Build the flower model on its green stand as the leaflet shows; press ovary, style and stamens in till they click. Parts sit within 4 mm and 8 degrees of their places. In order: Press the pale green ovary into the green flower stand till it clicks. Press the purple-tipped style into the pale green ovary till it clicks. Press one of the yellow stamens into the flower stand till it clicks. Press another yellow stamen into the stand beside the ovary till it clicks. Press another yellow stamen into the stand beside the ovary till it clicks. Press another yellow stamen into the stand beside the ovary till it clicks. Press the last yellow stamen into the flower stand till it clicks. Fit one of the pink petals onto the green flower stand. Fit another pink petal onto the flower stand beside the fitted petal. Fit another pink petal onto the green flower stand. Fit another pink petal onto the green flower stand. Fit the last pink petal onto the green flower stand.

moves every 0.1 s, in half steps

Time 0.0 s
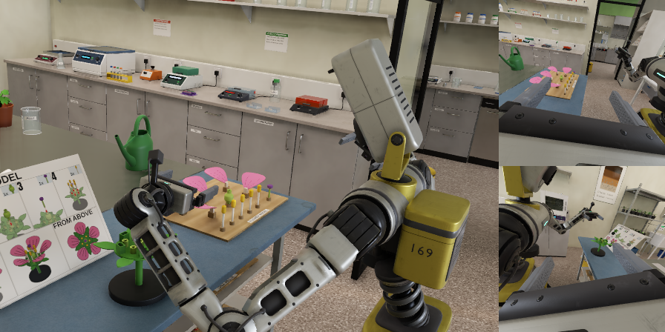C519 R587598584431507428432459560110e664648595 L477599505539507592591510460110e504643431

hold
R500494500 L500494500
R500482500e500482500 L500482500e500482500
R500466500e500464500 L500464500e500464500
R500454500e499454502 L500452500e498454501
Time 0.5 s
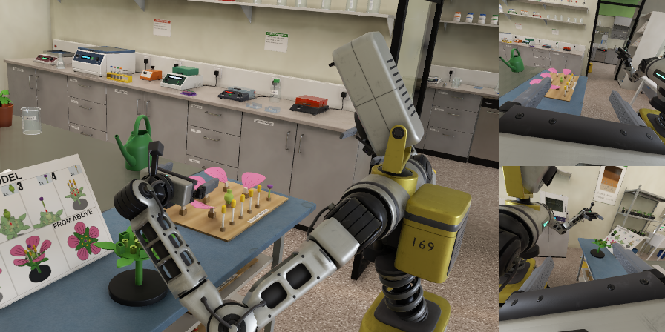C519 R587592584431507428432459560110e664644595 L477593505539507592591510460110e504639431

R500450500e499454504 L500452500e498454501
R500452500e499454504 L500454500e498454501
R500458500e500458500 L500458500e500458500
R500468500e502464491 L500468500e504464499
Re501480489 L500486500e506480498
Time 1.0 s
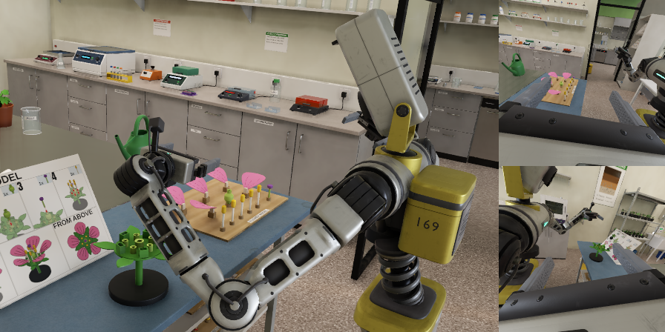C519 R587581584431507428432459560110e664632595 L477582505539507592591510460110e504627431

hold
R500500500
hold
hold
hold
B500500505
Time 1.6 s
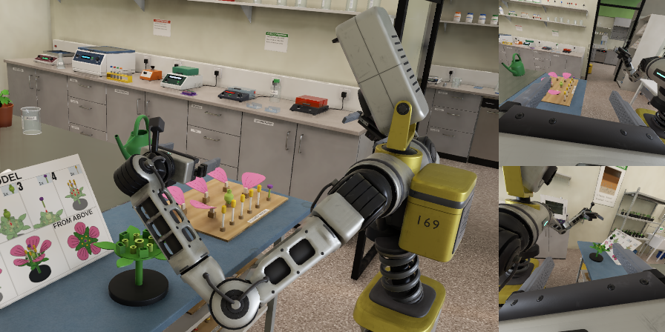C519 R587582584431507428432459560110e664632595 L477582505539507592591510460110e504626431

B500500514
B500500525
L499500498 B500500535
R498500499 B499500545
L499500498 B499500554
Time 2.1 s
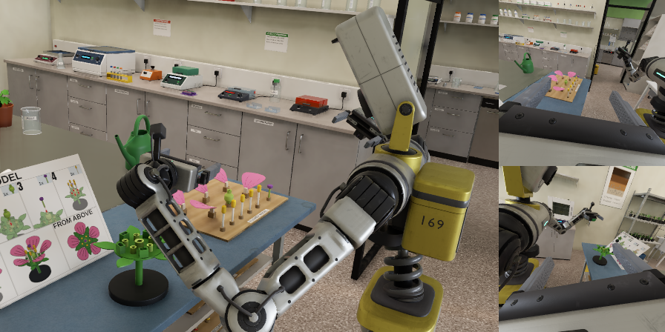C519 R579582582439507421426459553110e654631601 L477582492529507595595510470110e512626422

B499500562
L499500498 B499500568
B499500573
B500500576
B500500578
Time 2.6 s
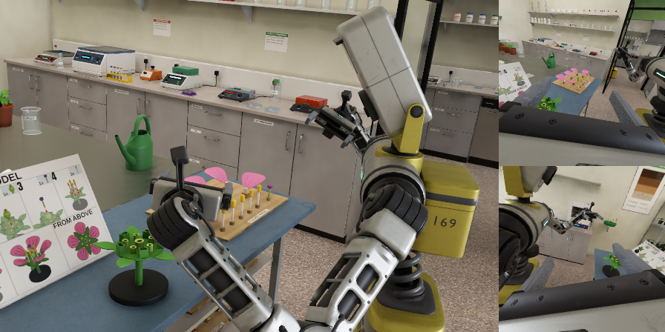C519 R559582573462507408415459532110e626631611 L485582460504507600599510496110e536626401

L500500500 B499500579
R500500500 B499500578
B499500575
R498500501500500500500 B499500571
B499500565
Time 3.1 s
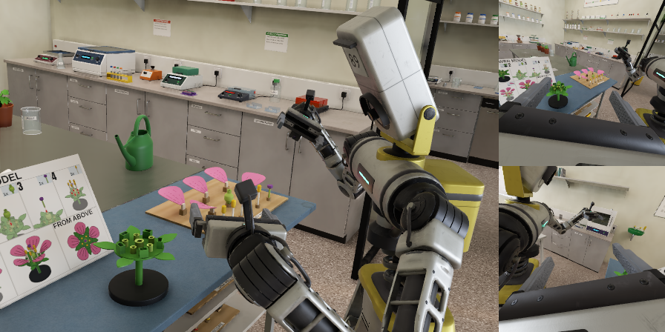C519 R540582558490507401409459506110e594631614 L502582428475507597596510524110e568626387

B500500558
R502500501 B500500550
R501500502 L499500502 B499500542
B499500532
B500500521
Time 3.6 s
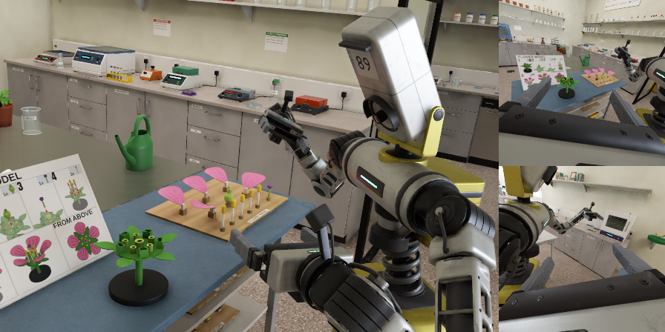C519 R532581547508507401410459490110e574631611 L517582412458507591591510541110e589626383

L498500501 B500500510
R501500502 L496500501 B506500502
B518500499
B534500499
B546500500
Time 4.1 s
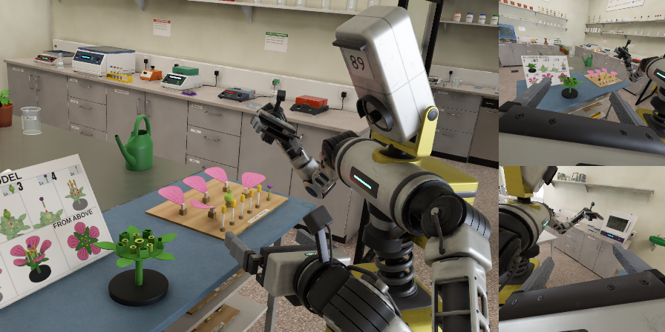C519 R525581544509507401410458488110e566632609 L511582409457507590590510543110e584626381

B554500499
B556500499
B552500499
B543500500
B529500500
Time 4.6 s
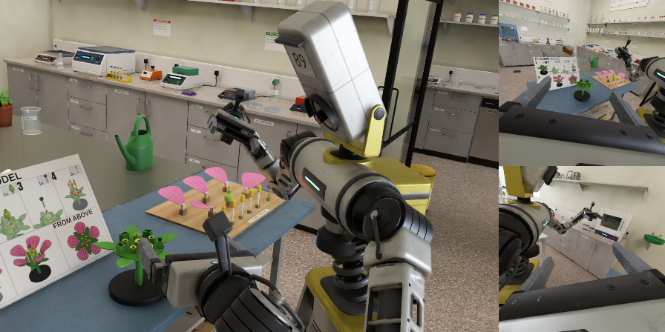C519 R497582536509507401410459488110e539631601 L483582401457507590590510542110e556626373

B513500500
B502500495
B499500484
B500500470
L496502501 B501500457
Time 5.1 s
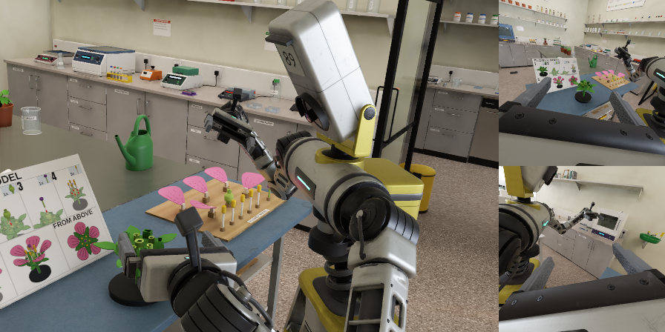C519 R496581539505507400409459493110e541631601 L476582404461507592592510538110e548626373

L497500503 B502500446
R501500502 B503500437
B503500431
R500500500500502500500 B503499427
B503499425
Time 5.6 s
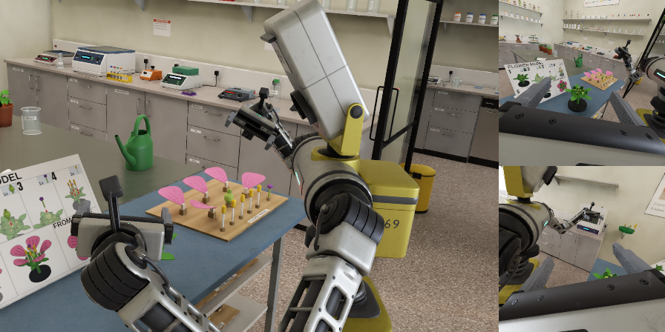C519 R508581553480507402410459515110e567632603 L457582428484507599598510515110e519626380

L501500502 B502500426
B502500430
B502500436
B502500444
L499500498 B501500454
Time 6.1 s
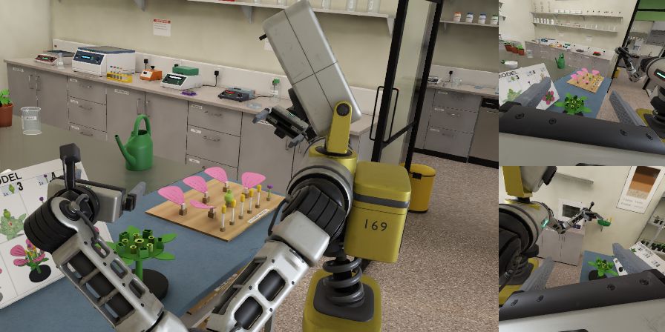C519 R525581565456507411417459538110e594632599 L443582458510507599599510490110e491626395

R500500500 B501500466
R500500500500498500500 L501500498 B501500479
hold
R498500499 L499500498
hold
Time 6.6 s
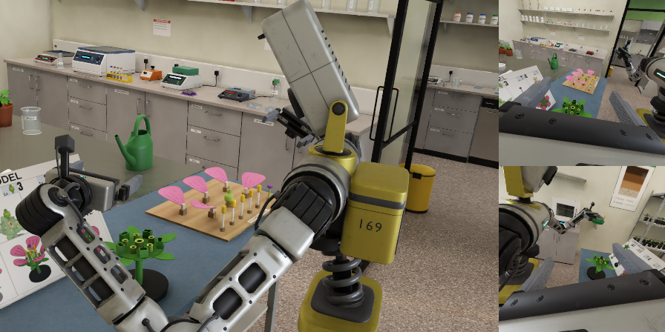C519 R530582568450507413420459543110e601632597 L441582466517507598598510483110e484626400

hold
L500500500
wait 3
R498500501
R496502501499500498500
R492502500498500494500e491500505
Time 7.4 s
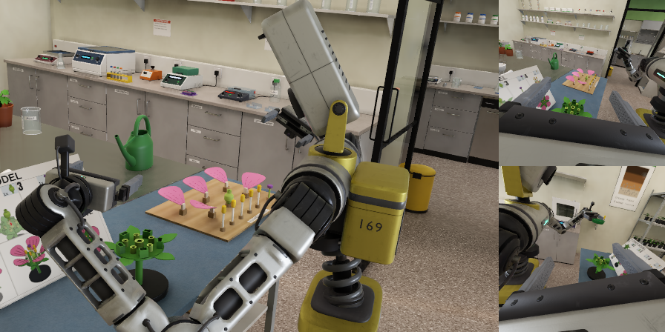C519 R529582568451507413419460543110e601631597 L441582465516507598598510483110e484626400

R487504500498498492500e486502508
R484504501495498491500e482502510
R479506500495498489500e481500512
R475508499496498487500e475498516
R470510498497498482500e472498517
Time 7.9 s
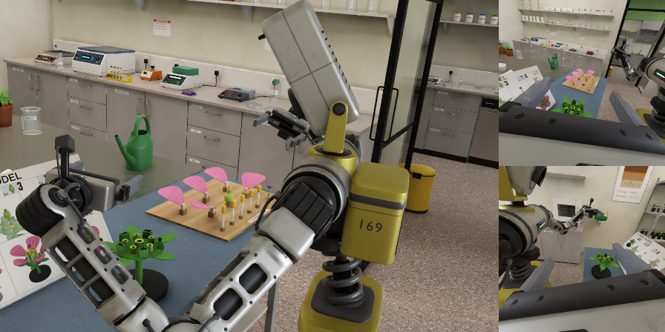C519 R523583568453509412414470542110e596632600 L441582465516507598598510483110e484626400

R466512500496498480500e468496518
R462514499498498478500e466494520
R459514496497498476500e465492521
R457516494498500473500e463490522
R453520495500502471500e463486524
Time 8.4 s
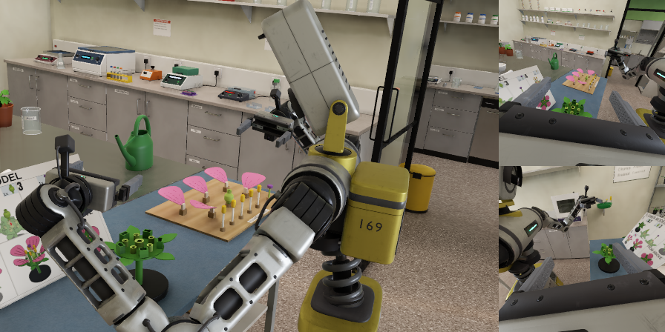C519 R512587566458518411409492541110e586629605 L441582465516507598598510483110e484626400

R450524494503504468500e461482524
R450526494504506465500e461478524
R450528494504508465500e461476522
R449532496506510463500e463472522
R448536501509512462500e465468523
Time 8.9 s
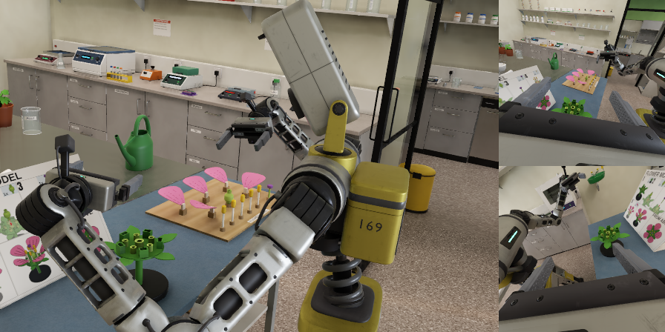C519 R499595565462536415414520547110e576623612 L441582465516507598598510483110e484626400

R449538505511516461500e467464522
R451542510513522461500e471462521
R453544518516526462500e477460520
R456546526516528462500e480456518
R460546535516532464500e484456515
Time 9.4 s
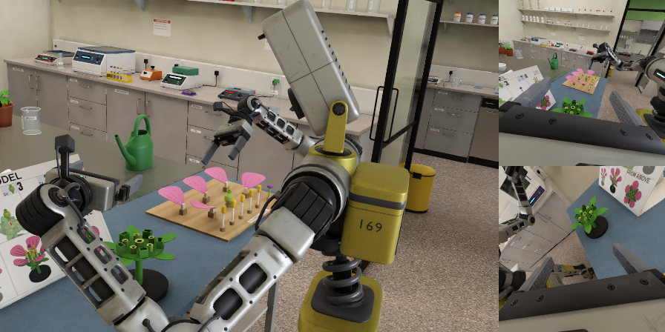C519 R487606568463558428435539565110e568613617 L441582465516507598598510483110e484626400

R465548544519536465500e488456514
R470546553519538467500e491456513
R477544561520540469500e497456511
R481542570519544471500e503460510
R487540577520546475500e502460508
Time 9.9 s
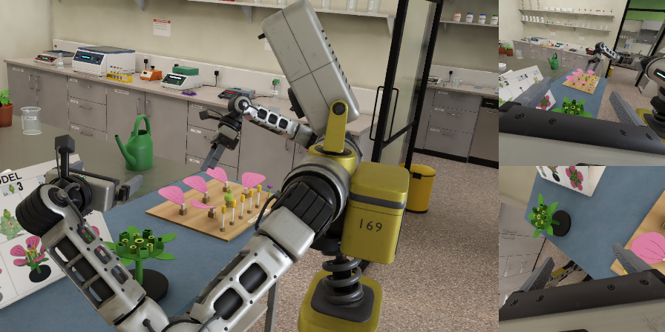C519 R479620586462582457481538591110e566601620 L441582465516507598598510483110e485626400

R493536581520546477500e506464507
R500532585519546480500e510462505
R507528588518546482500e514466504
R512524590516546485500e513474502
R518522589515546487500e515476502
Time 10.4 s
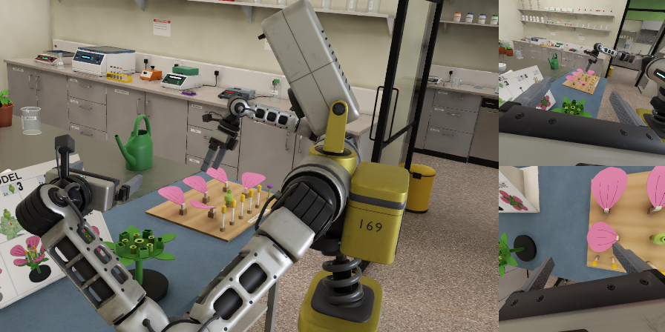C519 R480628609466593488528522594110e568592622 L441582465516507598598510483110e484626400

R521520585516544489500e515476502
R525516582516542491500e517480501
R527514576515538494500e517486501
R529512571513536494500e517488501
R530510564511532495500e515490502
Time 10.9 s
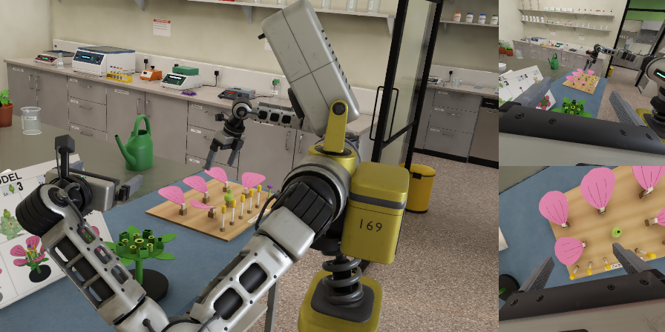C519 R487632630473595512561508579110e573587622 L441582465516507598598510483110e485626400

R529508556509528495500e514490498 Le498500501
R527508548508526498500e512494498
R523506543508524498500e511496497
R521506535508520498500e510496497
R519504528506514498500e508498498
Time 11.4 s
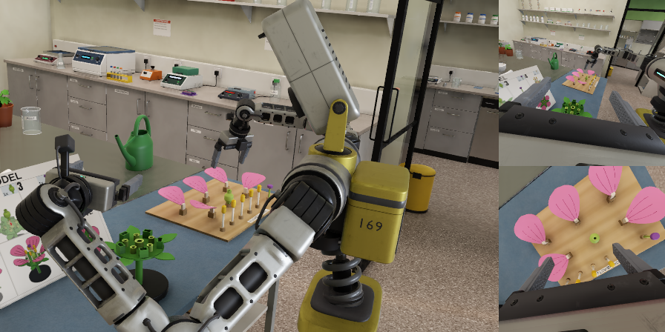C519 R493634642479595524577501563110e576586621 L441582465516507598598510483110e485626400

R515504521504510499500e505498496
R508502514502508499500e503498497
R504500507e501500498
Re501500498
hold
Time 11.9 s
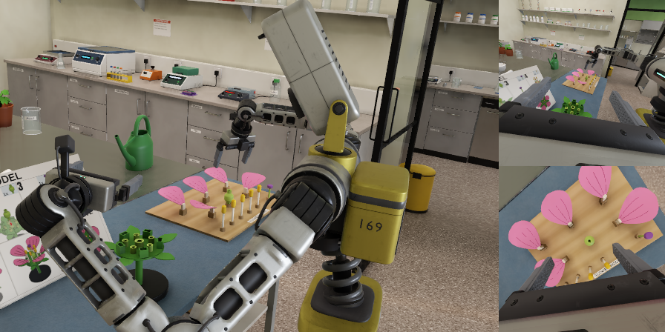C519 R495634645480595526580500560110e577585621 L441582465517507598598510483110e485626400

hold
R499512504
R501526510
R503546516
R502562520500500500460
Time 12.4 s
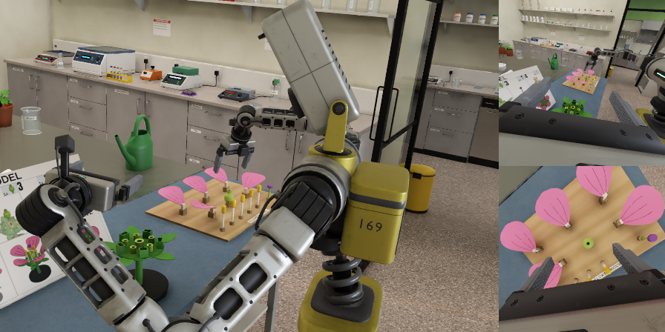C519 R495641648481595526580500560107e577586621 L441582465516507598598510483110e485626400

R502570522500500500460
R502570520500500500463
R503572516
R500572513
R501570510
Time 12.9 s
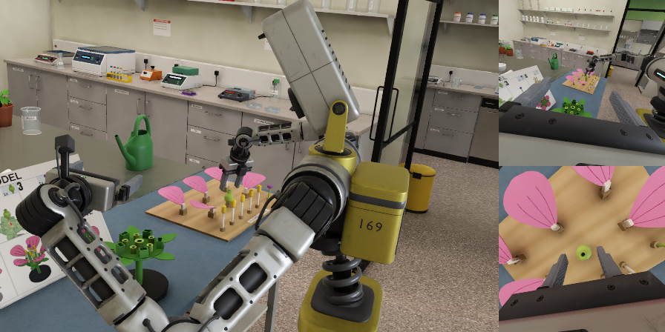C519 R495661652481595526580500560055e574589622 L441582465516507598598510483110e485626400

R502564506
R501548502
R500528500
R500510500
R500504500
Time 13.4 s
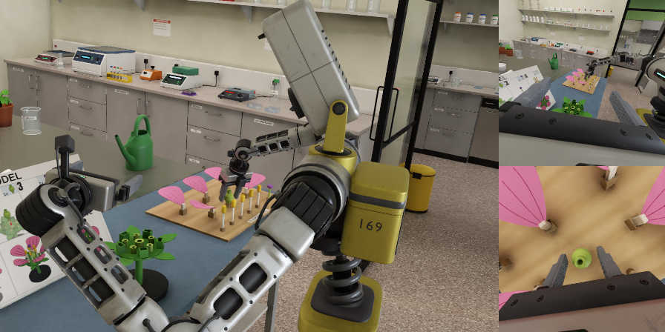C519 R496670653481595526580500560055e571592622 L441582465516507598598510483110e485626400

hold
R500500500500500500460
R500498500500500500460
R500498500501500502460
hold
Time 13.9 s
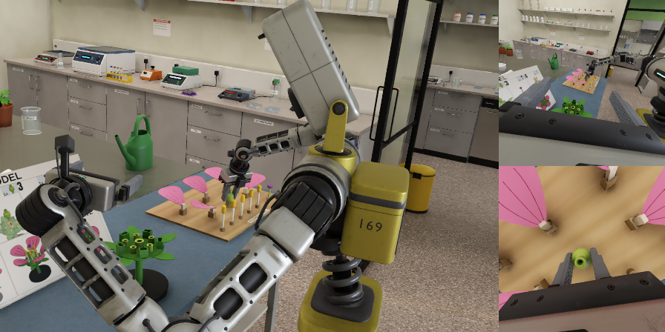C519 R496670653480594526580500560032e572592622 L441582465516507598598510483110e485626400

hold
hold
R500492500
R500482500
R500470500
R498460494499498498500
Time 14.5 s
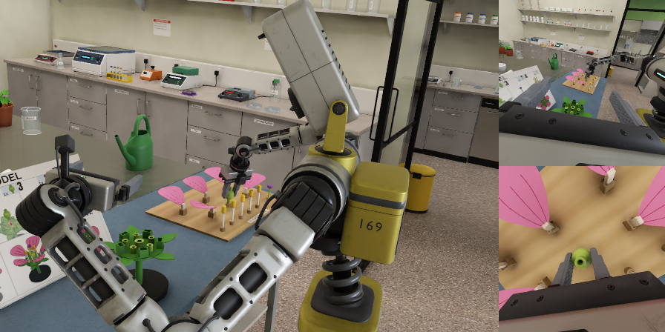C519 R495666653480594526580500560032e573591622 L441582465516507598598510483110e485626400

R488452468499490498500
R475448438500482500500e504484501
R467454416500478500500e497486503
R463460405500476500500e488492502
R462466401500474500500e480496502
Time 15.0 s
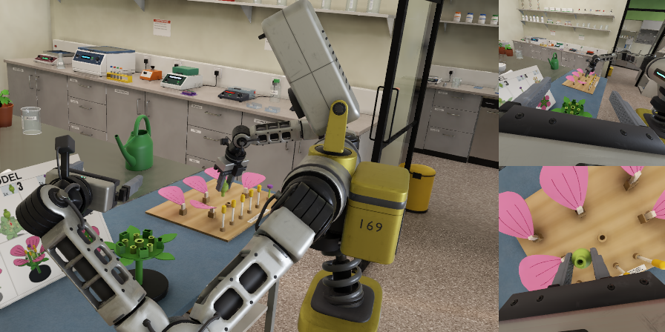C519 R489654636476594523569500572032e573588622 L441582465517507598598510483110e484626400

R460466399500476500500e471494502
R460468399500476500500e461494501
R460470399500474500500e456494501
R461472399498474499500e450494500
R461474397498476499500e444492496
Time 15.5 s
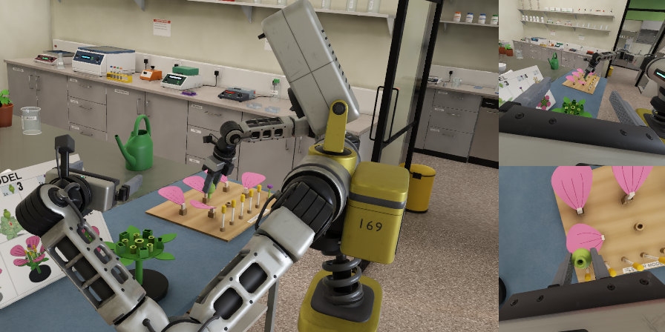C519 R479645608472594517550500586032e562586622 L441582465516507598598510483110e485626400

R461472397500476500500e435490492
R461472397500474500500e432490489
R461474397500474500500e428486484
R461476397498474501500
R461476397500474500500
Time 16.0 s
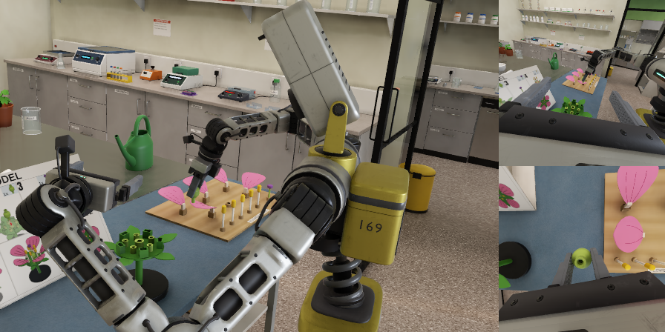C519 R468638580469594510528500596032e543583618 L441582465517507598598510483110e484627400

R461476397500476500500
R461476397498476501500
R461478397498474501500
R461478397500474500500
R461480397501476502500e429482444
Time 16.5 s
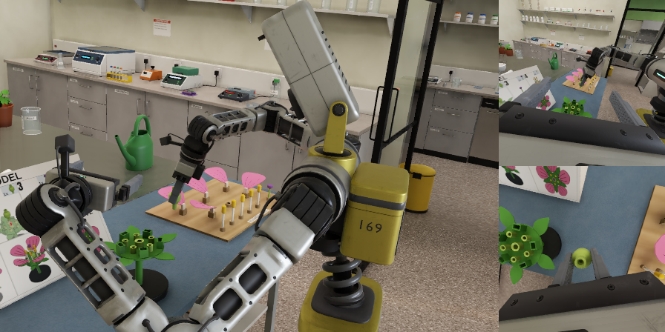C519 R459632554468595503507500600032e522581606 L441582465516507598598510483110e484627400

R461480397499476502500
R463482396498474501500
R462486394500474500500
R461490399500476500500
R469506417501480502500
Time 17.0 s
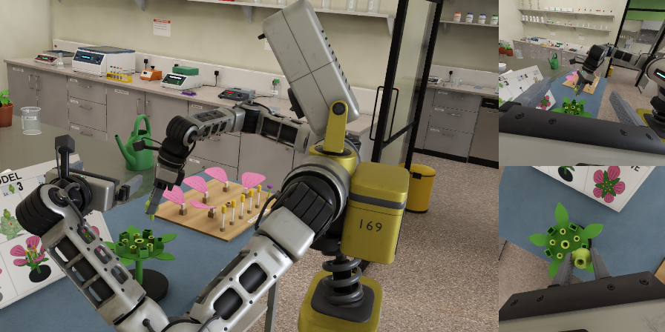C519 R448628523468595495482499598032e505578587 L441582465516507598598510483110e484626400

R478524442499486502500
R489528470498492501500
R495522491
R500512500
hold
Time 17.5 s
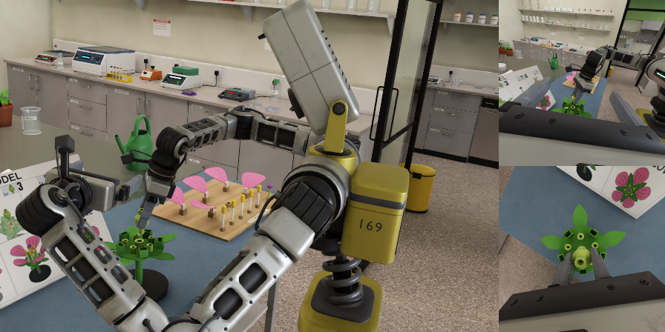C519 R445633515468594492475500597032e501581580 L441582465516507598598510483110e484626400

hold
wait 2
R494506495
R491510490501500502500
R493512492
R497510497
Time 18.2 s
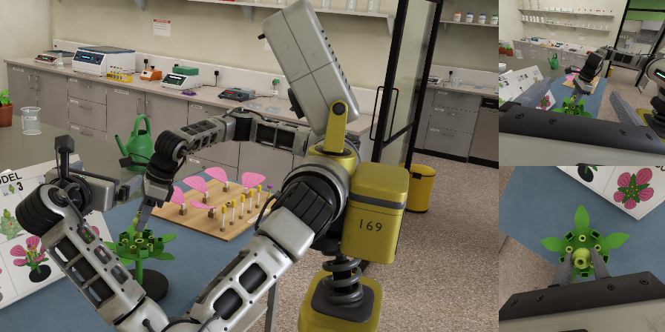C519 R444635514467594492475500597032e500582579 L441582465516507598598510483110e484626400

R500514500
R501520502
R501524502
R500526500
R500524500
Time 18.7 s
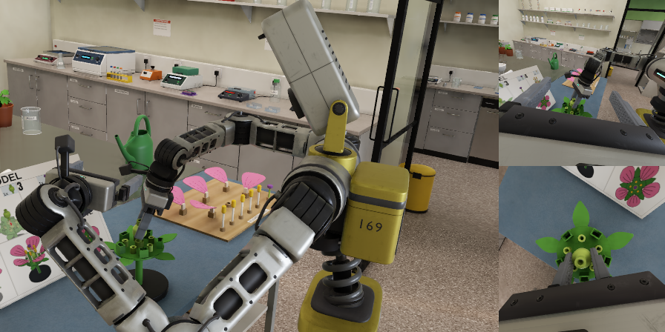C519 R444640514467594492475500597032e500585579 L441582465516507598598510483110e484626400

R498522501
R498526501
R498530501
R498530501
hold
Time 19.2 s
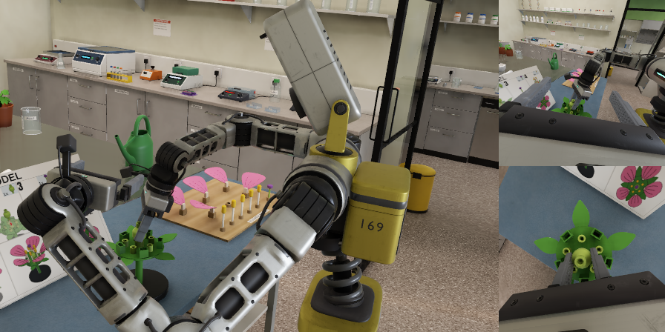C519 R444641514466594491475500597032e500586579 L442582465516507598598510483110e485626400

R500520500
R501510502
R501502502
R502496499
R502494499
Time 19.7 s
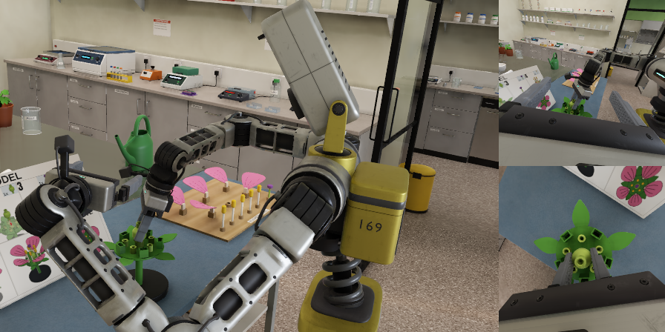C519 R444641514467594492475500597032e500586579 L441582465516507598598510483110e484626400

hold
hold
R500494500500500500514
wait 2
R502500501
hold
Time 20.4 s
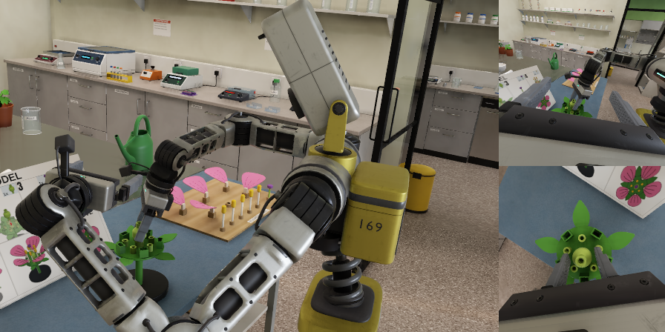C519 R444640514467594492475500597046e500585579 L441582465516507598598510483110e484626400

R500494500
R500484500
R500470500
R501456502
R505438511501508498500
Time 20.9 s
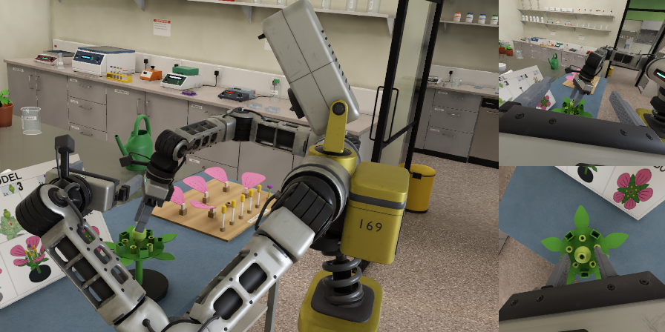C519 R444632514467594492476500597046e500582579 L441582465516507598598510483110e484626400

R513422523500516500500
R526424546500520500500e524452532
R537434568500522500500
R545452582500522500500
R552470589499522498500
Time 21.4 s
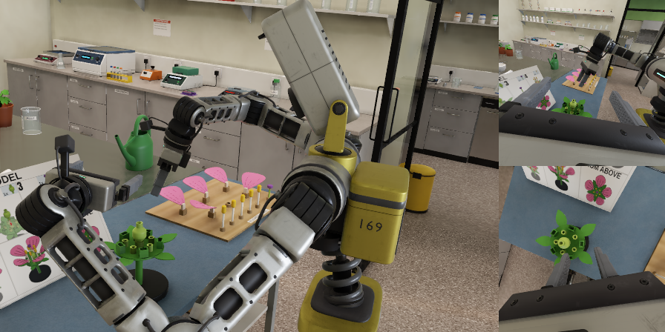C519 R453615530466594498495500600046e508572590 L441582465517507598598510483110e484626400

R553486595499522498500
R554494597500522500500
R554502597502522499500
R554506597501522498500
R554512597499522498500
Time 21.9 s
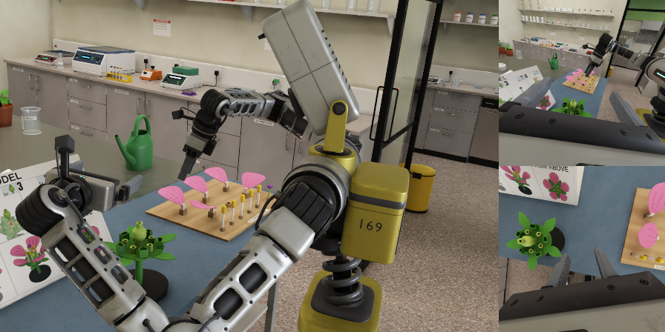C519 R467614557467594505516500599046e527573608 L441582465517507598598510483110e485626400

R553516595499522498500e588512549
R555518594499522498500
R555518592500522500500
R553522593502522499500
R553524595502520499500
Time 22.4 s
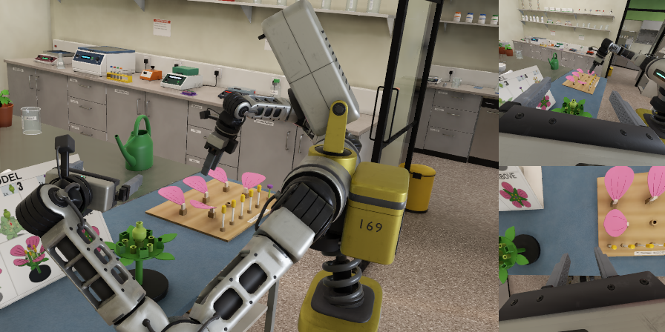C519 R482619582468594512535500594046e552578620 L441582465517507598598510483110e484626400

R553524593500522500500
R553526593500522500500
R553528593501522498500
R553528593501522498500
R550530591500522500500
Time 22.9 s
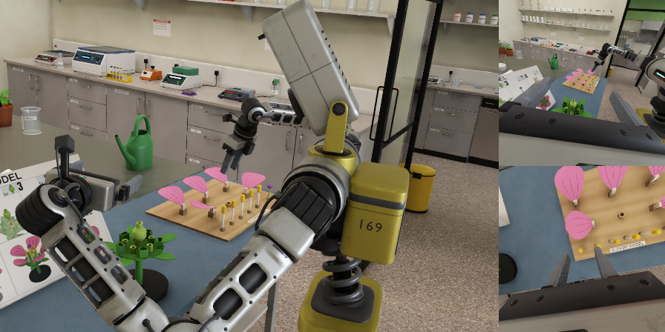C519 R496627608472594518554500584046e577584621 L441582465517507598598510483110e484626400

R552532591500522500500
R552532591502522499500
R552532591500522500500
R552534591500522500500
R552536589500522500500
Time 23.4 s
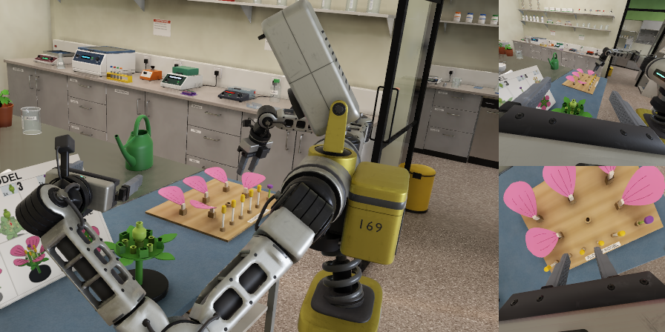C519 R510636633476594523570500571046e594586617 L441582465516507598598510483110e484626400

R552538589502522499500e533508486 Le502500499
R552538589502522499500
R549538588501520502500
R550542585500520500500
R546538576502520499500
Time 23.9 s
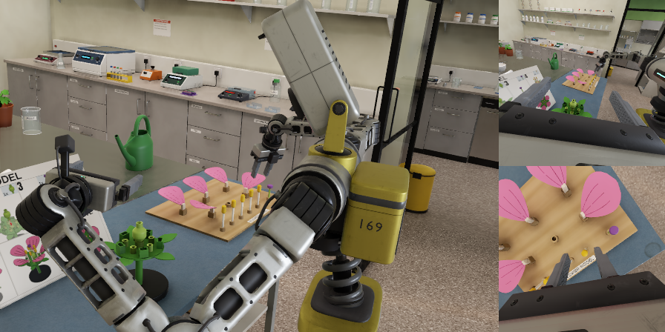C519 R523647657481594527583500556046e600587615 L441582465516507598598510483110e485626400

R537532560502518499500
R524522539500512500500
R513512521
R505506511
hold
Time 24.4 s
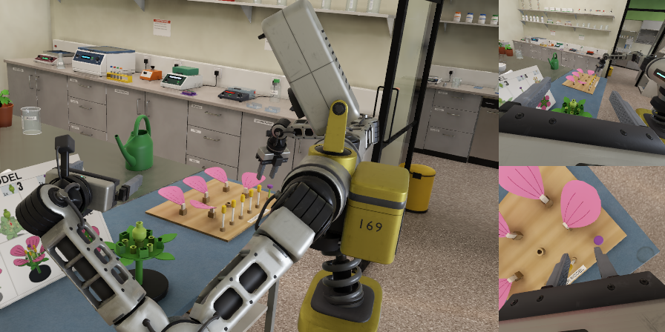C519 R528651665483594528586500550046e600587615 L441582465516507598598510483110e485626400

hold
hold
hold
R504502507
R511502517
R519506530
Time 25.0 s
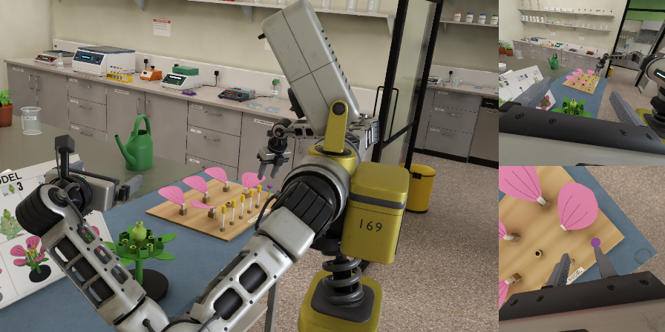C519 R529652667483594528586500550046e600587615 L441582465516507598598510483110e484626400

R522512537
R520526534
R516536526502502499500
R508544514
R504544505
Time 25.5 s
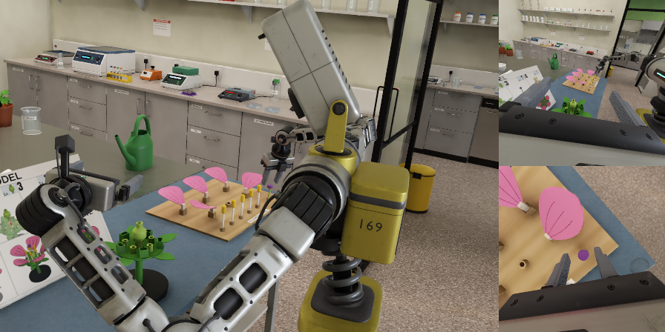C519 R533661674483594529587500550046e597587616 L441582465516507598598510483110e485626400

R502534501
R501520502
hold
R500502500
R500500500500500500460
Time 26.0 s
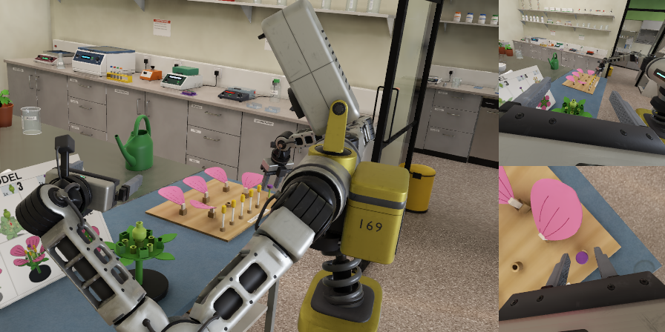C519 R534664674483594529587500550046e596587616 L441582465516507598598510483110e485626400

R500500500500500500460
R500500500500500500469
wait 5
R500492500
R500482500
R500470500
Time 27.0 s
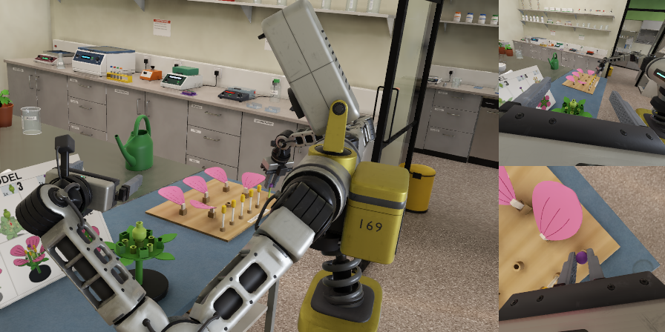C519 R534663674483594529587500550020e597587616 L441582465516507598598510483110e485626400

R499458496500498500500e514504492
R491438484500492500500e519504488
R481424470500484500500e520504490
R468422449500480500500
R461430432500480500500
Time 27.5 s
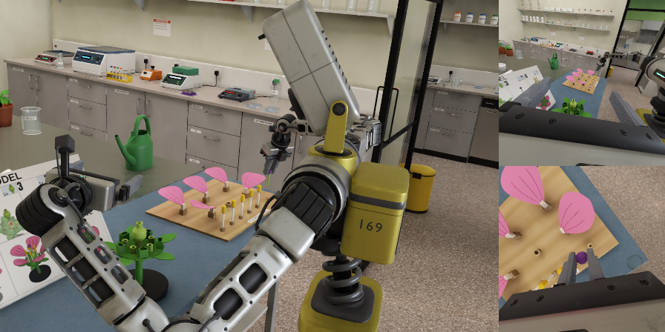C519 R530646667480594528581500558020e601588614 L441582465516507598598510483110e484626400

R454438424500480500500
R451446419498478499500
R449454413498478499500
R448458411498480501500
R448460409498480501500
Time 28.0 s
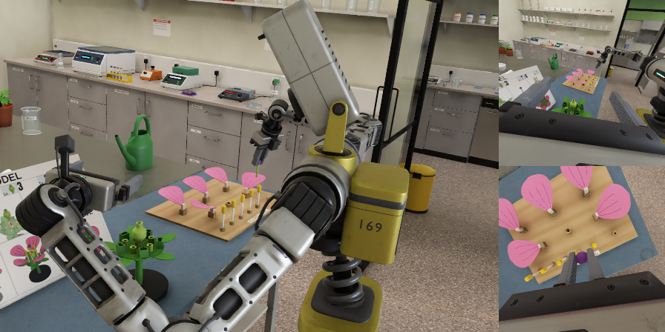C519 R517631645475594523569500573020e600587615 L441582465517507598598510483110e484626400

R446462410500478500500
R446466410500478500500
R445468408498478501500
R447470407498480501500
R447472407500480500500
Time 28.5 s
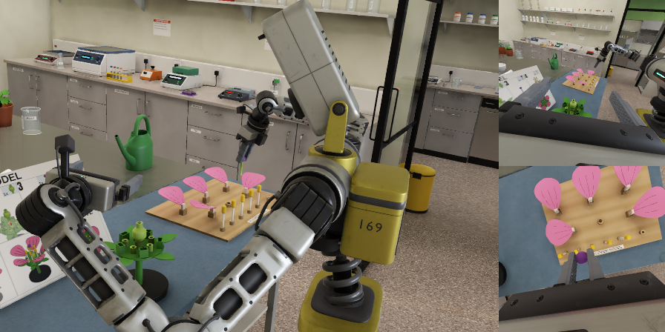C519 R503622620471594518553500585020e589585619 L441582465516507598598510483110e484626400

R445474408500478500500e429486515
R445474408500478500500e422478511
R447476405500478500500e417476508
R447478405500480500500e416476504
R445480406498480501500
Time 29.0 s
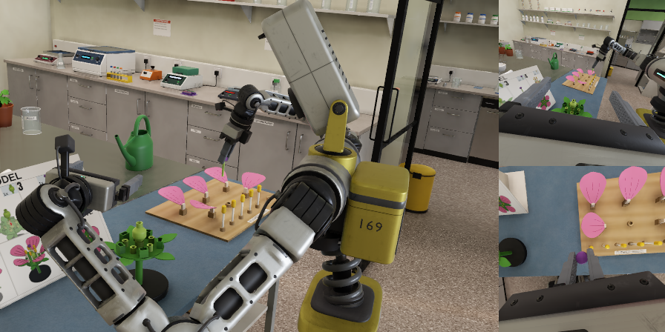C519 R488615594468594513535499594020e567580622 L441582465516507598598510483110e485626400

R445480406498478501500
R445482406498478501500
R445484406500478500500
R446486403500480500500
R446486403500480500500e411474462
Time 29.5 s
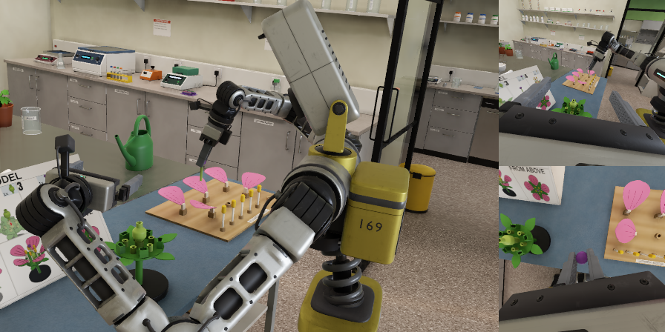C519 R474610568467594506515499599020e540574616 L441582465516507598598510483110e484626400

R447488405498478501500e417472454
R447490405498478501500e420480449
R444492404501478502500
R444494404501480502500
R446498403498480501500
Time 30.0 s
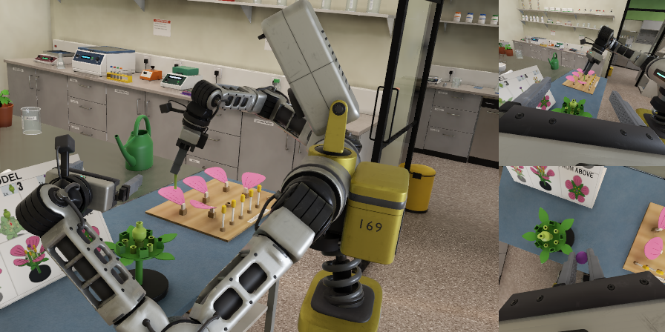C519 R459607542467594499496499600020e518569600 L441582465516507598598510483110e484626400

R446502403498478501500
R446508403501478502500
R448514409501480502500
R457526427499484502500
R470538448498488501500
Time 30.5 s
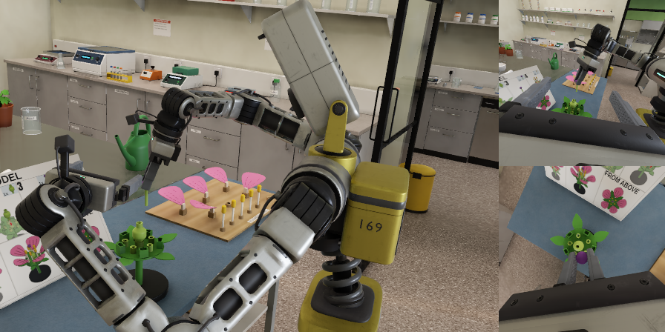C519 R446611517467594493477499597020e503570581 L441582465516507598598510483110e484626400

R484534474498492501500
R494524493
R500512500
R501504502
hold
hold
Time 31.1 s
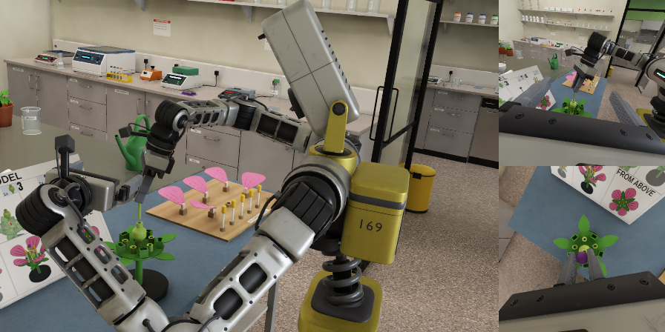C519 R444616514467594491474500597020e501573578 L441582465516507598598510483110e484626400

hold
R500506500
R500512500
R500516500
R501518502
R501520502
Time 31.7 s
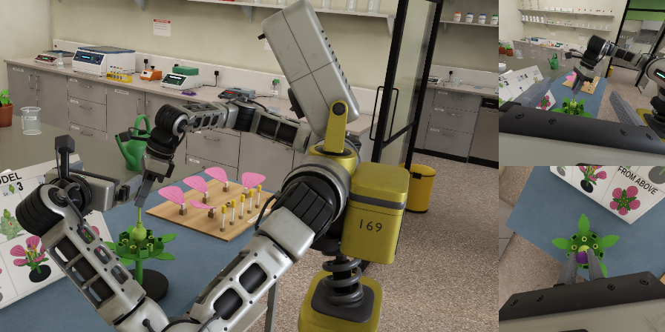C519 R444619514467594491474500597020e501575579 L441582465516507598598510483110e484626400

R500520500
R500522500
R498524501
R498526501
R498524499
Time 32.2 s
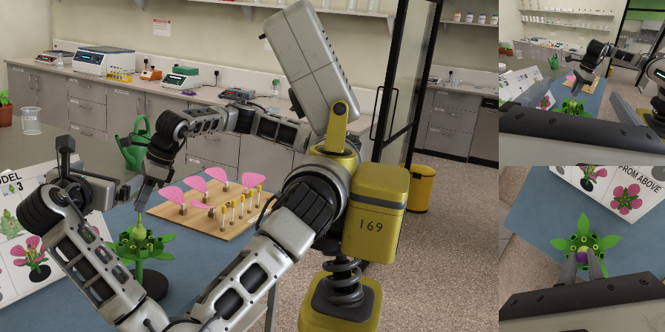C519 R444622514467594491474500597020e501576579 L441582465516507598598510483110e485626400

hold
R500520500501500498500
R500514500
R500508500
R500504500
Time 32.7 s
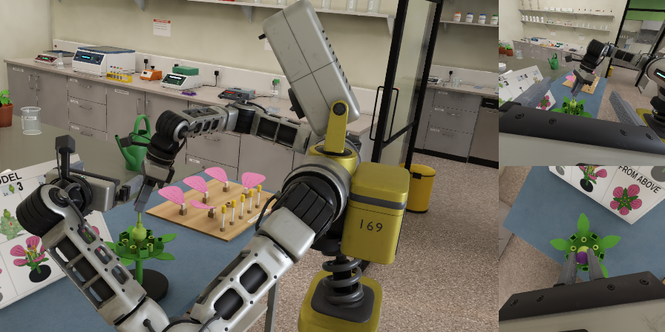C519 R444622514466594491474500597020e501576579 L441582465516507598598510483110e484626400

R500500500
hold
hold
R502500501500500500514
hold
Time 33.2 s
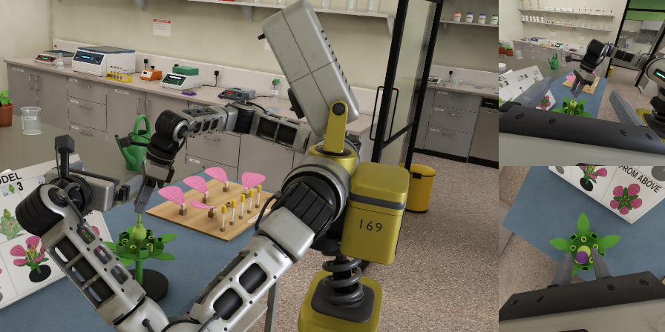C519 R444622514467594491474500597034e501576579 L441582465517507598598510483110e484626400

hold
hold
R499494498
R500486500
R500476500
R498464501
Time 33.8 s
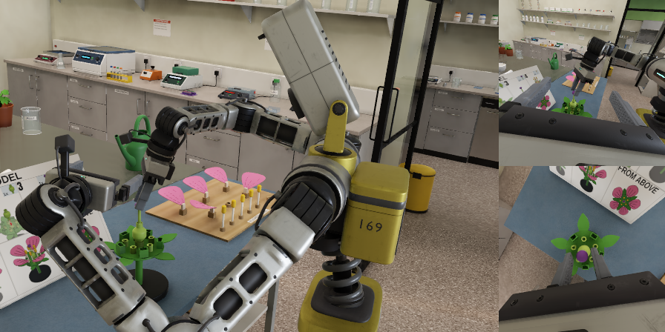C519 R444620514467594491474500597034e501575579 L441582465516507598598510483110e484626400

R511466516499504498500
R530480543499508498500
R545498568500512500500
R555518580501512498500
R556532583501514498500
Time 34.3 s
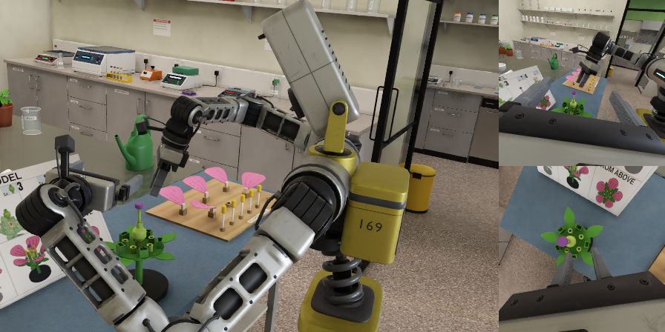C519 R452616527467594494481500598034e508573591 L441582465517507598598510483110e484626400

R556538583501514498500e559514570
R556540582499514498500e566512568
R558540581499514498500e568518561
R558540581501514498506
R556540582501514498500
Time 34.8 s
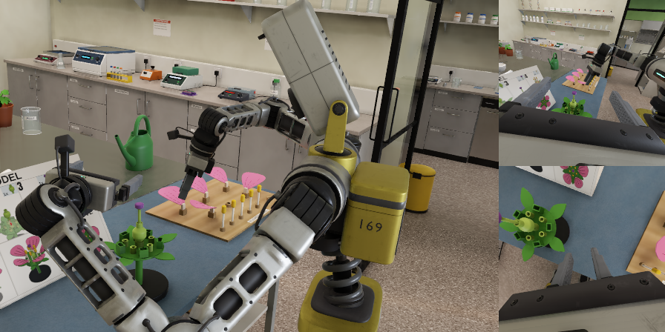C519 R467626549468595499495500600040e527578609 L441582465517507598598510483110e484626400

R554542582499514498500
R555542580499514498500
R555540580501514498500
R556540582501514498500
R556540582499514498500
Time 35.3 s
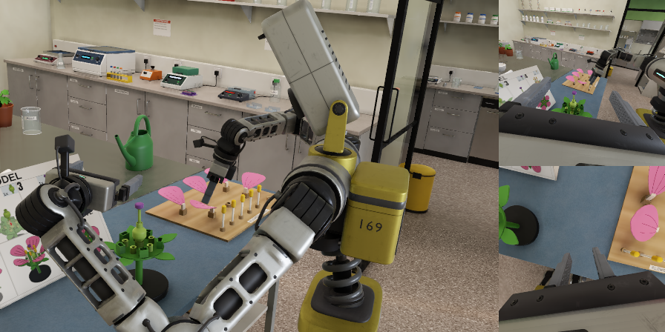C519 R482638571469595503508500600040e551585620 L441582465517507598598510483110e484626400

R556540582499514498500
R551536574501514498500
R545530566501512498500
R533520549499508498500
R519512530
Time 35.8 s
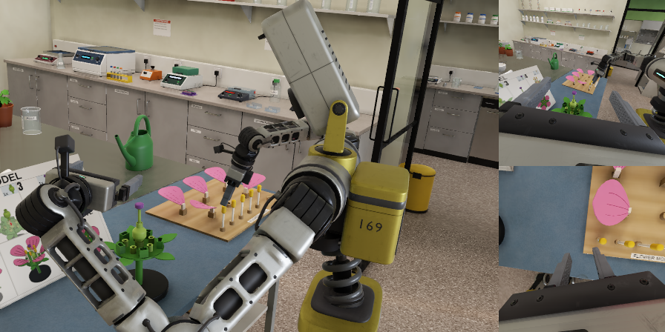C519 R495646590471595506519500598040e574588622 L441582465517507598598510483110e484626400

R511506516500502500500
hold
hold
hold
hold
hold
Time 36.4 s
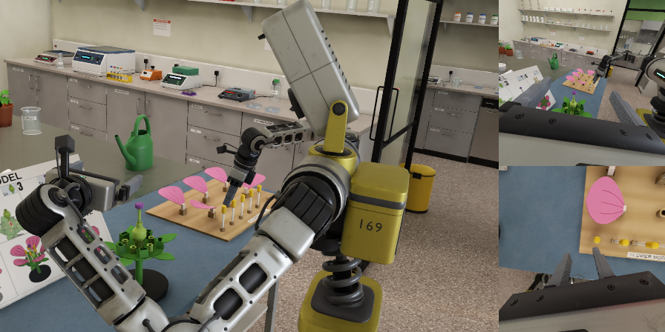C519 R496647592471595506520500598040e576588621 L441582465516507598598510483110e484626400

R497500509
R493500519
R490504530
R486510538
R487524535
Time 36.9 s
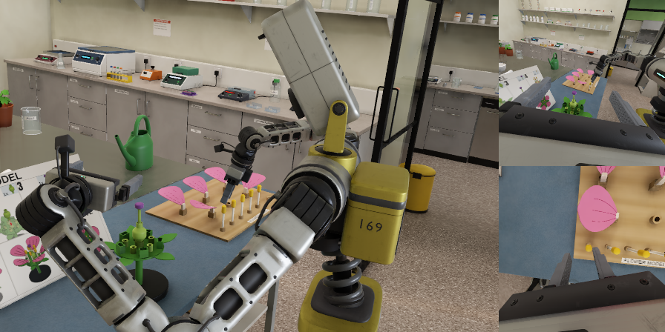C519 R493649599471595506520500598040e577588621 L441582465516507598598510483110e484626400

R491536526
R496542516
R498542507
R501532502
R500518500
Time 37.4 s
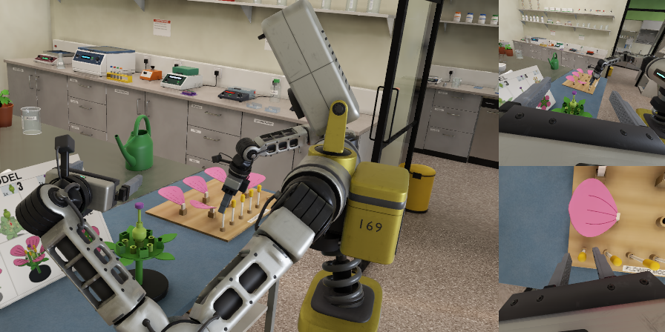C519 R493658602471596506520500598040e575590621 L441582465516507598598510483110e484626400

hold
R500502500
hold
R500500500499500498460
R500500500
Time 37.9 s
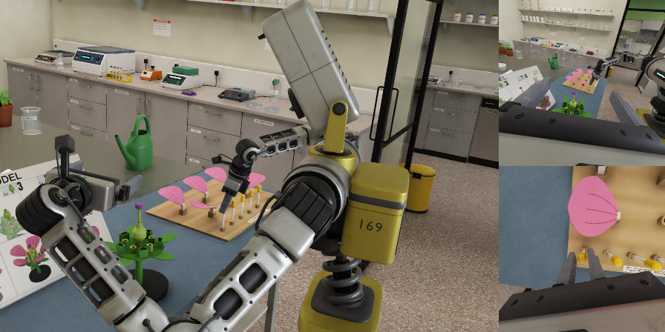C519 R493659602472596506520500598014e575590622 L441582465516507598598510483110e484626400

hold
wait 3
R500492500
R500482500
R500470500
R499458496
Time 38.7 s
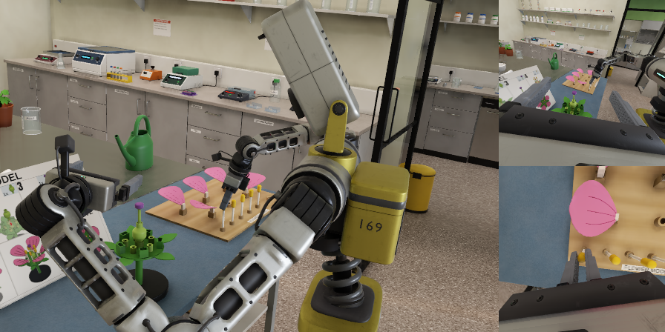C519 R493656602472596505520500598013e575589621 L441582465516507598598510483110e484626400

R494448473500488500500e492486502
R488442447502476499500e480486504
R484444425502468499500e466488504
R483448413500466500500e452486502 Le501500498
R479450408498466501500
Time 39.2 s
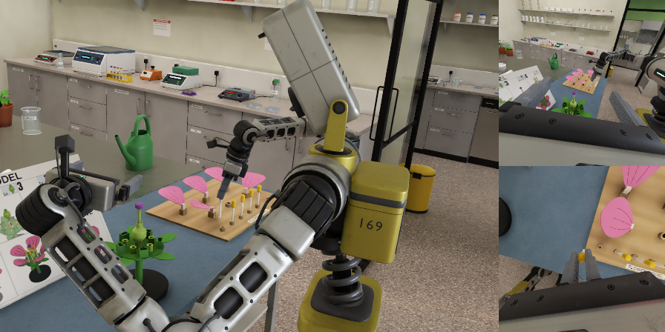C519 R490641587471596500498499600013e569586622 L441582465516507598598510483110e485626400

R478452406500466500500
R478454404500464500500
R476456405499464498500
R474458406498464499500e417472481
R472458406498466501500
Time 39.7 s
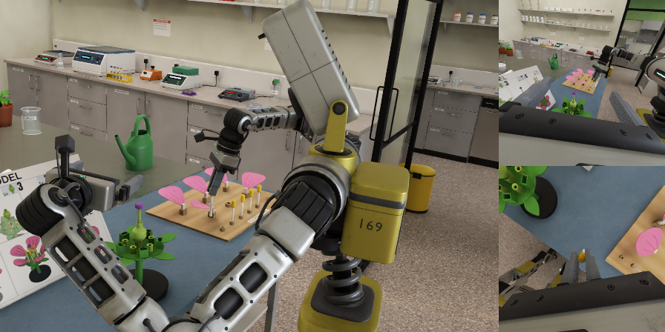C519 R484628561473596490466500594013e547581619 L441582465516507598598510483110e485626400

R471460404500466500500
R470462405500464500500
R468464405498464501500
R466466406498466501500
R462468407498466501500
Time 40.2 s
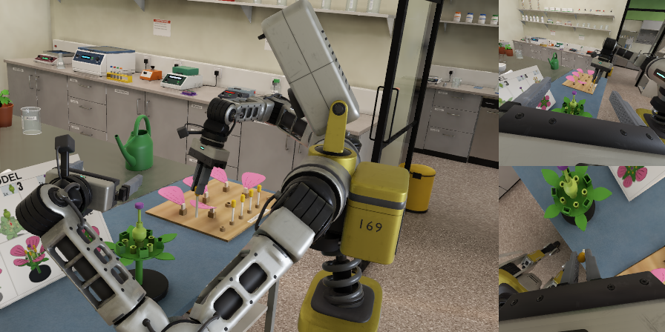C519 R475618535478596482437500578013e524574606 L441582465516507598598510483110e485626400

R458470408501466502500
R452474410501466502500e432480426
R447480412498466501500
R438488418498464501500
R429498429498464501500
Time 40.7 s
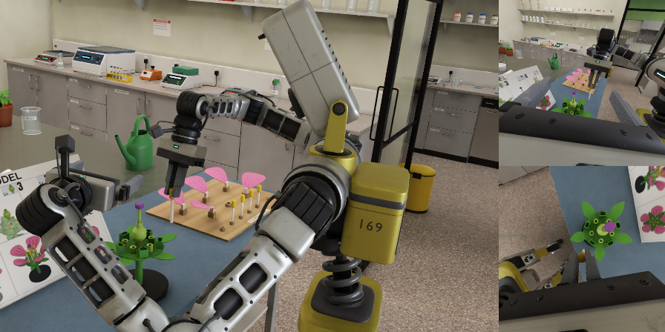C519 R464612513484596476417500556013e506571586 L441582465516507598598510483110e485626400

R419514453499466502500
R414530478499468502500
R429542498501474502500
R453548510501482502500
R476540511501490502500
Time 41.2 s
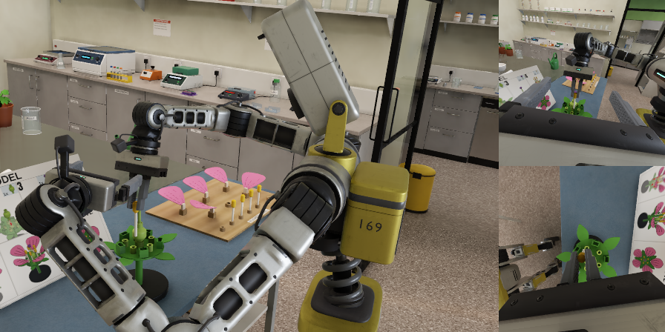C519 R443620504492596472404500528013e497578571 L441582465516507598598510483110e485626400

R493526506
R499512502
hold
hold
hold
hold
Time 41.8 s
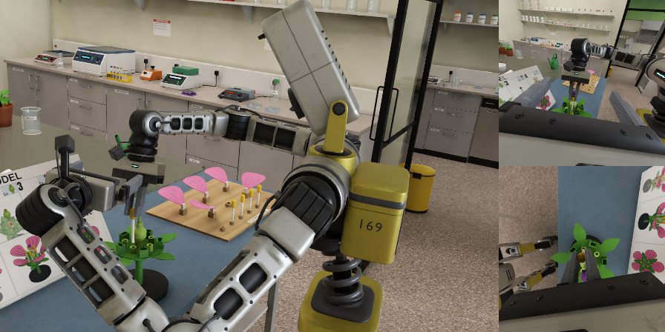C519 R442623505492596472404500527013e497580571 L441582465516507598598510483110e485626400

R500506500
R500512500
R500518500
R500520500
R501524502
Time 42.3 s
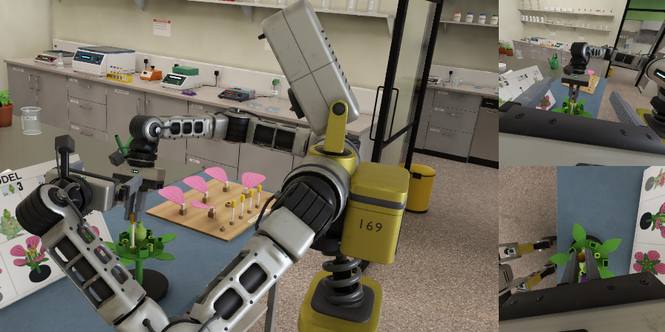C519 R442626505492596472404500527013e497581571 L441582465516507598598510483110e485626400

R501526502
R498532501
R498526501500500500500
R498526501
R498522499
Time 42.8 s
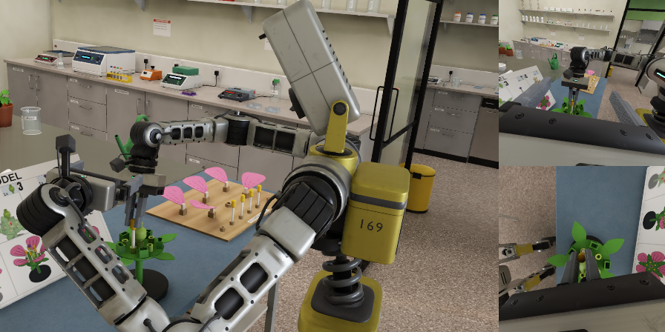C519 R443630505492595471404500527013e497584572 L441582465516507598598510483110e485626400

R498522499
R498520501
R498514501
R498508501
R498502501
R498500501
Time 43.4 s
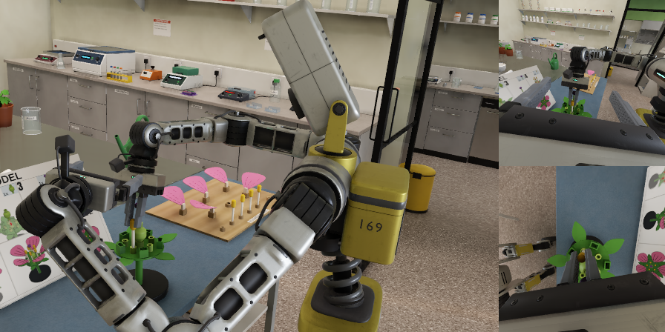C519 R442630505492596472404500527013e497583572 L441582465516507598598510483110e485626400

hold
hold
R501498502500500500510
R501498502500500500508
hold
R499500498
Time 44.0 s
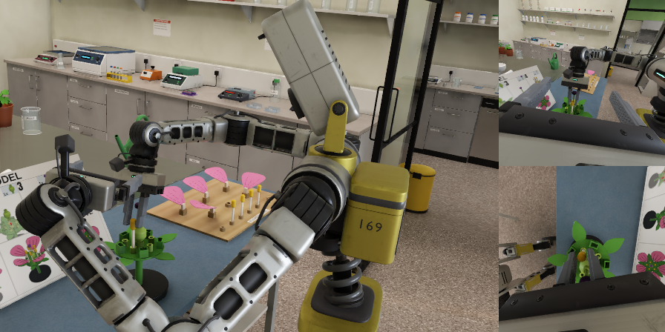C519 R443630505492596471404500527021e497583572 L441582465516507598598510483110e485626400

R499496498
R500488500
R500476500
R500464500
R501450502500508500500
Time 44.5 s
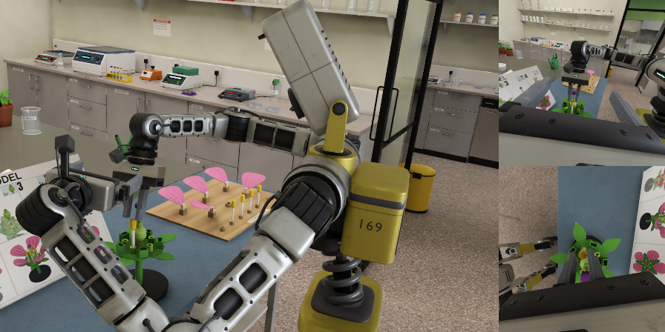C519 R442624505492596472404500528021e497581571 L441582465516507598598510483110e485626400

R502438506500522500500
R506430515500530500500
R514430527500534500500
R521438542500538500500
R529452554500538500500
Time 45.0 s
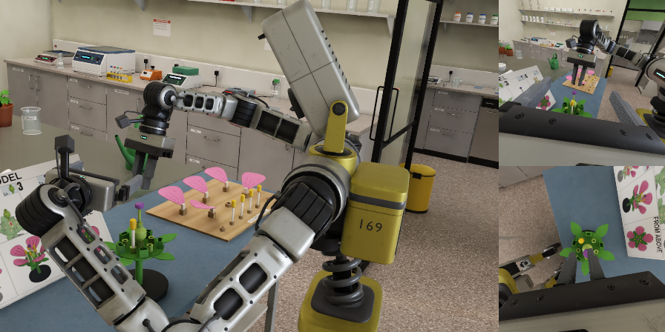C519 R446606512483596475417500555021e501571577 L441582465517507598598510483110e485626400

R536468564500536500500
R538482572500536500500
R539496574501536498500
R541506573501538498500
R540514572500538500500
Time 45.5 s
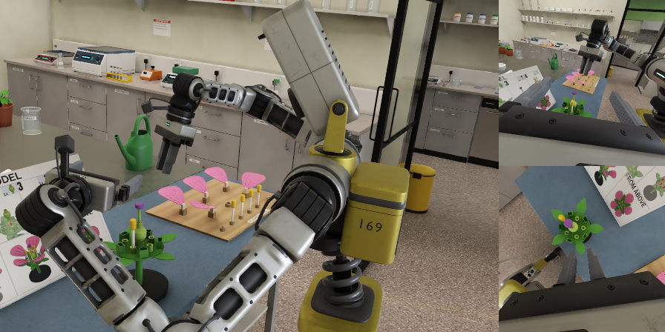C519 R455603530477596482438500579021e513568594 L441582465517507598598510483110e485626400

R540518572500536500500e556500556
R540522572499536498519
R540524572499536498500
R540530572501536498500
R540532570502538499500
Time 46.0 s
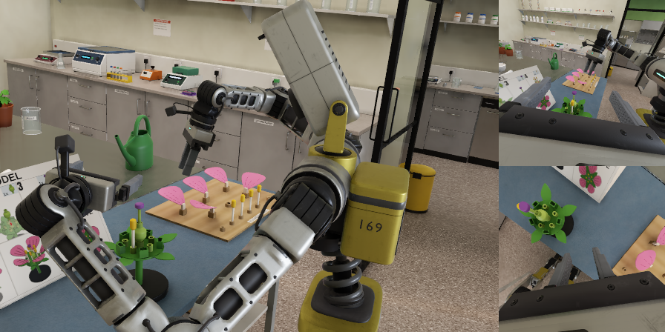C519 R467610552472596492472500596040e528570608 L441582465517507598598510483110e484626400

R539534568500538500500
R537534568500536500500
R537536568499536498500
R539538568501538498500
R538540566502538499500
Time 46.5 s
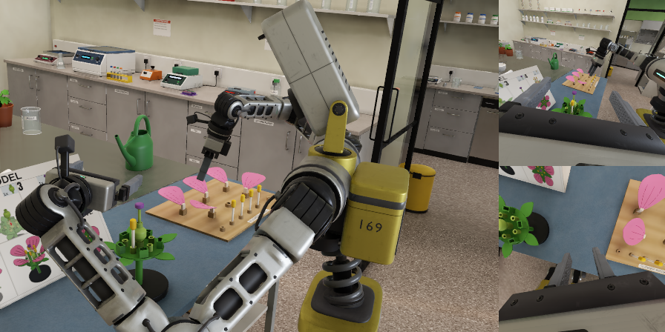C519 R477620570471596502508500600040e544576617 L441582465517507598598510483110e484626400

R538542564500536500500
R538544564500536500500e558516514
R536544564500536500500
R536544564500538500500
R537548562499538498500
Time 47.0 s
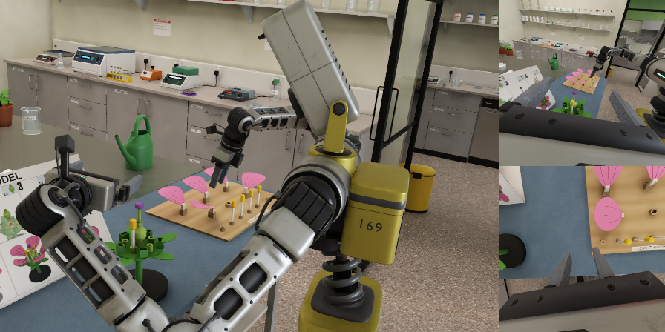C519 R486631586472596511538500592040e561581621 L441582465516507598598510483110e485626400

R537550560501536498500
R534550559502536499500
R532546553500534500500
R528542546500530500500
R521534535500524500500
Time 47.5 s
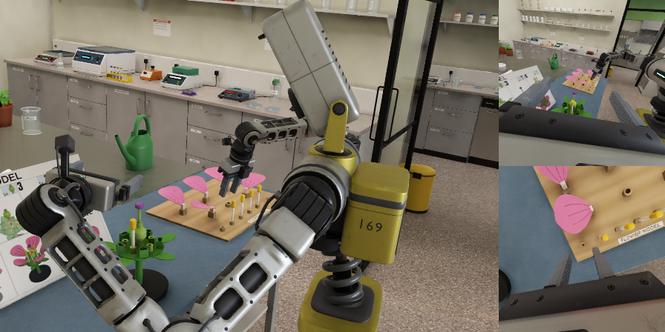C519 R496645602479596519567500574040e572586622 L441582465517507598598510483110e485626400

R513522521500514500500
R505510511500506500500
hold
hold
R500500500
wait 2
R503500510
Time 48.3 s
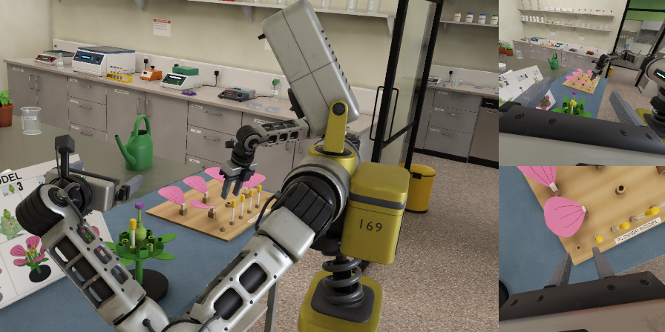C519 R497647604479596520571500571040e574587622 L441582465516507598598510483110e485626400

R506500519
R512504532
R514508542502502499500
R512520540
R509532531501500502500
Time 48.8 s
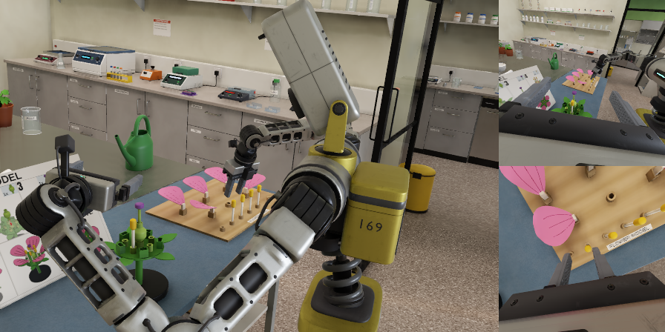C519 R500649613480596521571499570040e579587621 L441582465516507598598510483110e485626400

R505542517
R502544508
R501534502
R500520500
R500508500
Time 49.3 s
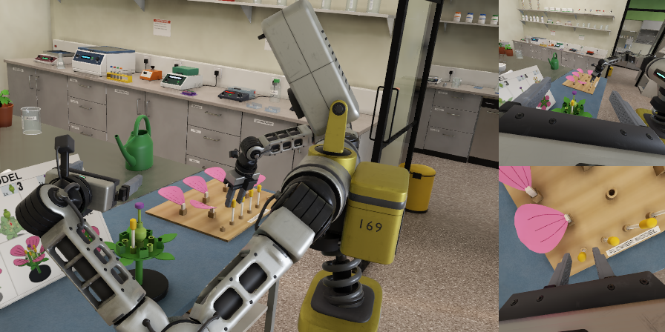C519 R500659615479595521571500571040e580589621 L441582465516507598598510483110e485626400

hold
hold
R500500500500500500460
hold
hold
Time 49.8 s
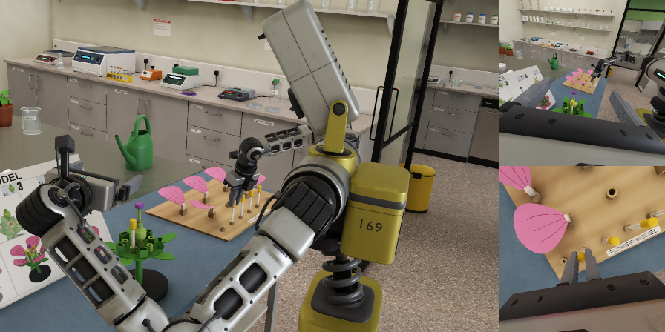C519 R500659615479595521571500571013e580589621 L441582465516507598598510483110e485626400

hold
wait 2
R500492500
R500482500
R500470500
R497460497
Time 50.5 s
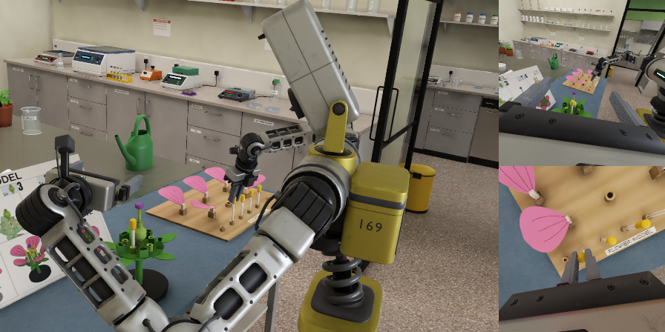C519 R500655615479595521571500571013e580588621 L441582465516507598598510483110e485626400

R480452475500492500500
R461450453500484500500
R446454437499480498500e435484507 Le500500500
R438460427500480500500
R437464421500480500500
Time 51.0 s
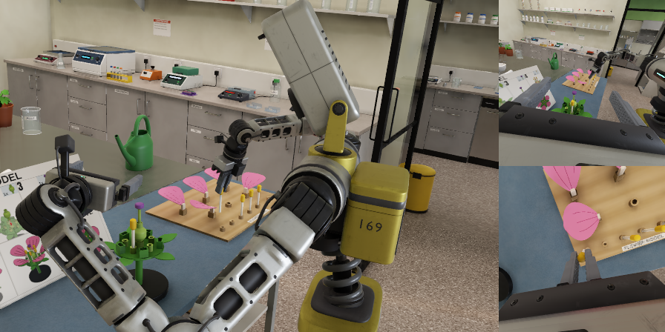C519 R488642600476595518559500580013e568585622 L441582465516507598598510483110e485626400

R437466421500480500500
R437468421500478500500
R437470421500478500500e411478481
R436470419500480500500
R436470419498480501500
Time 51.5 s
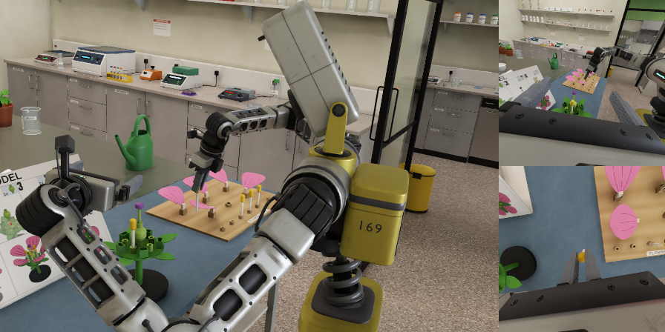C519 R471633578474596513542499591013e543580618 L441582465516507598598510483110e484626400

R438472418498480501500
R438474418501478502500
R437472416501478502500
R437474416498480501500
R439474416498480501500
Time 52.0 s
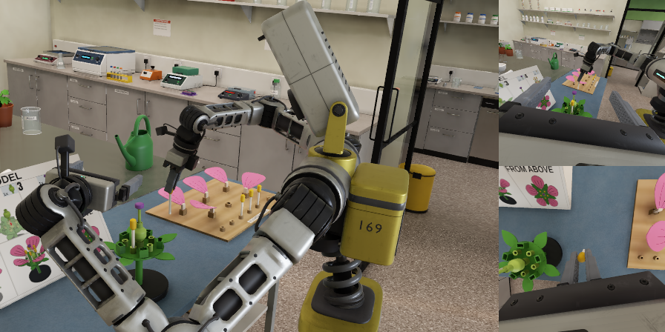C519 R454626555472596507524500597013e521577605 L441582465516507598598510483110e484626400

R441476415500478500500e436482438
R441474415501478502500
R443476415501480502500
R445478412499480502500
R447478412499478502500
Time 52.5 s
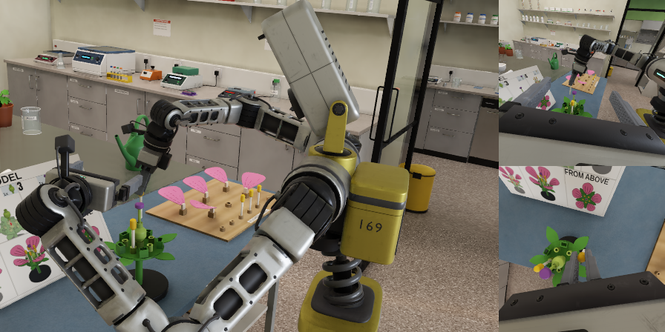C519 R439620531471596501504500600013e505573586 L441582465516507598598510483110e485626400

R454482407500478500500
R464488408500480500500
R488506431501484502500
R511524459499488502500
R514528483
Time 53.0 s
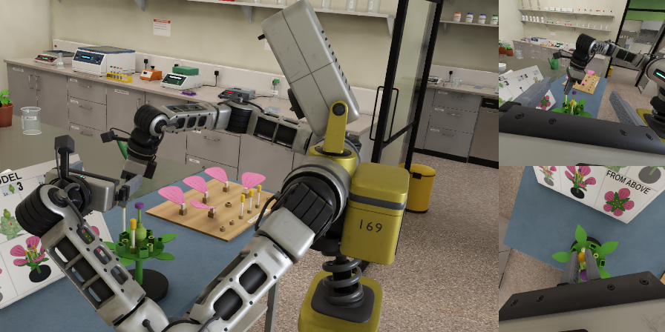C519 R435621513470595497489500599013e498573570 L441582465517507598598510483110e485626400

R505522496
R500512500
hold
hold
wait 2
R502506499
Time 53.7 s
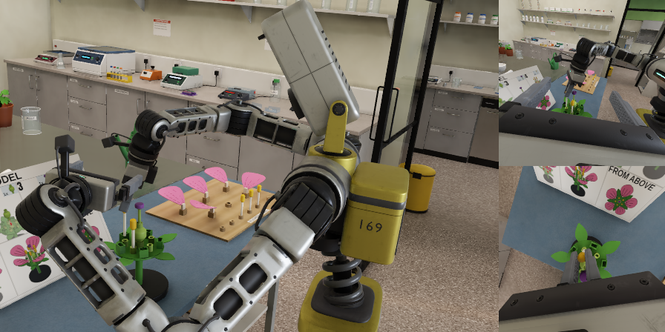C519 R435623513470595497489500599013e498575570 L441582465516507598598510483110e485626400

R504512501
R502518501501500502500
R500520500
R500524500
R500526500
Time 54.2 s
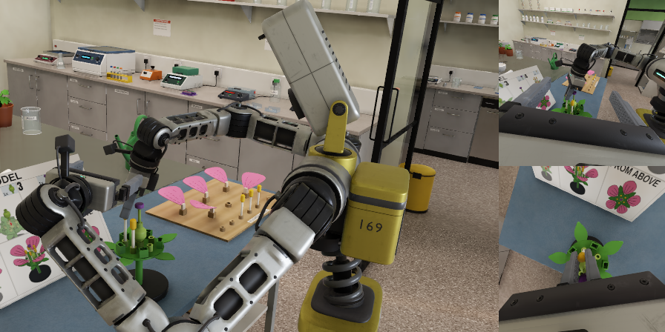C519 R436628513469595497489500599013e498577571 L441582465516507598598510483110e485626400

R499526502
R498524501
R498526501
R498524501
R498522501
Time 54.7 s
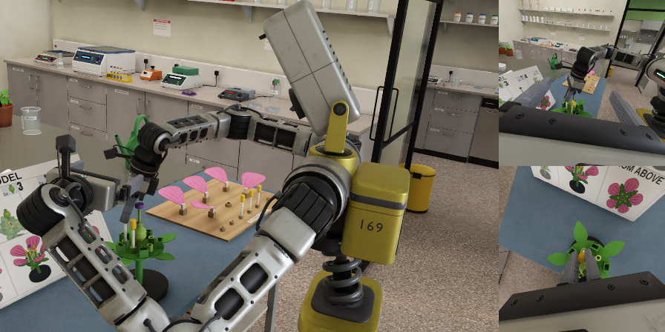C519 R436630513469595496489500599013e497579571 L441582465516507598598510483110e485626400

R498520501
R498514501
R501508502
R501502502
R501500502
hold
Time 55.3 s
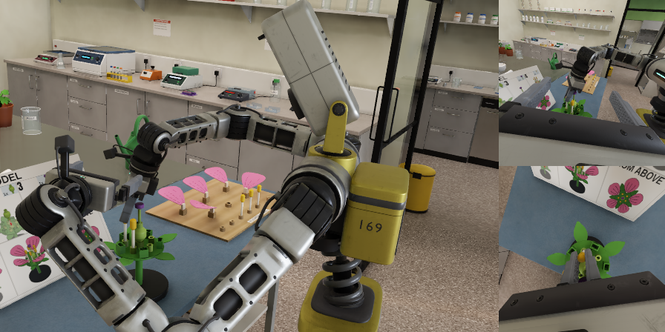C519 R435630513469595496489500599013e498579571 L441582465517507598598510483110e484626400

hold
R500500500502500499510
R500500500502500499508
hold
R500498500
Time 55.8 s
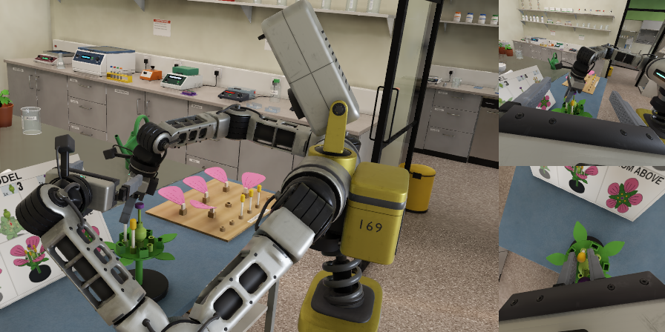C519 R435630513470595497489500599021e497578571 L441582465516507598598510483110e484626400

R500494500
R500488500
R500476500
R500464500
R503446503499504502500
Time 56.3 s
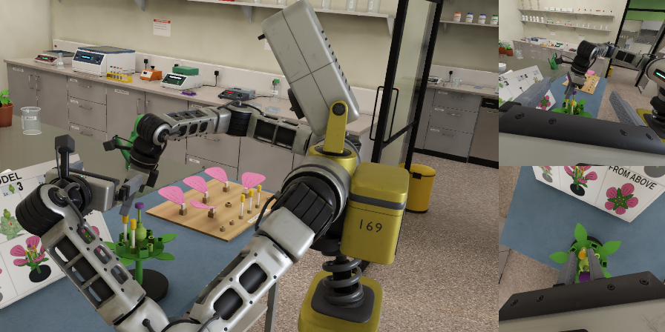C519 R436624513469595497489500599021e498576571 L441582465516507598598510483110e484626400

R507426510495512506500
R517418530493520511500
R531426555493524511500
R545448574493524511500
R553476586493522511500
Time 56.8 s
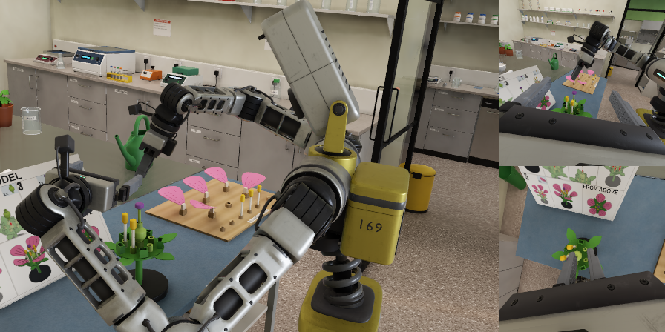C519 R443606526460591498508506599021e505567583 L441582465517507598598510483110e484626400

R557502592494522508500
R558516591493524506500e569512586
R558526589493524504500e573516578
R558534589494522502500e578522573
R558538589494522502519
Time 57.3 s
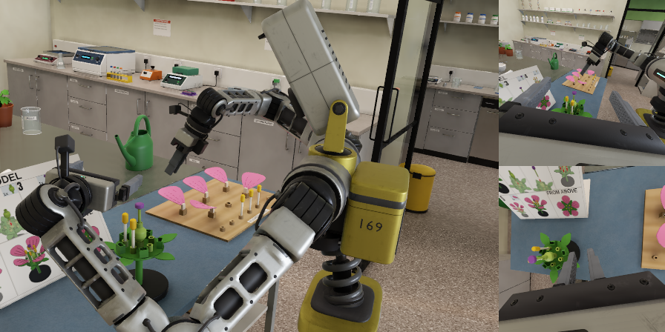C519 R459611551454589501528513595024e524571606 L441582465517507598598510483110e485626400

R557540587494524500500
R557544587495524497500
R555546586497522497500
R555546586498522494500
R557546585498522492500
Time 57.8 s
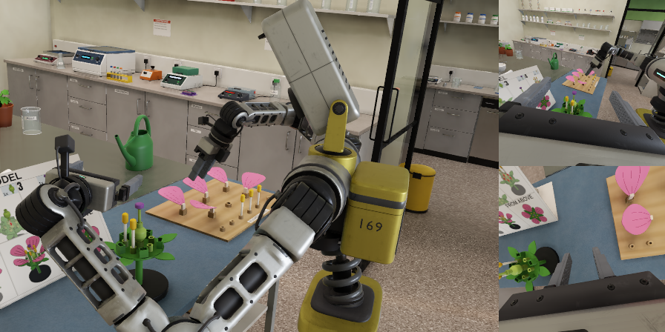C519 R472622573457590507547516587040e548580619 L441582465517507598598510483110e485626400

R557550585500524492500
R556550583501524489500
R556550583501522489500
R559550585501522489500
R559550585502524487500
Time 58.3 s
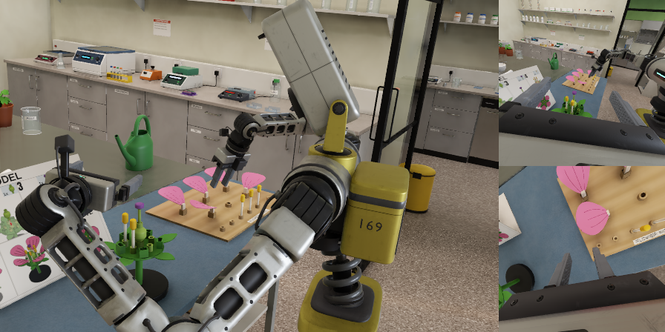C519 R489637598468594515567511573040e570585622 L441582465517507598598510483110e485626400

R559548585504524486500
R555544580505522488500
R550536571505520488500
R537526556503516491500
R523516535502510493500
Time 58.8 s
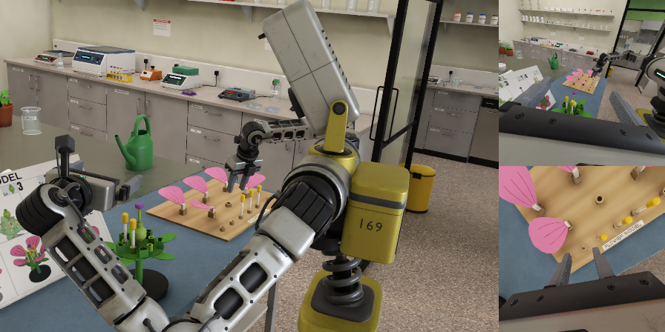C519 R502647617482596523580501560040e582587621 L441582465516507598598510483110e485626400

R511508516
R504502505
hold
hold
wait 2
R505500509
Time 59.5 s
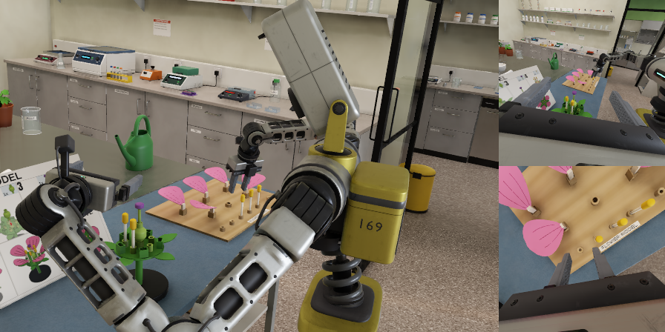C519 R503647618483596524580500560040e582587620 L441582465516507598598510483110e485626400

R510500520
R515502531
R518508539
R517520537
R515534529
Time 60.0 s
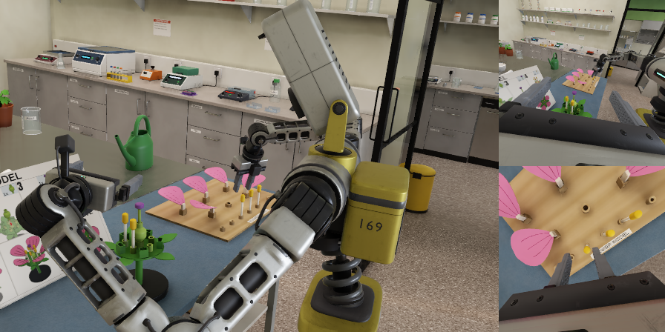C519 R507650627483596523580500560040e587587619 L441582465516507598598510483110e485626400

R510542518
R504542507502500501500
R501532502
R500520500500500500500
R500510500
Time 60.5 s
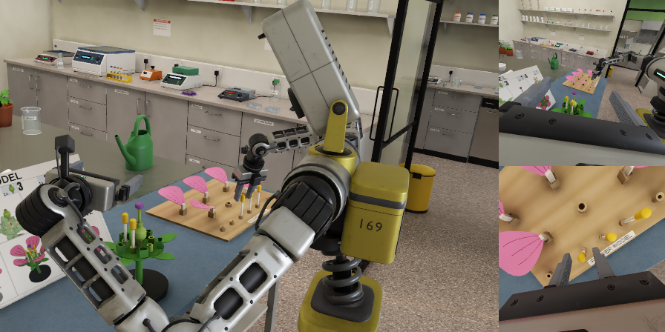C519 R508659628482595524580500560040e587588619 L441582465516507598598510483110e485626400

hold
hold
R500500500500500500460
hold
hold
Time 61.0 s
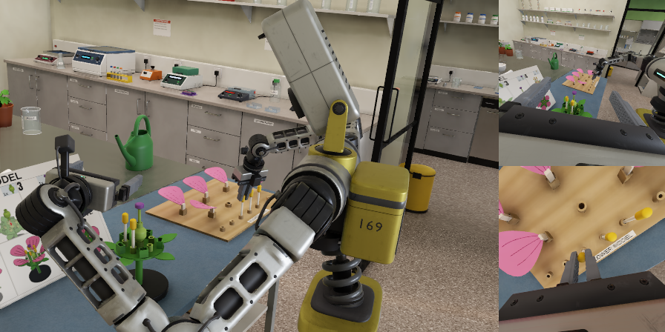C519 R508659628482595524580500560013e587588619 L441582465516507598598510483110e485626400

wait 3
R500492500
R500482500
R499468498
R499456498
R499438490500494500500
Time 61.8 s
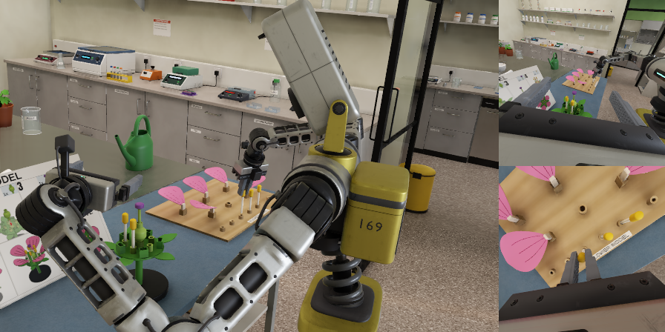C519 R508652628482595524580500560013e588587619 L441582465516507598598510483110e485626400

R498422478500486500500
R498416459500482500500
R497418440500482500500
R494428425499482498500
R493440412499480498500
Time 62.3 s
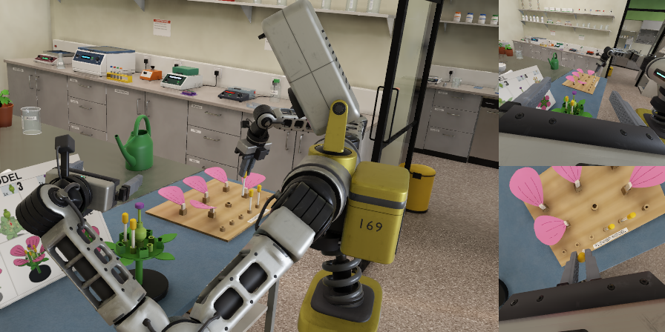C519 R507631615479595521570500571013e589586619 L441582465517507598598510483110e485626400

R491452407500480500500
R490458403500480500500
R489464399499482498500
R488470397498482499500e428482509
R486474396498480501500
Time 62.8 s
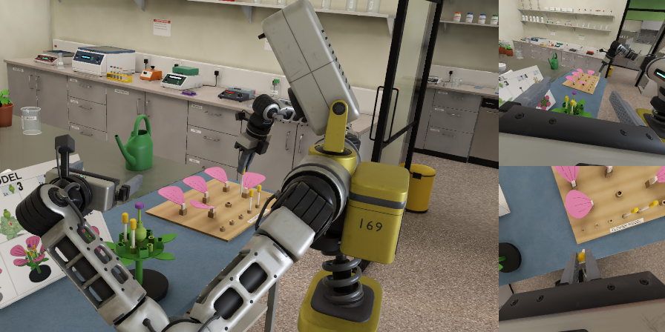C519 R505620589476595517556499583013e575583622 L441582465516507598598510483110e485626400

R484478396500480500500
R483482394499482498500
R481484395498482499500
R477486396498480501500e386466467
R475488397498480501500e389464458
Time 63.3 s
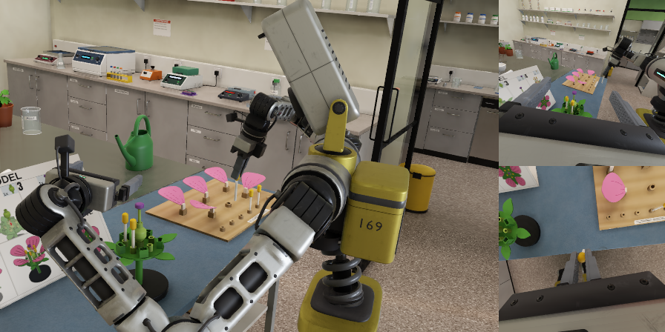C519 R500615560473595513540499592013e545576618 L441582465516507598598510483110e485626400

R473490395498482501500
R471494396498482501500
R465496398500480500500
R462498401500480500500
R456500402498482501500
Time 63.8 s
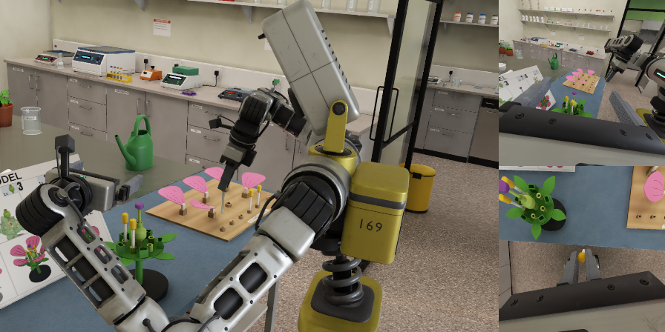C519 R492613532472596508523499597013e517569599 L441582465516507598598510483110e485626400

R449502407498482501500
R438504412498480501500
R430508421498480501500
R419512439499480502500
R407512455499480502500
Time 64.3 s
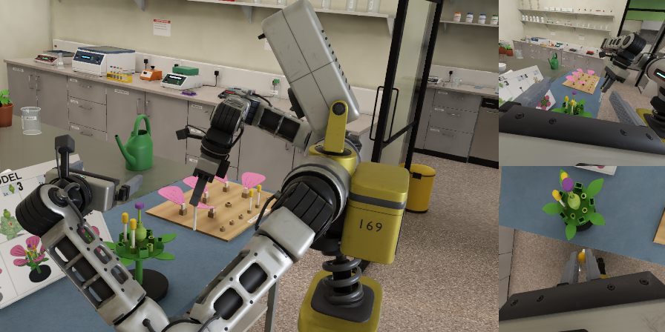C519 R475615510471596502506500600013e502570579 L441582465516507598598510483110e485626400

R399514482501480502500
R399516505501482502500
R417522516498484501500
R441528520498488501500
R467528516
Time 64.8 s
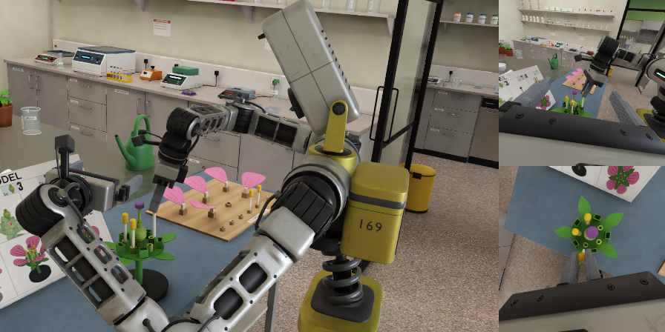C519 R453620509471596497491500600013e499576575 L441582465516507598598510483110e485626400

R488520510
R499512504
hold
hold
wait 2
R500506500501500502500
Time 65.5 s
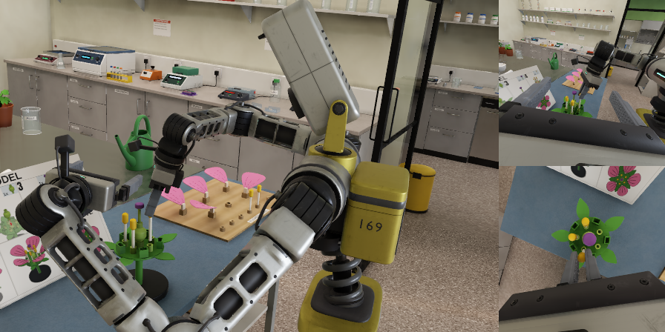C519 R451623510471596497490500600013e499577576 L441582465516507598598510483110e485626400

R500512500
R500516500
R502518499
R502524499
R500526500
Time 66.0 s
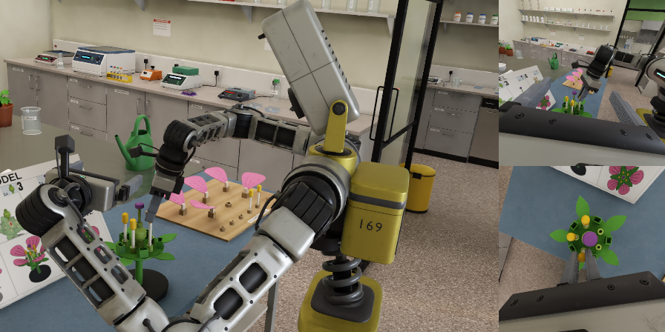C519 R451627510470595497490500600013e499579576 L441582465516507598598510483110e485626400

R500526500
R498524501
R498526501
R498524501
hold
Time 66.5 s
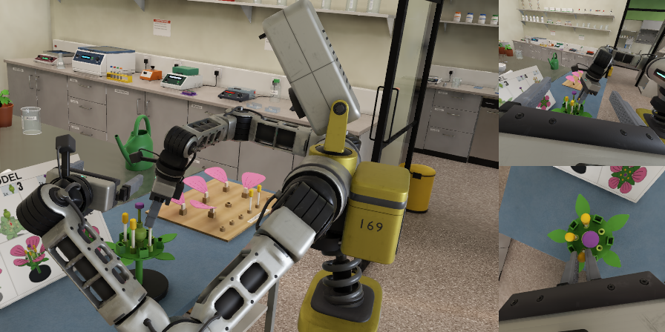C519 R451630510469595497490500600013e499581576 L441582465516507598598510483110e485626400

hold
R498514501
R500506500
R501502502
R501500502
R501498502
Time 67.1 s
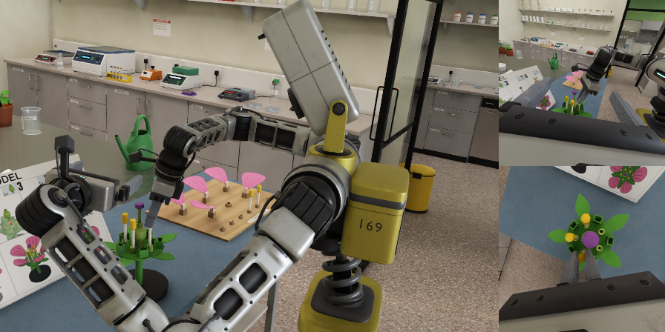C519 R451630510470595497490500600013e499581576 L441582465517507598598510483110e485626400

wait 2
R500498500500500500510
R500498500500500500508
hold
R500500500
R500496500
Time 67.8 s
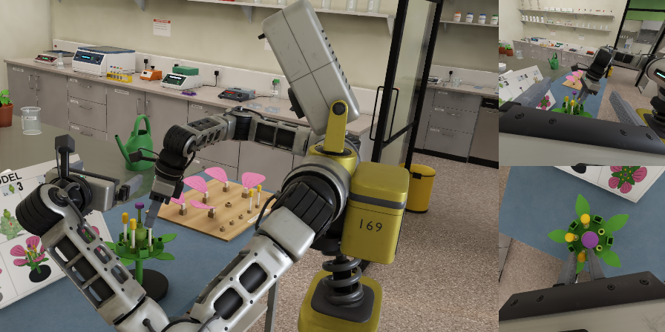C519 R451630510470595497490500600021e499581576 L441582465516507598598510483110e485626400

R502488499
R502476499
R500464500
R508464519502504499500
R525474549502510499500e523478541
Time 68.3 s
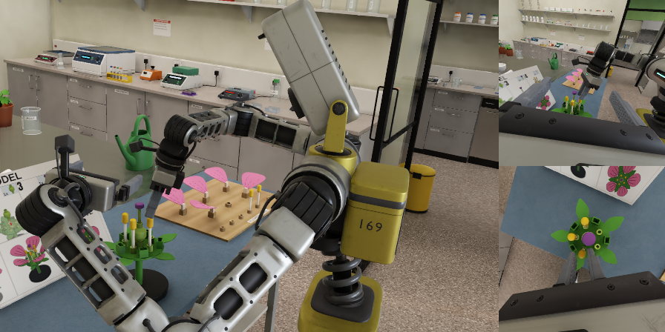C519 R452623511470595498491500600021e500577577 L441582465516507598598510483110e485626400

R539486576502514501500
R548500590502516501500
R549512594502516499500
R549518596504516499500
R549520596504516499500
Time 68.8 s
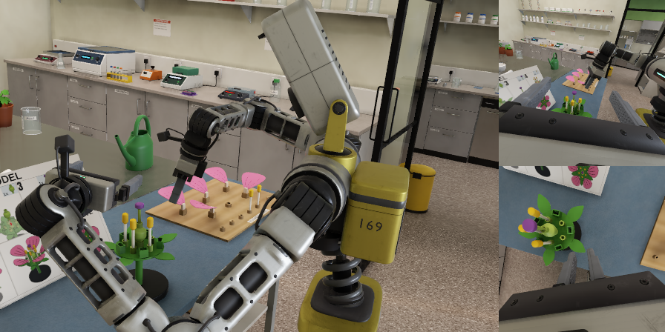C519 R464623535469595504505497600021e513577597 L441582465517507598598510483110e485626400

R549520596504516499500
R549522596504518499519
R549522594504518499500
R551522593504516499500
R551524593504516499500e590510544
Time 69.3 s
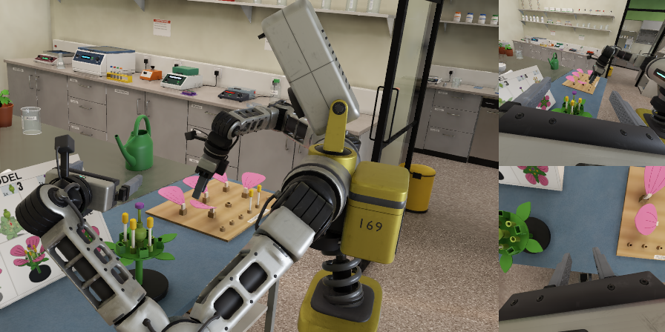C519 R477629560470595512521495598040e534581614 L441582465517507598598510483110e485626400

R549524594504518499500e595508538
R549524594504518499500
R549526594504516499500
R549526594504516499500
R549526594504516499500
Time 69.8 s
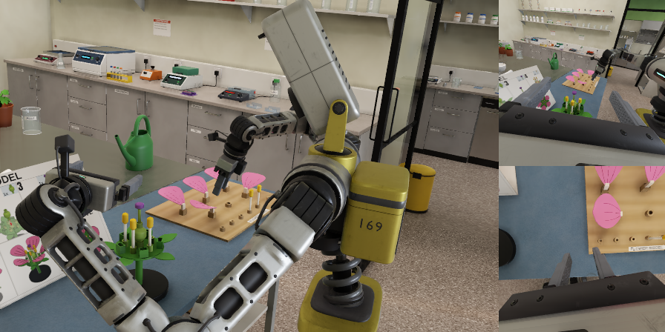C519 R489635584473595518535492593040e561585622 L441582465517507598598510483110e485626400

R550526591504516499500
R551526593504518499500
R549526594504518499500
R548526592502516499500
R550526591502516499500
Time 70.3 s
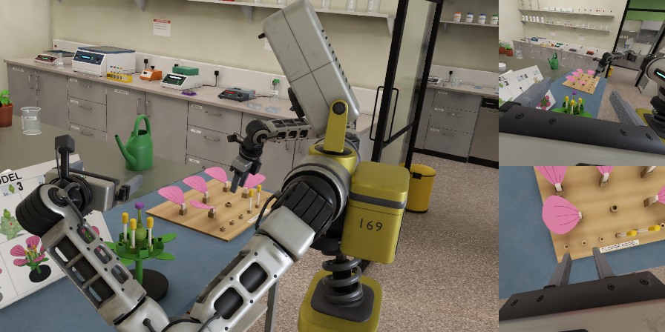C519 R503643612477594525550489586040e585587620 L441582465517507598598510483110e485626400

R547526586504516499500
R541524575504514499500
R529516556502510499500
R519510534502506499500
R509504516502504499500
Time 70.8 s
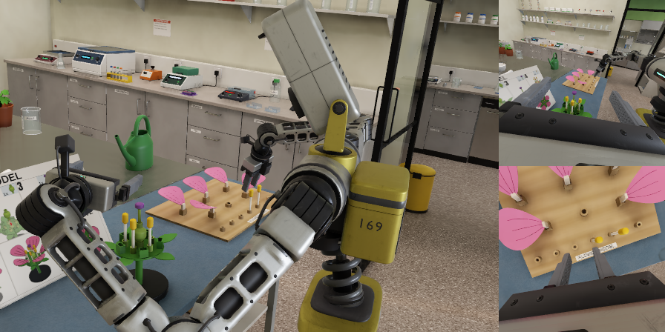C519 R513648629481594529559487580040e595586617 L441582465516507598598510483110e485626400

R504502505
hold
hold
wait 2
R500500508498500501500
R504500520494500502500
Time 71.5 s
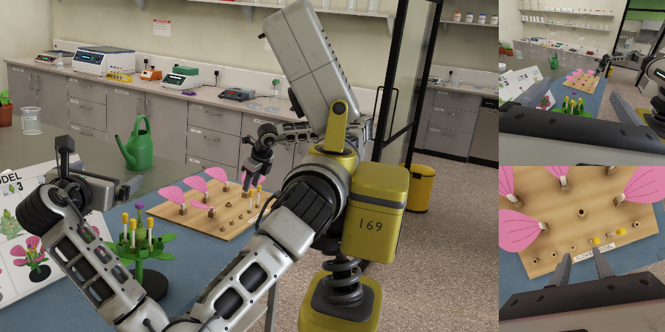C519 R513648631481594529560487579040e595586617 L441582465516507598598510483110e485626400

R505502532493500504500e513504496
R506506540492500507500e513504496
R508516539492500507500e510502497
R506526534491500505500e506500498
R504536520491500505500e498502501
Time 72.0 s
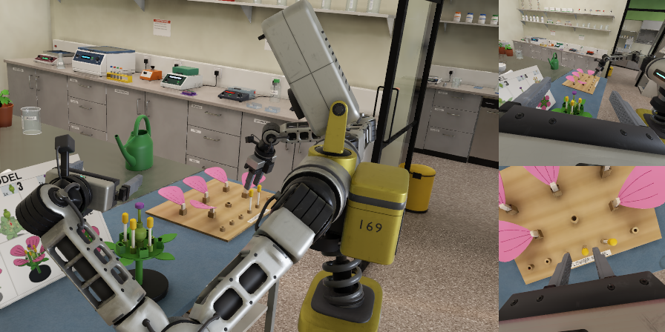C519 R515652640477595522560496580040e597587616 L441582465516507598598510483110e484626400

R500540508493500504500e494502502
R501532502e494500502
R500518500e496500501
R500508500e496500501
R500504500e498500501
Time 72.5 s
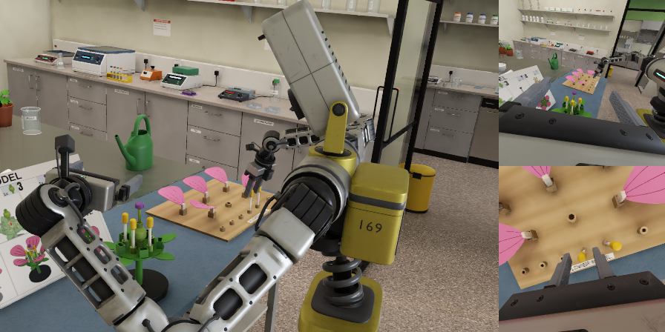C519 R515659641475595518560500580040e596587616 L441582465516507598598510483110e484626400

Re498500501
hold
R500500500500500500460
hold
hold
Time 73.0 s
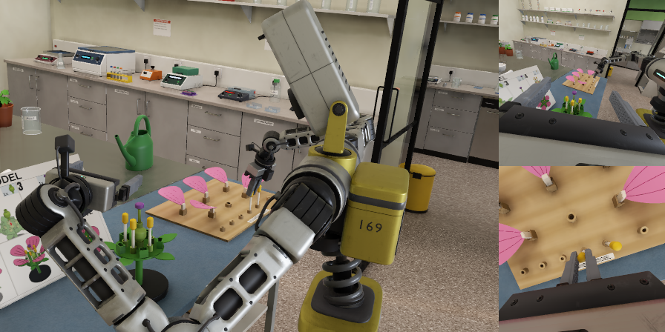C519 R515659641476595519560500580013e596587616 L441582465516507598598510483110e484626400

hold
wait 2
R500490500
R500482500
R500470500
R499456498500498500500
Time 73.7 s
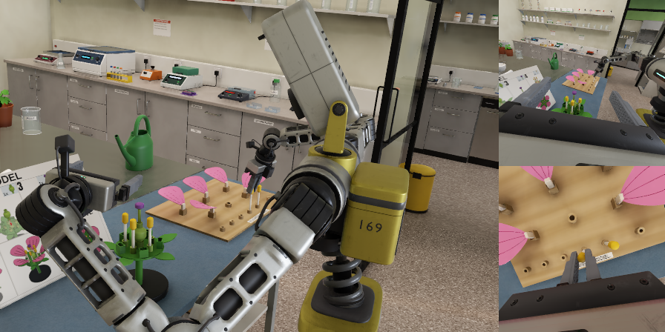C519 R515655641475595519560500580013e597586616 L441582465517507598598510483110e484626400

R496436495500486500500
R491418490500474500500
R484410480500468500500
R476408470500466500500
R464414456499464498500
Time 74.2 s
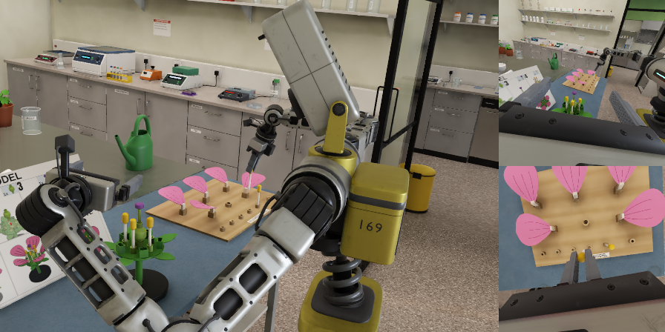C519 R513636638472595514544500590013e598586615 L441582465517507598598510483110e484626400

R455420447499464498500
R448430438500464500500
R444442431498464501500
R440452426498464501500e436488515
R439460422500464500500e433480514 Le503496497
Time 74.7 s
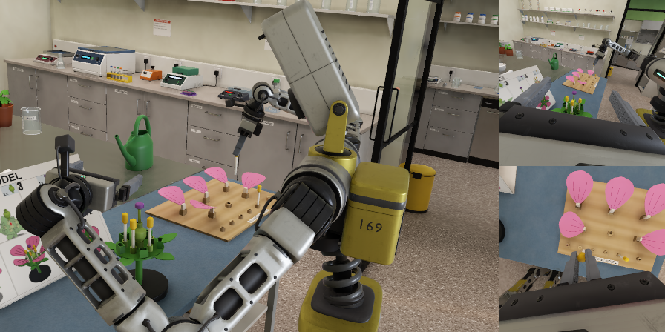C519 R498616620469595502507500600013e584585620 L441582465516507598598510483110e485626400

R438468418500464500500
R436474419500464500500
R436482417500464500500
R435486415498464501500
R437488414498464501500
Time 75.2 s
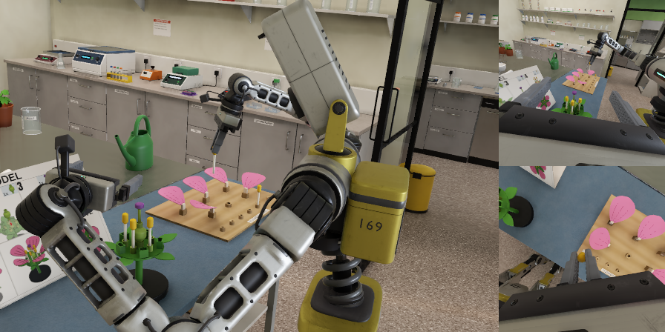C519 R481609597471595492473500596013e562580621 L441582465516507598598510483110e485626399

R437492414500464500500e417482487
R436496413501464502500e417482481
R438498412501464502500e415488475
R440502411500464500500e414494469
R440506411498464501500e418490464
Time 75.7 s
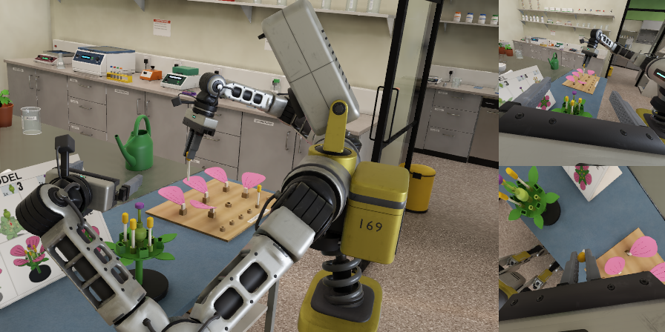C519 R464608573476595483442500582013e538576615 L441582465516507598598510483110e485626399

R442508411498464501500e421496459
R445508412501464502500e421500453
R445512412501464502500e423500446
R447516412500466500500
R452518408500466500500
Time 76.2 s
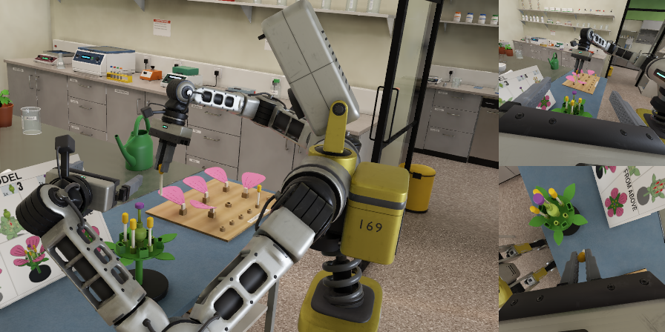C519 R449611548483595475418500558013e517575601 L441582465516507598598510483110e485626399

R456520407499464502500
R462522407499464502500
R471526410500466500500
R487532427500474500500
R497536449501482502500
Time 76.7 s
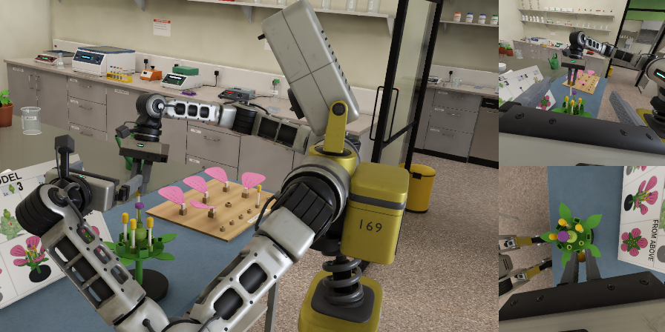C519 R441617526491595471405501531013e502579583 L441582465516507598598510483110e485626399

R501532475
R502522491
R500510500
R501504502
hold
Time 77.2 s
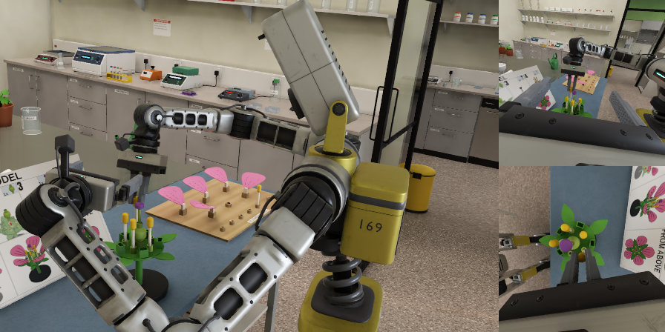C519 R441623521492595471403500526013e501581581 L441582465516507598598510483110e485626399

R500500500500498500500
R500500500
hold
hold
R501506502
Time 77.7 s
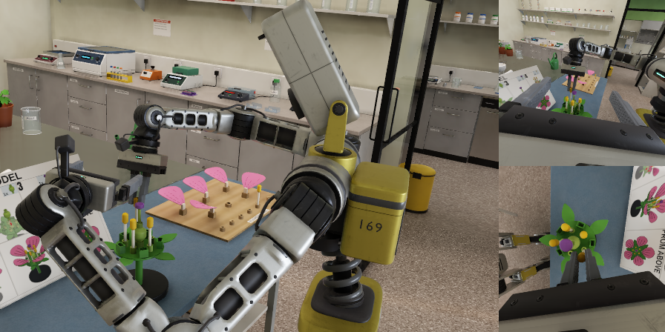C519 R441623521492595471403500525013e501581581 L441582465516507598598510483110e485626399

R501512502
R501518502
R498520501
R498522501
R500526500
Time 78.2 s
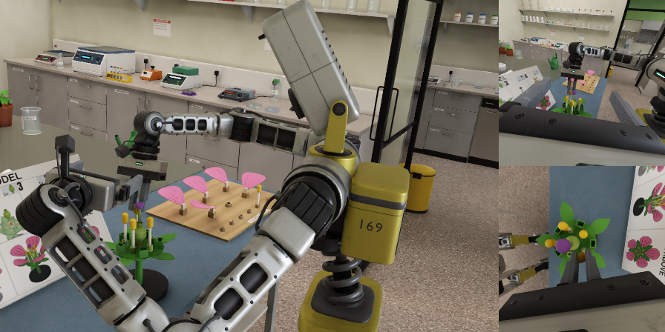C519 R441628521492595470403500525013e501583582 L441582465516507598598510483110e485626399

R501526502
R498524501
R498526501
R498526501501500498500
hold
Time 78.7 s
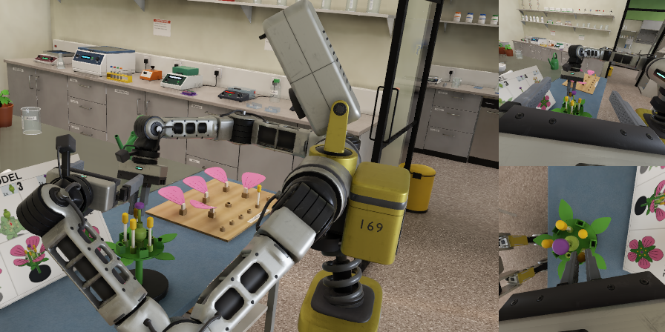C519 R441630521492595470403500525013e502585582 L441582465516507598598510483110e485626399

hold
R500514500
R501508502
R501502502
R501500502
R501498502
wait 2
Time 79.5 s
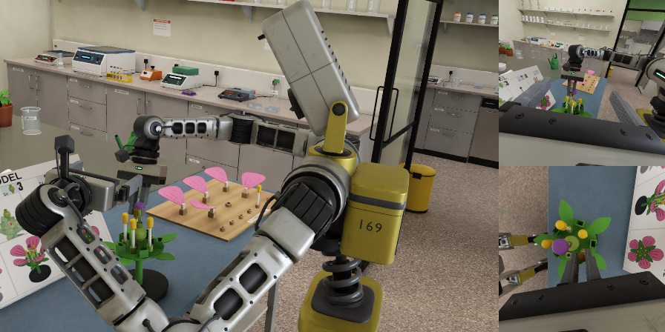C519 R441630521493595470403500525013e502585582 L441582465516507598598510483110e485626399

R501498502500500500510
R501500502500500500508
R500500500
hold
R499494498
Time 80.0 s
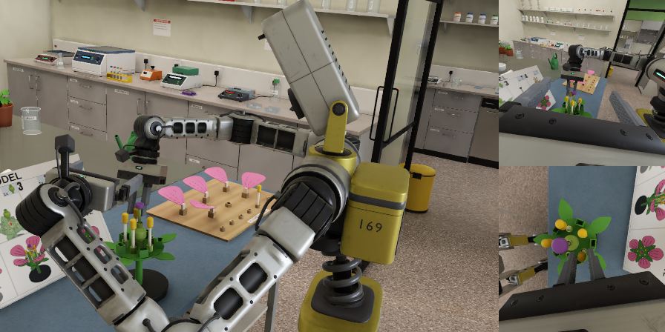C519 R441630521493595470403500525021e502585582 L441582465516507598598510483110e485626399

R500488500
R500476500
R500464500
R505462511500508500500
R518472532500522500500
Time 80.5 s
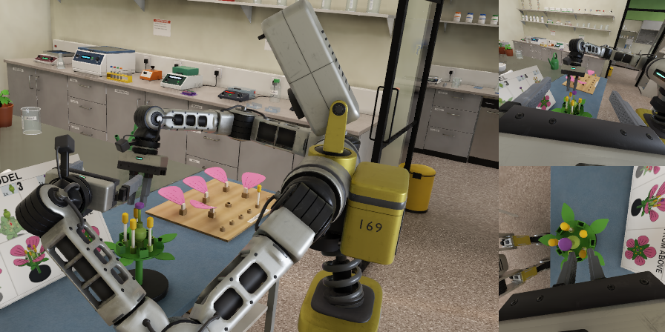C519 R441624521492595470403500526021e502581582 L441582465516507598598510483110e485626399

R530484552500532500500
R540496563500536500500
R541502567500536500500
R541506567500536500500
R541510567499538498500
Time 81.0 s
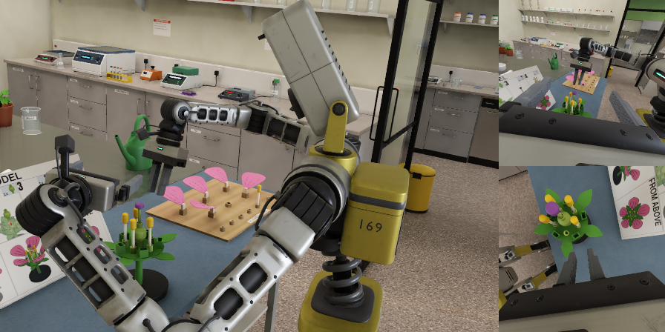C519 R451622538482595475418500557021e515581599 L441582465517507598598510483110e485626399

R541512567499538498500
R539512568500536500500
R539512568502536499500e563496544
R541512567501538498500
R541512567499538498500
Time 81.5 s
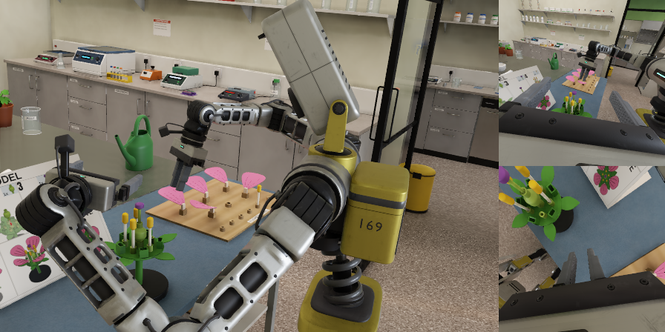C519 R462625557475595483443500582021e531581612 L441582465517507598598510483110e485626399

R541516567500536500519
R541516569500536500500
R541514569500538500500
R541514567500538500500
R541516567501536498500
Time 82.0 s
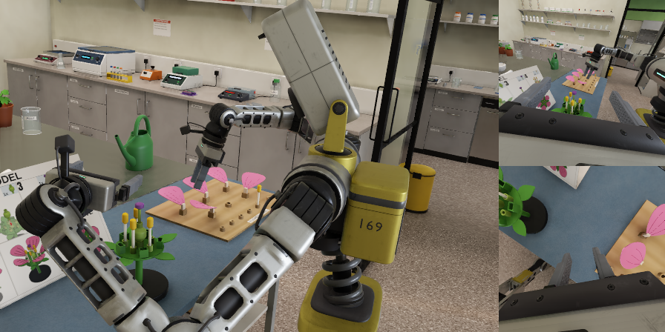C519 R473629576469595492475500597040e550583620 L441582465517507598598510483110e485626399

R541516567501538498500
R541516567500538500500
R543516568500536500500
R543518568500536500500
R543518567500538500500
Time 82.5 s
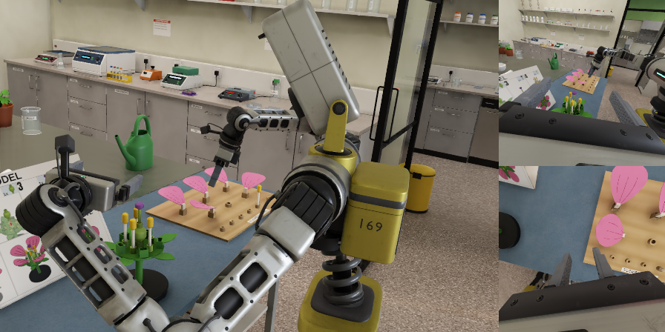C519 R484633594469595503510500599040e567586622 L441582465517507598598510483110e485626399

R543516567500538500500
R541516569502538499500
R543518568502538499500
R543518567500538500500
R543518567500536500500
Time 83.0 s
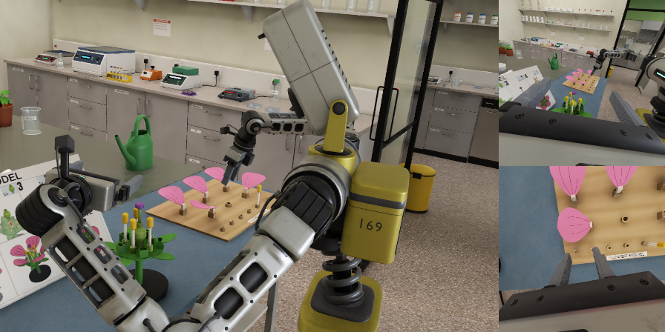C519 R495637611471595513541500591040e582586621 L441582465517507598598510483110e485626399

R543518568499536498500
R543518568499538498500
R543518567502538499500
R544518564502538499500
R544520564500538500500
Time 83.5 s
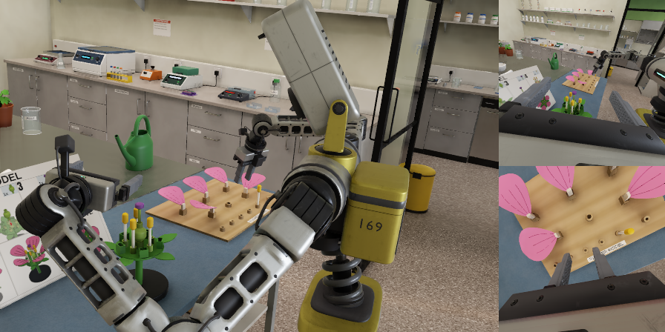C519 R507643631479595523573500568040e591586618 L441582465516507598598510483110e485626399

R541518561500534500500
R534516552500530500500
R527512540500524500500
R516508525502514499500
R508504512502506499500
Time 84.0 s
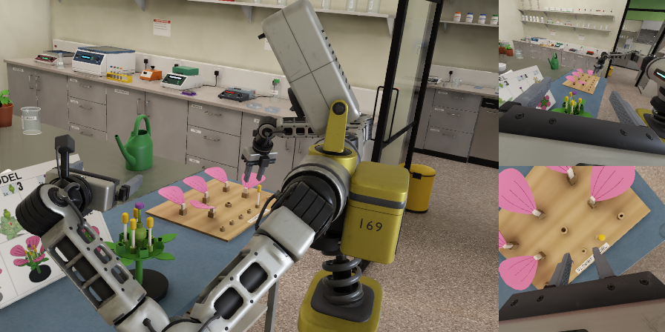C519 R516647644485595527588500548040e594586617 L441582465516507598598510483110e485626399

R504502505
hold
hold
R500500500
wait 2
R505500509
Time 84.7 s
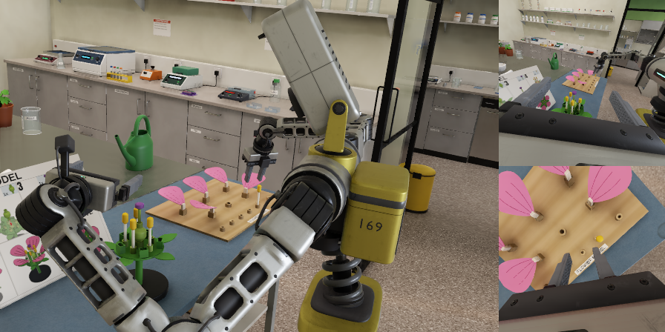C519 R516647645485595528588500548040e595586617 L441582465516507598598510483110e485626399

R512500519
R521502529
R525508536
R523520535
R517532528
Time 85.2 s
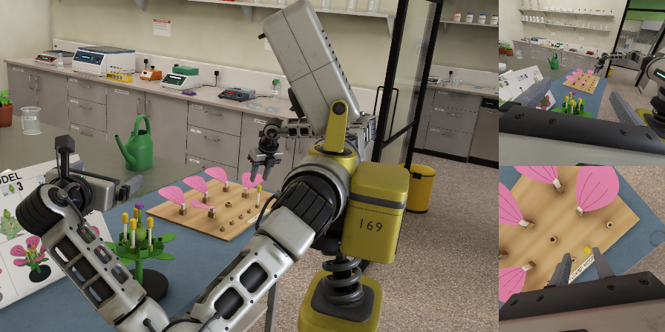C519 R521650653485595527588500548040e597585616 L441582465516507598598510483110e485626399

R511542517
R506544507
R502534501
R498520501
hold
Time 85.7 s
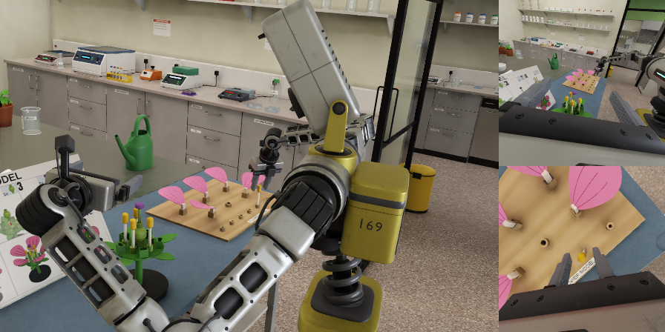C519 R523659655485595528588500548040e596585616 L441582465516507598598510483110e485626399

R500504500
hold
R500500500500502500460
hold
hold
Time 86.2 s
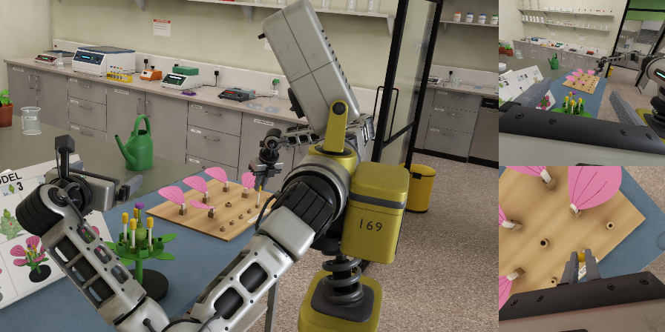C519 R523659655486595528588500547013e596586617 L441582465516507598598510483110e485626399

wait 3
R500492500
R502482499
R502470499
R498460494500498500500
R488454466500490500500
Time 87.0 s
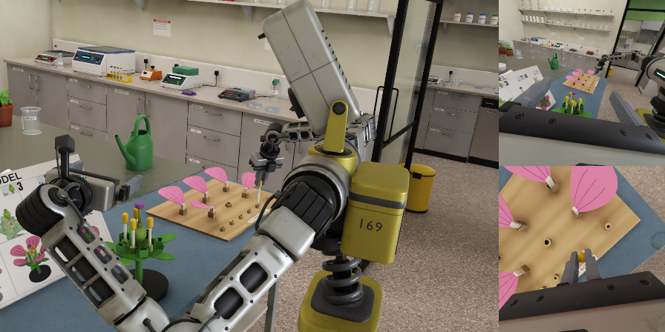C519 R523653654485595528588500547013e597585616 L441582465516507598598510483110e485626399

R481452435500482500500
R474456412500476500500
R468462401500474500500
R467466397500474500500
R467468395498474501500
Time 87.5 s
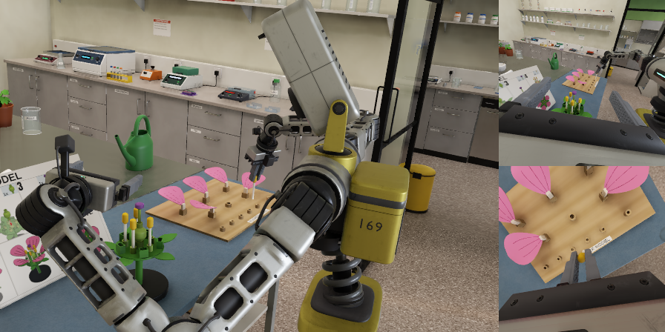C519 R516641631480595525576499565013e599584615 L441582465517507598598510483110e485626399

R465470396498474499500
R463472396498474499500
R462474394498474501500
R462474394500476500500
R463474396500476500500
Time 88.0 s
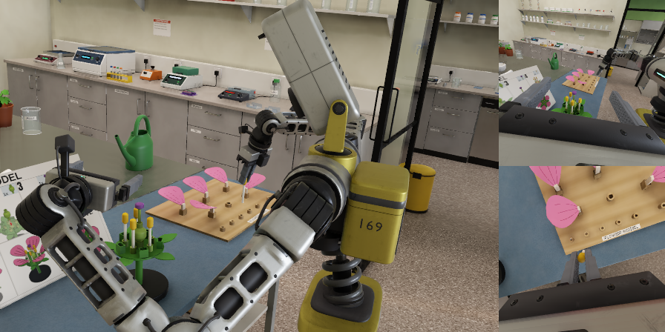C519 R506633602475595519559500581013e587586619 L441582465517507598598510483110e485626399

R461476397500474500500e411500518 Le500500500
R458476396498474501500
R458476396498474501500
R458480396499474498500
R455478399500474500500
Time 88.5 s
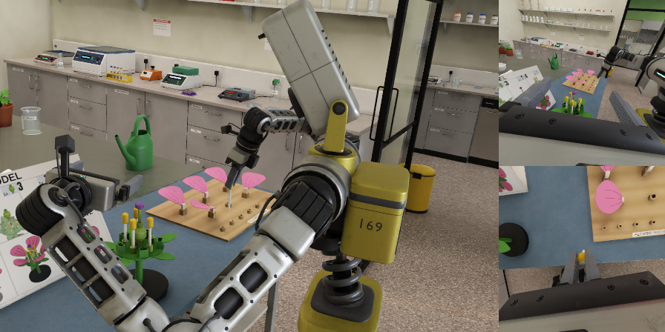C519 R496627574471595512537499593013e558586621 L441582465516507598598510483110e485626399

R453478399498474501500e381484471
R453478397498474501500e384482462
R451478398500474500500e388480452
R447480401500474500500
R444482404498474501500
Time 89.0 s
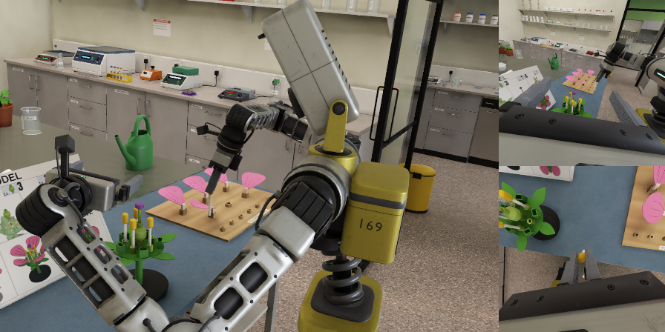C519 R483621546469595505514499599013e526581609 L441582465516507598598510483110e485626399

R442482405498474501500
R435482409499474502500
R427486415501474502500
R416492429500474500500
R409498446498476501500
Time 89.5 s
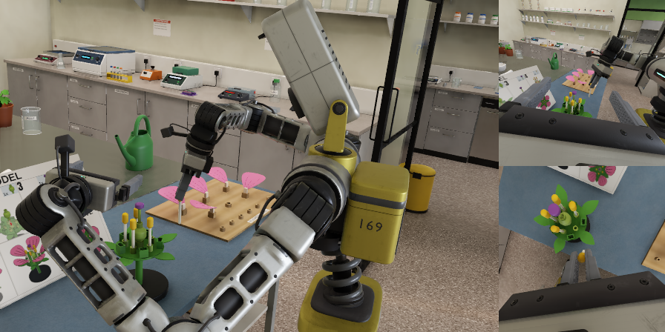C519 R464617522470595498489499599013e507578590 L441582465516507598598510483110e485626399

R415512475499478502500
R433524499499484502500
R461528510499492502500
R487524506
R499514502
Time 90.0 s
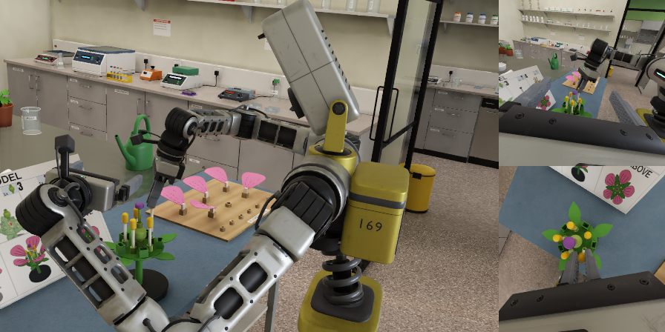C519 R450622519470595493477500597013e503582584 L441582465516507598598510483110e485626399

hold
hold
hold
hold
R501506502499500498500
R501512502501500496500
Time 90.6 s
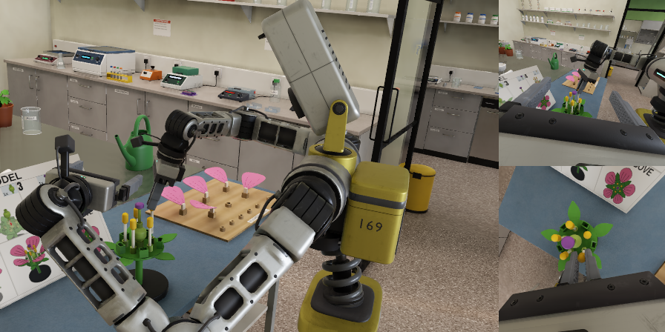C519 R450624520470595493478500597013e503583585 L441582465516507598598510483110e485626399

R501518502
R500520500
R500524500
R502526499
R501526502
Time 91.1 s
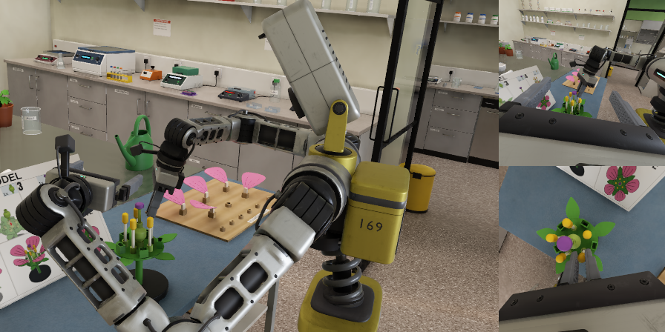C519 R450629519470595493478500597013e503585585 L441582465516507598598510483110e485626399

R501524502
R501526502
R498526501
hold
hold
R501514502
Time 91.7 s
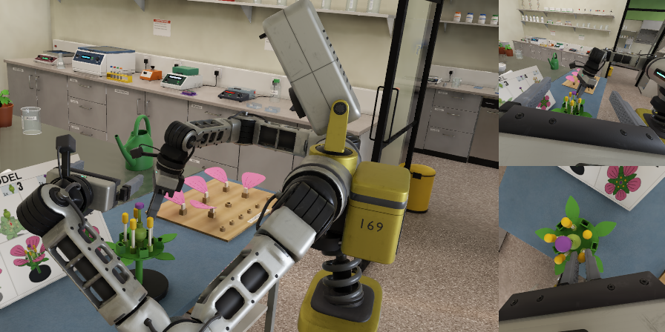C519 R450630519470595493478500597013e503586585 L441582465516507598598510483110e485626399

R501506502
R501502502
R501498502
hold
hold
R502498501500500500510
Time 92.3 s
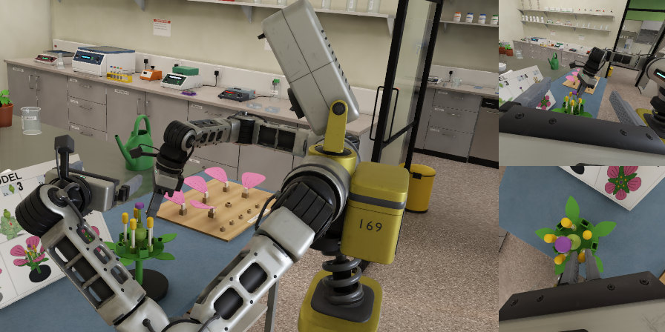C519 R450630519471595493478500597013e503586585 L441582465516507598598510483110e485626399

R502498501500500500508
hold
hold
R500496500
R500488500
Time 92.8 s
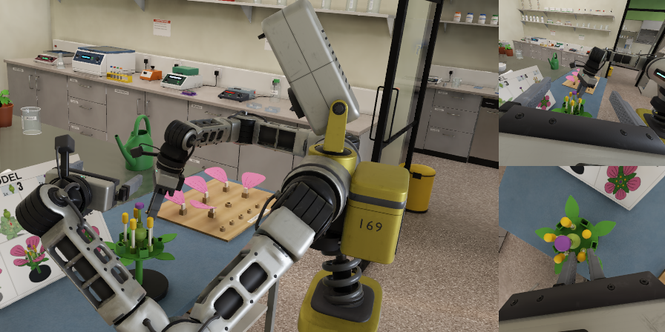C519 R450629520471595493478500597021e503586585 L441582465516507598598510483110e485626399

R500476500
R500466500
R499464519502504499500
R496472551501510498500
R495488583501514496500
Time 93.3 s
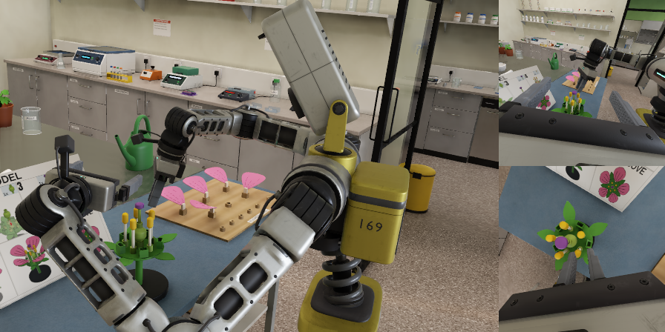C519 R450622525471596495481500598021e505582587 L441582465516507598598510483110e485626399

R496502597501516496500
R497514603501518496500
R497520603501518496500
R497522603501518496500
R497524601501518496500
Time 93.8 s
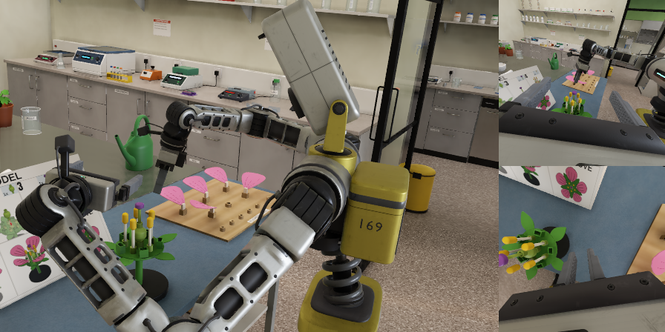C519 R449624549474597499495500600021e515584600 L441582465516507598598510483110e485626399

R495524602501518496540
R495526602499518496540
R497526601499518496540
R497526601501518496540e527500521
R496528599501518496540e524502516
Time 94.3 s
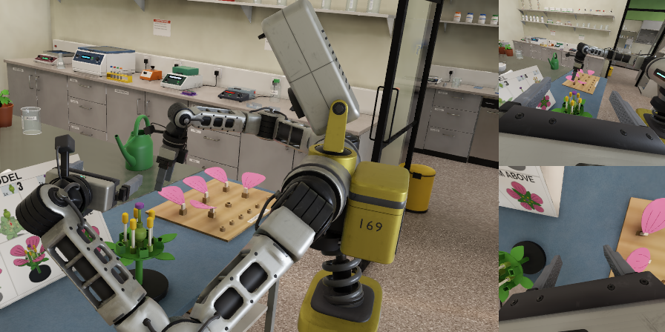C519 R448632580479598503514500599093e524587608 L441582465516507598598510483110e485626399

R496526599499518498517
R499528601499518498500
R497528601501518496500
R496528599501518496500
R496530597499518496500
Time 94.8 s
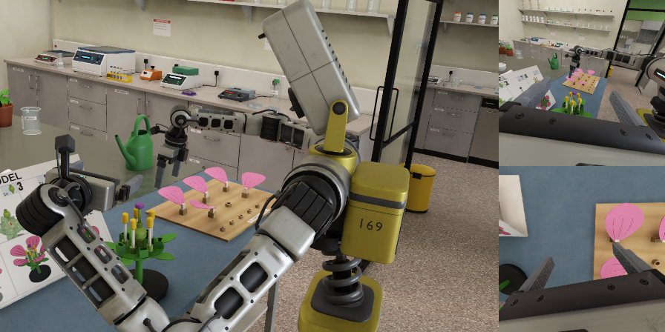C519 R446640607483598505531500595110e527589610 L441582465516507598598510483110e485626399

R498530599499518496500
R496530599499518496500
R495528589501518498500
R496528572501514498500
R498524549500508500500
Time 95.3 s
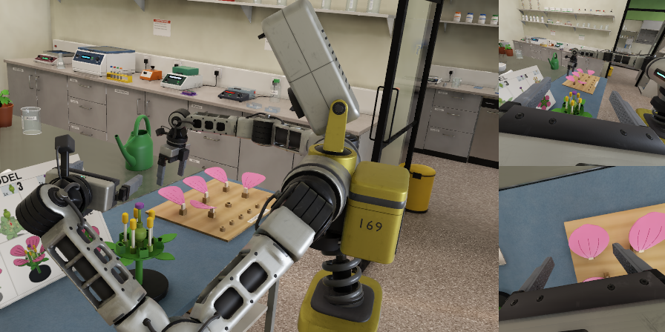C519 R446648632488599506545500589110e520592605 L441582465516507598598510483110e485626399

R498520521500504500500
R497514503
hold
hold
hold
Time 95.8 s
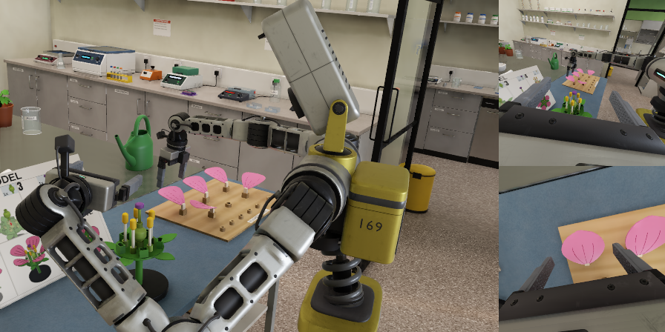C519 R445651634488599506547500588110e518593603 L441582465516507598598510483110e485626399

R500500500
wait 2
R499508502
R497516505
R497530503500502500500
R498540501
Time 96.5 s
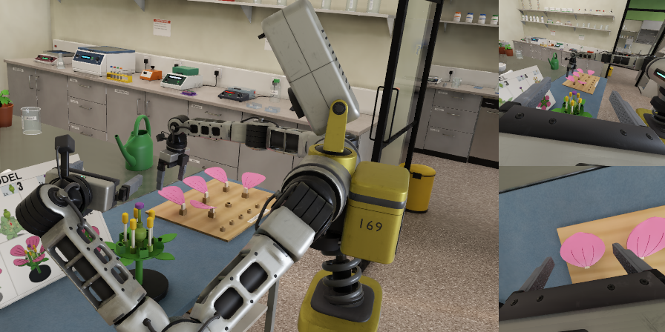C519 R445654635488599506548500588110e516594601 L441582465516507598598510483110e485626399

R500542500
R500538500500502500500
R500528500
R500516500
hold
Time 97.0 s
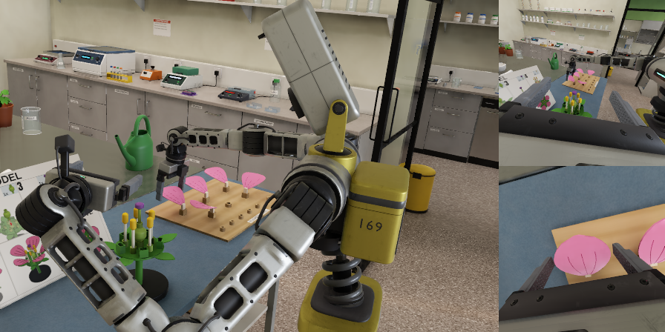C519 R445663635488599506549500587110e514598598 L441582465516507598598510483110e485626399

R500502500
R500500500501500502480
hold
hold
hold
hold
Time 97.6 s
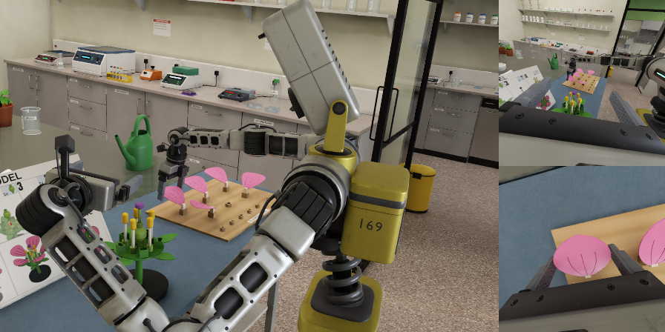C519 R445663635487599507549500587095e516599599 L441582465516507598598510483110e485626399

R500500500499500498492
hold
hold
R500500500
hold
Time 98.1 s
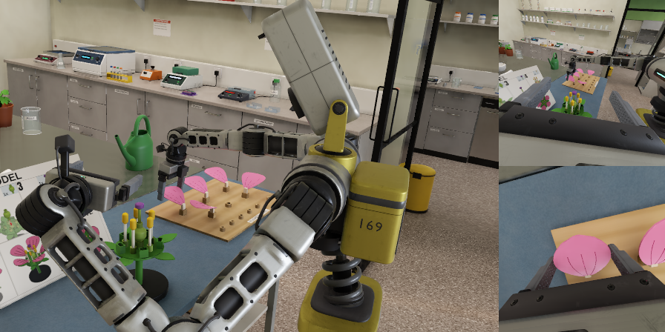C519 R445663635488599506548500587095e514599598 L441582465516507598598510483110e485626399

hold
R500490500
R500476500
R498458501
R497450497501502502500
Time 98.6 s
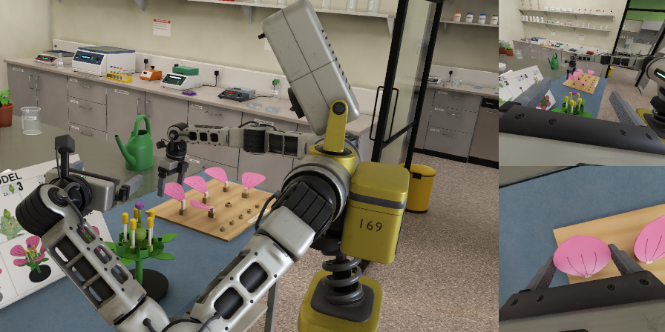C519 R445658635488599506549500587095e515596599 L441582465516507598598510483110e485626399

R496446478498512507500
R500448458497522509500
R500450437496528514500
R501454420492532515500
R500456410489534514500
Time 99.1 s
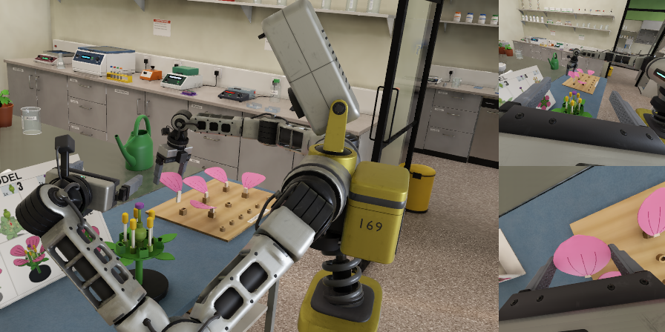C519 R444645622479598507565508576095e527592610 L441582465517507598598510483110e485626399

R500458408491534511500
R501462404490536509500
R502462401490536507500
R504464401491536505500
R503464399492538502500
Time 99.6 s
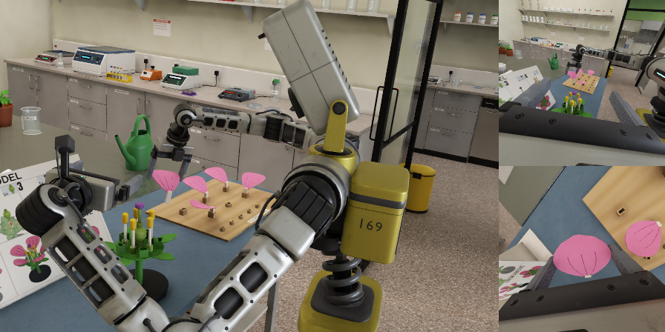C519 R445634596473596507585520549095e529589611 L441582465517507598598510483110e485626399

R503466399493538498500
R505468398494538493500e453478470
R506470400495536491500e449474461
R508470400497536489500
R508472402496536487500
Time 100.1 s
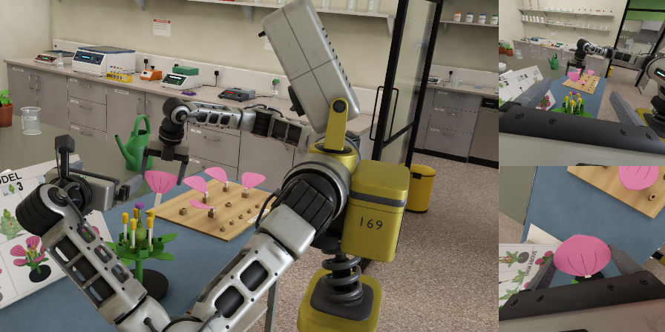C519 R447625569482598511597516516095e517584602 L441582465517507598598510483110e485625399

R509476403498536486500
R509480405502536485500e446464431
R510484407504534484500e453446426
R507498425502528487500e465462437
R505518446501520489500
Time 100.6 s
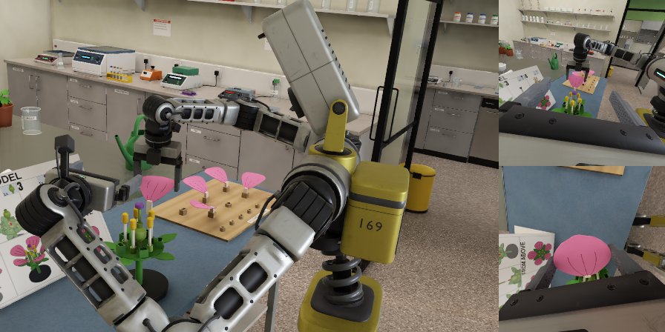C519 R450621544499599516599503485095e504575584 L441582465516507598598510483110e485626399

R504530472500512494500
R501526489
R499514498
R500506500
hold
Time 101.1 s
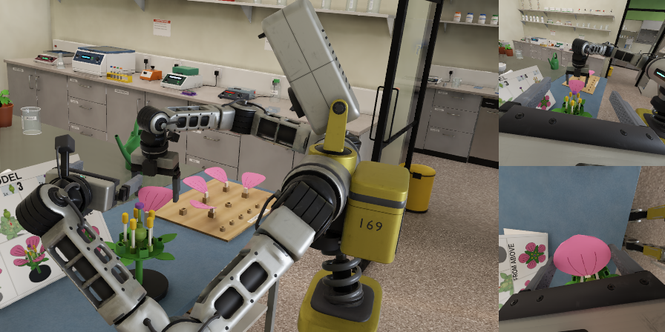C519 R450626541503599516598500480095e502577581 L441582465516507598598510483110e485626399

hold
hold
R500506500
R498512501
R498516501500498500500
R499518498
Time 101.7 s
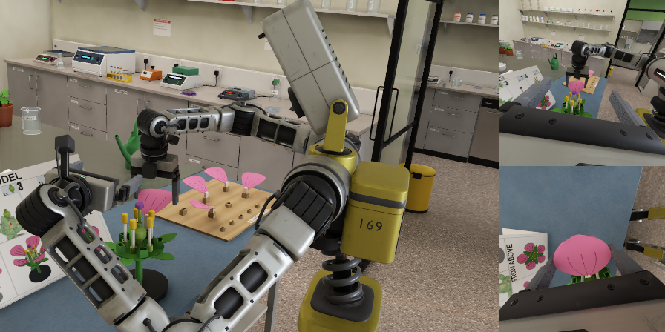C519 R450628541503599516598500480095e501578581 L441582465516507598598510483110e485626399

R502520499
R500520500
R498518501
R498514501
R500510500
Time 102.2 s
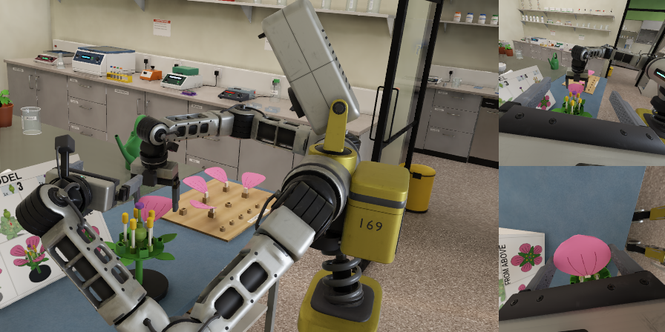C519 R450633540503599516598500481095e501580581 L441582465516507598598510483110e485626399

R500508500
hold
R498502501
hold
hold
R500500500501502502515
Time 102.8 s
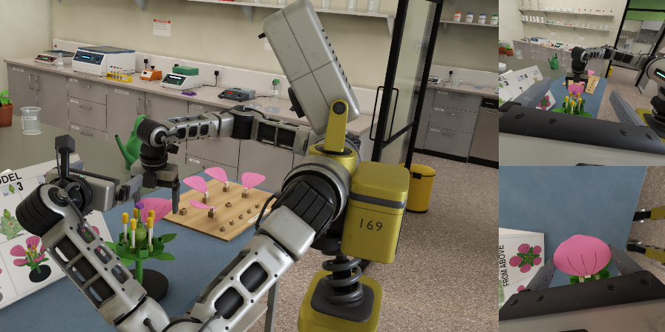C519 R450634540503599516598500481095e501581581 L441582465516507598598510483110e485626399

hold
hold
hold
hold
R500492500
R500482500
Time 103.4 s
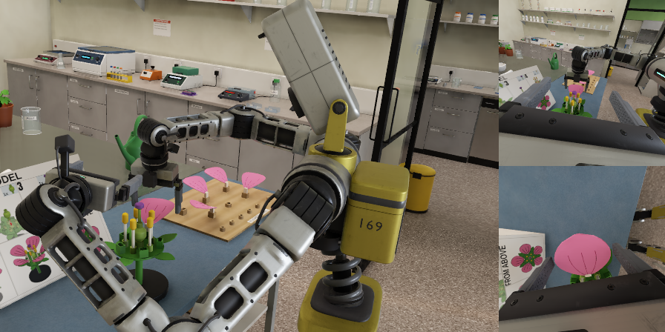C519 R450633540502599516598501480110e501581581 L441582465516507598598510483110e485626399

R500470500
R502462506
R509462529500504506500
R518472559500508513500
R525490582499512517500
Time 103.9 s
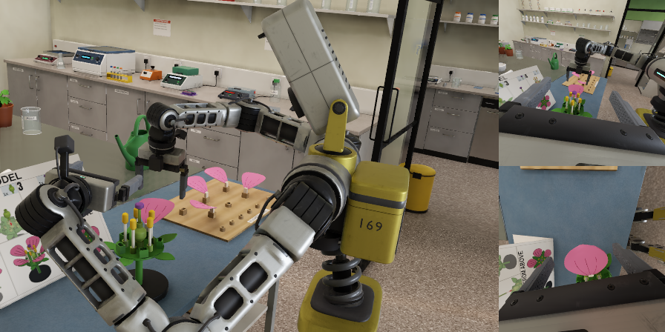C519 R452625547498599516597506477110e506576587 L441582465516507598598510483110e485626399

R529508591498512515500
R532520593500512513500
R532524593500514508500
R532528595501514504500
R532530595502512501500
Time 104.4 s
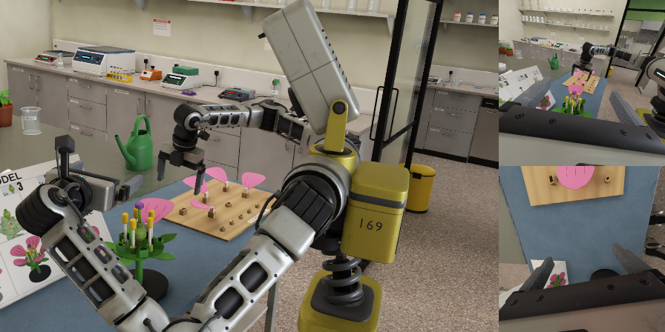C519 R461630575490598516592516464110e523580607 L441582465517507598598510483110e485626399

R534532592505512496500
R536534592505514490500
R536538592506514486500
R536540592507512483500e532506516
R537540589511512480500
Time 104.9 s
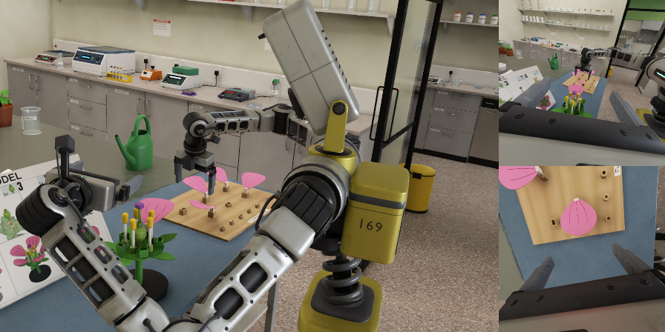C519 R470640600503597523589508454110e535584614 L441582465516507598598510483110e485626399

R536540585513512480500
R530540572511510480500
R523536556508508485500
R513530530506504492500
R505520509503502497500
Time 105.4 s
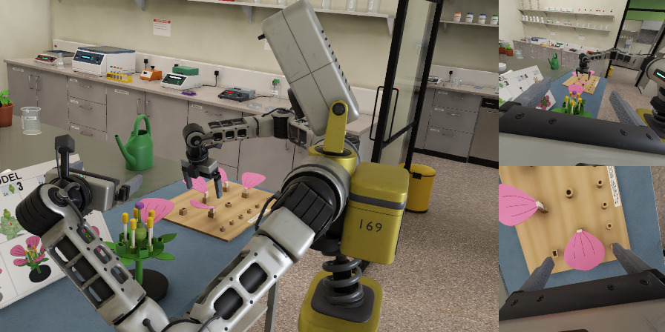C519 R476650615517594529586500448110e536587615 L441582465516507598598510483110e485626399

R500510500
hold
hold
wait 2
R500508500
R500518500
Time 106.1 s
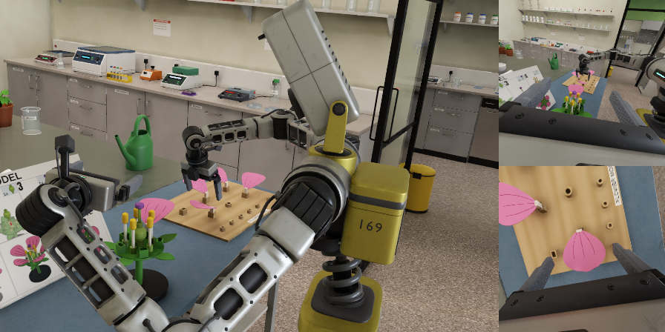C519 R476652615518594529586500448110e536588615 L441582465516507598598510483110e485626399

R500530500500498500500
R500538500500496500500
R500542500
R501538502500498500500
R500528500
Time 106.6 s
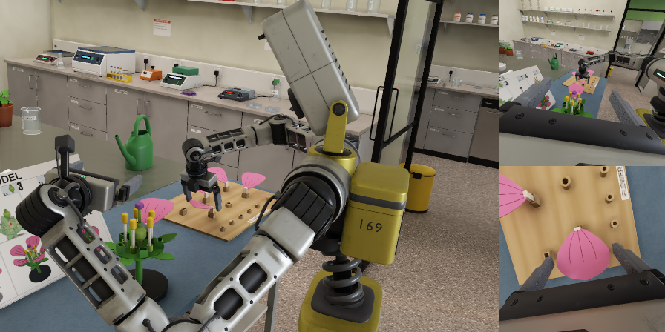C519 R477662615517594530587500450110e535592614 L441582465516507598598510483110e485626399

R500516500
hold
R500502500
R500500500500500500480
hold
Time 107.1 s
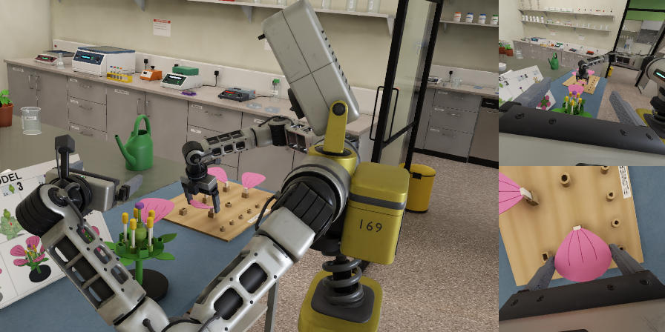C519 R476663615517594530587500450095e535593614 L441582465516507598598510483110e485626399

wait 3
R500500500500500500492
hold
hold
R500490500
R500476500
R499460498
R501450496500498500500
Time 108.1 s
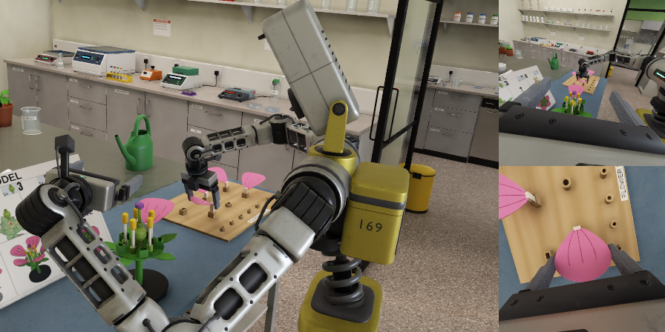C519 R476658615517594530587500450095e536591615 L441582465516507598598510483110e485626399

R504450484500486500500
R508456471500474500500e515474508
R510462455500466500500
R513466446499464498500
R514470444499464498500
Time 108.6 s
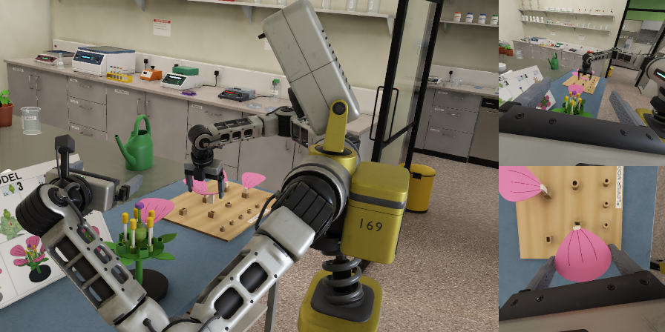C519 R479647606509594533596500472095e539585616 L441582465517507598598510483110e485626399

R514472442498462501500
R513472440498462501500
R513474440499464498500
R511476440499464498500
R511476438498462501500
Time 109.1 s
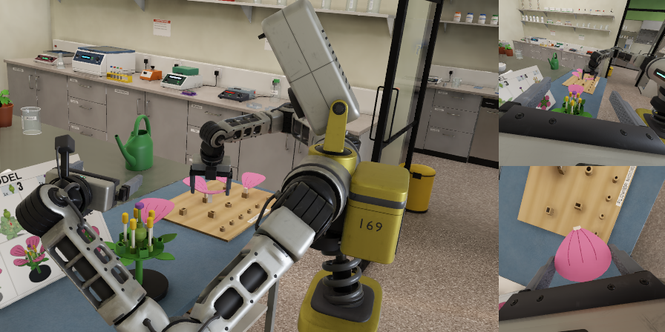C519 R482639589498594534600500507095e540582616 L441582465517507598598510483110e485626399

R510476436498462501500
R510476436500462500500
R510478436499462498500e480480489
R510478436499464498500
R508478437500464500500
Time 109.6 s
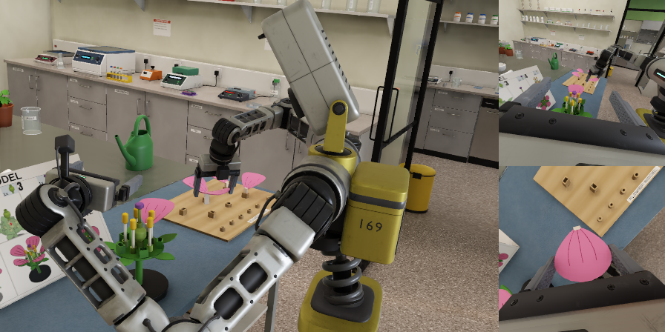C519 R485633574487594531592500539095e535578614 L441582465517507598598510483110e485626399

R508478435498462501500
R505480434498462501500
R505480434499464498500
R503480432499464498500
R501480433500462500500
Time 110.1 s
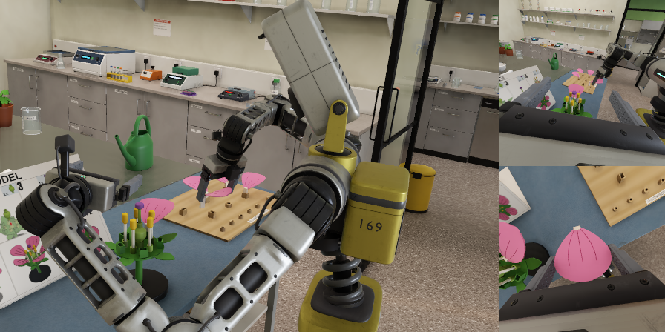C519 R487627554477594524571500571095e526575608 L441582465516507598598510483110e485626399

R501482433498462501500
R498482432498462501500
R495482433500462500500e462482463
R490484432499464498500e464480463
R486484431498464499500
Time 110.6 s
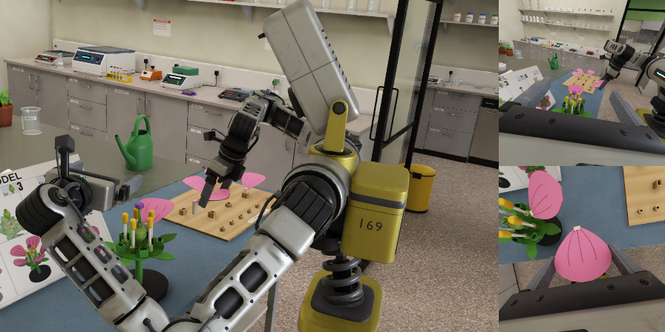C519 R486622536471595514541500591095e516570599 L441582465516507598598510483110e485626399

R481486435500462500500
R472490440500462500500
R463492444498462501500
R453498454498462501500
R446504466500464500500
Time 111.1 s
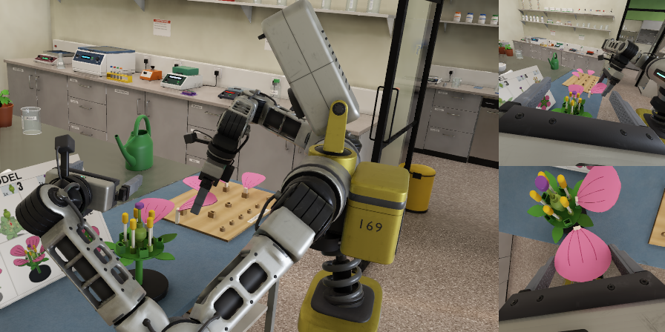C519 R478620520468595502507500600095e508571590 L441582465516507598598510483110e485626399

R450516479500470500500
R462524491499478502500
R480526497498488501500
R494520500
R500512500
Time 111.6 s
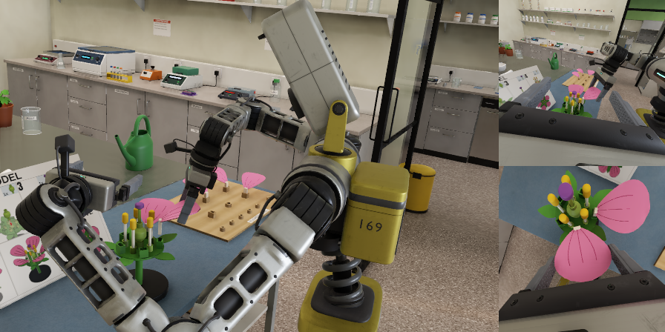C519 R470625517469595496489500599095e506576588 L441582465516507598598510483110e485626399

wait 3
R500500500
hold
hold
R500506500
R500512500501500502500
R502518499
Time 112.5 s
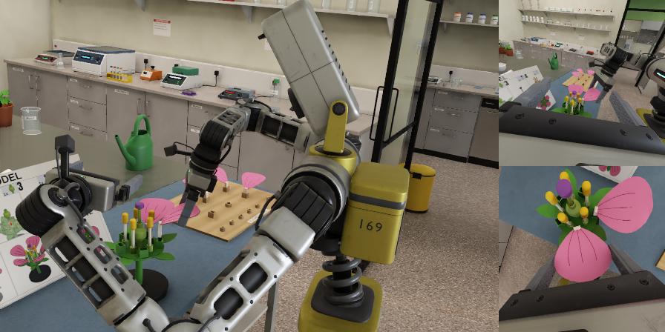C519 R470627517468595496489500599095e506576588 L441582465516507598598510483110e485626399

R502520499
R500520500
R500518500
R500516500
R500514500
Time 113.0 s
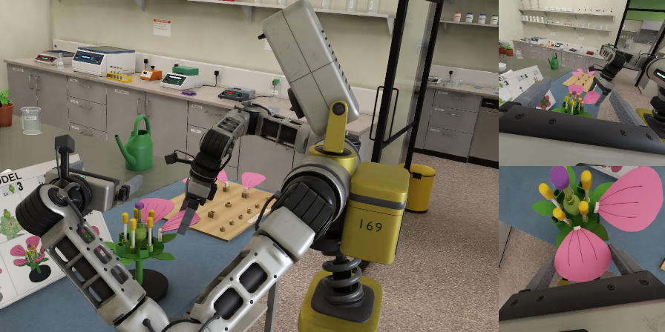C519 R470632517468595496489500599095e506579588 L441582465516507598598510483110e485626399

R500512500
R500508500
R500504500
hold
hold
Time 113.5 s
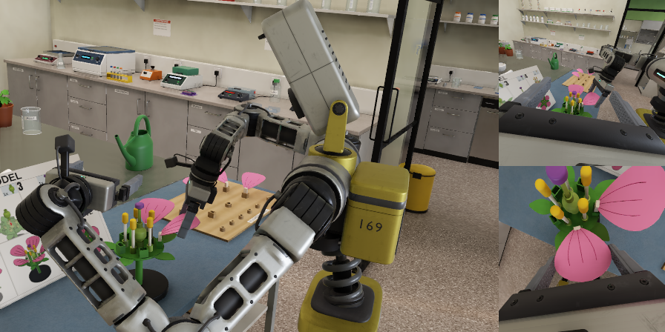C519 R470634517468595496489500599095e506580588 L441582465516507598598510483110e485626399

R500500500500500500515
hold
hold
hold
R500496500
R500488500
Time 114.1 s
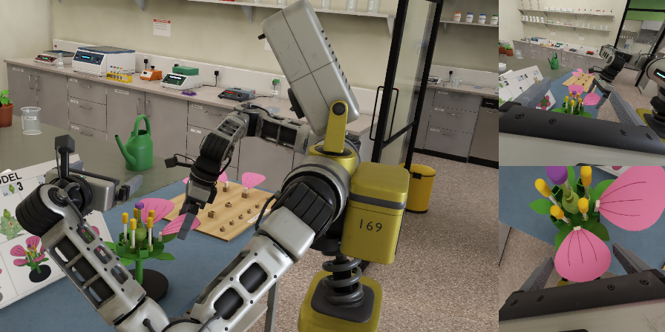C519 R470634517468595496489500599110e506580588 L441582465516507598598510483110e485626399

R500476500
R500464500
R507448502500506500500
R519430507500518500500
R532426509501524502500e510448499
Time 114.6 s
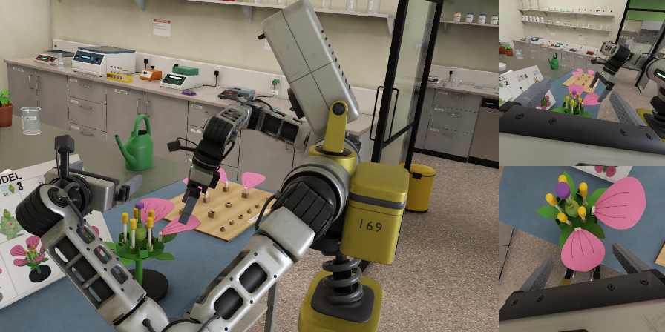C519 R472622517467594498496500600110e507574588 L441582465516507598598510483110e485626399

R539432511501522502500e515448500
R534452511501518502500
R523478508501512502500
R511494503500506500500
hold
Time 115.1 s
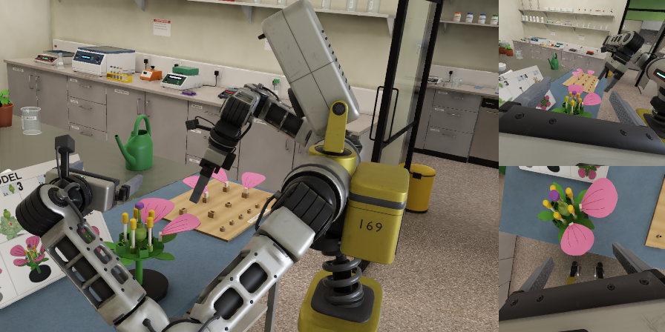C519 R479611519466594503510500600110e509565589 L441582465517507598598510483110e485626399

hold
R500502500
hold
hold
hold
B504500500
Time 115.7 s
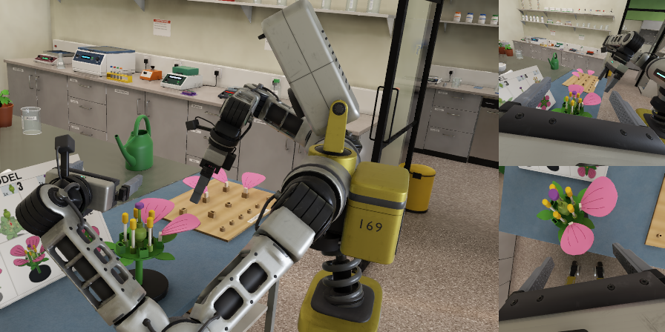C519 R479611519466594503510500600110e509565589 L441582465516507598598510483110e485626399

B516500499
B533500497
B546500496
B551500495
B547500495
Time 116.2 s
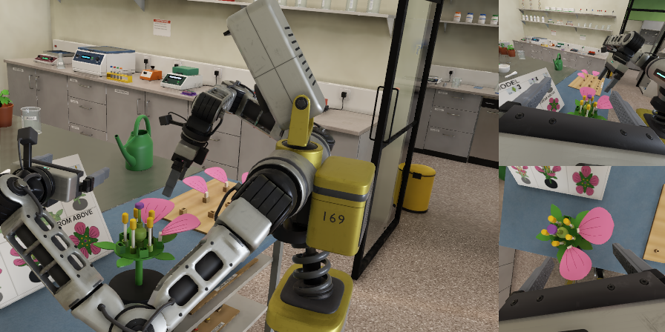C519 R460611527466594504511500599110e493565595 L421582474518507598598510482110e467626406

B536500497
B520500499
hold
hold
hold
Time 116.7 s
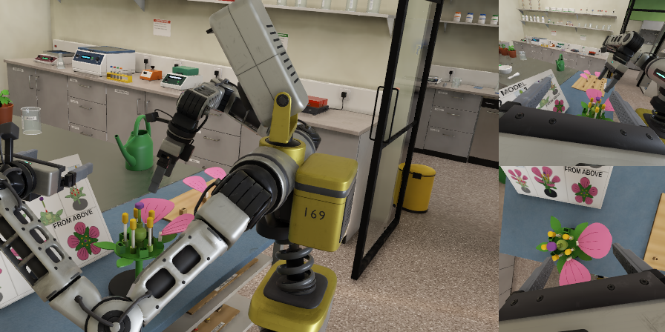C519 R454611530466594504511500599110e484565599 L414582477518507598598510481110e457626410

hold
hold
hold
hold
R503500511500504500500
R510502528500510500500
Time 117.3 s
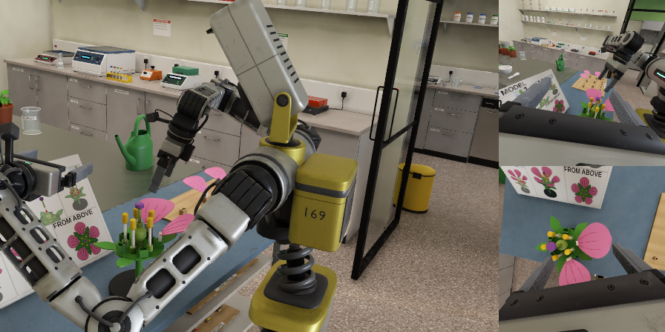C519 R453611530466594504512500599110e485565600 L414582477518507598598510481110e457626410

R522502552500518500500
R531504574500524500500
R536508592500530500500
R540512599499534498500
R540514601499536498500
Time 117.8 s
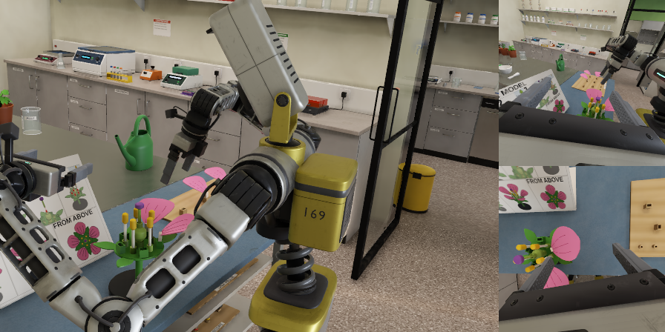C519 R462613552468594512536501593110e499568614 L414582477518507598598510481110e457626410

R541516603501534498500
R543518602501534498500
R542518600500536500500e601522545
R540520601500536500500e607522537
R540520601502534499500
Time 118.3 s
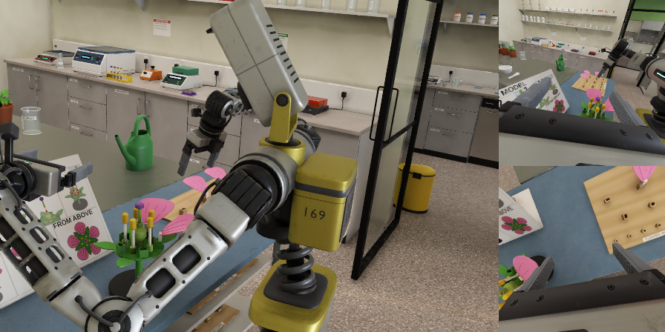C519 R472618579474594521565501576110e525575628 L414582477518507598598510481110e457626410

R542520600501534498500
R542522600499536498500
R540522599500536500500
R540524599502534499500
R542524598502534499500
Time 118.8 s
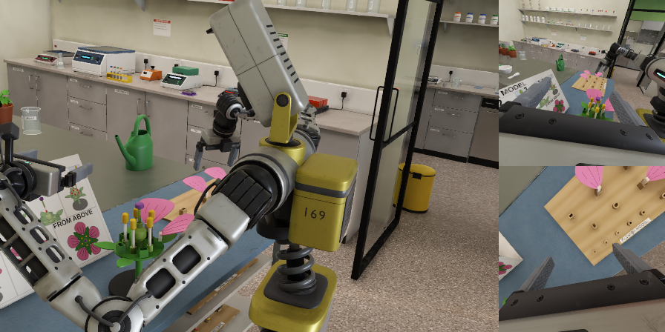C519 R484624607483594528586500552110e553583630 L414582477518507598598510481110e457626410

R542524598500536500500
R542524598500536500500
R542526598500534500500
R542526598500534500500
R541526596500534500500
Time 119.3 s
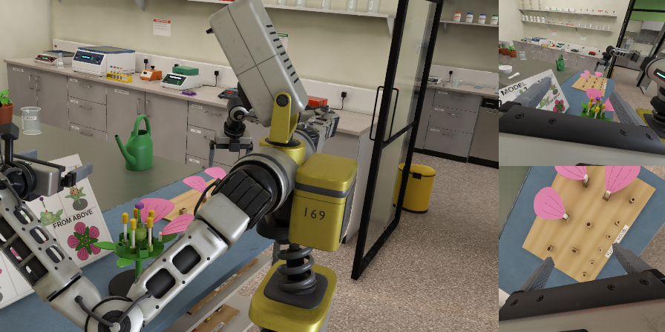C519 R495631634493595531598501521110e570586626 L414582477518507598598510481110e457626410

R541526596500536500500
R541526596500536500500e515506494
R541526596500534500500e507508496
R541526596502534499500
R541528596502534499500
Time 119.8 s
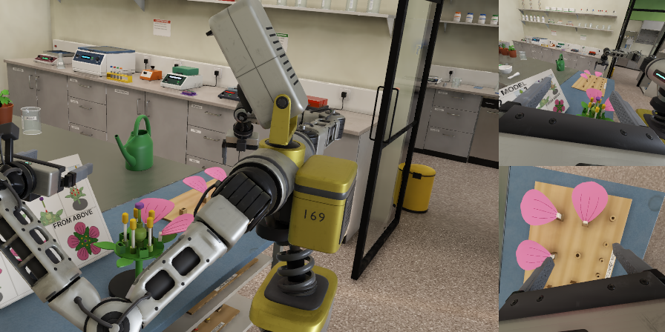C519 R506638660504595531599500488110e574587624 L414582477518507598598510481110e456626410

R541530594500534500500
R539528595500534500500
R536528592500534500500
R532528580500530500500
R525526563502524499500
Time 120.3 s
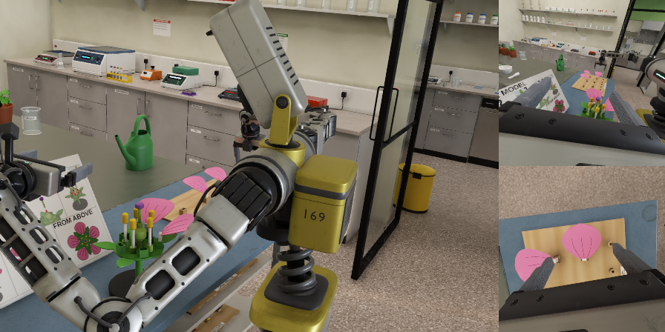C519 R517646685513595527591499458110e567588627 L414582477518507598598510481110e456626410

R512524534502514501500
R501520510
R496510501
R496504499500498500500
hold
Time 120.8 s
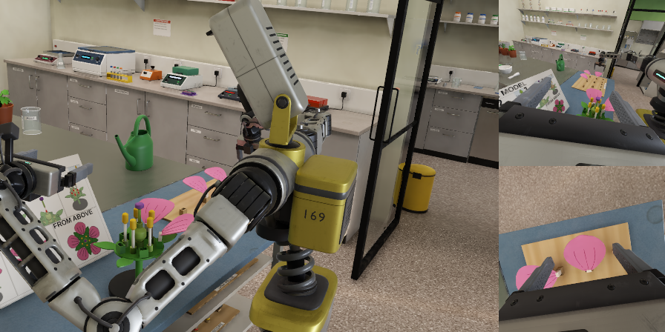C519 R518650690515595527588500452110e564588628 L414582477518507598598510481110e456626410

hold
hold
R502508499
R504516501
R506528500
R502538501500502500500
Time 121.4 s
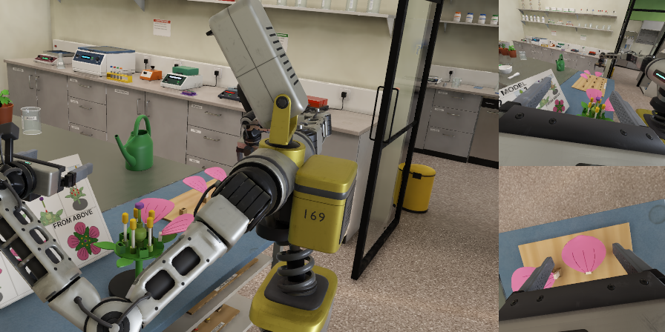C519 R519654690515595527588500453110e564588628 L414582477518507598598510481110e456626410

R500544500
R499540498
R499528498
R498516501
R500508500
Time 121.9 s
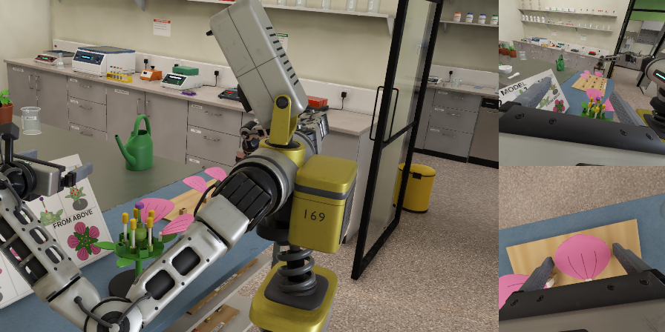C519 R519663690515595527588500452110e562589629 L414582477518507598598510481110e456626410

hold
hold
R500500500500500500480
hold
hold
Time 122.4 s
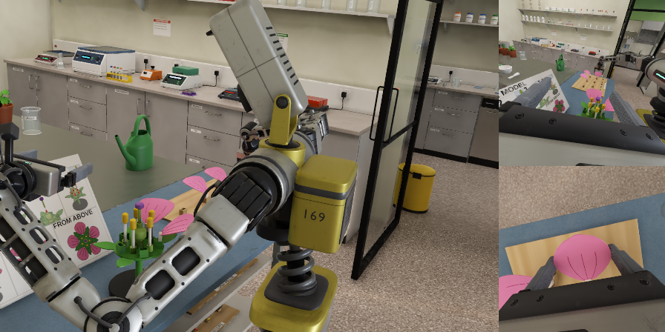C519 R519663690515595527588500452095e562589629 L414582477518507598598510481110e456626410

hold
R500500500500500500492
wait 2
R500490500
R500476500
R501460502
R498448499500498500500
R476448476500492500500
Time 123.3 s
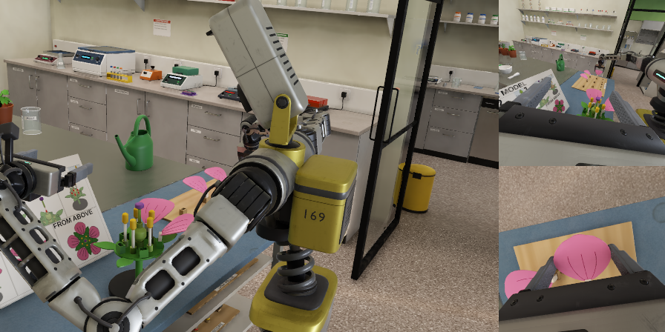C519 R519655690515595527588500452095e564588628 L414582477518507598598510481110e456626410

R454454449500482500500
R436460432500478500500
R429468423500476500500
R427472422499476498500
R426474420499476498500
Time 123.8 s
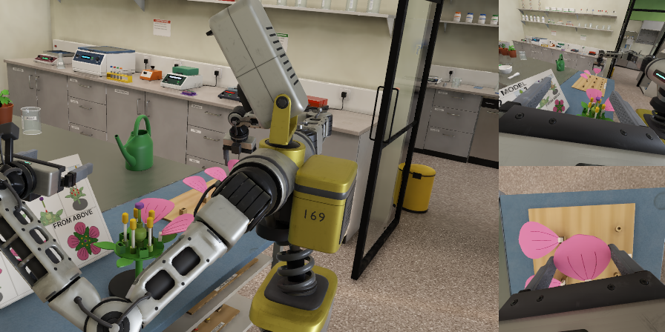C519 R503645672509595530596500471095e564588628 L414582477518507598598510481110e456626410

R427476417500474500500
R427476417500474500500
R427476417498476501500
R427478417498476501500
R429480417500476500500e447494510 Le500500500
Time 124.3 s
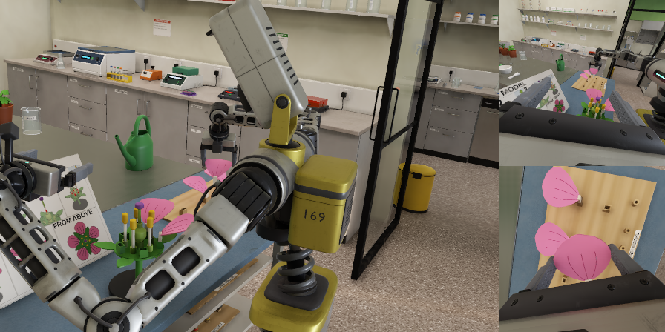C519 R483638649502595532600500494095e554588630 L414582477518507598598510481110e456626410

R429480417500476500500
R429478415500476500500
R431482414500474500500
R431480414500474500500
R430480412500476500500
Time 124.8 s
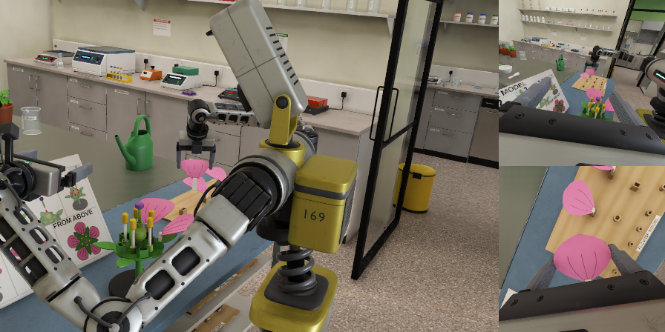C519 R464633625495595532598500518095e535587631 L414582477518507598598510481110e456626410

R432482412500476500500
R432482412498474501500e420488482
R434482411498474501500e420484476
R436484411501476502500
R436484411501476502500
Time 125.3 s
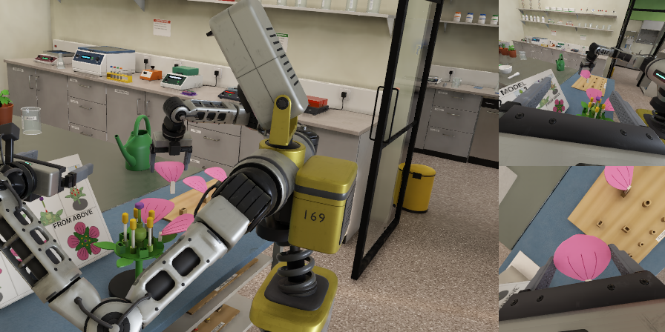C519 R446628601487594530592500540095e512585625 L414582477518507598598510481110e456627410

R435482409500476500500
R437484408500474500500
R438484406501474502500
R440484405501476502500
R444484404500476500500
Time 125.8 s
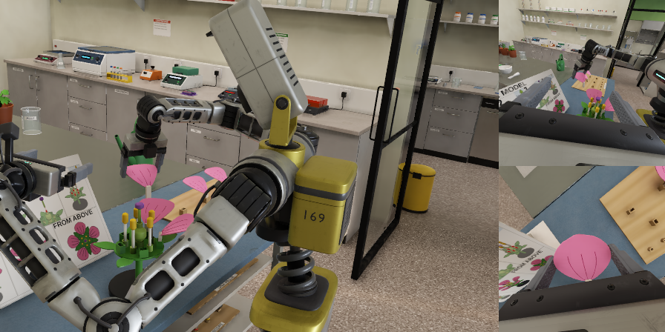C519 R429623575481594527580499560095e491582611 L414582477518507598598510481110e456627410

R447486401498474501500
R449488400499474502500
R455488399501476502500
R464490394501476502500
R480496391501474502500
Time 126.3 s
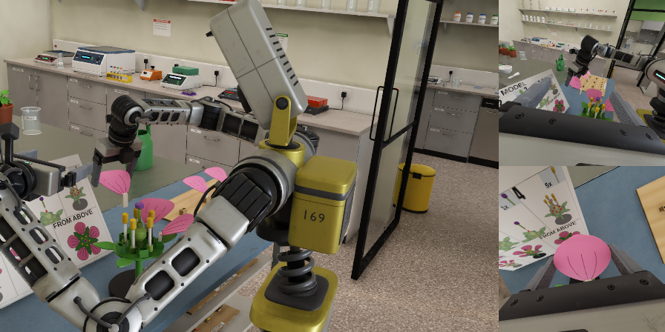C519 R417620548475594522564499577095e476579591 L414582477518507598598510481110e456627410

R496500395501476502500
R514512414500480500500
R527524442498484501500
R521528471498490501500
R506524492
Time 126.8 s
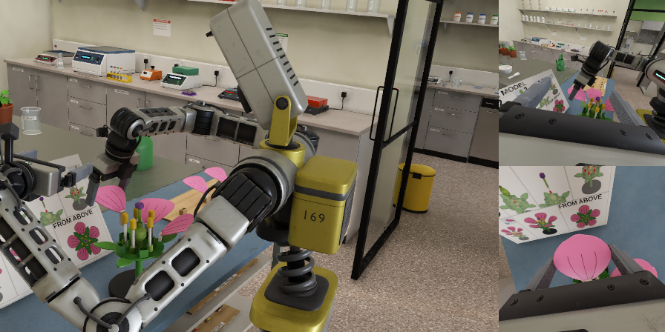C519 R420624528471594517550500587095e472581581 L414582477518507598598510481110e456627410

R500514500
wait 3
R500500500
hold
hold
R500506500
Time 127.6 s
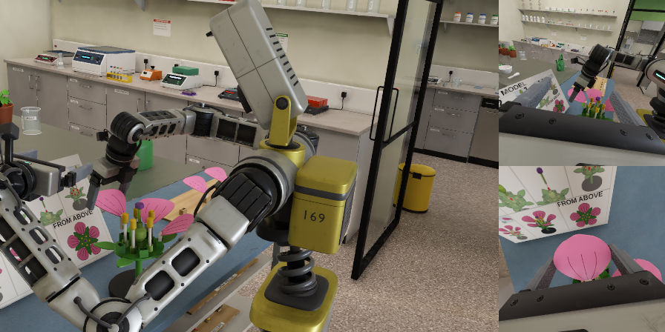C519 R420626528471594517550500587095e472582581 L414582477518507598598510481110e456627410

R502512499
R502518499
R500520500
R500520500
R500518500
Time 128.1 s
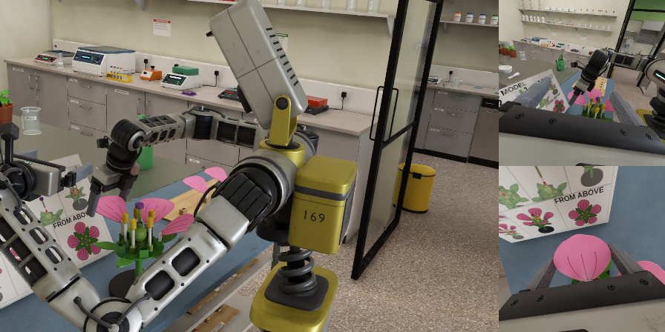C519 R421631528471594517550500587095e472584581 L414582477518507598598510481110e456627410

R500516500
R498514501
R498512501
R498510501
hold
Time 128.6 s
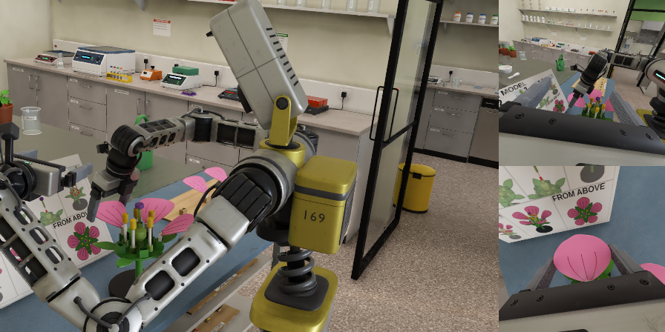C519 R420634528471594517550500587095e472586581 L414582477518507598598510481110e456627410

hold
hold
R500500500500500500515
hold
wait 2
R499496498
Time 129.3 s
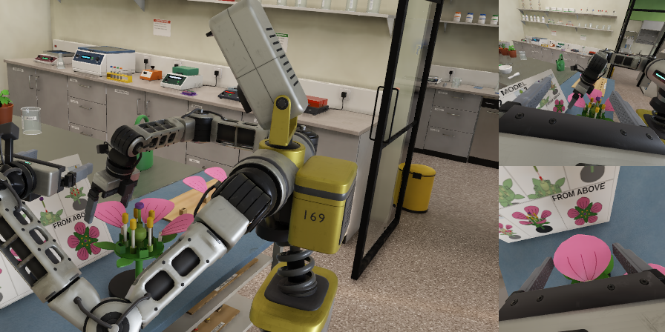C519 R420634528471594517550500587110e472586581 L414582477518507598598510481110e456627410

R499488498
R500476500
R500464500
R506462519
R515466552
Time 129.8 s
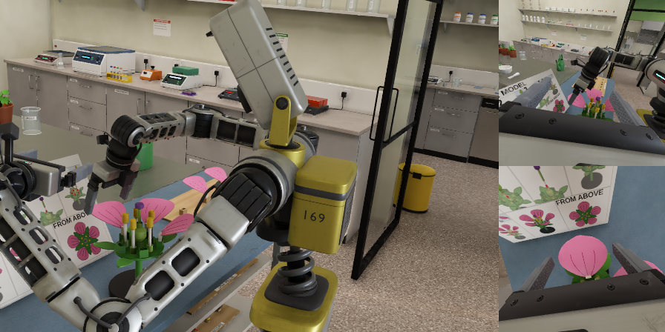C519 R421627529471594517550500587110e472582582 L414582477518507598598510481110e456627410

R525478582
R531490597
R532498601
R532504601
R532508601499500498500e564504575
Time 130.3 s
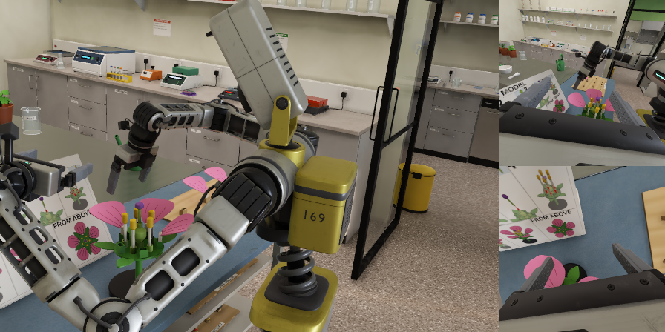C519 R428624554471594516550500587110e485583604 L414582477518507598598510481110e456627410

R531510603e568502567
R531512603
R532512601
R532512601
R532514601
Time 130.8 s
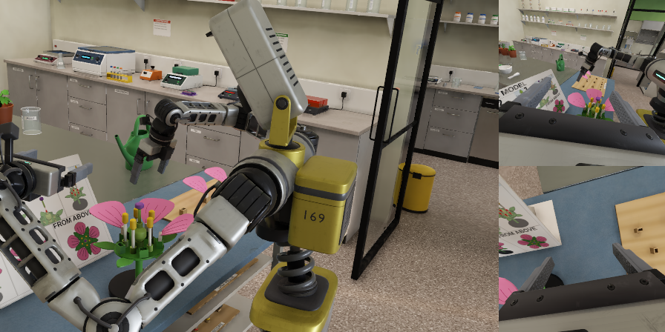C519 R437627582471594516550500587110e506585622 L414582477518507598598510481110e456627410

R530514602499500498500
R530516602
R530518602
R532518601
R532518601e567502514
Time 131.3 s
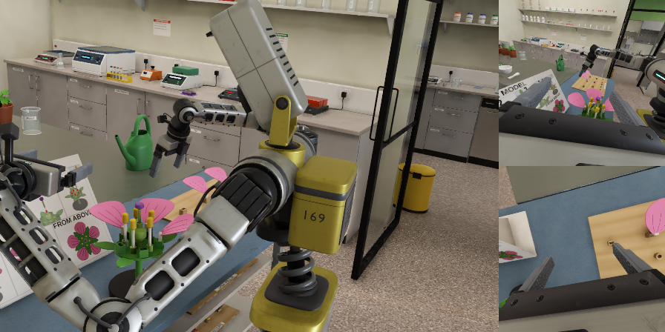C519 R444631607472595515549500587110e526588630 L414582477518507598598510481110e456627410

R530520602e559498509
R530522602
R532524601
R532524599499500498500
R532526599
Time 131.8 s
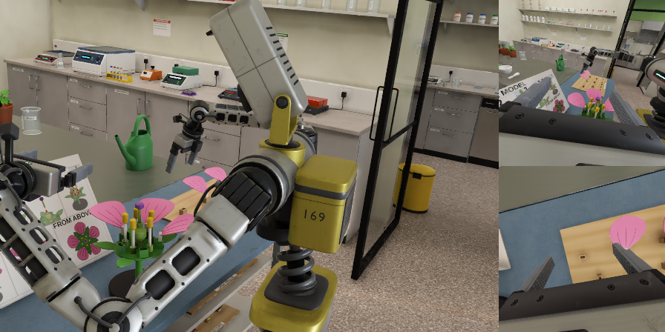C519 R452637635472595515549500587110e540589631 L414582477518507598598510481110e456626410

R530528600
R531532597
R528534588
R524536574
R515532550
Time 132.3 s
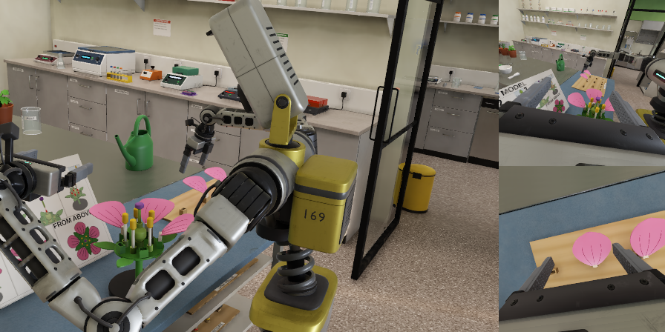C519 R461647662473595515549501587110e544591631 L414582477518507598598510481110e456626410

R506524521
R501516504
R500508500
hold
hold
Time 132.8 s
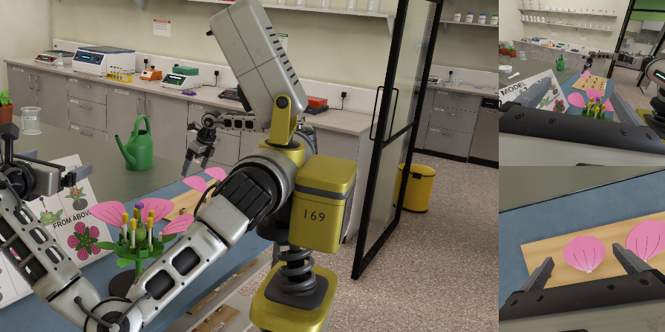C519 R461651665473595515549500587110e543592631 L414582477518507598598510481110e456626410

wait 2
R499506502
R499516504
R501530502
R501540502
R500542500500498500500
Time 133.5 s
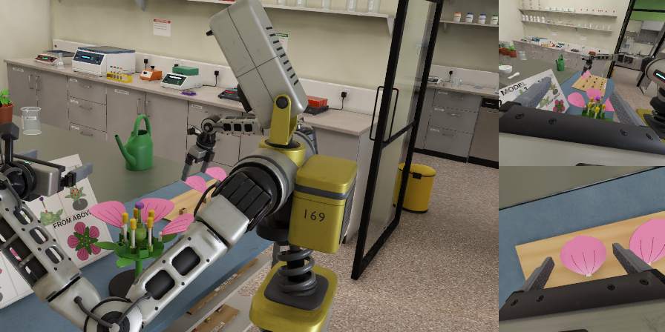C519 R461655666473595515549500587110e542593631 L414582477518507598598510481110e456626410

R502540499
R502528499
R500516500
R500506500
hold
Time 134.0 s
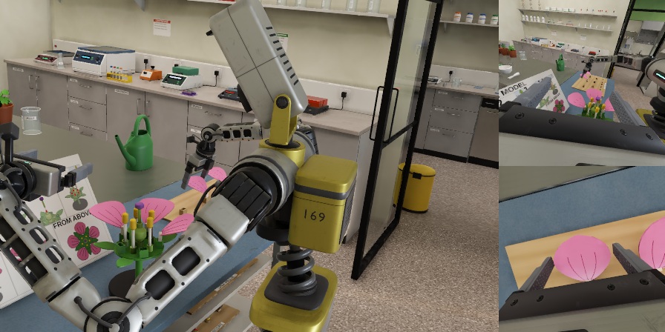C519 R461663666473595515549500587110e542595631 L414582477518507598598510481110e456626410

hold
R500500500500500500480
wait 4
R500500500500500500492
hold
hold
R500490500
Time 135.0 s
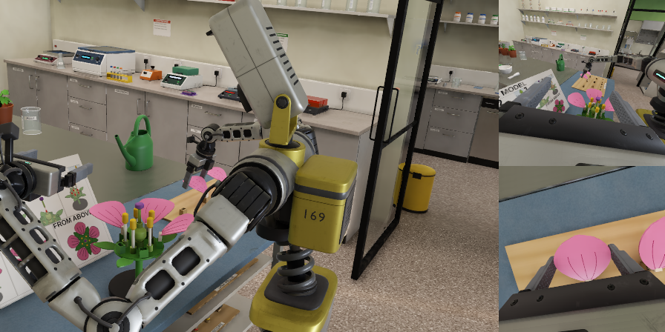C519 R462663666473595515549500587095e542595631 L414582477518507598598510481110e456626410

R500478500
R498460501
R498446499
R490432482500492500500e505474503
R482424460500484500500e502476501
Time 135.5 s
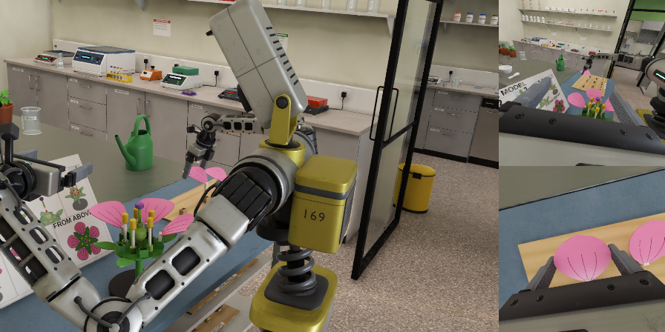C519 R461651664472595514547500589095e543592631 L414582477518507598598510481110e456626410

R475428437500482500500
R470438419499482498500
R464446408500480500500
R463452403500480500500
R465460402500480500500
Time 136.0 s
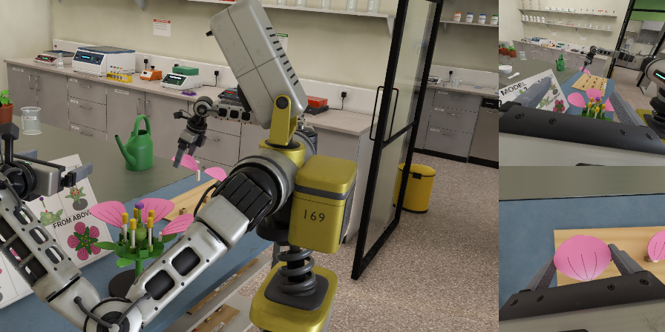C519 R452635642470595510530500595095e540588631 L414582477518507598598510481110e456626410

R464464400498480501500
R463466398498480501500
R463468398500480500500e452486493
R465470398500480500500e452484493
R465472396498480501500
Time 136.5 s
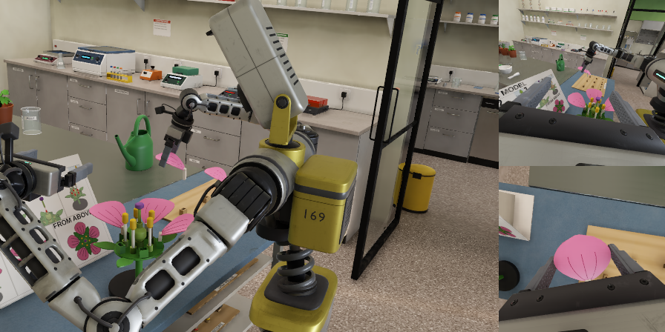C519 R443625615469595504512499599095e529586630 L414582477518507598598510481110e456626410

R465474396498480501500
R465476396500480500500
R465478396500480500500
R467478395500480500500
R467480395498480501500
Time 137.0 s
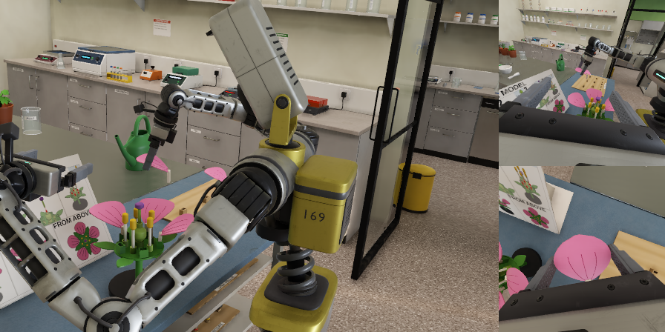C519 R434619586469595498493500600095e511583624 L414582477518507598598510481110e456626410

R467480395498480501500e432478462
R467482395499480502500e433482457
R468482393501480502500e431484450
R470484392500480500500
R470486392498480501500
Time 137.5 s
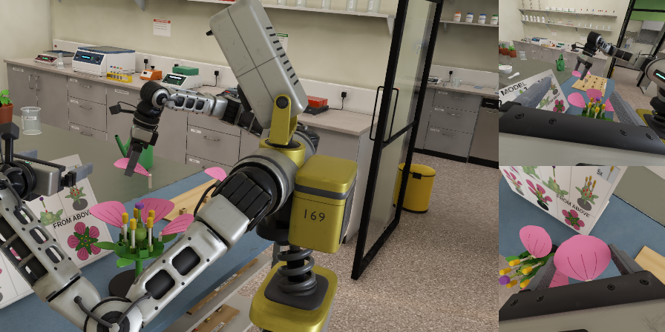C519 R425614557469595492474500597095e492578611 L414582477518507598598510481110e456626410

R470488392499480502500
R472488393501480502500
R472490393500480500500
R474492391498480501500
R476494390499480502500
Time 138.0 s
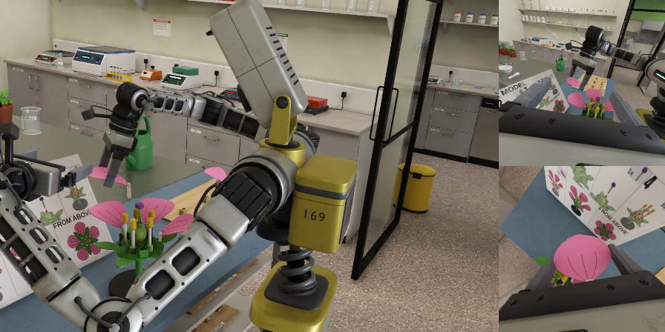C519 R418611527471595486456500590095e477575591 L414582477518507598598510481110e456626410

R480496391499480502500
R484502390499480502500
R490508390498480501500
R509526403500480500500
R530542426501480502500
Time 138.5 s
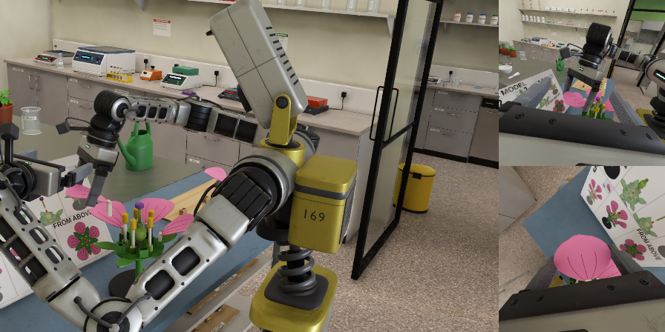C519 R416613498474595480440500580095e469576568 L414582477518507598598510481110e456626410

R540552467499484502500
R541552504498488501500
R525542515
R508528506
R500514500
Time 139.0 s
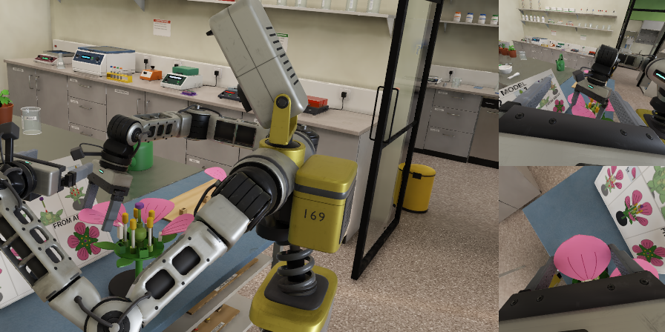C519 R423625496475594477433500574095e469582572 L414582477518507598598510481110e456626410

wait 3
R500500500
hold
hold
R500506500
R502512499
R502516499
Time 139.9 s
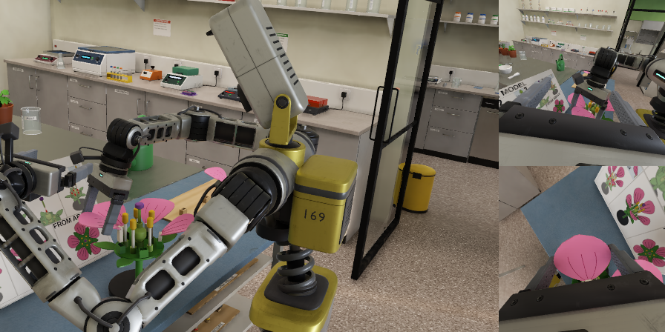C519 R423626495475594477433500574095e469583572 L414582477518507598598510481110e456626410

R500518500
R500520500
R500520500
R500516500
R500514500
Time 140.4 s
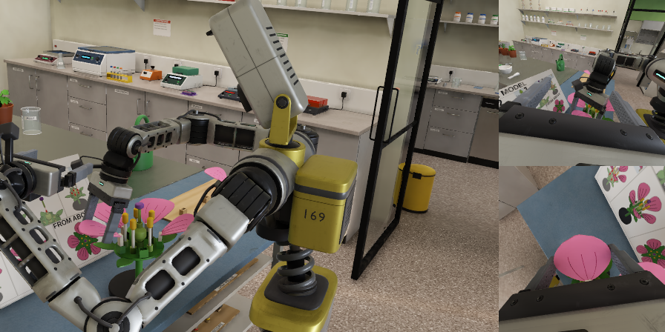C519 R424632495475594477433500574095e469585572 L414582477518507598598510481110e456626410

R500510500
R500508500
hold
hold
hold
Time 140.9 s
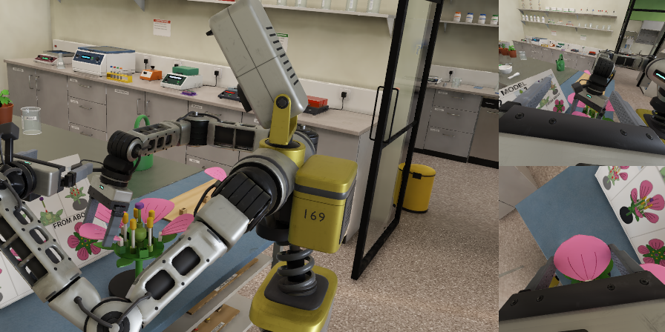C519 R424634495475594477433500574095e469586572 L414582477518507598598510481110e456626410

R500500500500500500515
hold
hold
hold
R500496500
R500488500
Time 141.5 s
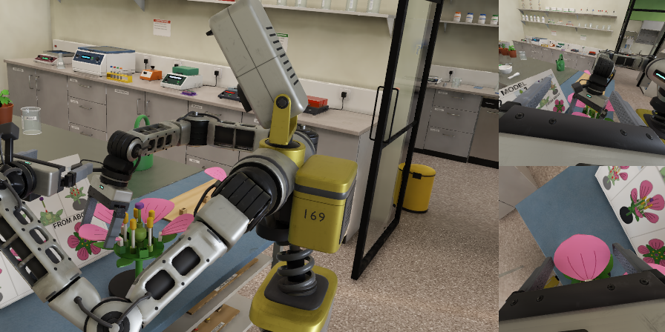C519 R424633495475594477433500574110e469586572 L414582477518507598598510481110e456626410

R500476500
R500464500
R503450511500504500500
R507438531500510500500
R515436556500514500500
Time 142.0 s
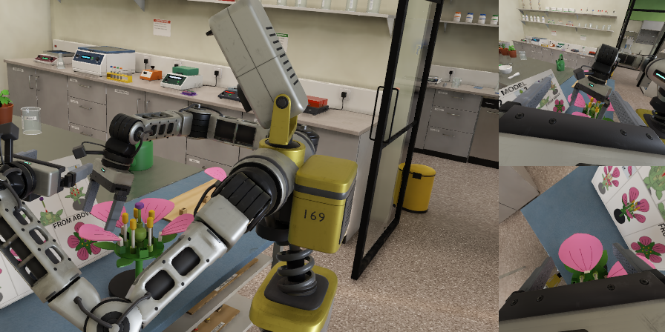C519 R424622498474594478436500577110e470580575 L414582477518507598598510481110e456626410

R522450581500518500500
R527466596500518500500
R526476603500518500500
R526486603500518500500
R528492602500518500500
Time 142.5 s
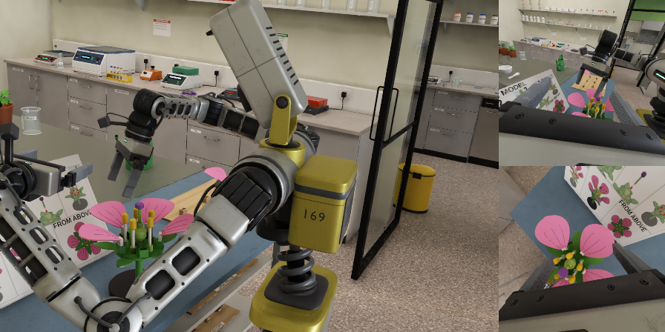C519 R431613524470594483450500586110e480576596 L414582477518507598598510481110e456626410

R529496604500516500500
R529498604500516500500
R527502605500518500500
R527504605500518500500
R529506604500518500500
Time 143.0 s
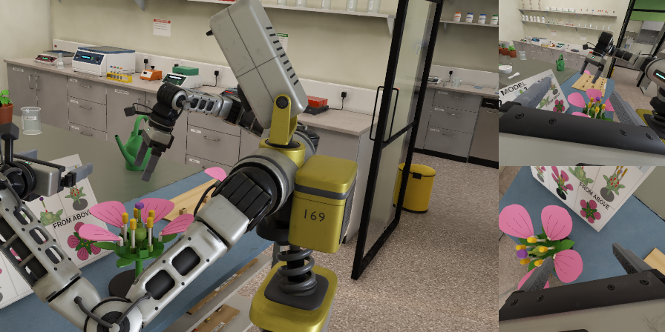C519 R438612552467593487464500593110e498579616 L414582477518507598598510481110e456626410

R529508604500518500500
R529508604500518500500
R529510604500518500500e584508537
R528512602500518500500e582506530
R528512602502518499500
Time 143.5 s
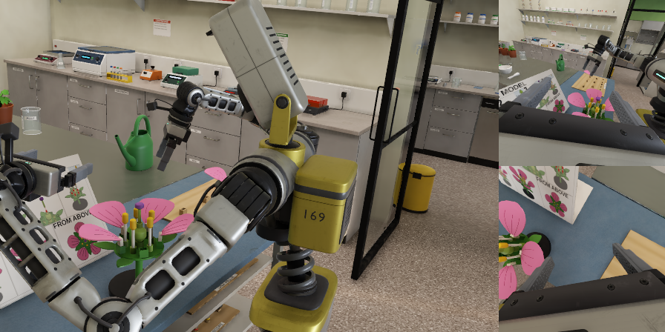C519 R445615578465593492479501598110e520583628 L414582477518507598598510481110e456626410

R529514604502518499500
R527514605500518500500
R527516605500518500500
R528516602500518500500
R528518602501518502500
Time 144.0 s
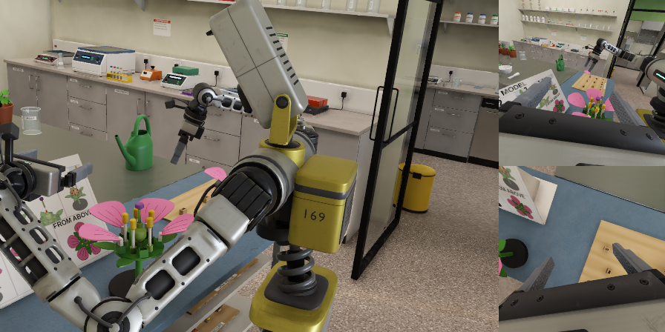C519 R453619609464593498497501600110e540586631 L414582477518507598598510481110e456626410

R528518602501518502500
R529520604502518499500
R528522602502518499500
R528524602501518502500
R528524602501518502500
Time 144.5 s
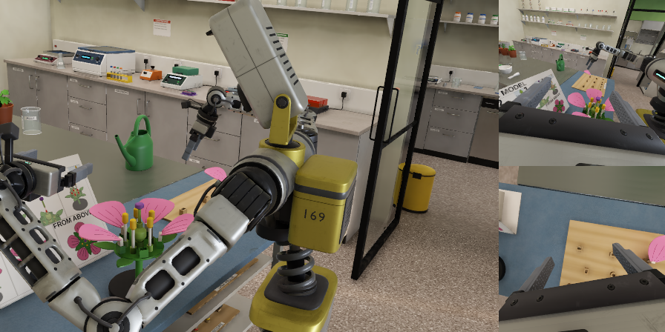C519 R461625637463593505514501599110e552587631 L414582477518507598598510481110e456626410

R528524602500518500500
R528526600500518500500
R528528600502518501500
R530532600502518501500
R529534598500518500500
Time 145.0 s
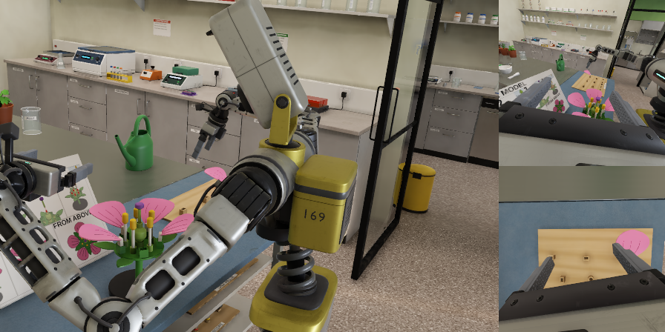C519 R468632665464592511531501595110e554588630 L414582477518507598598510481110e456626410

R527536598500518500500
R525538597502518501500e476502505
R526542594502518501500
R523544585502516501500
R518550568502514499500
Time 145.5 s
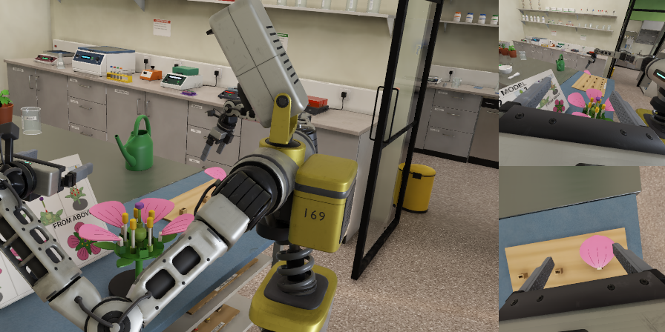C519 R476643690465592517545501589110e546590631 L414582477518507598598510481110e457626410

R511542545500510500500
R504528520
R499516502
hold
hold
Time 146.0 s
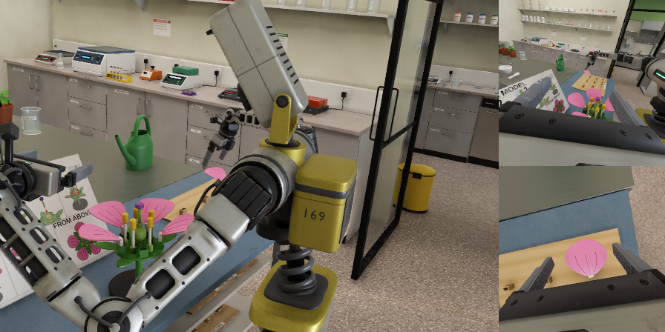C519 R477650696466592518549501587110e542593631 L414582477518507598598510481110e457626410

hold
hold
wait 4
R504508501
R507516502
R507528502502500499500
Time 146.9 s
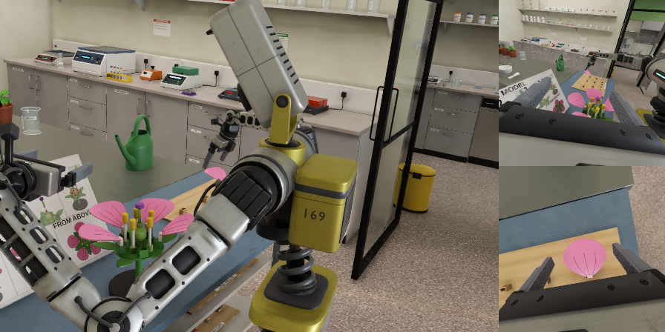C519 R478653697466592519549501587110e542593631 L414582477518507598598510481110e457626410

R504540499502498499500
R502544499
R502542499
R502530499
R500516500
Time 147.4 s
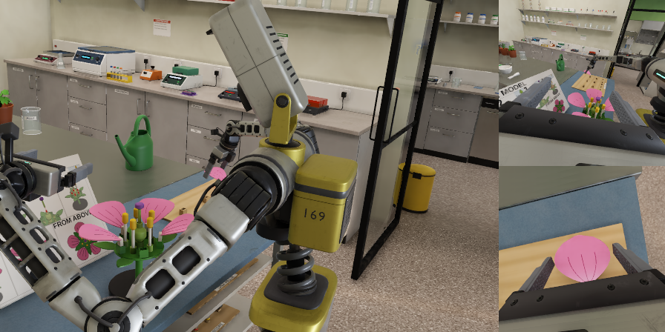C519 R479663696466592519549500587110e541597631 L414582477518507598598510481110e457626410

R500506500
hold
R500500500
R500500500500500500480
hold
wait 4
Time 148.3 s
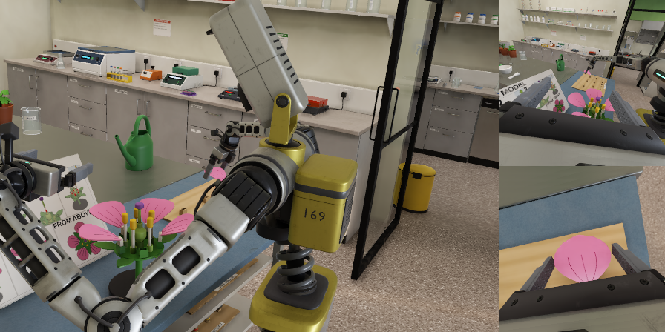C519 R478663696466592519549500587095e541597631 L414582477518507598598510481110e457626410

hold
hold
R500500500500500500492
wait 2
R500490500
R500476500
R498460501
R496450495500498500500
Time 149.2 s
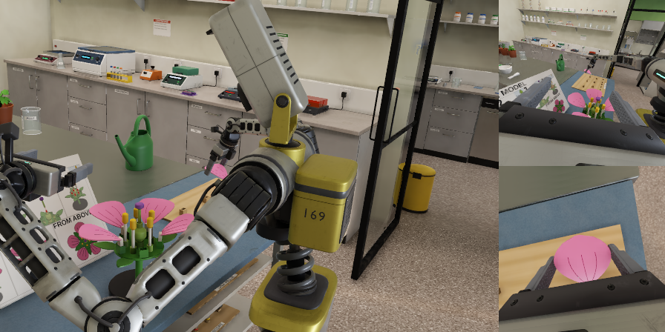C519 R478658696466592519549500587095e542595631 L414582477518507598598510481110e457626410

R496446466500488500500
R495450433500476500500
R494458410500468500500
R493462400498466501500
R493466393498466501500
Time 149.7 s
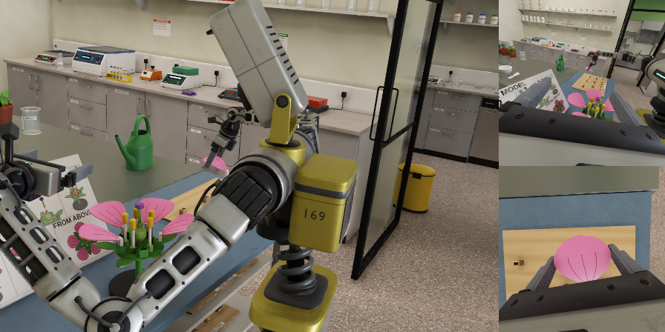C519 R477647681463592513532499595095e556590630 L414582477518507598598510481110e457626410

R493466392498466501500
R492468390498464501500
R492470390498464501500
R493472392498466501500
R495472391498466501500
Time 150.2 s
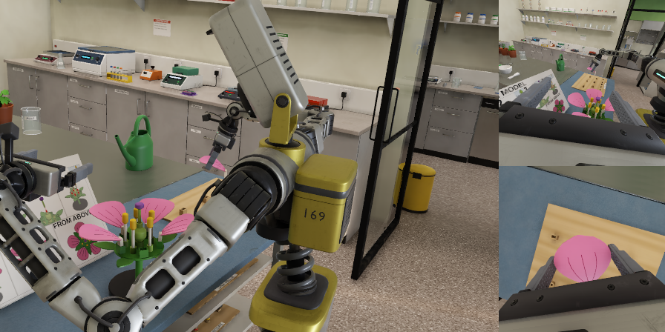C519 R476637649461592500497499600095e566586627 L414582477518507598598510481110e457626410

R492472390498464501500e512502498
R492472390498464501500e502504501
R493474392498464501500e497502503
R493474392498466501500e489500503
R494476389498466499500
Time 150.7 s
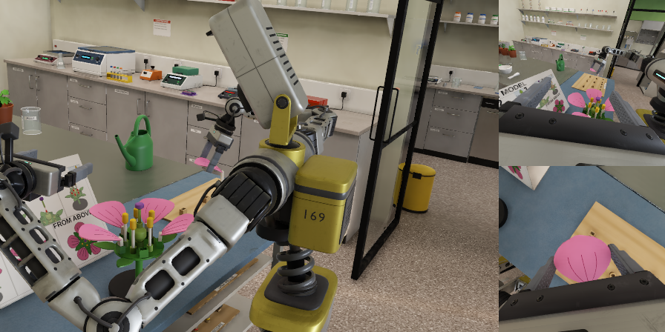C519 R474629620462592487466499594095e567586627 L414582477518507598598510481110e456626410

R492474390500466500500
R493474392500464500500
R495476391498464501500
R493476392498466501500e444500515
R493476392500466500500e433494512 Le501496498
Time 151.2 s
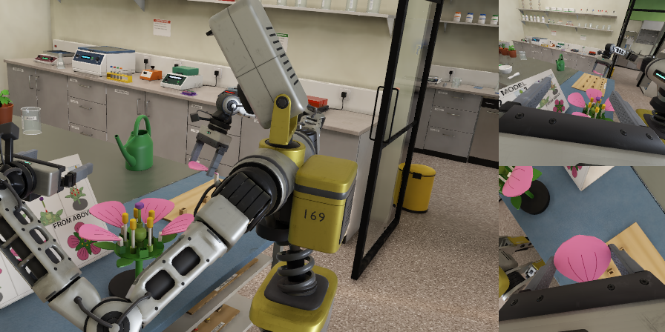C519 R473623590468592475437499578095e556587630 L414582477518507598598510481110e456626410

R493478392500466500500
R493478393498466501500
R493478393498466499500
R493480392498466501500
R493480392498466501500e392484482
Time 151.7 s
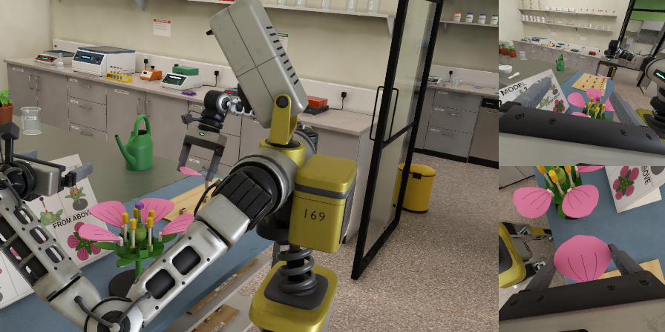C519 R471617561478592467416500554095e530586630 L414582477518507598598510481110e457626410

R493480392498466501500e389478471
R491480394500466500500
R491482392500466500500
R491484392498466501500
R491484392498468501500
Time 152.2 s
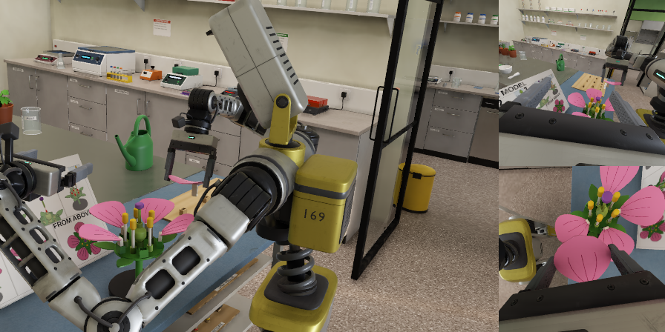C519 R469612531490592461403500524095e500580618 L414582477518507598598510481110e457626410

R489486395498468501500
R487488393498466501500
R485492394498466501500e426486407
R483494394498466501500e436488404
R479500396498466501500e446492401
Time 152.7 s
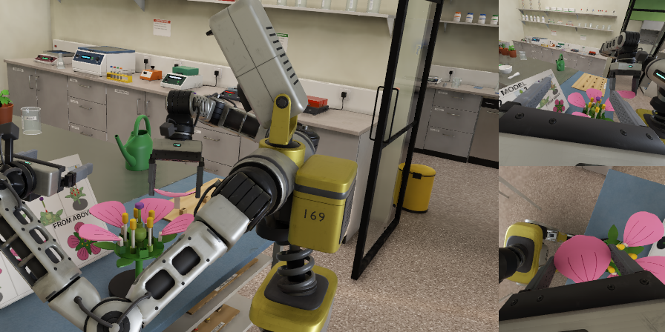C519 R466609502503591460400500493095e478577593 L414582477518507598598510481110e457626410

R473510402498468501500e454504401
R462532428498466501500
R454552457499466502500
R461564495499474502500
R474560518498482501500
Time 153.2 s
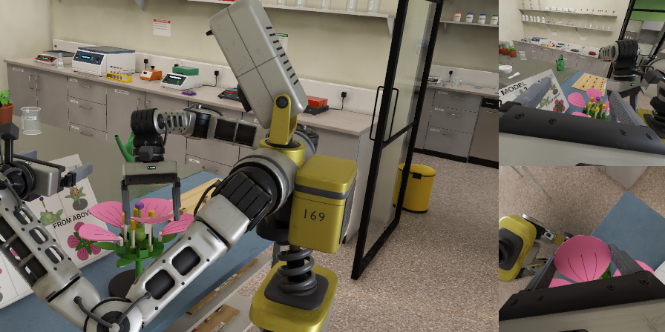C519 R457619486515591462407500463095e470583574 L414582477518507598598510481110e457626410

R487544520
R497528509
R499514502
R498504501
hold
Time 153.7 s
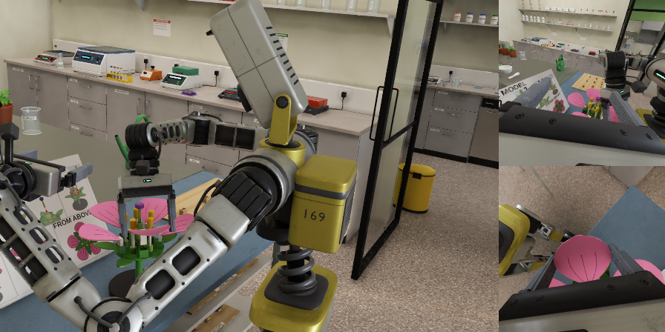C519 R456626488517591462408500460095e470587576 L414582477518507598598510481110e457626410

hold
hold
R502504499500498500500
R502510499
R500516500
R500520500
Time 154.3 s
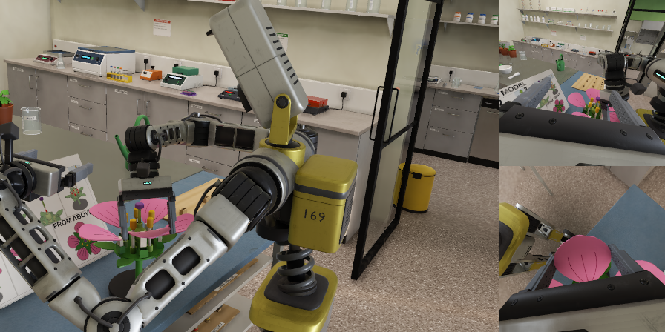C519 R456628488517591462409500459095e470588576 L414582477518507598598510481110e457626410

R500520500
R500518500
R499518502
R499516502
R499512502
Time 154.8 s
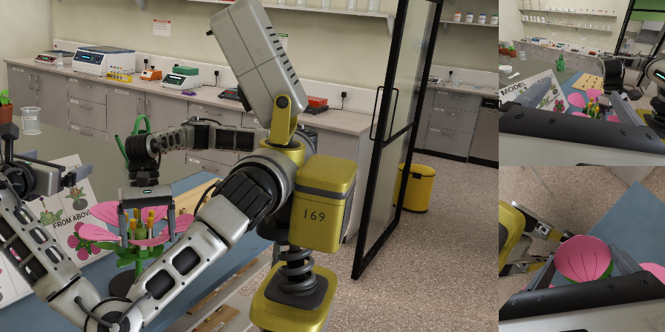C519 R456633488517591462409500459095e471591577 L414582477518507598598510481110e457626410

R501508502
hold
hold
R498502501502500499515
hold
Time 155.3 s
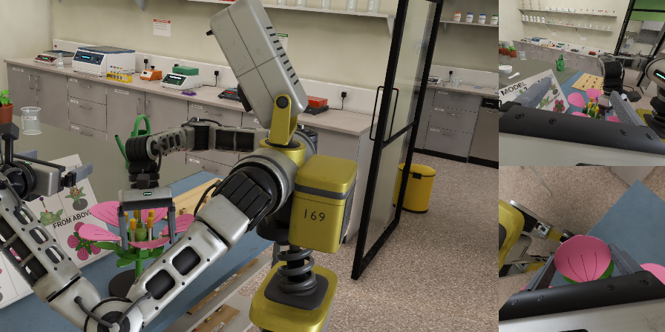C519 R456634488517591462409500459101e471592577 L414582477518507598598510481110e457626410

hold
hold
R502498499
R502492499
R500482500
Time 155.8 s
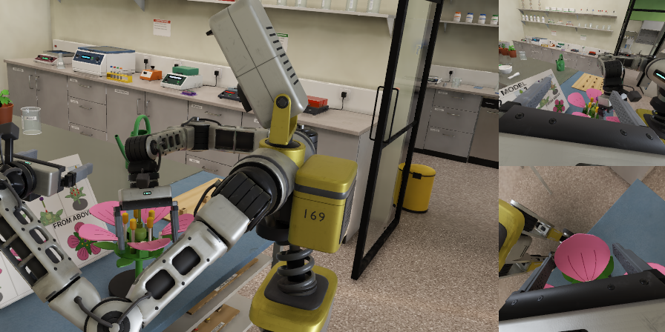C519 R456633488517591463409500459110e470591577 L414582477518507598598510481110e457626410

R500470500
R501460502500502500500
R497454509500514500500
R493452519502526501500
R492452528502534501500
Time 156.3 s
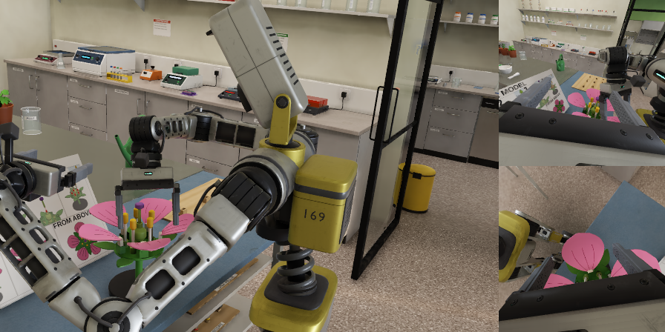C519 R455621491511592462404500471110e471585579 L414582477518507598598510481110e457626410

R489452534502536501500
R489454539502538499500
R489454541502538499500
R490456543504538499500
R490456543504538499500
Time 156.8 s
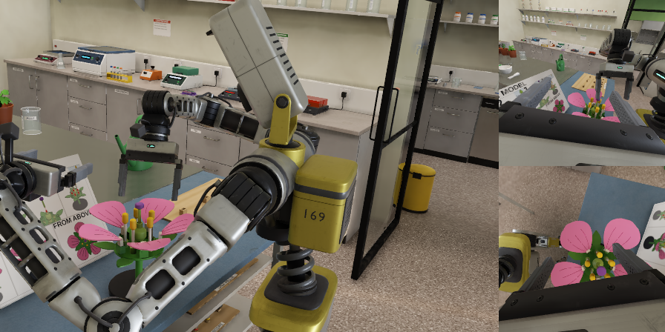C519 R452609502497593462400500507110e476576588 L414582477518507598598510481110e457626410

R490456543504536499500
R488458545504536499500
R488458545504538499500
R489460547502538499500
R490466543502532499500
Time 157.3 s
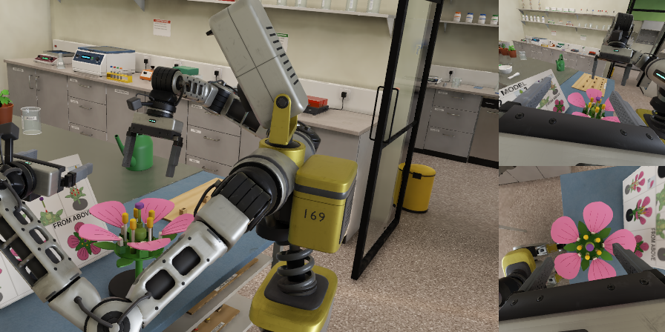C519 R449597514485593467409500541110e482567596 L414582477518507598598510481110e457626410

R492474538502528499500
R495486525502520499500
R498498513502510499500
R498502507
hold
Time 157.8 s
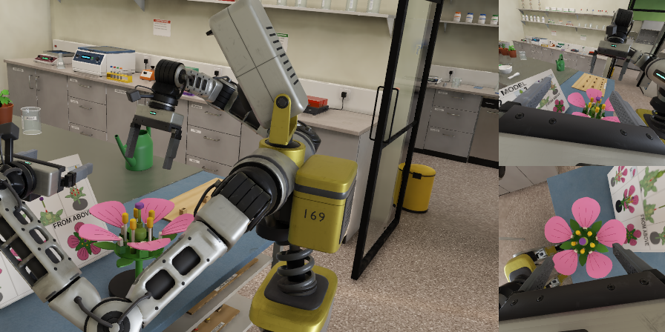C519 R448595519482594471415500552110e485564599 L414582477518507598598510481110e457626410

hold
hold
hold
hold
hold
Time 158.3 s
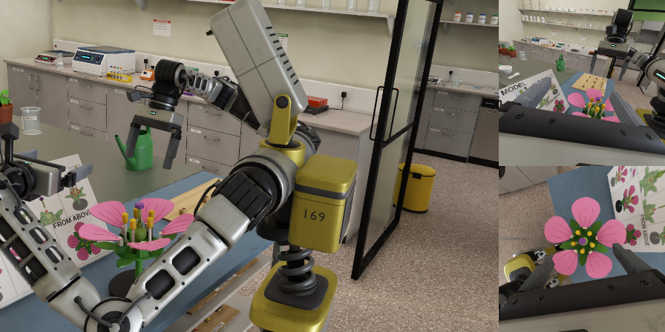C519 R448595519482594471415500552110e485564599 L414582477518507598598510481110e457626410

hold
hold
hold
hold
hold
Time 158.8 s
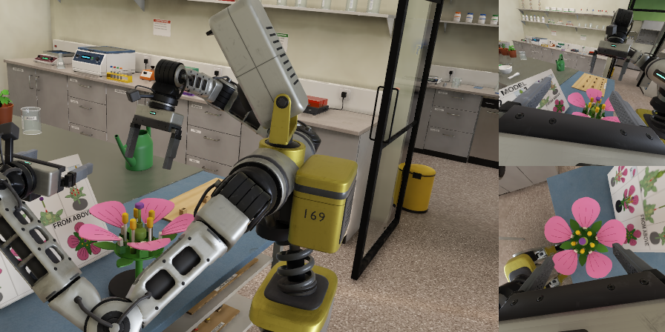C519 R448595519482594471415500552110e485564599 L414582477518507598598510481110e457626410

done
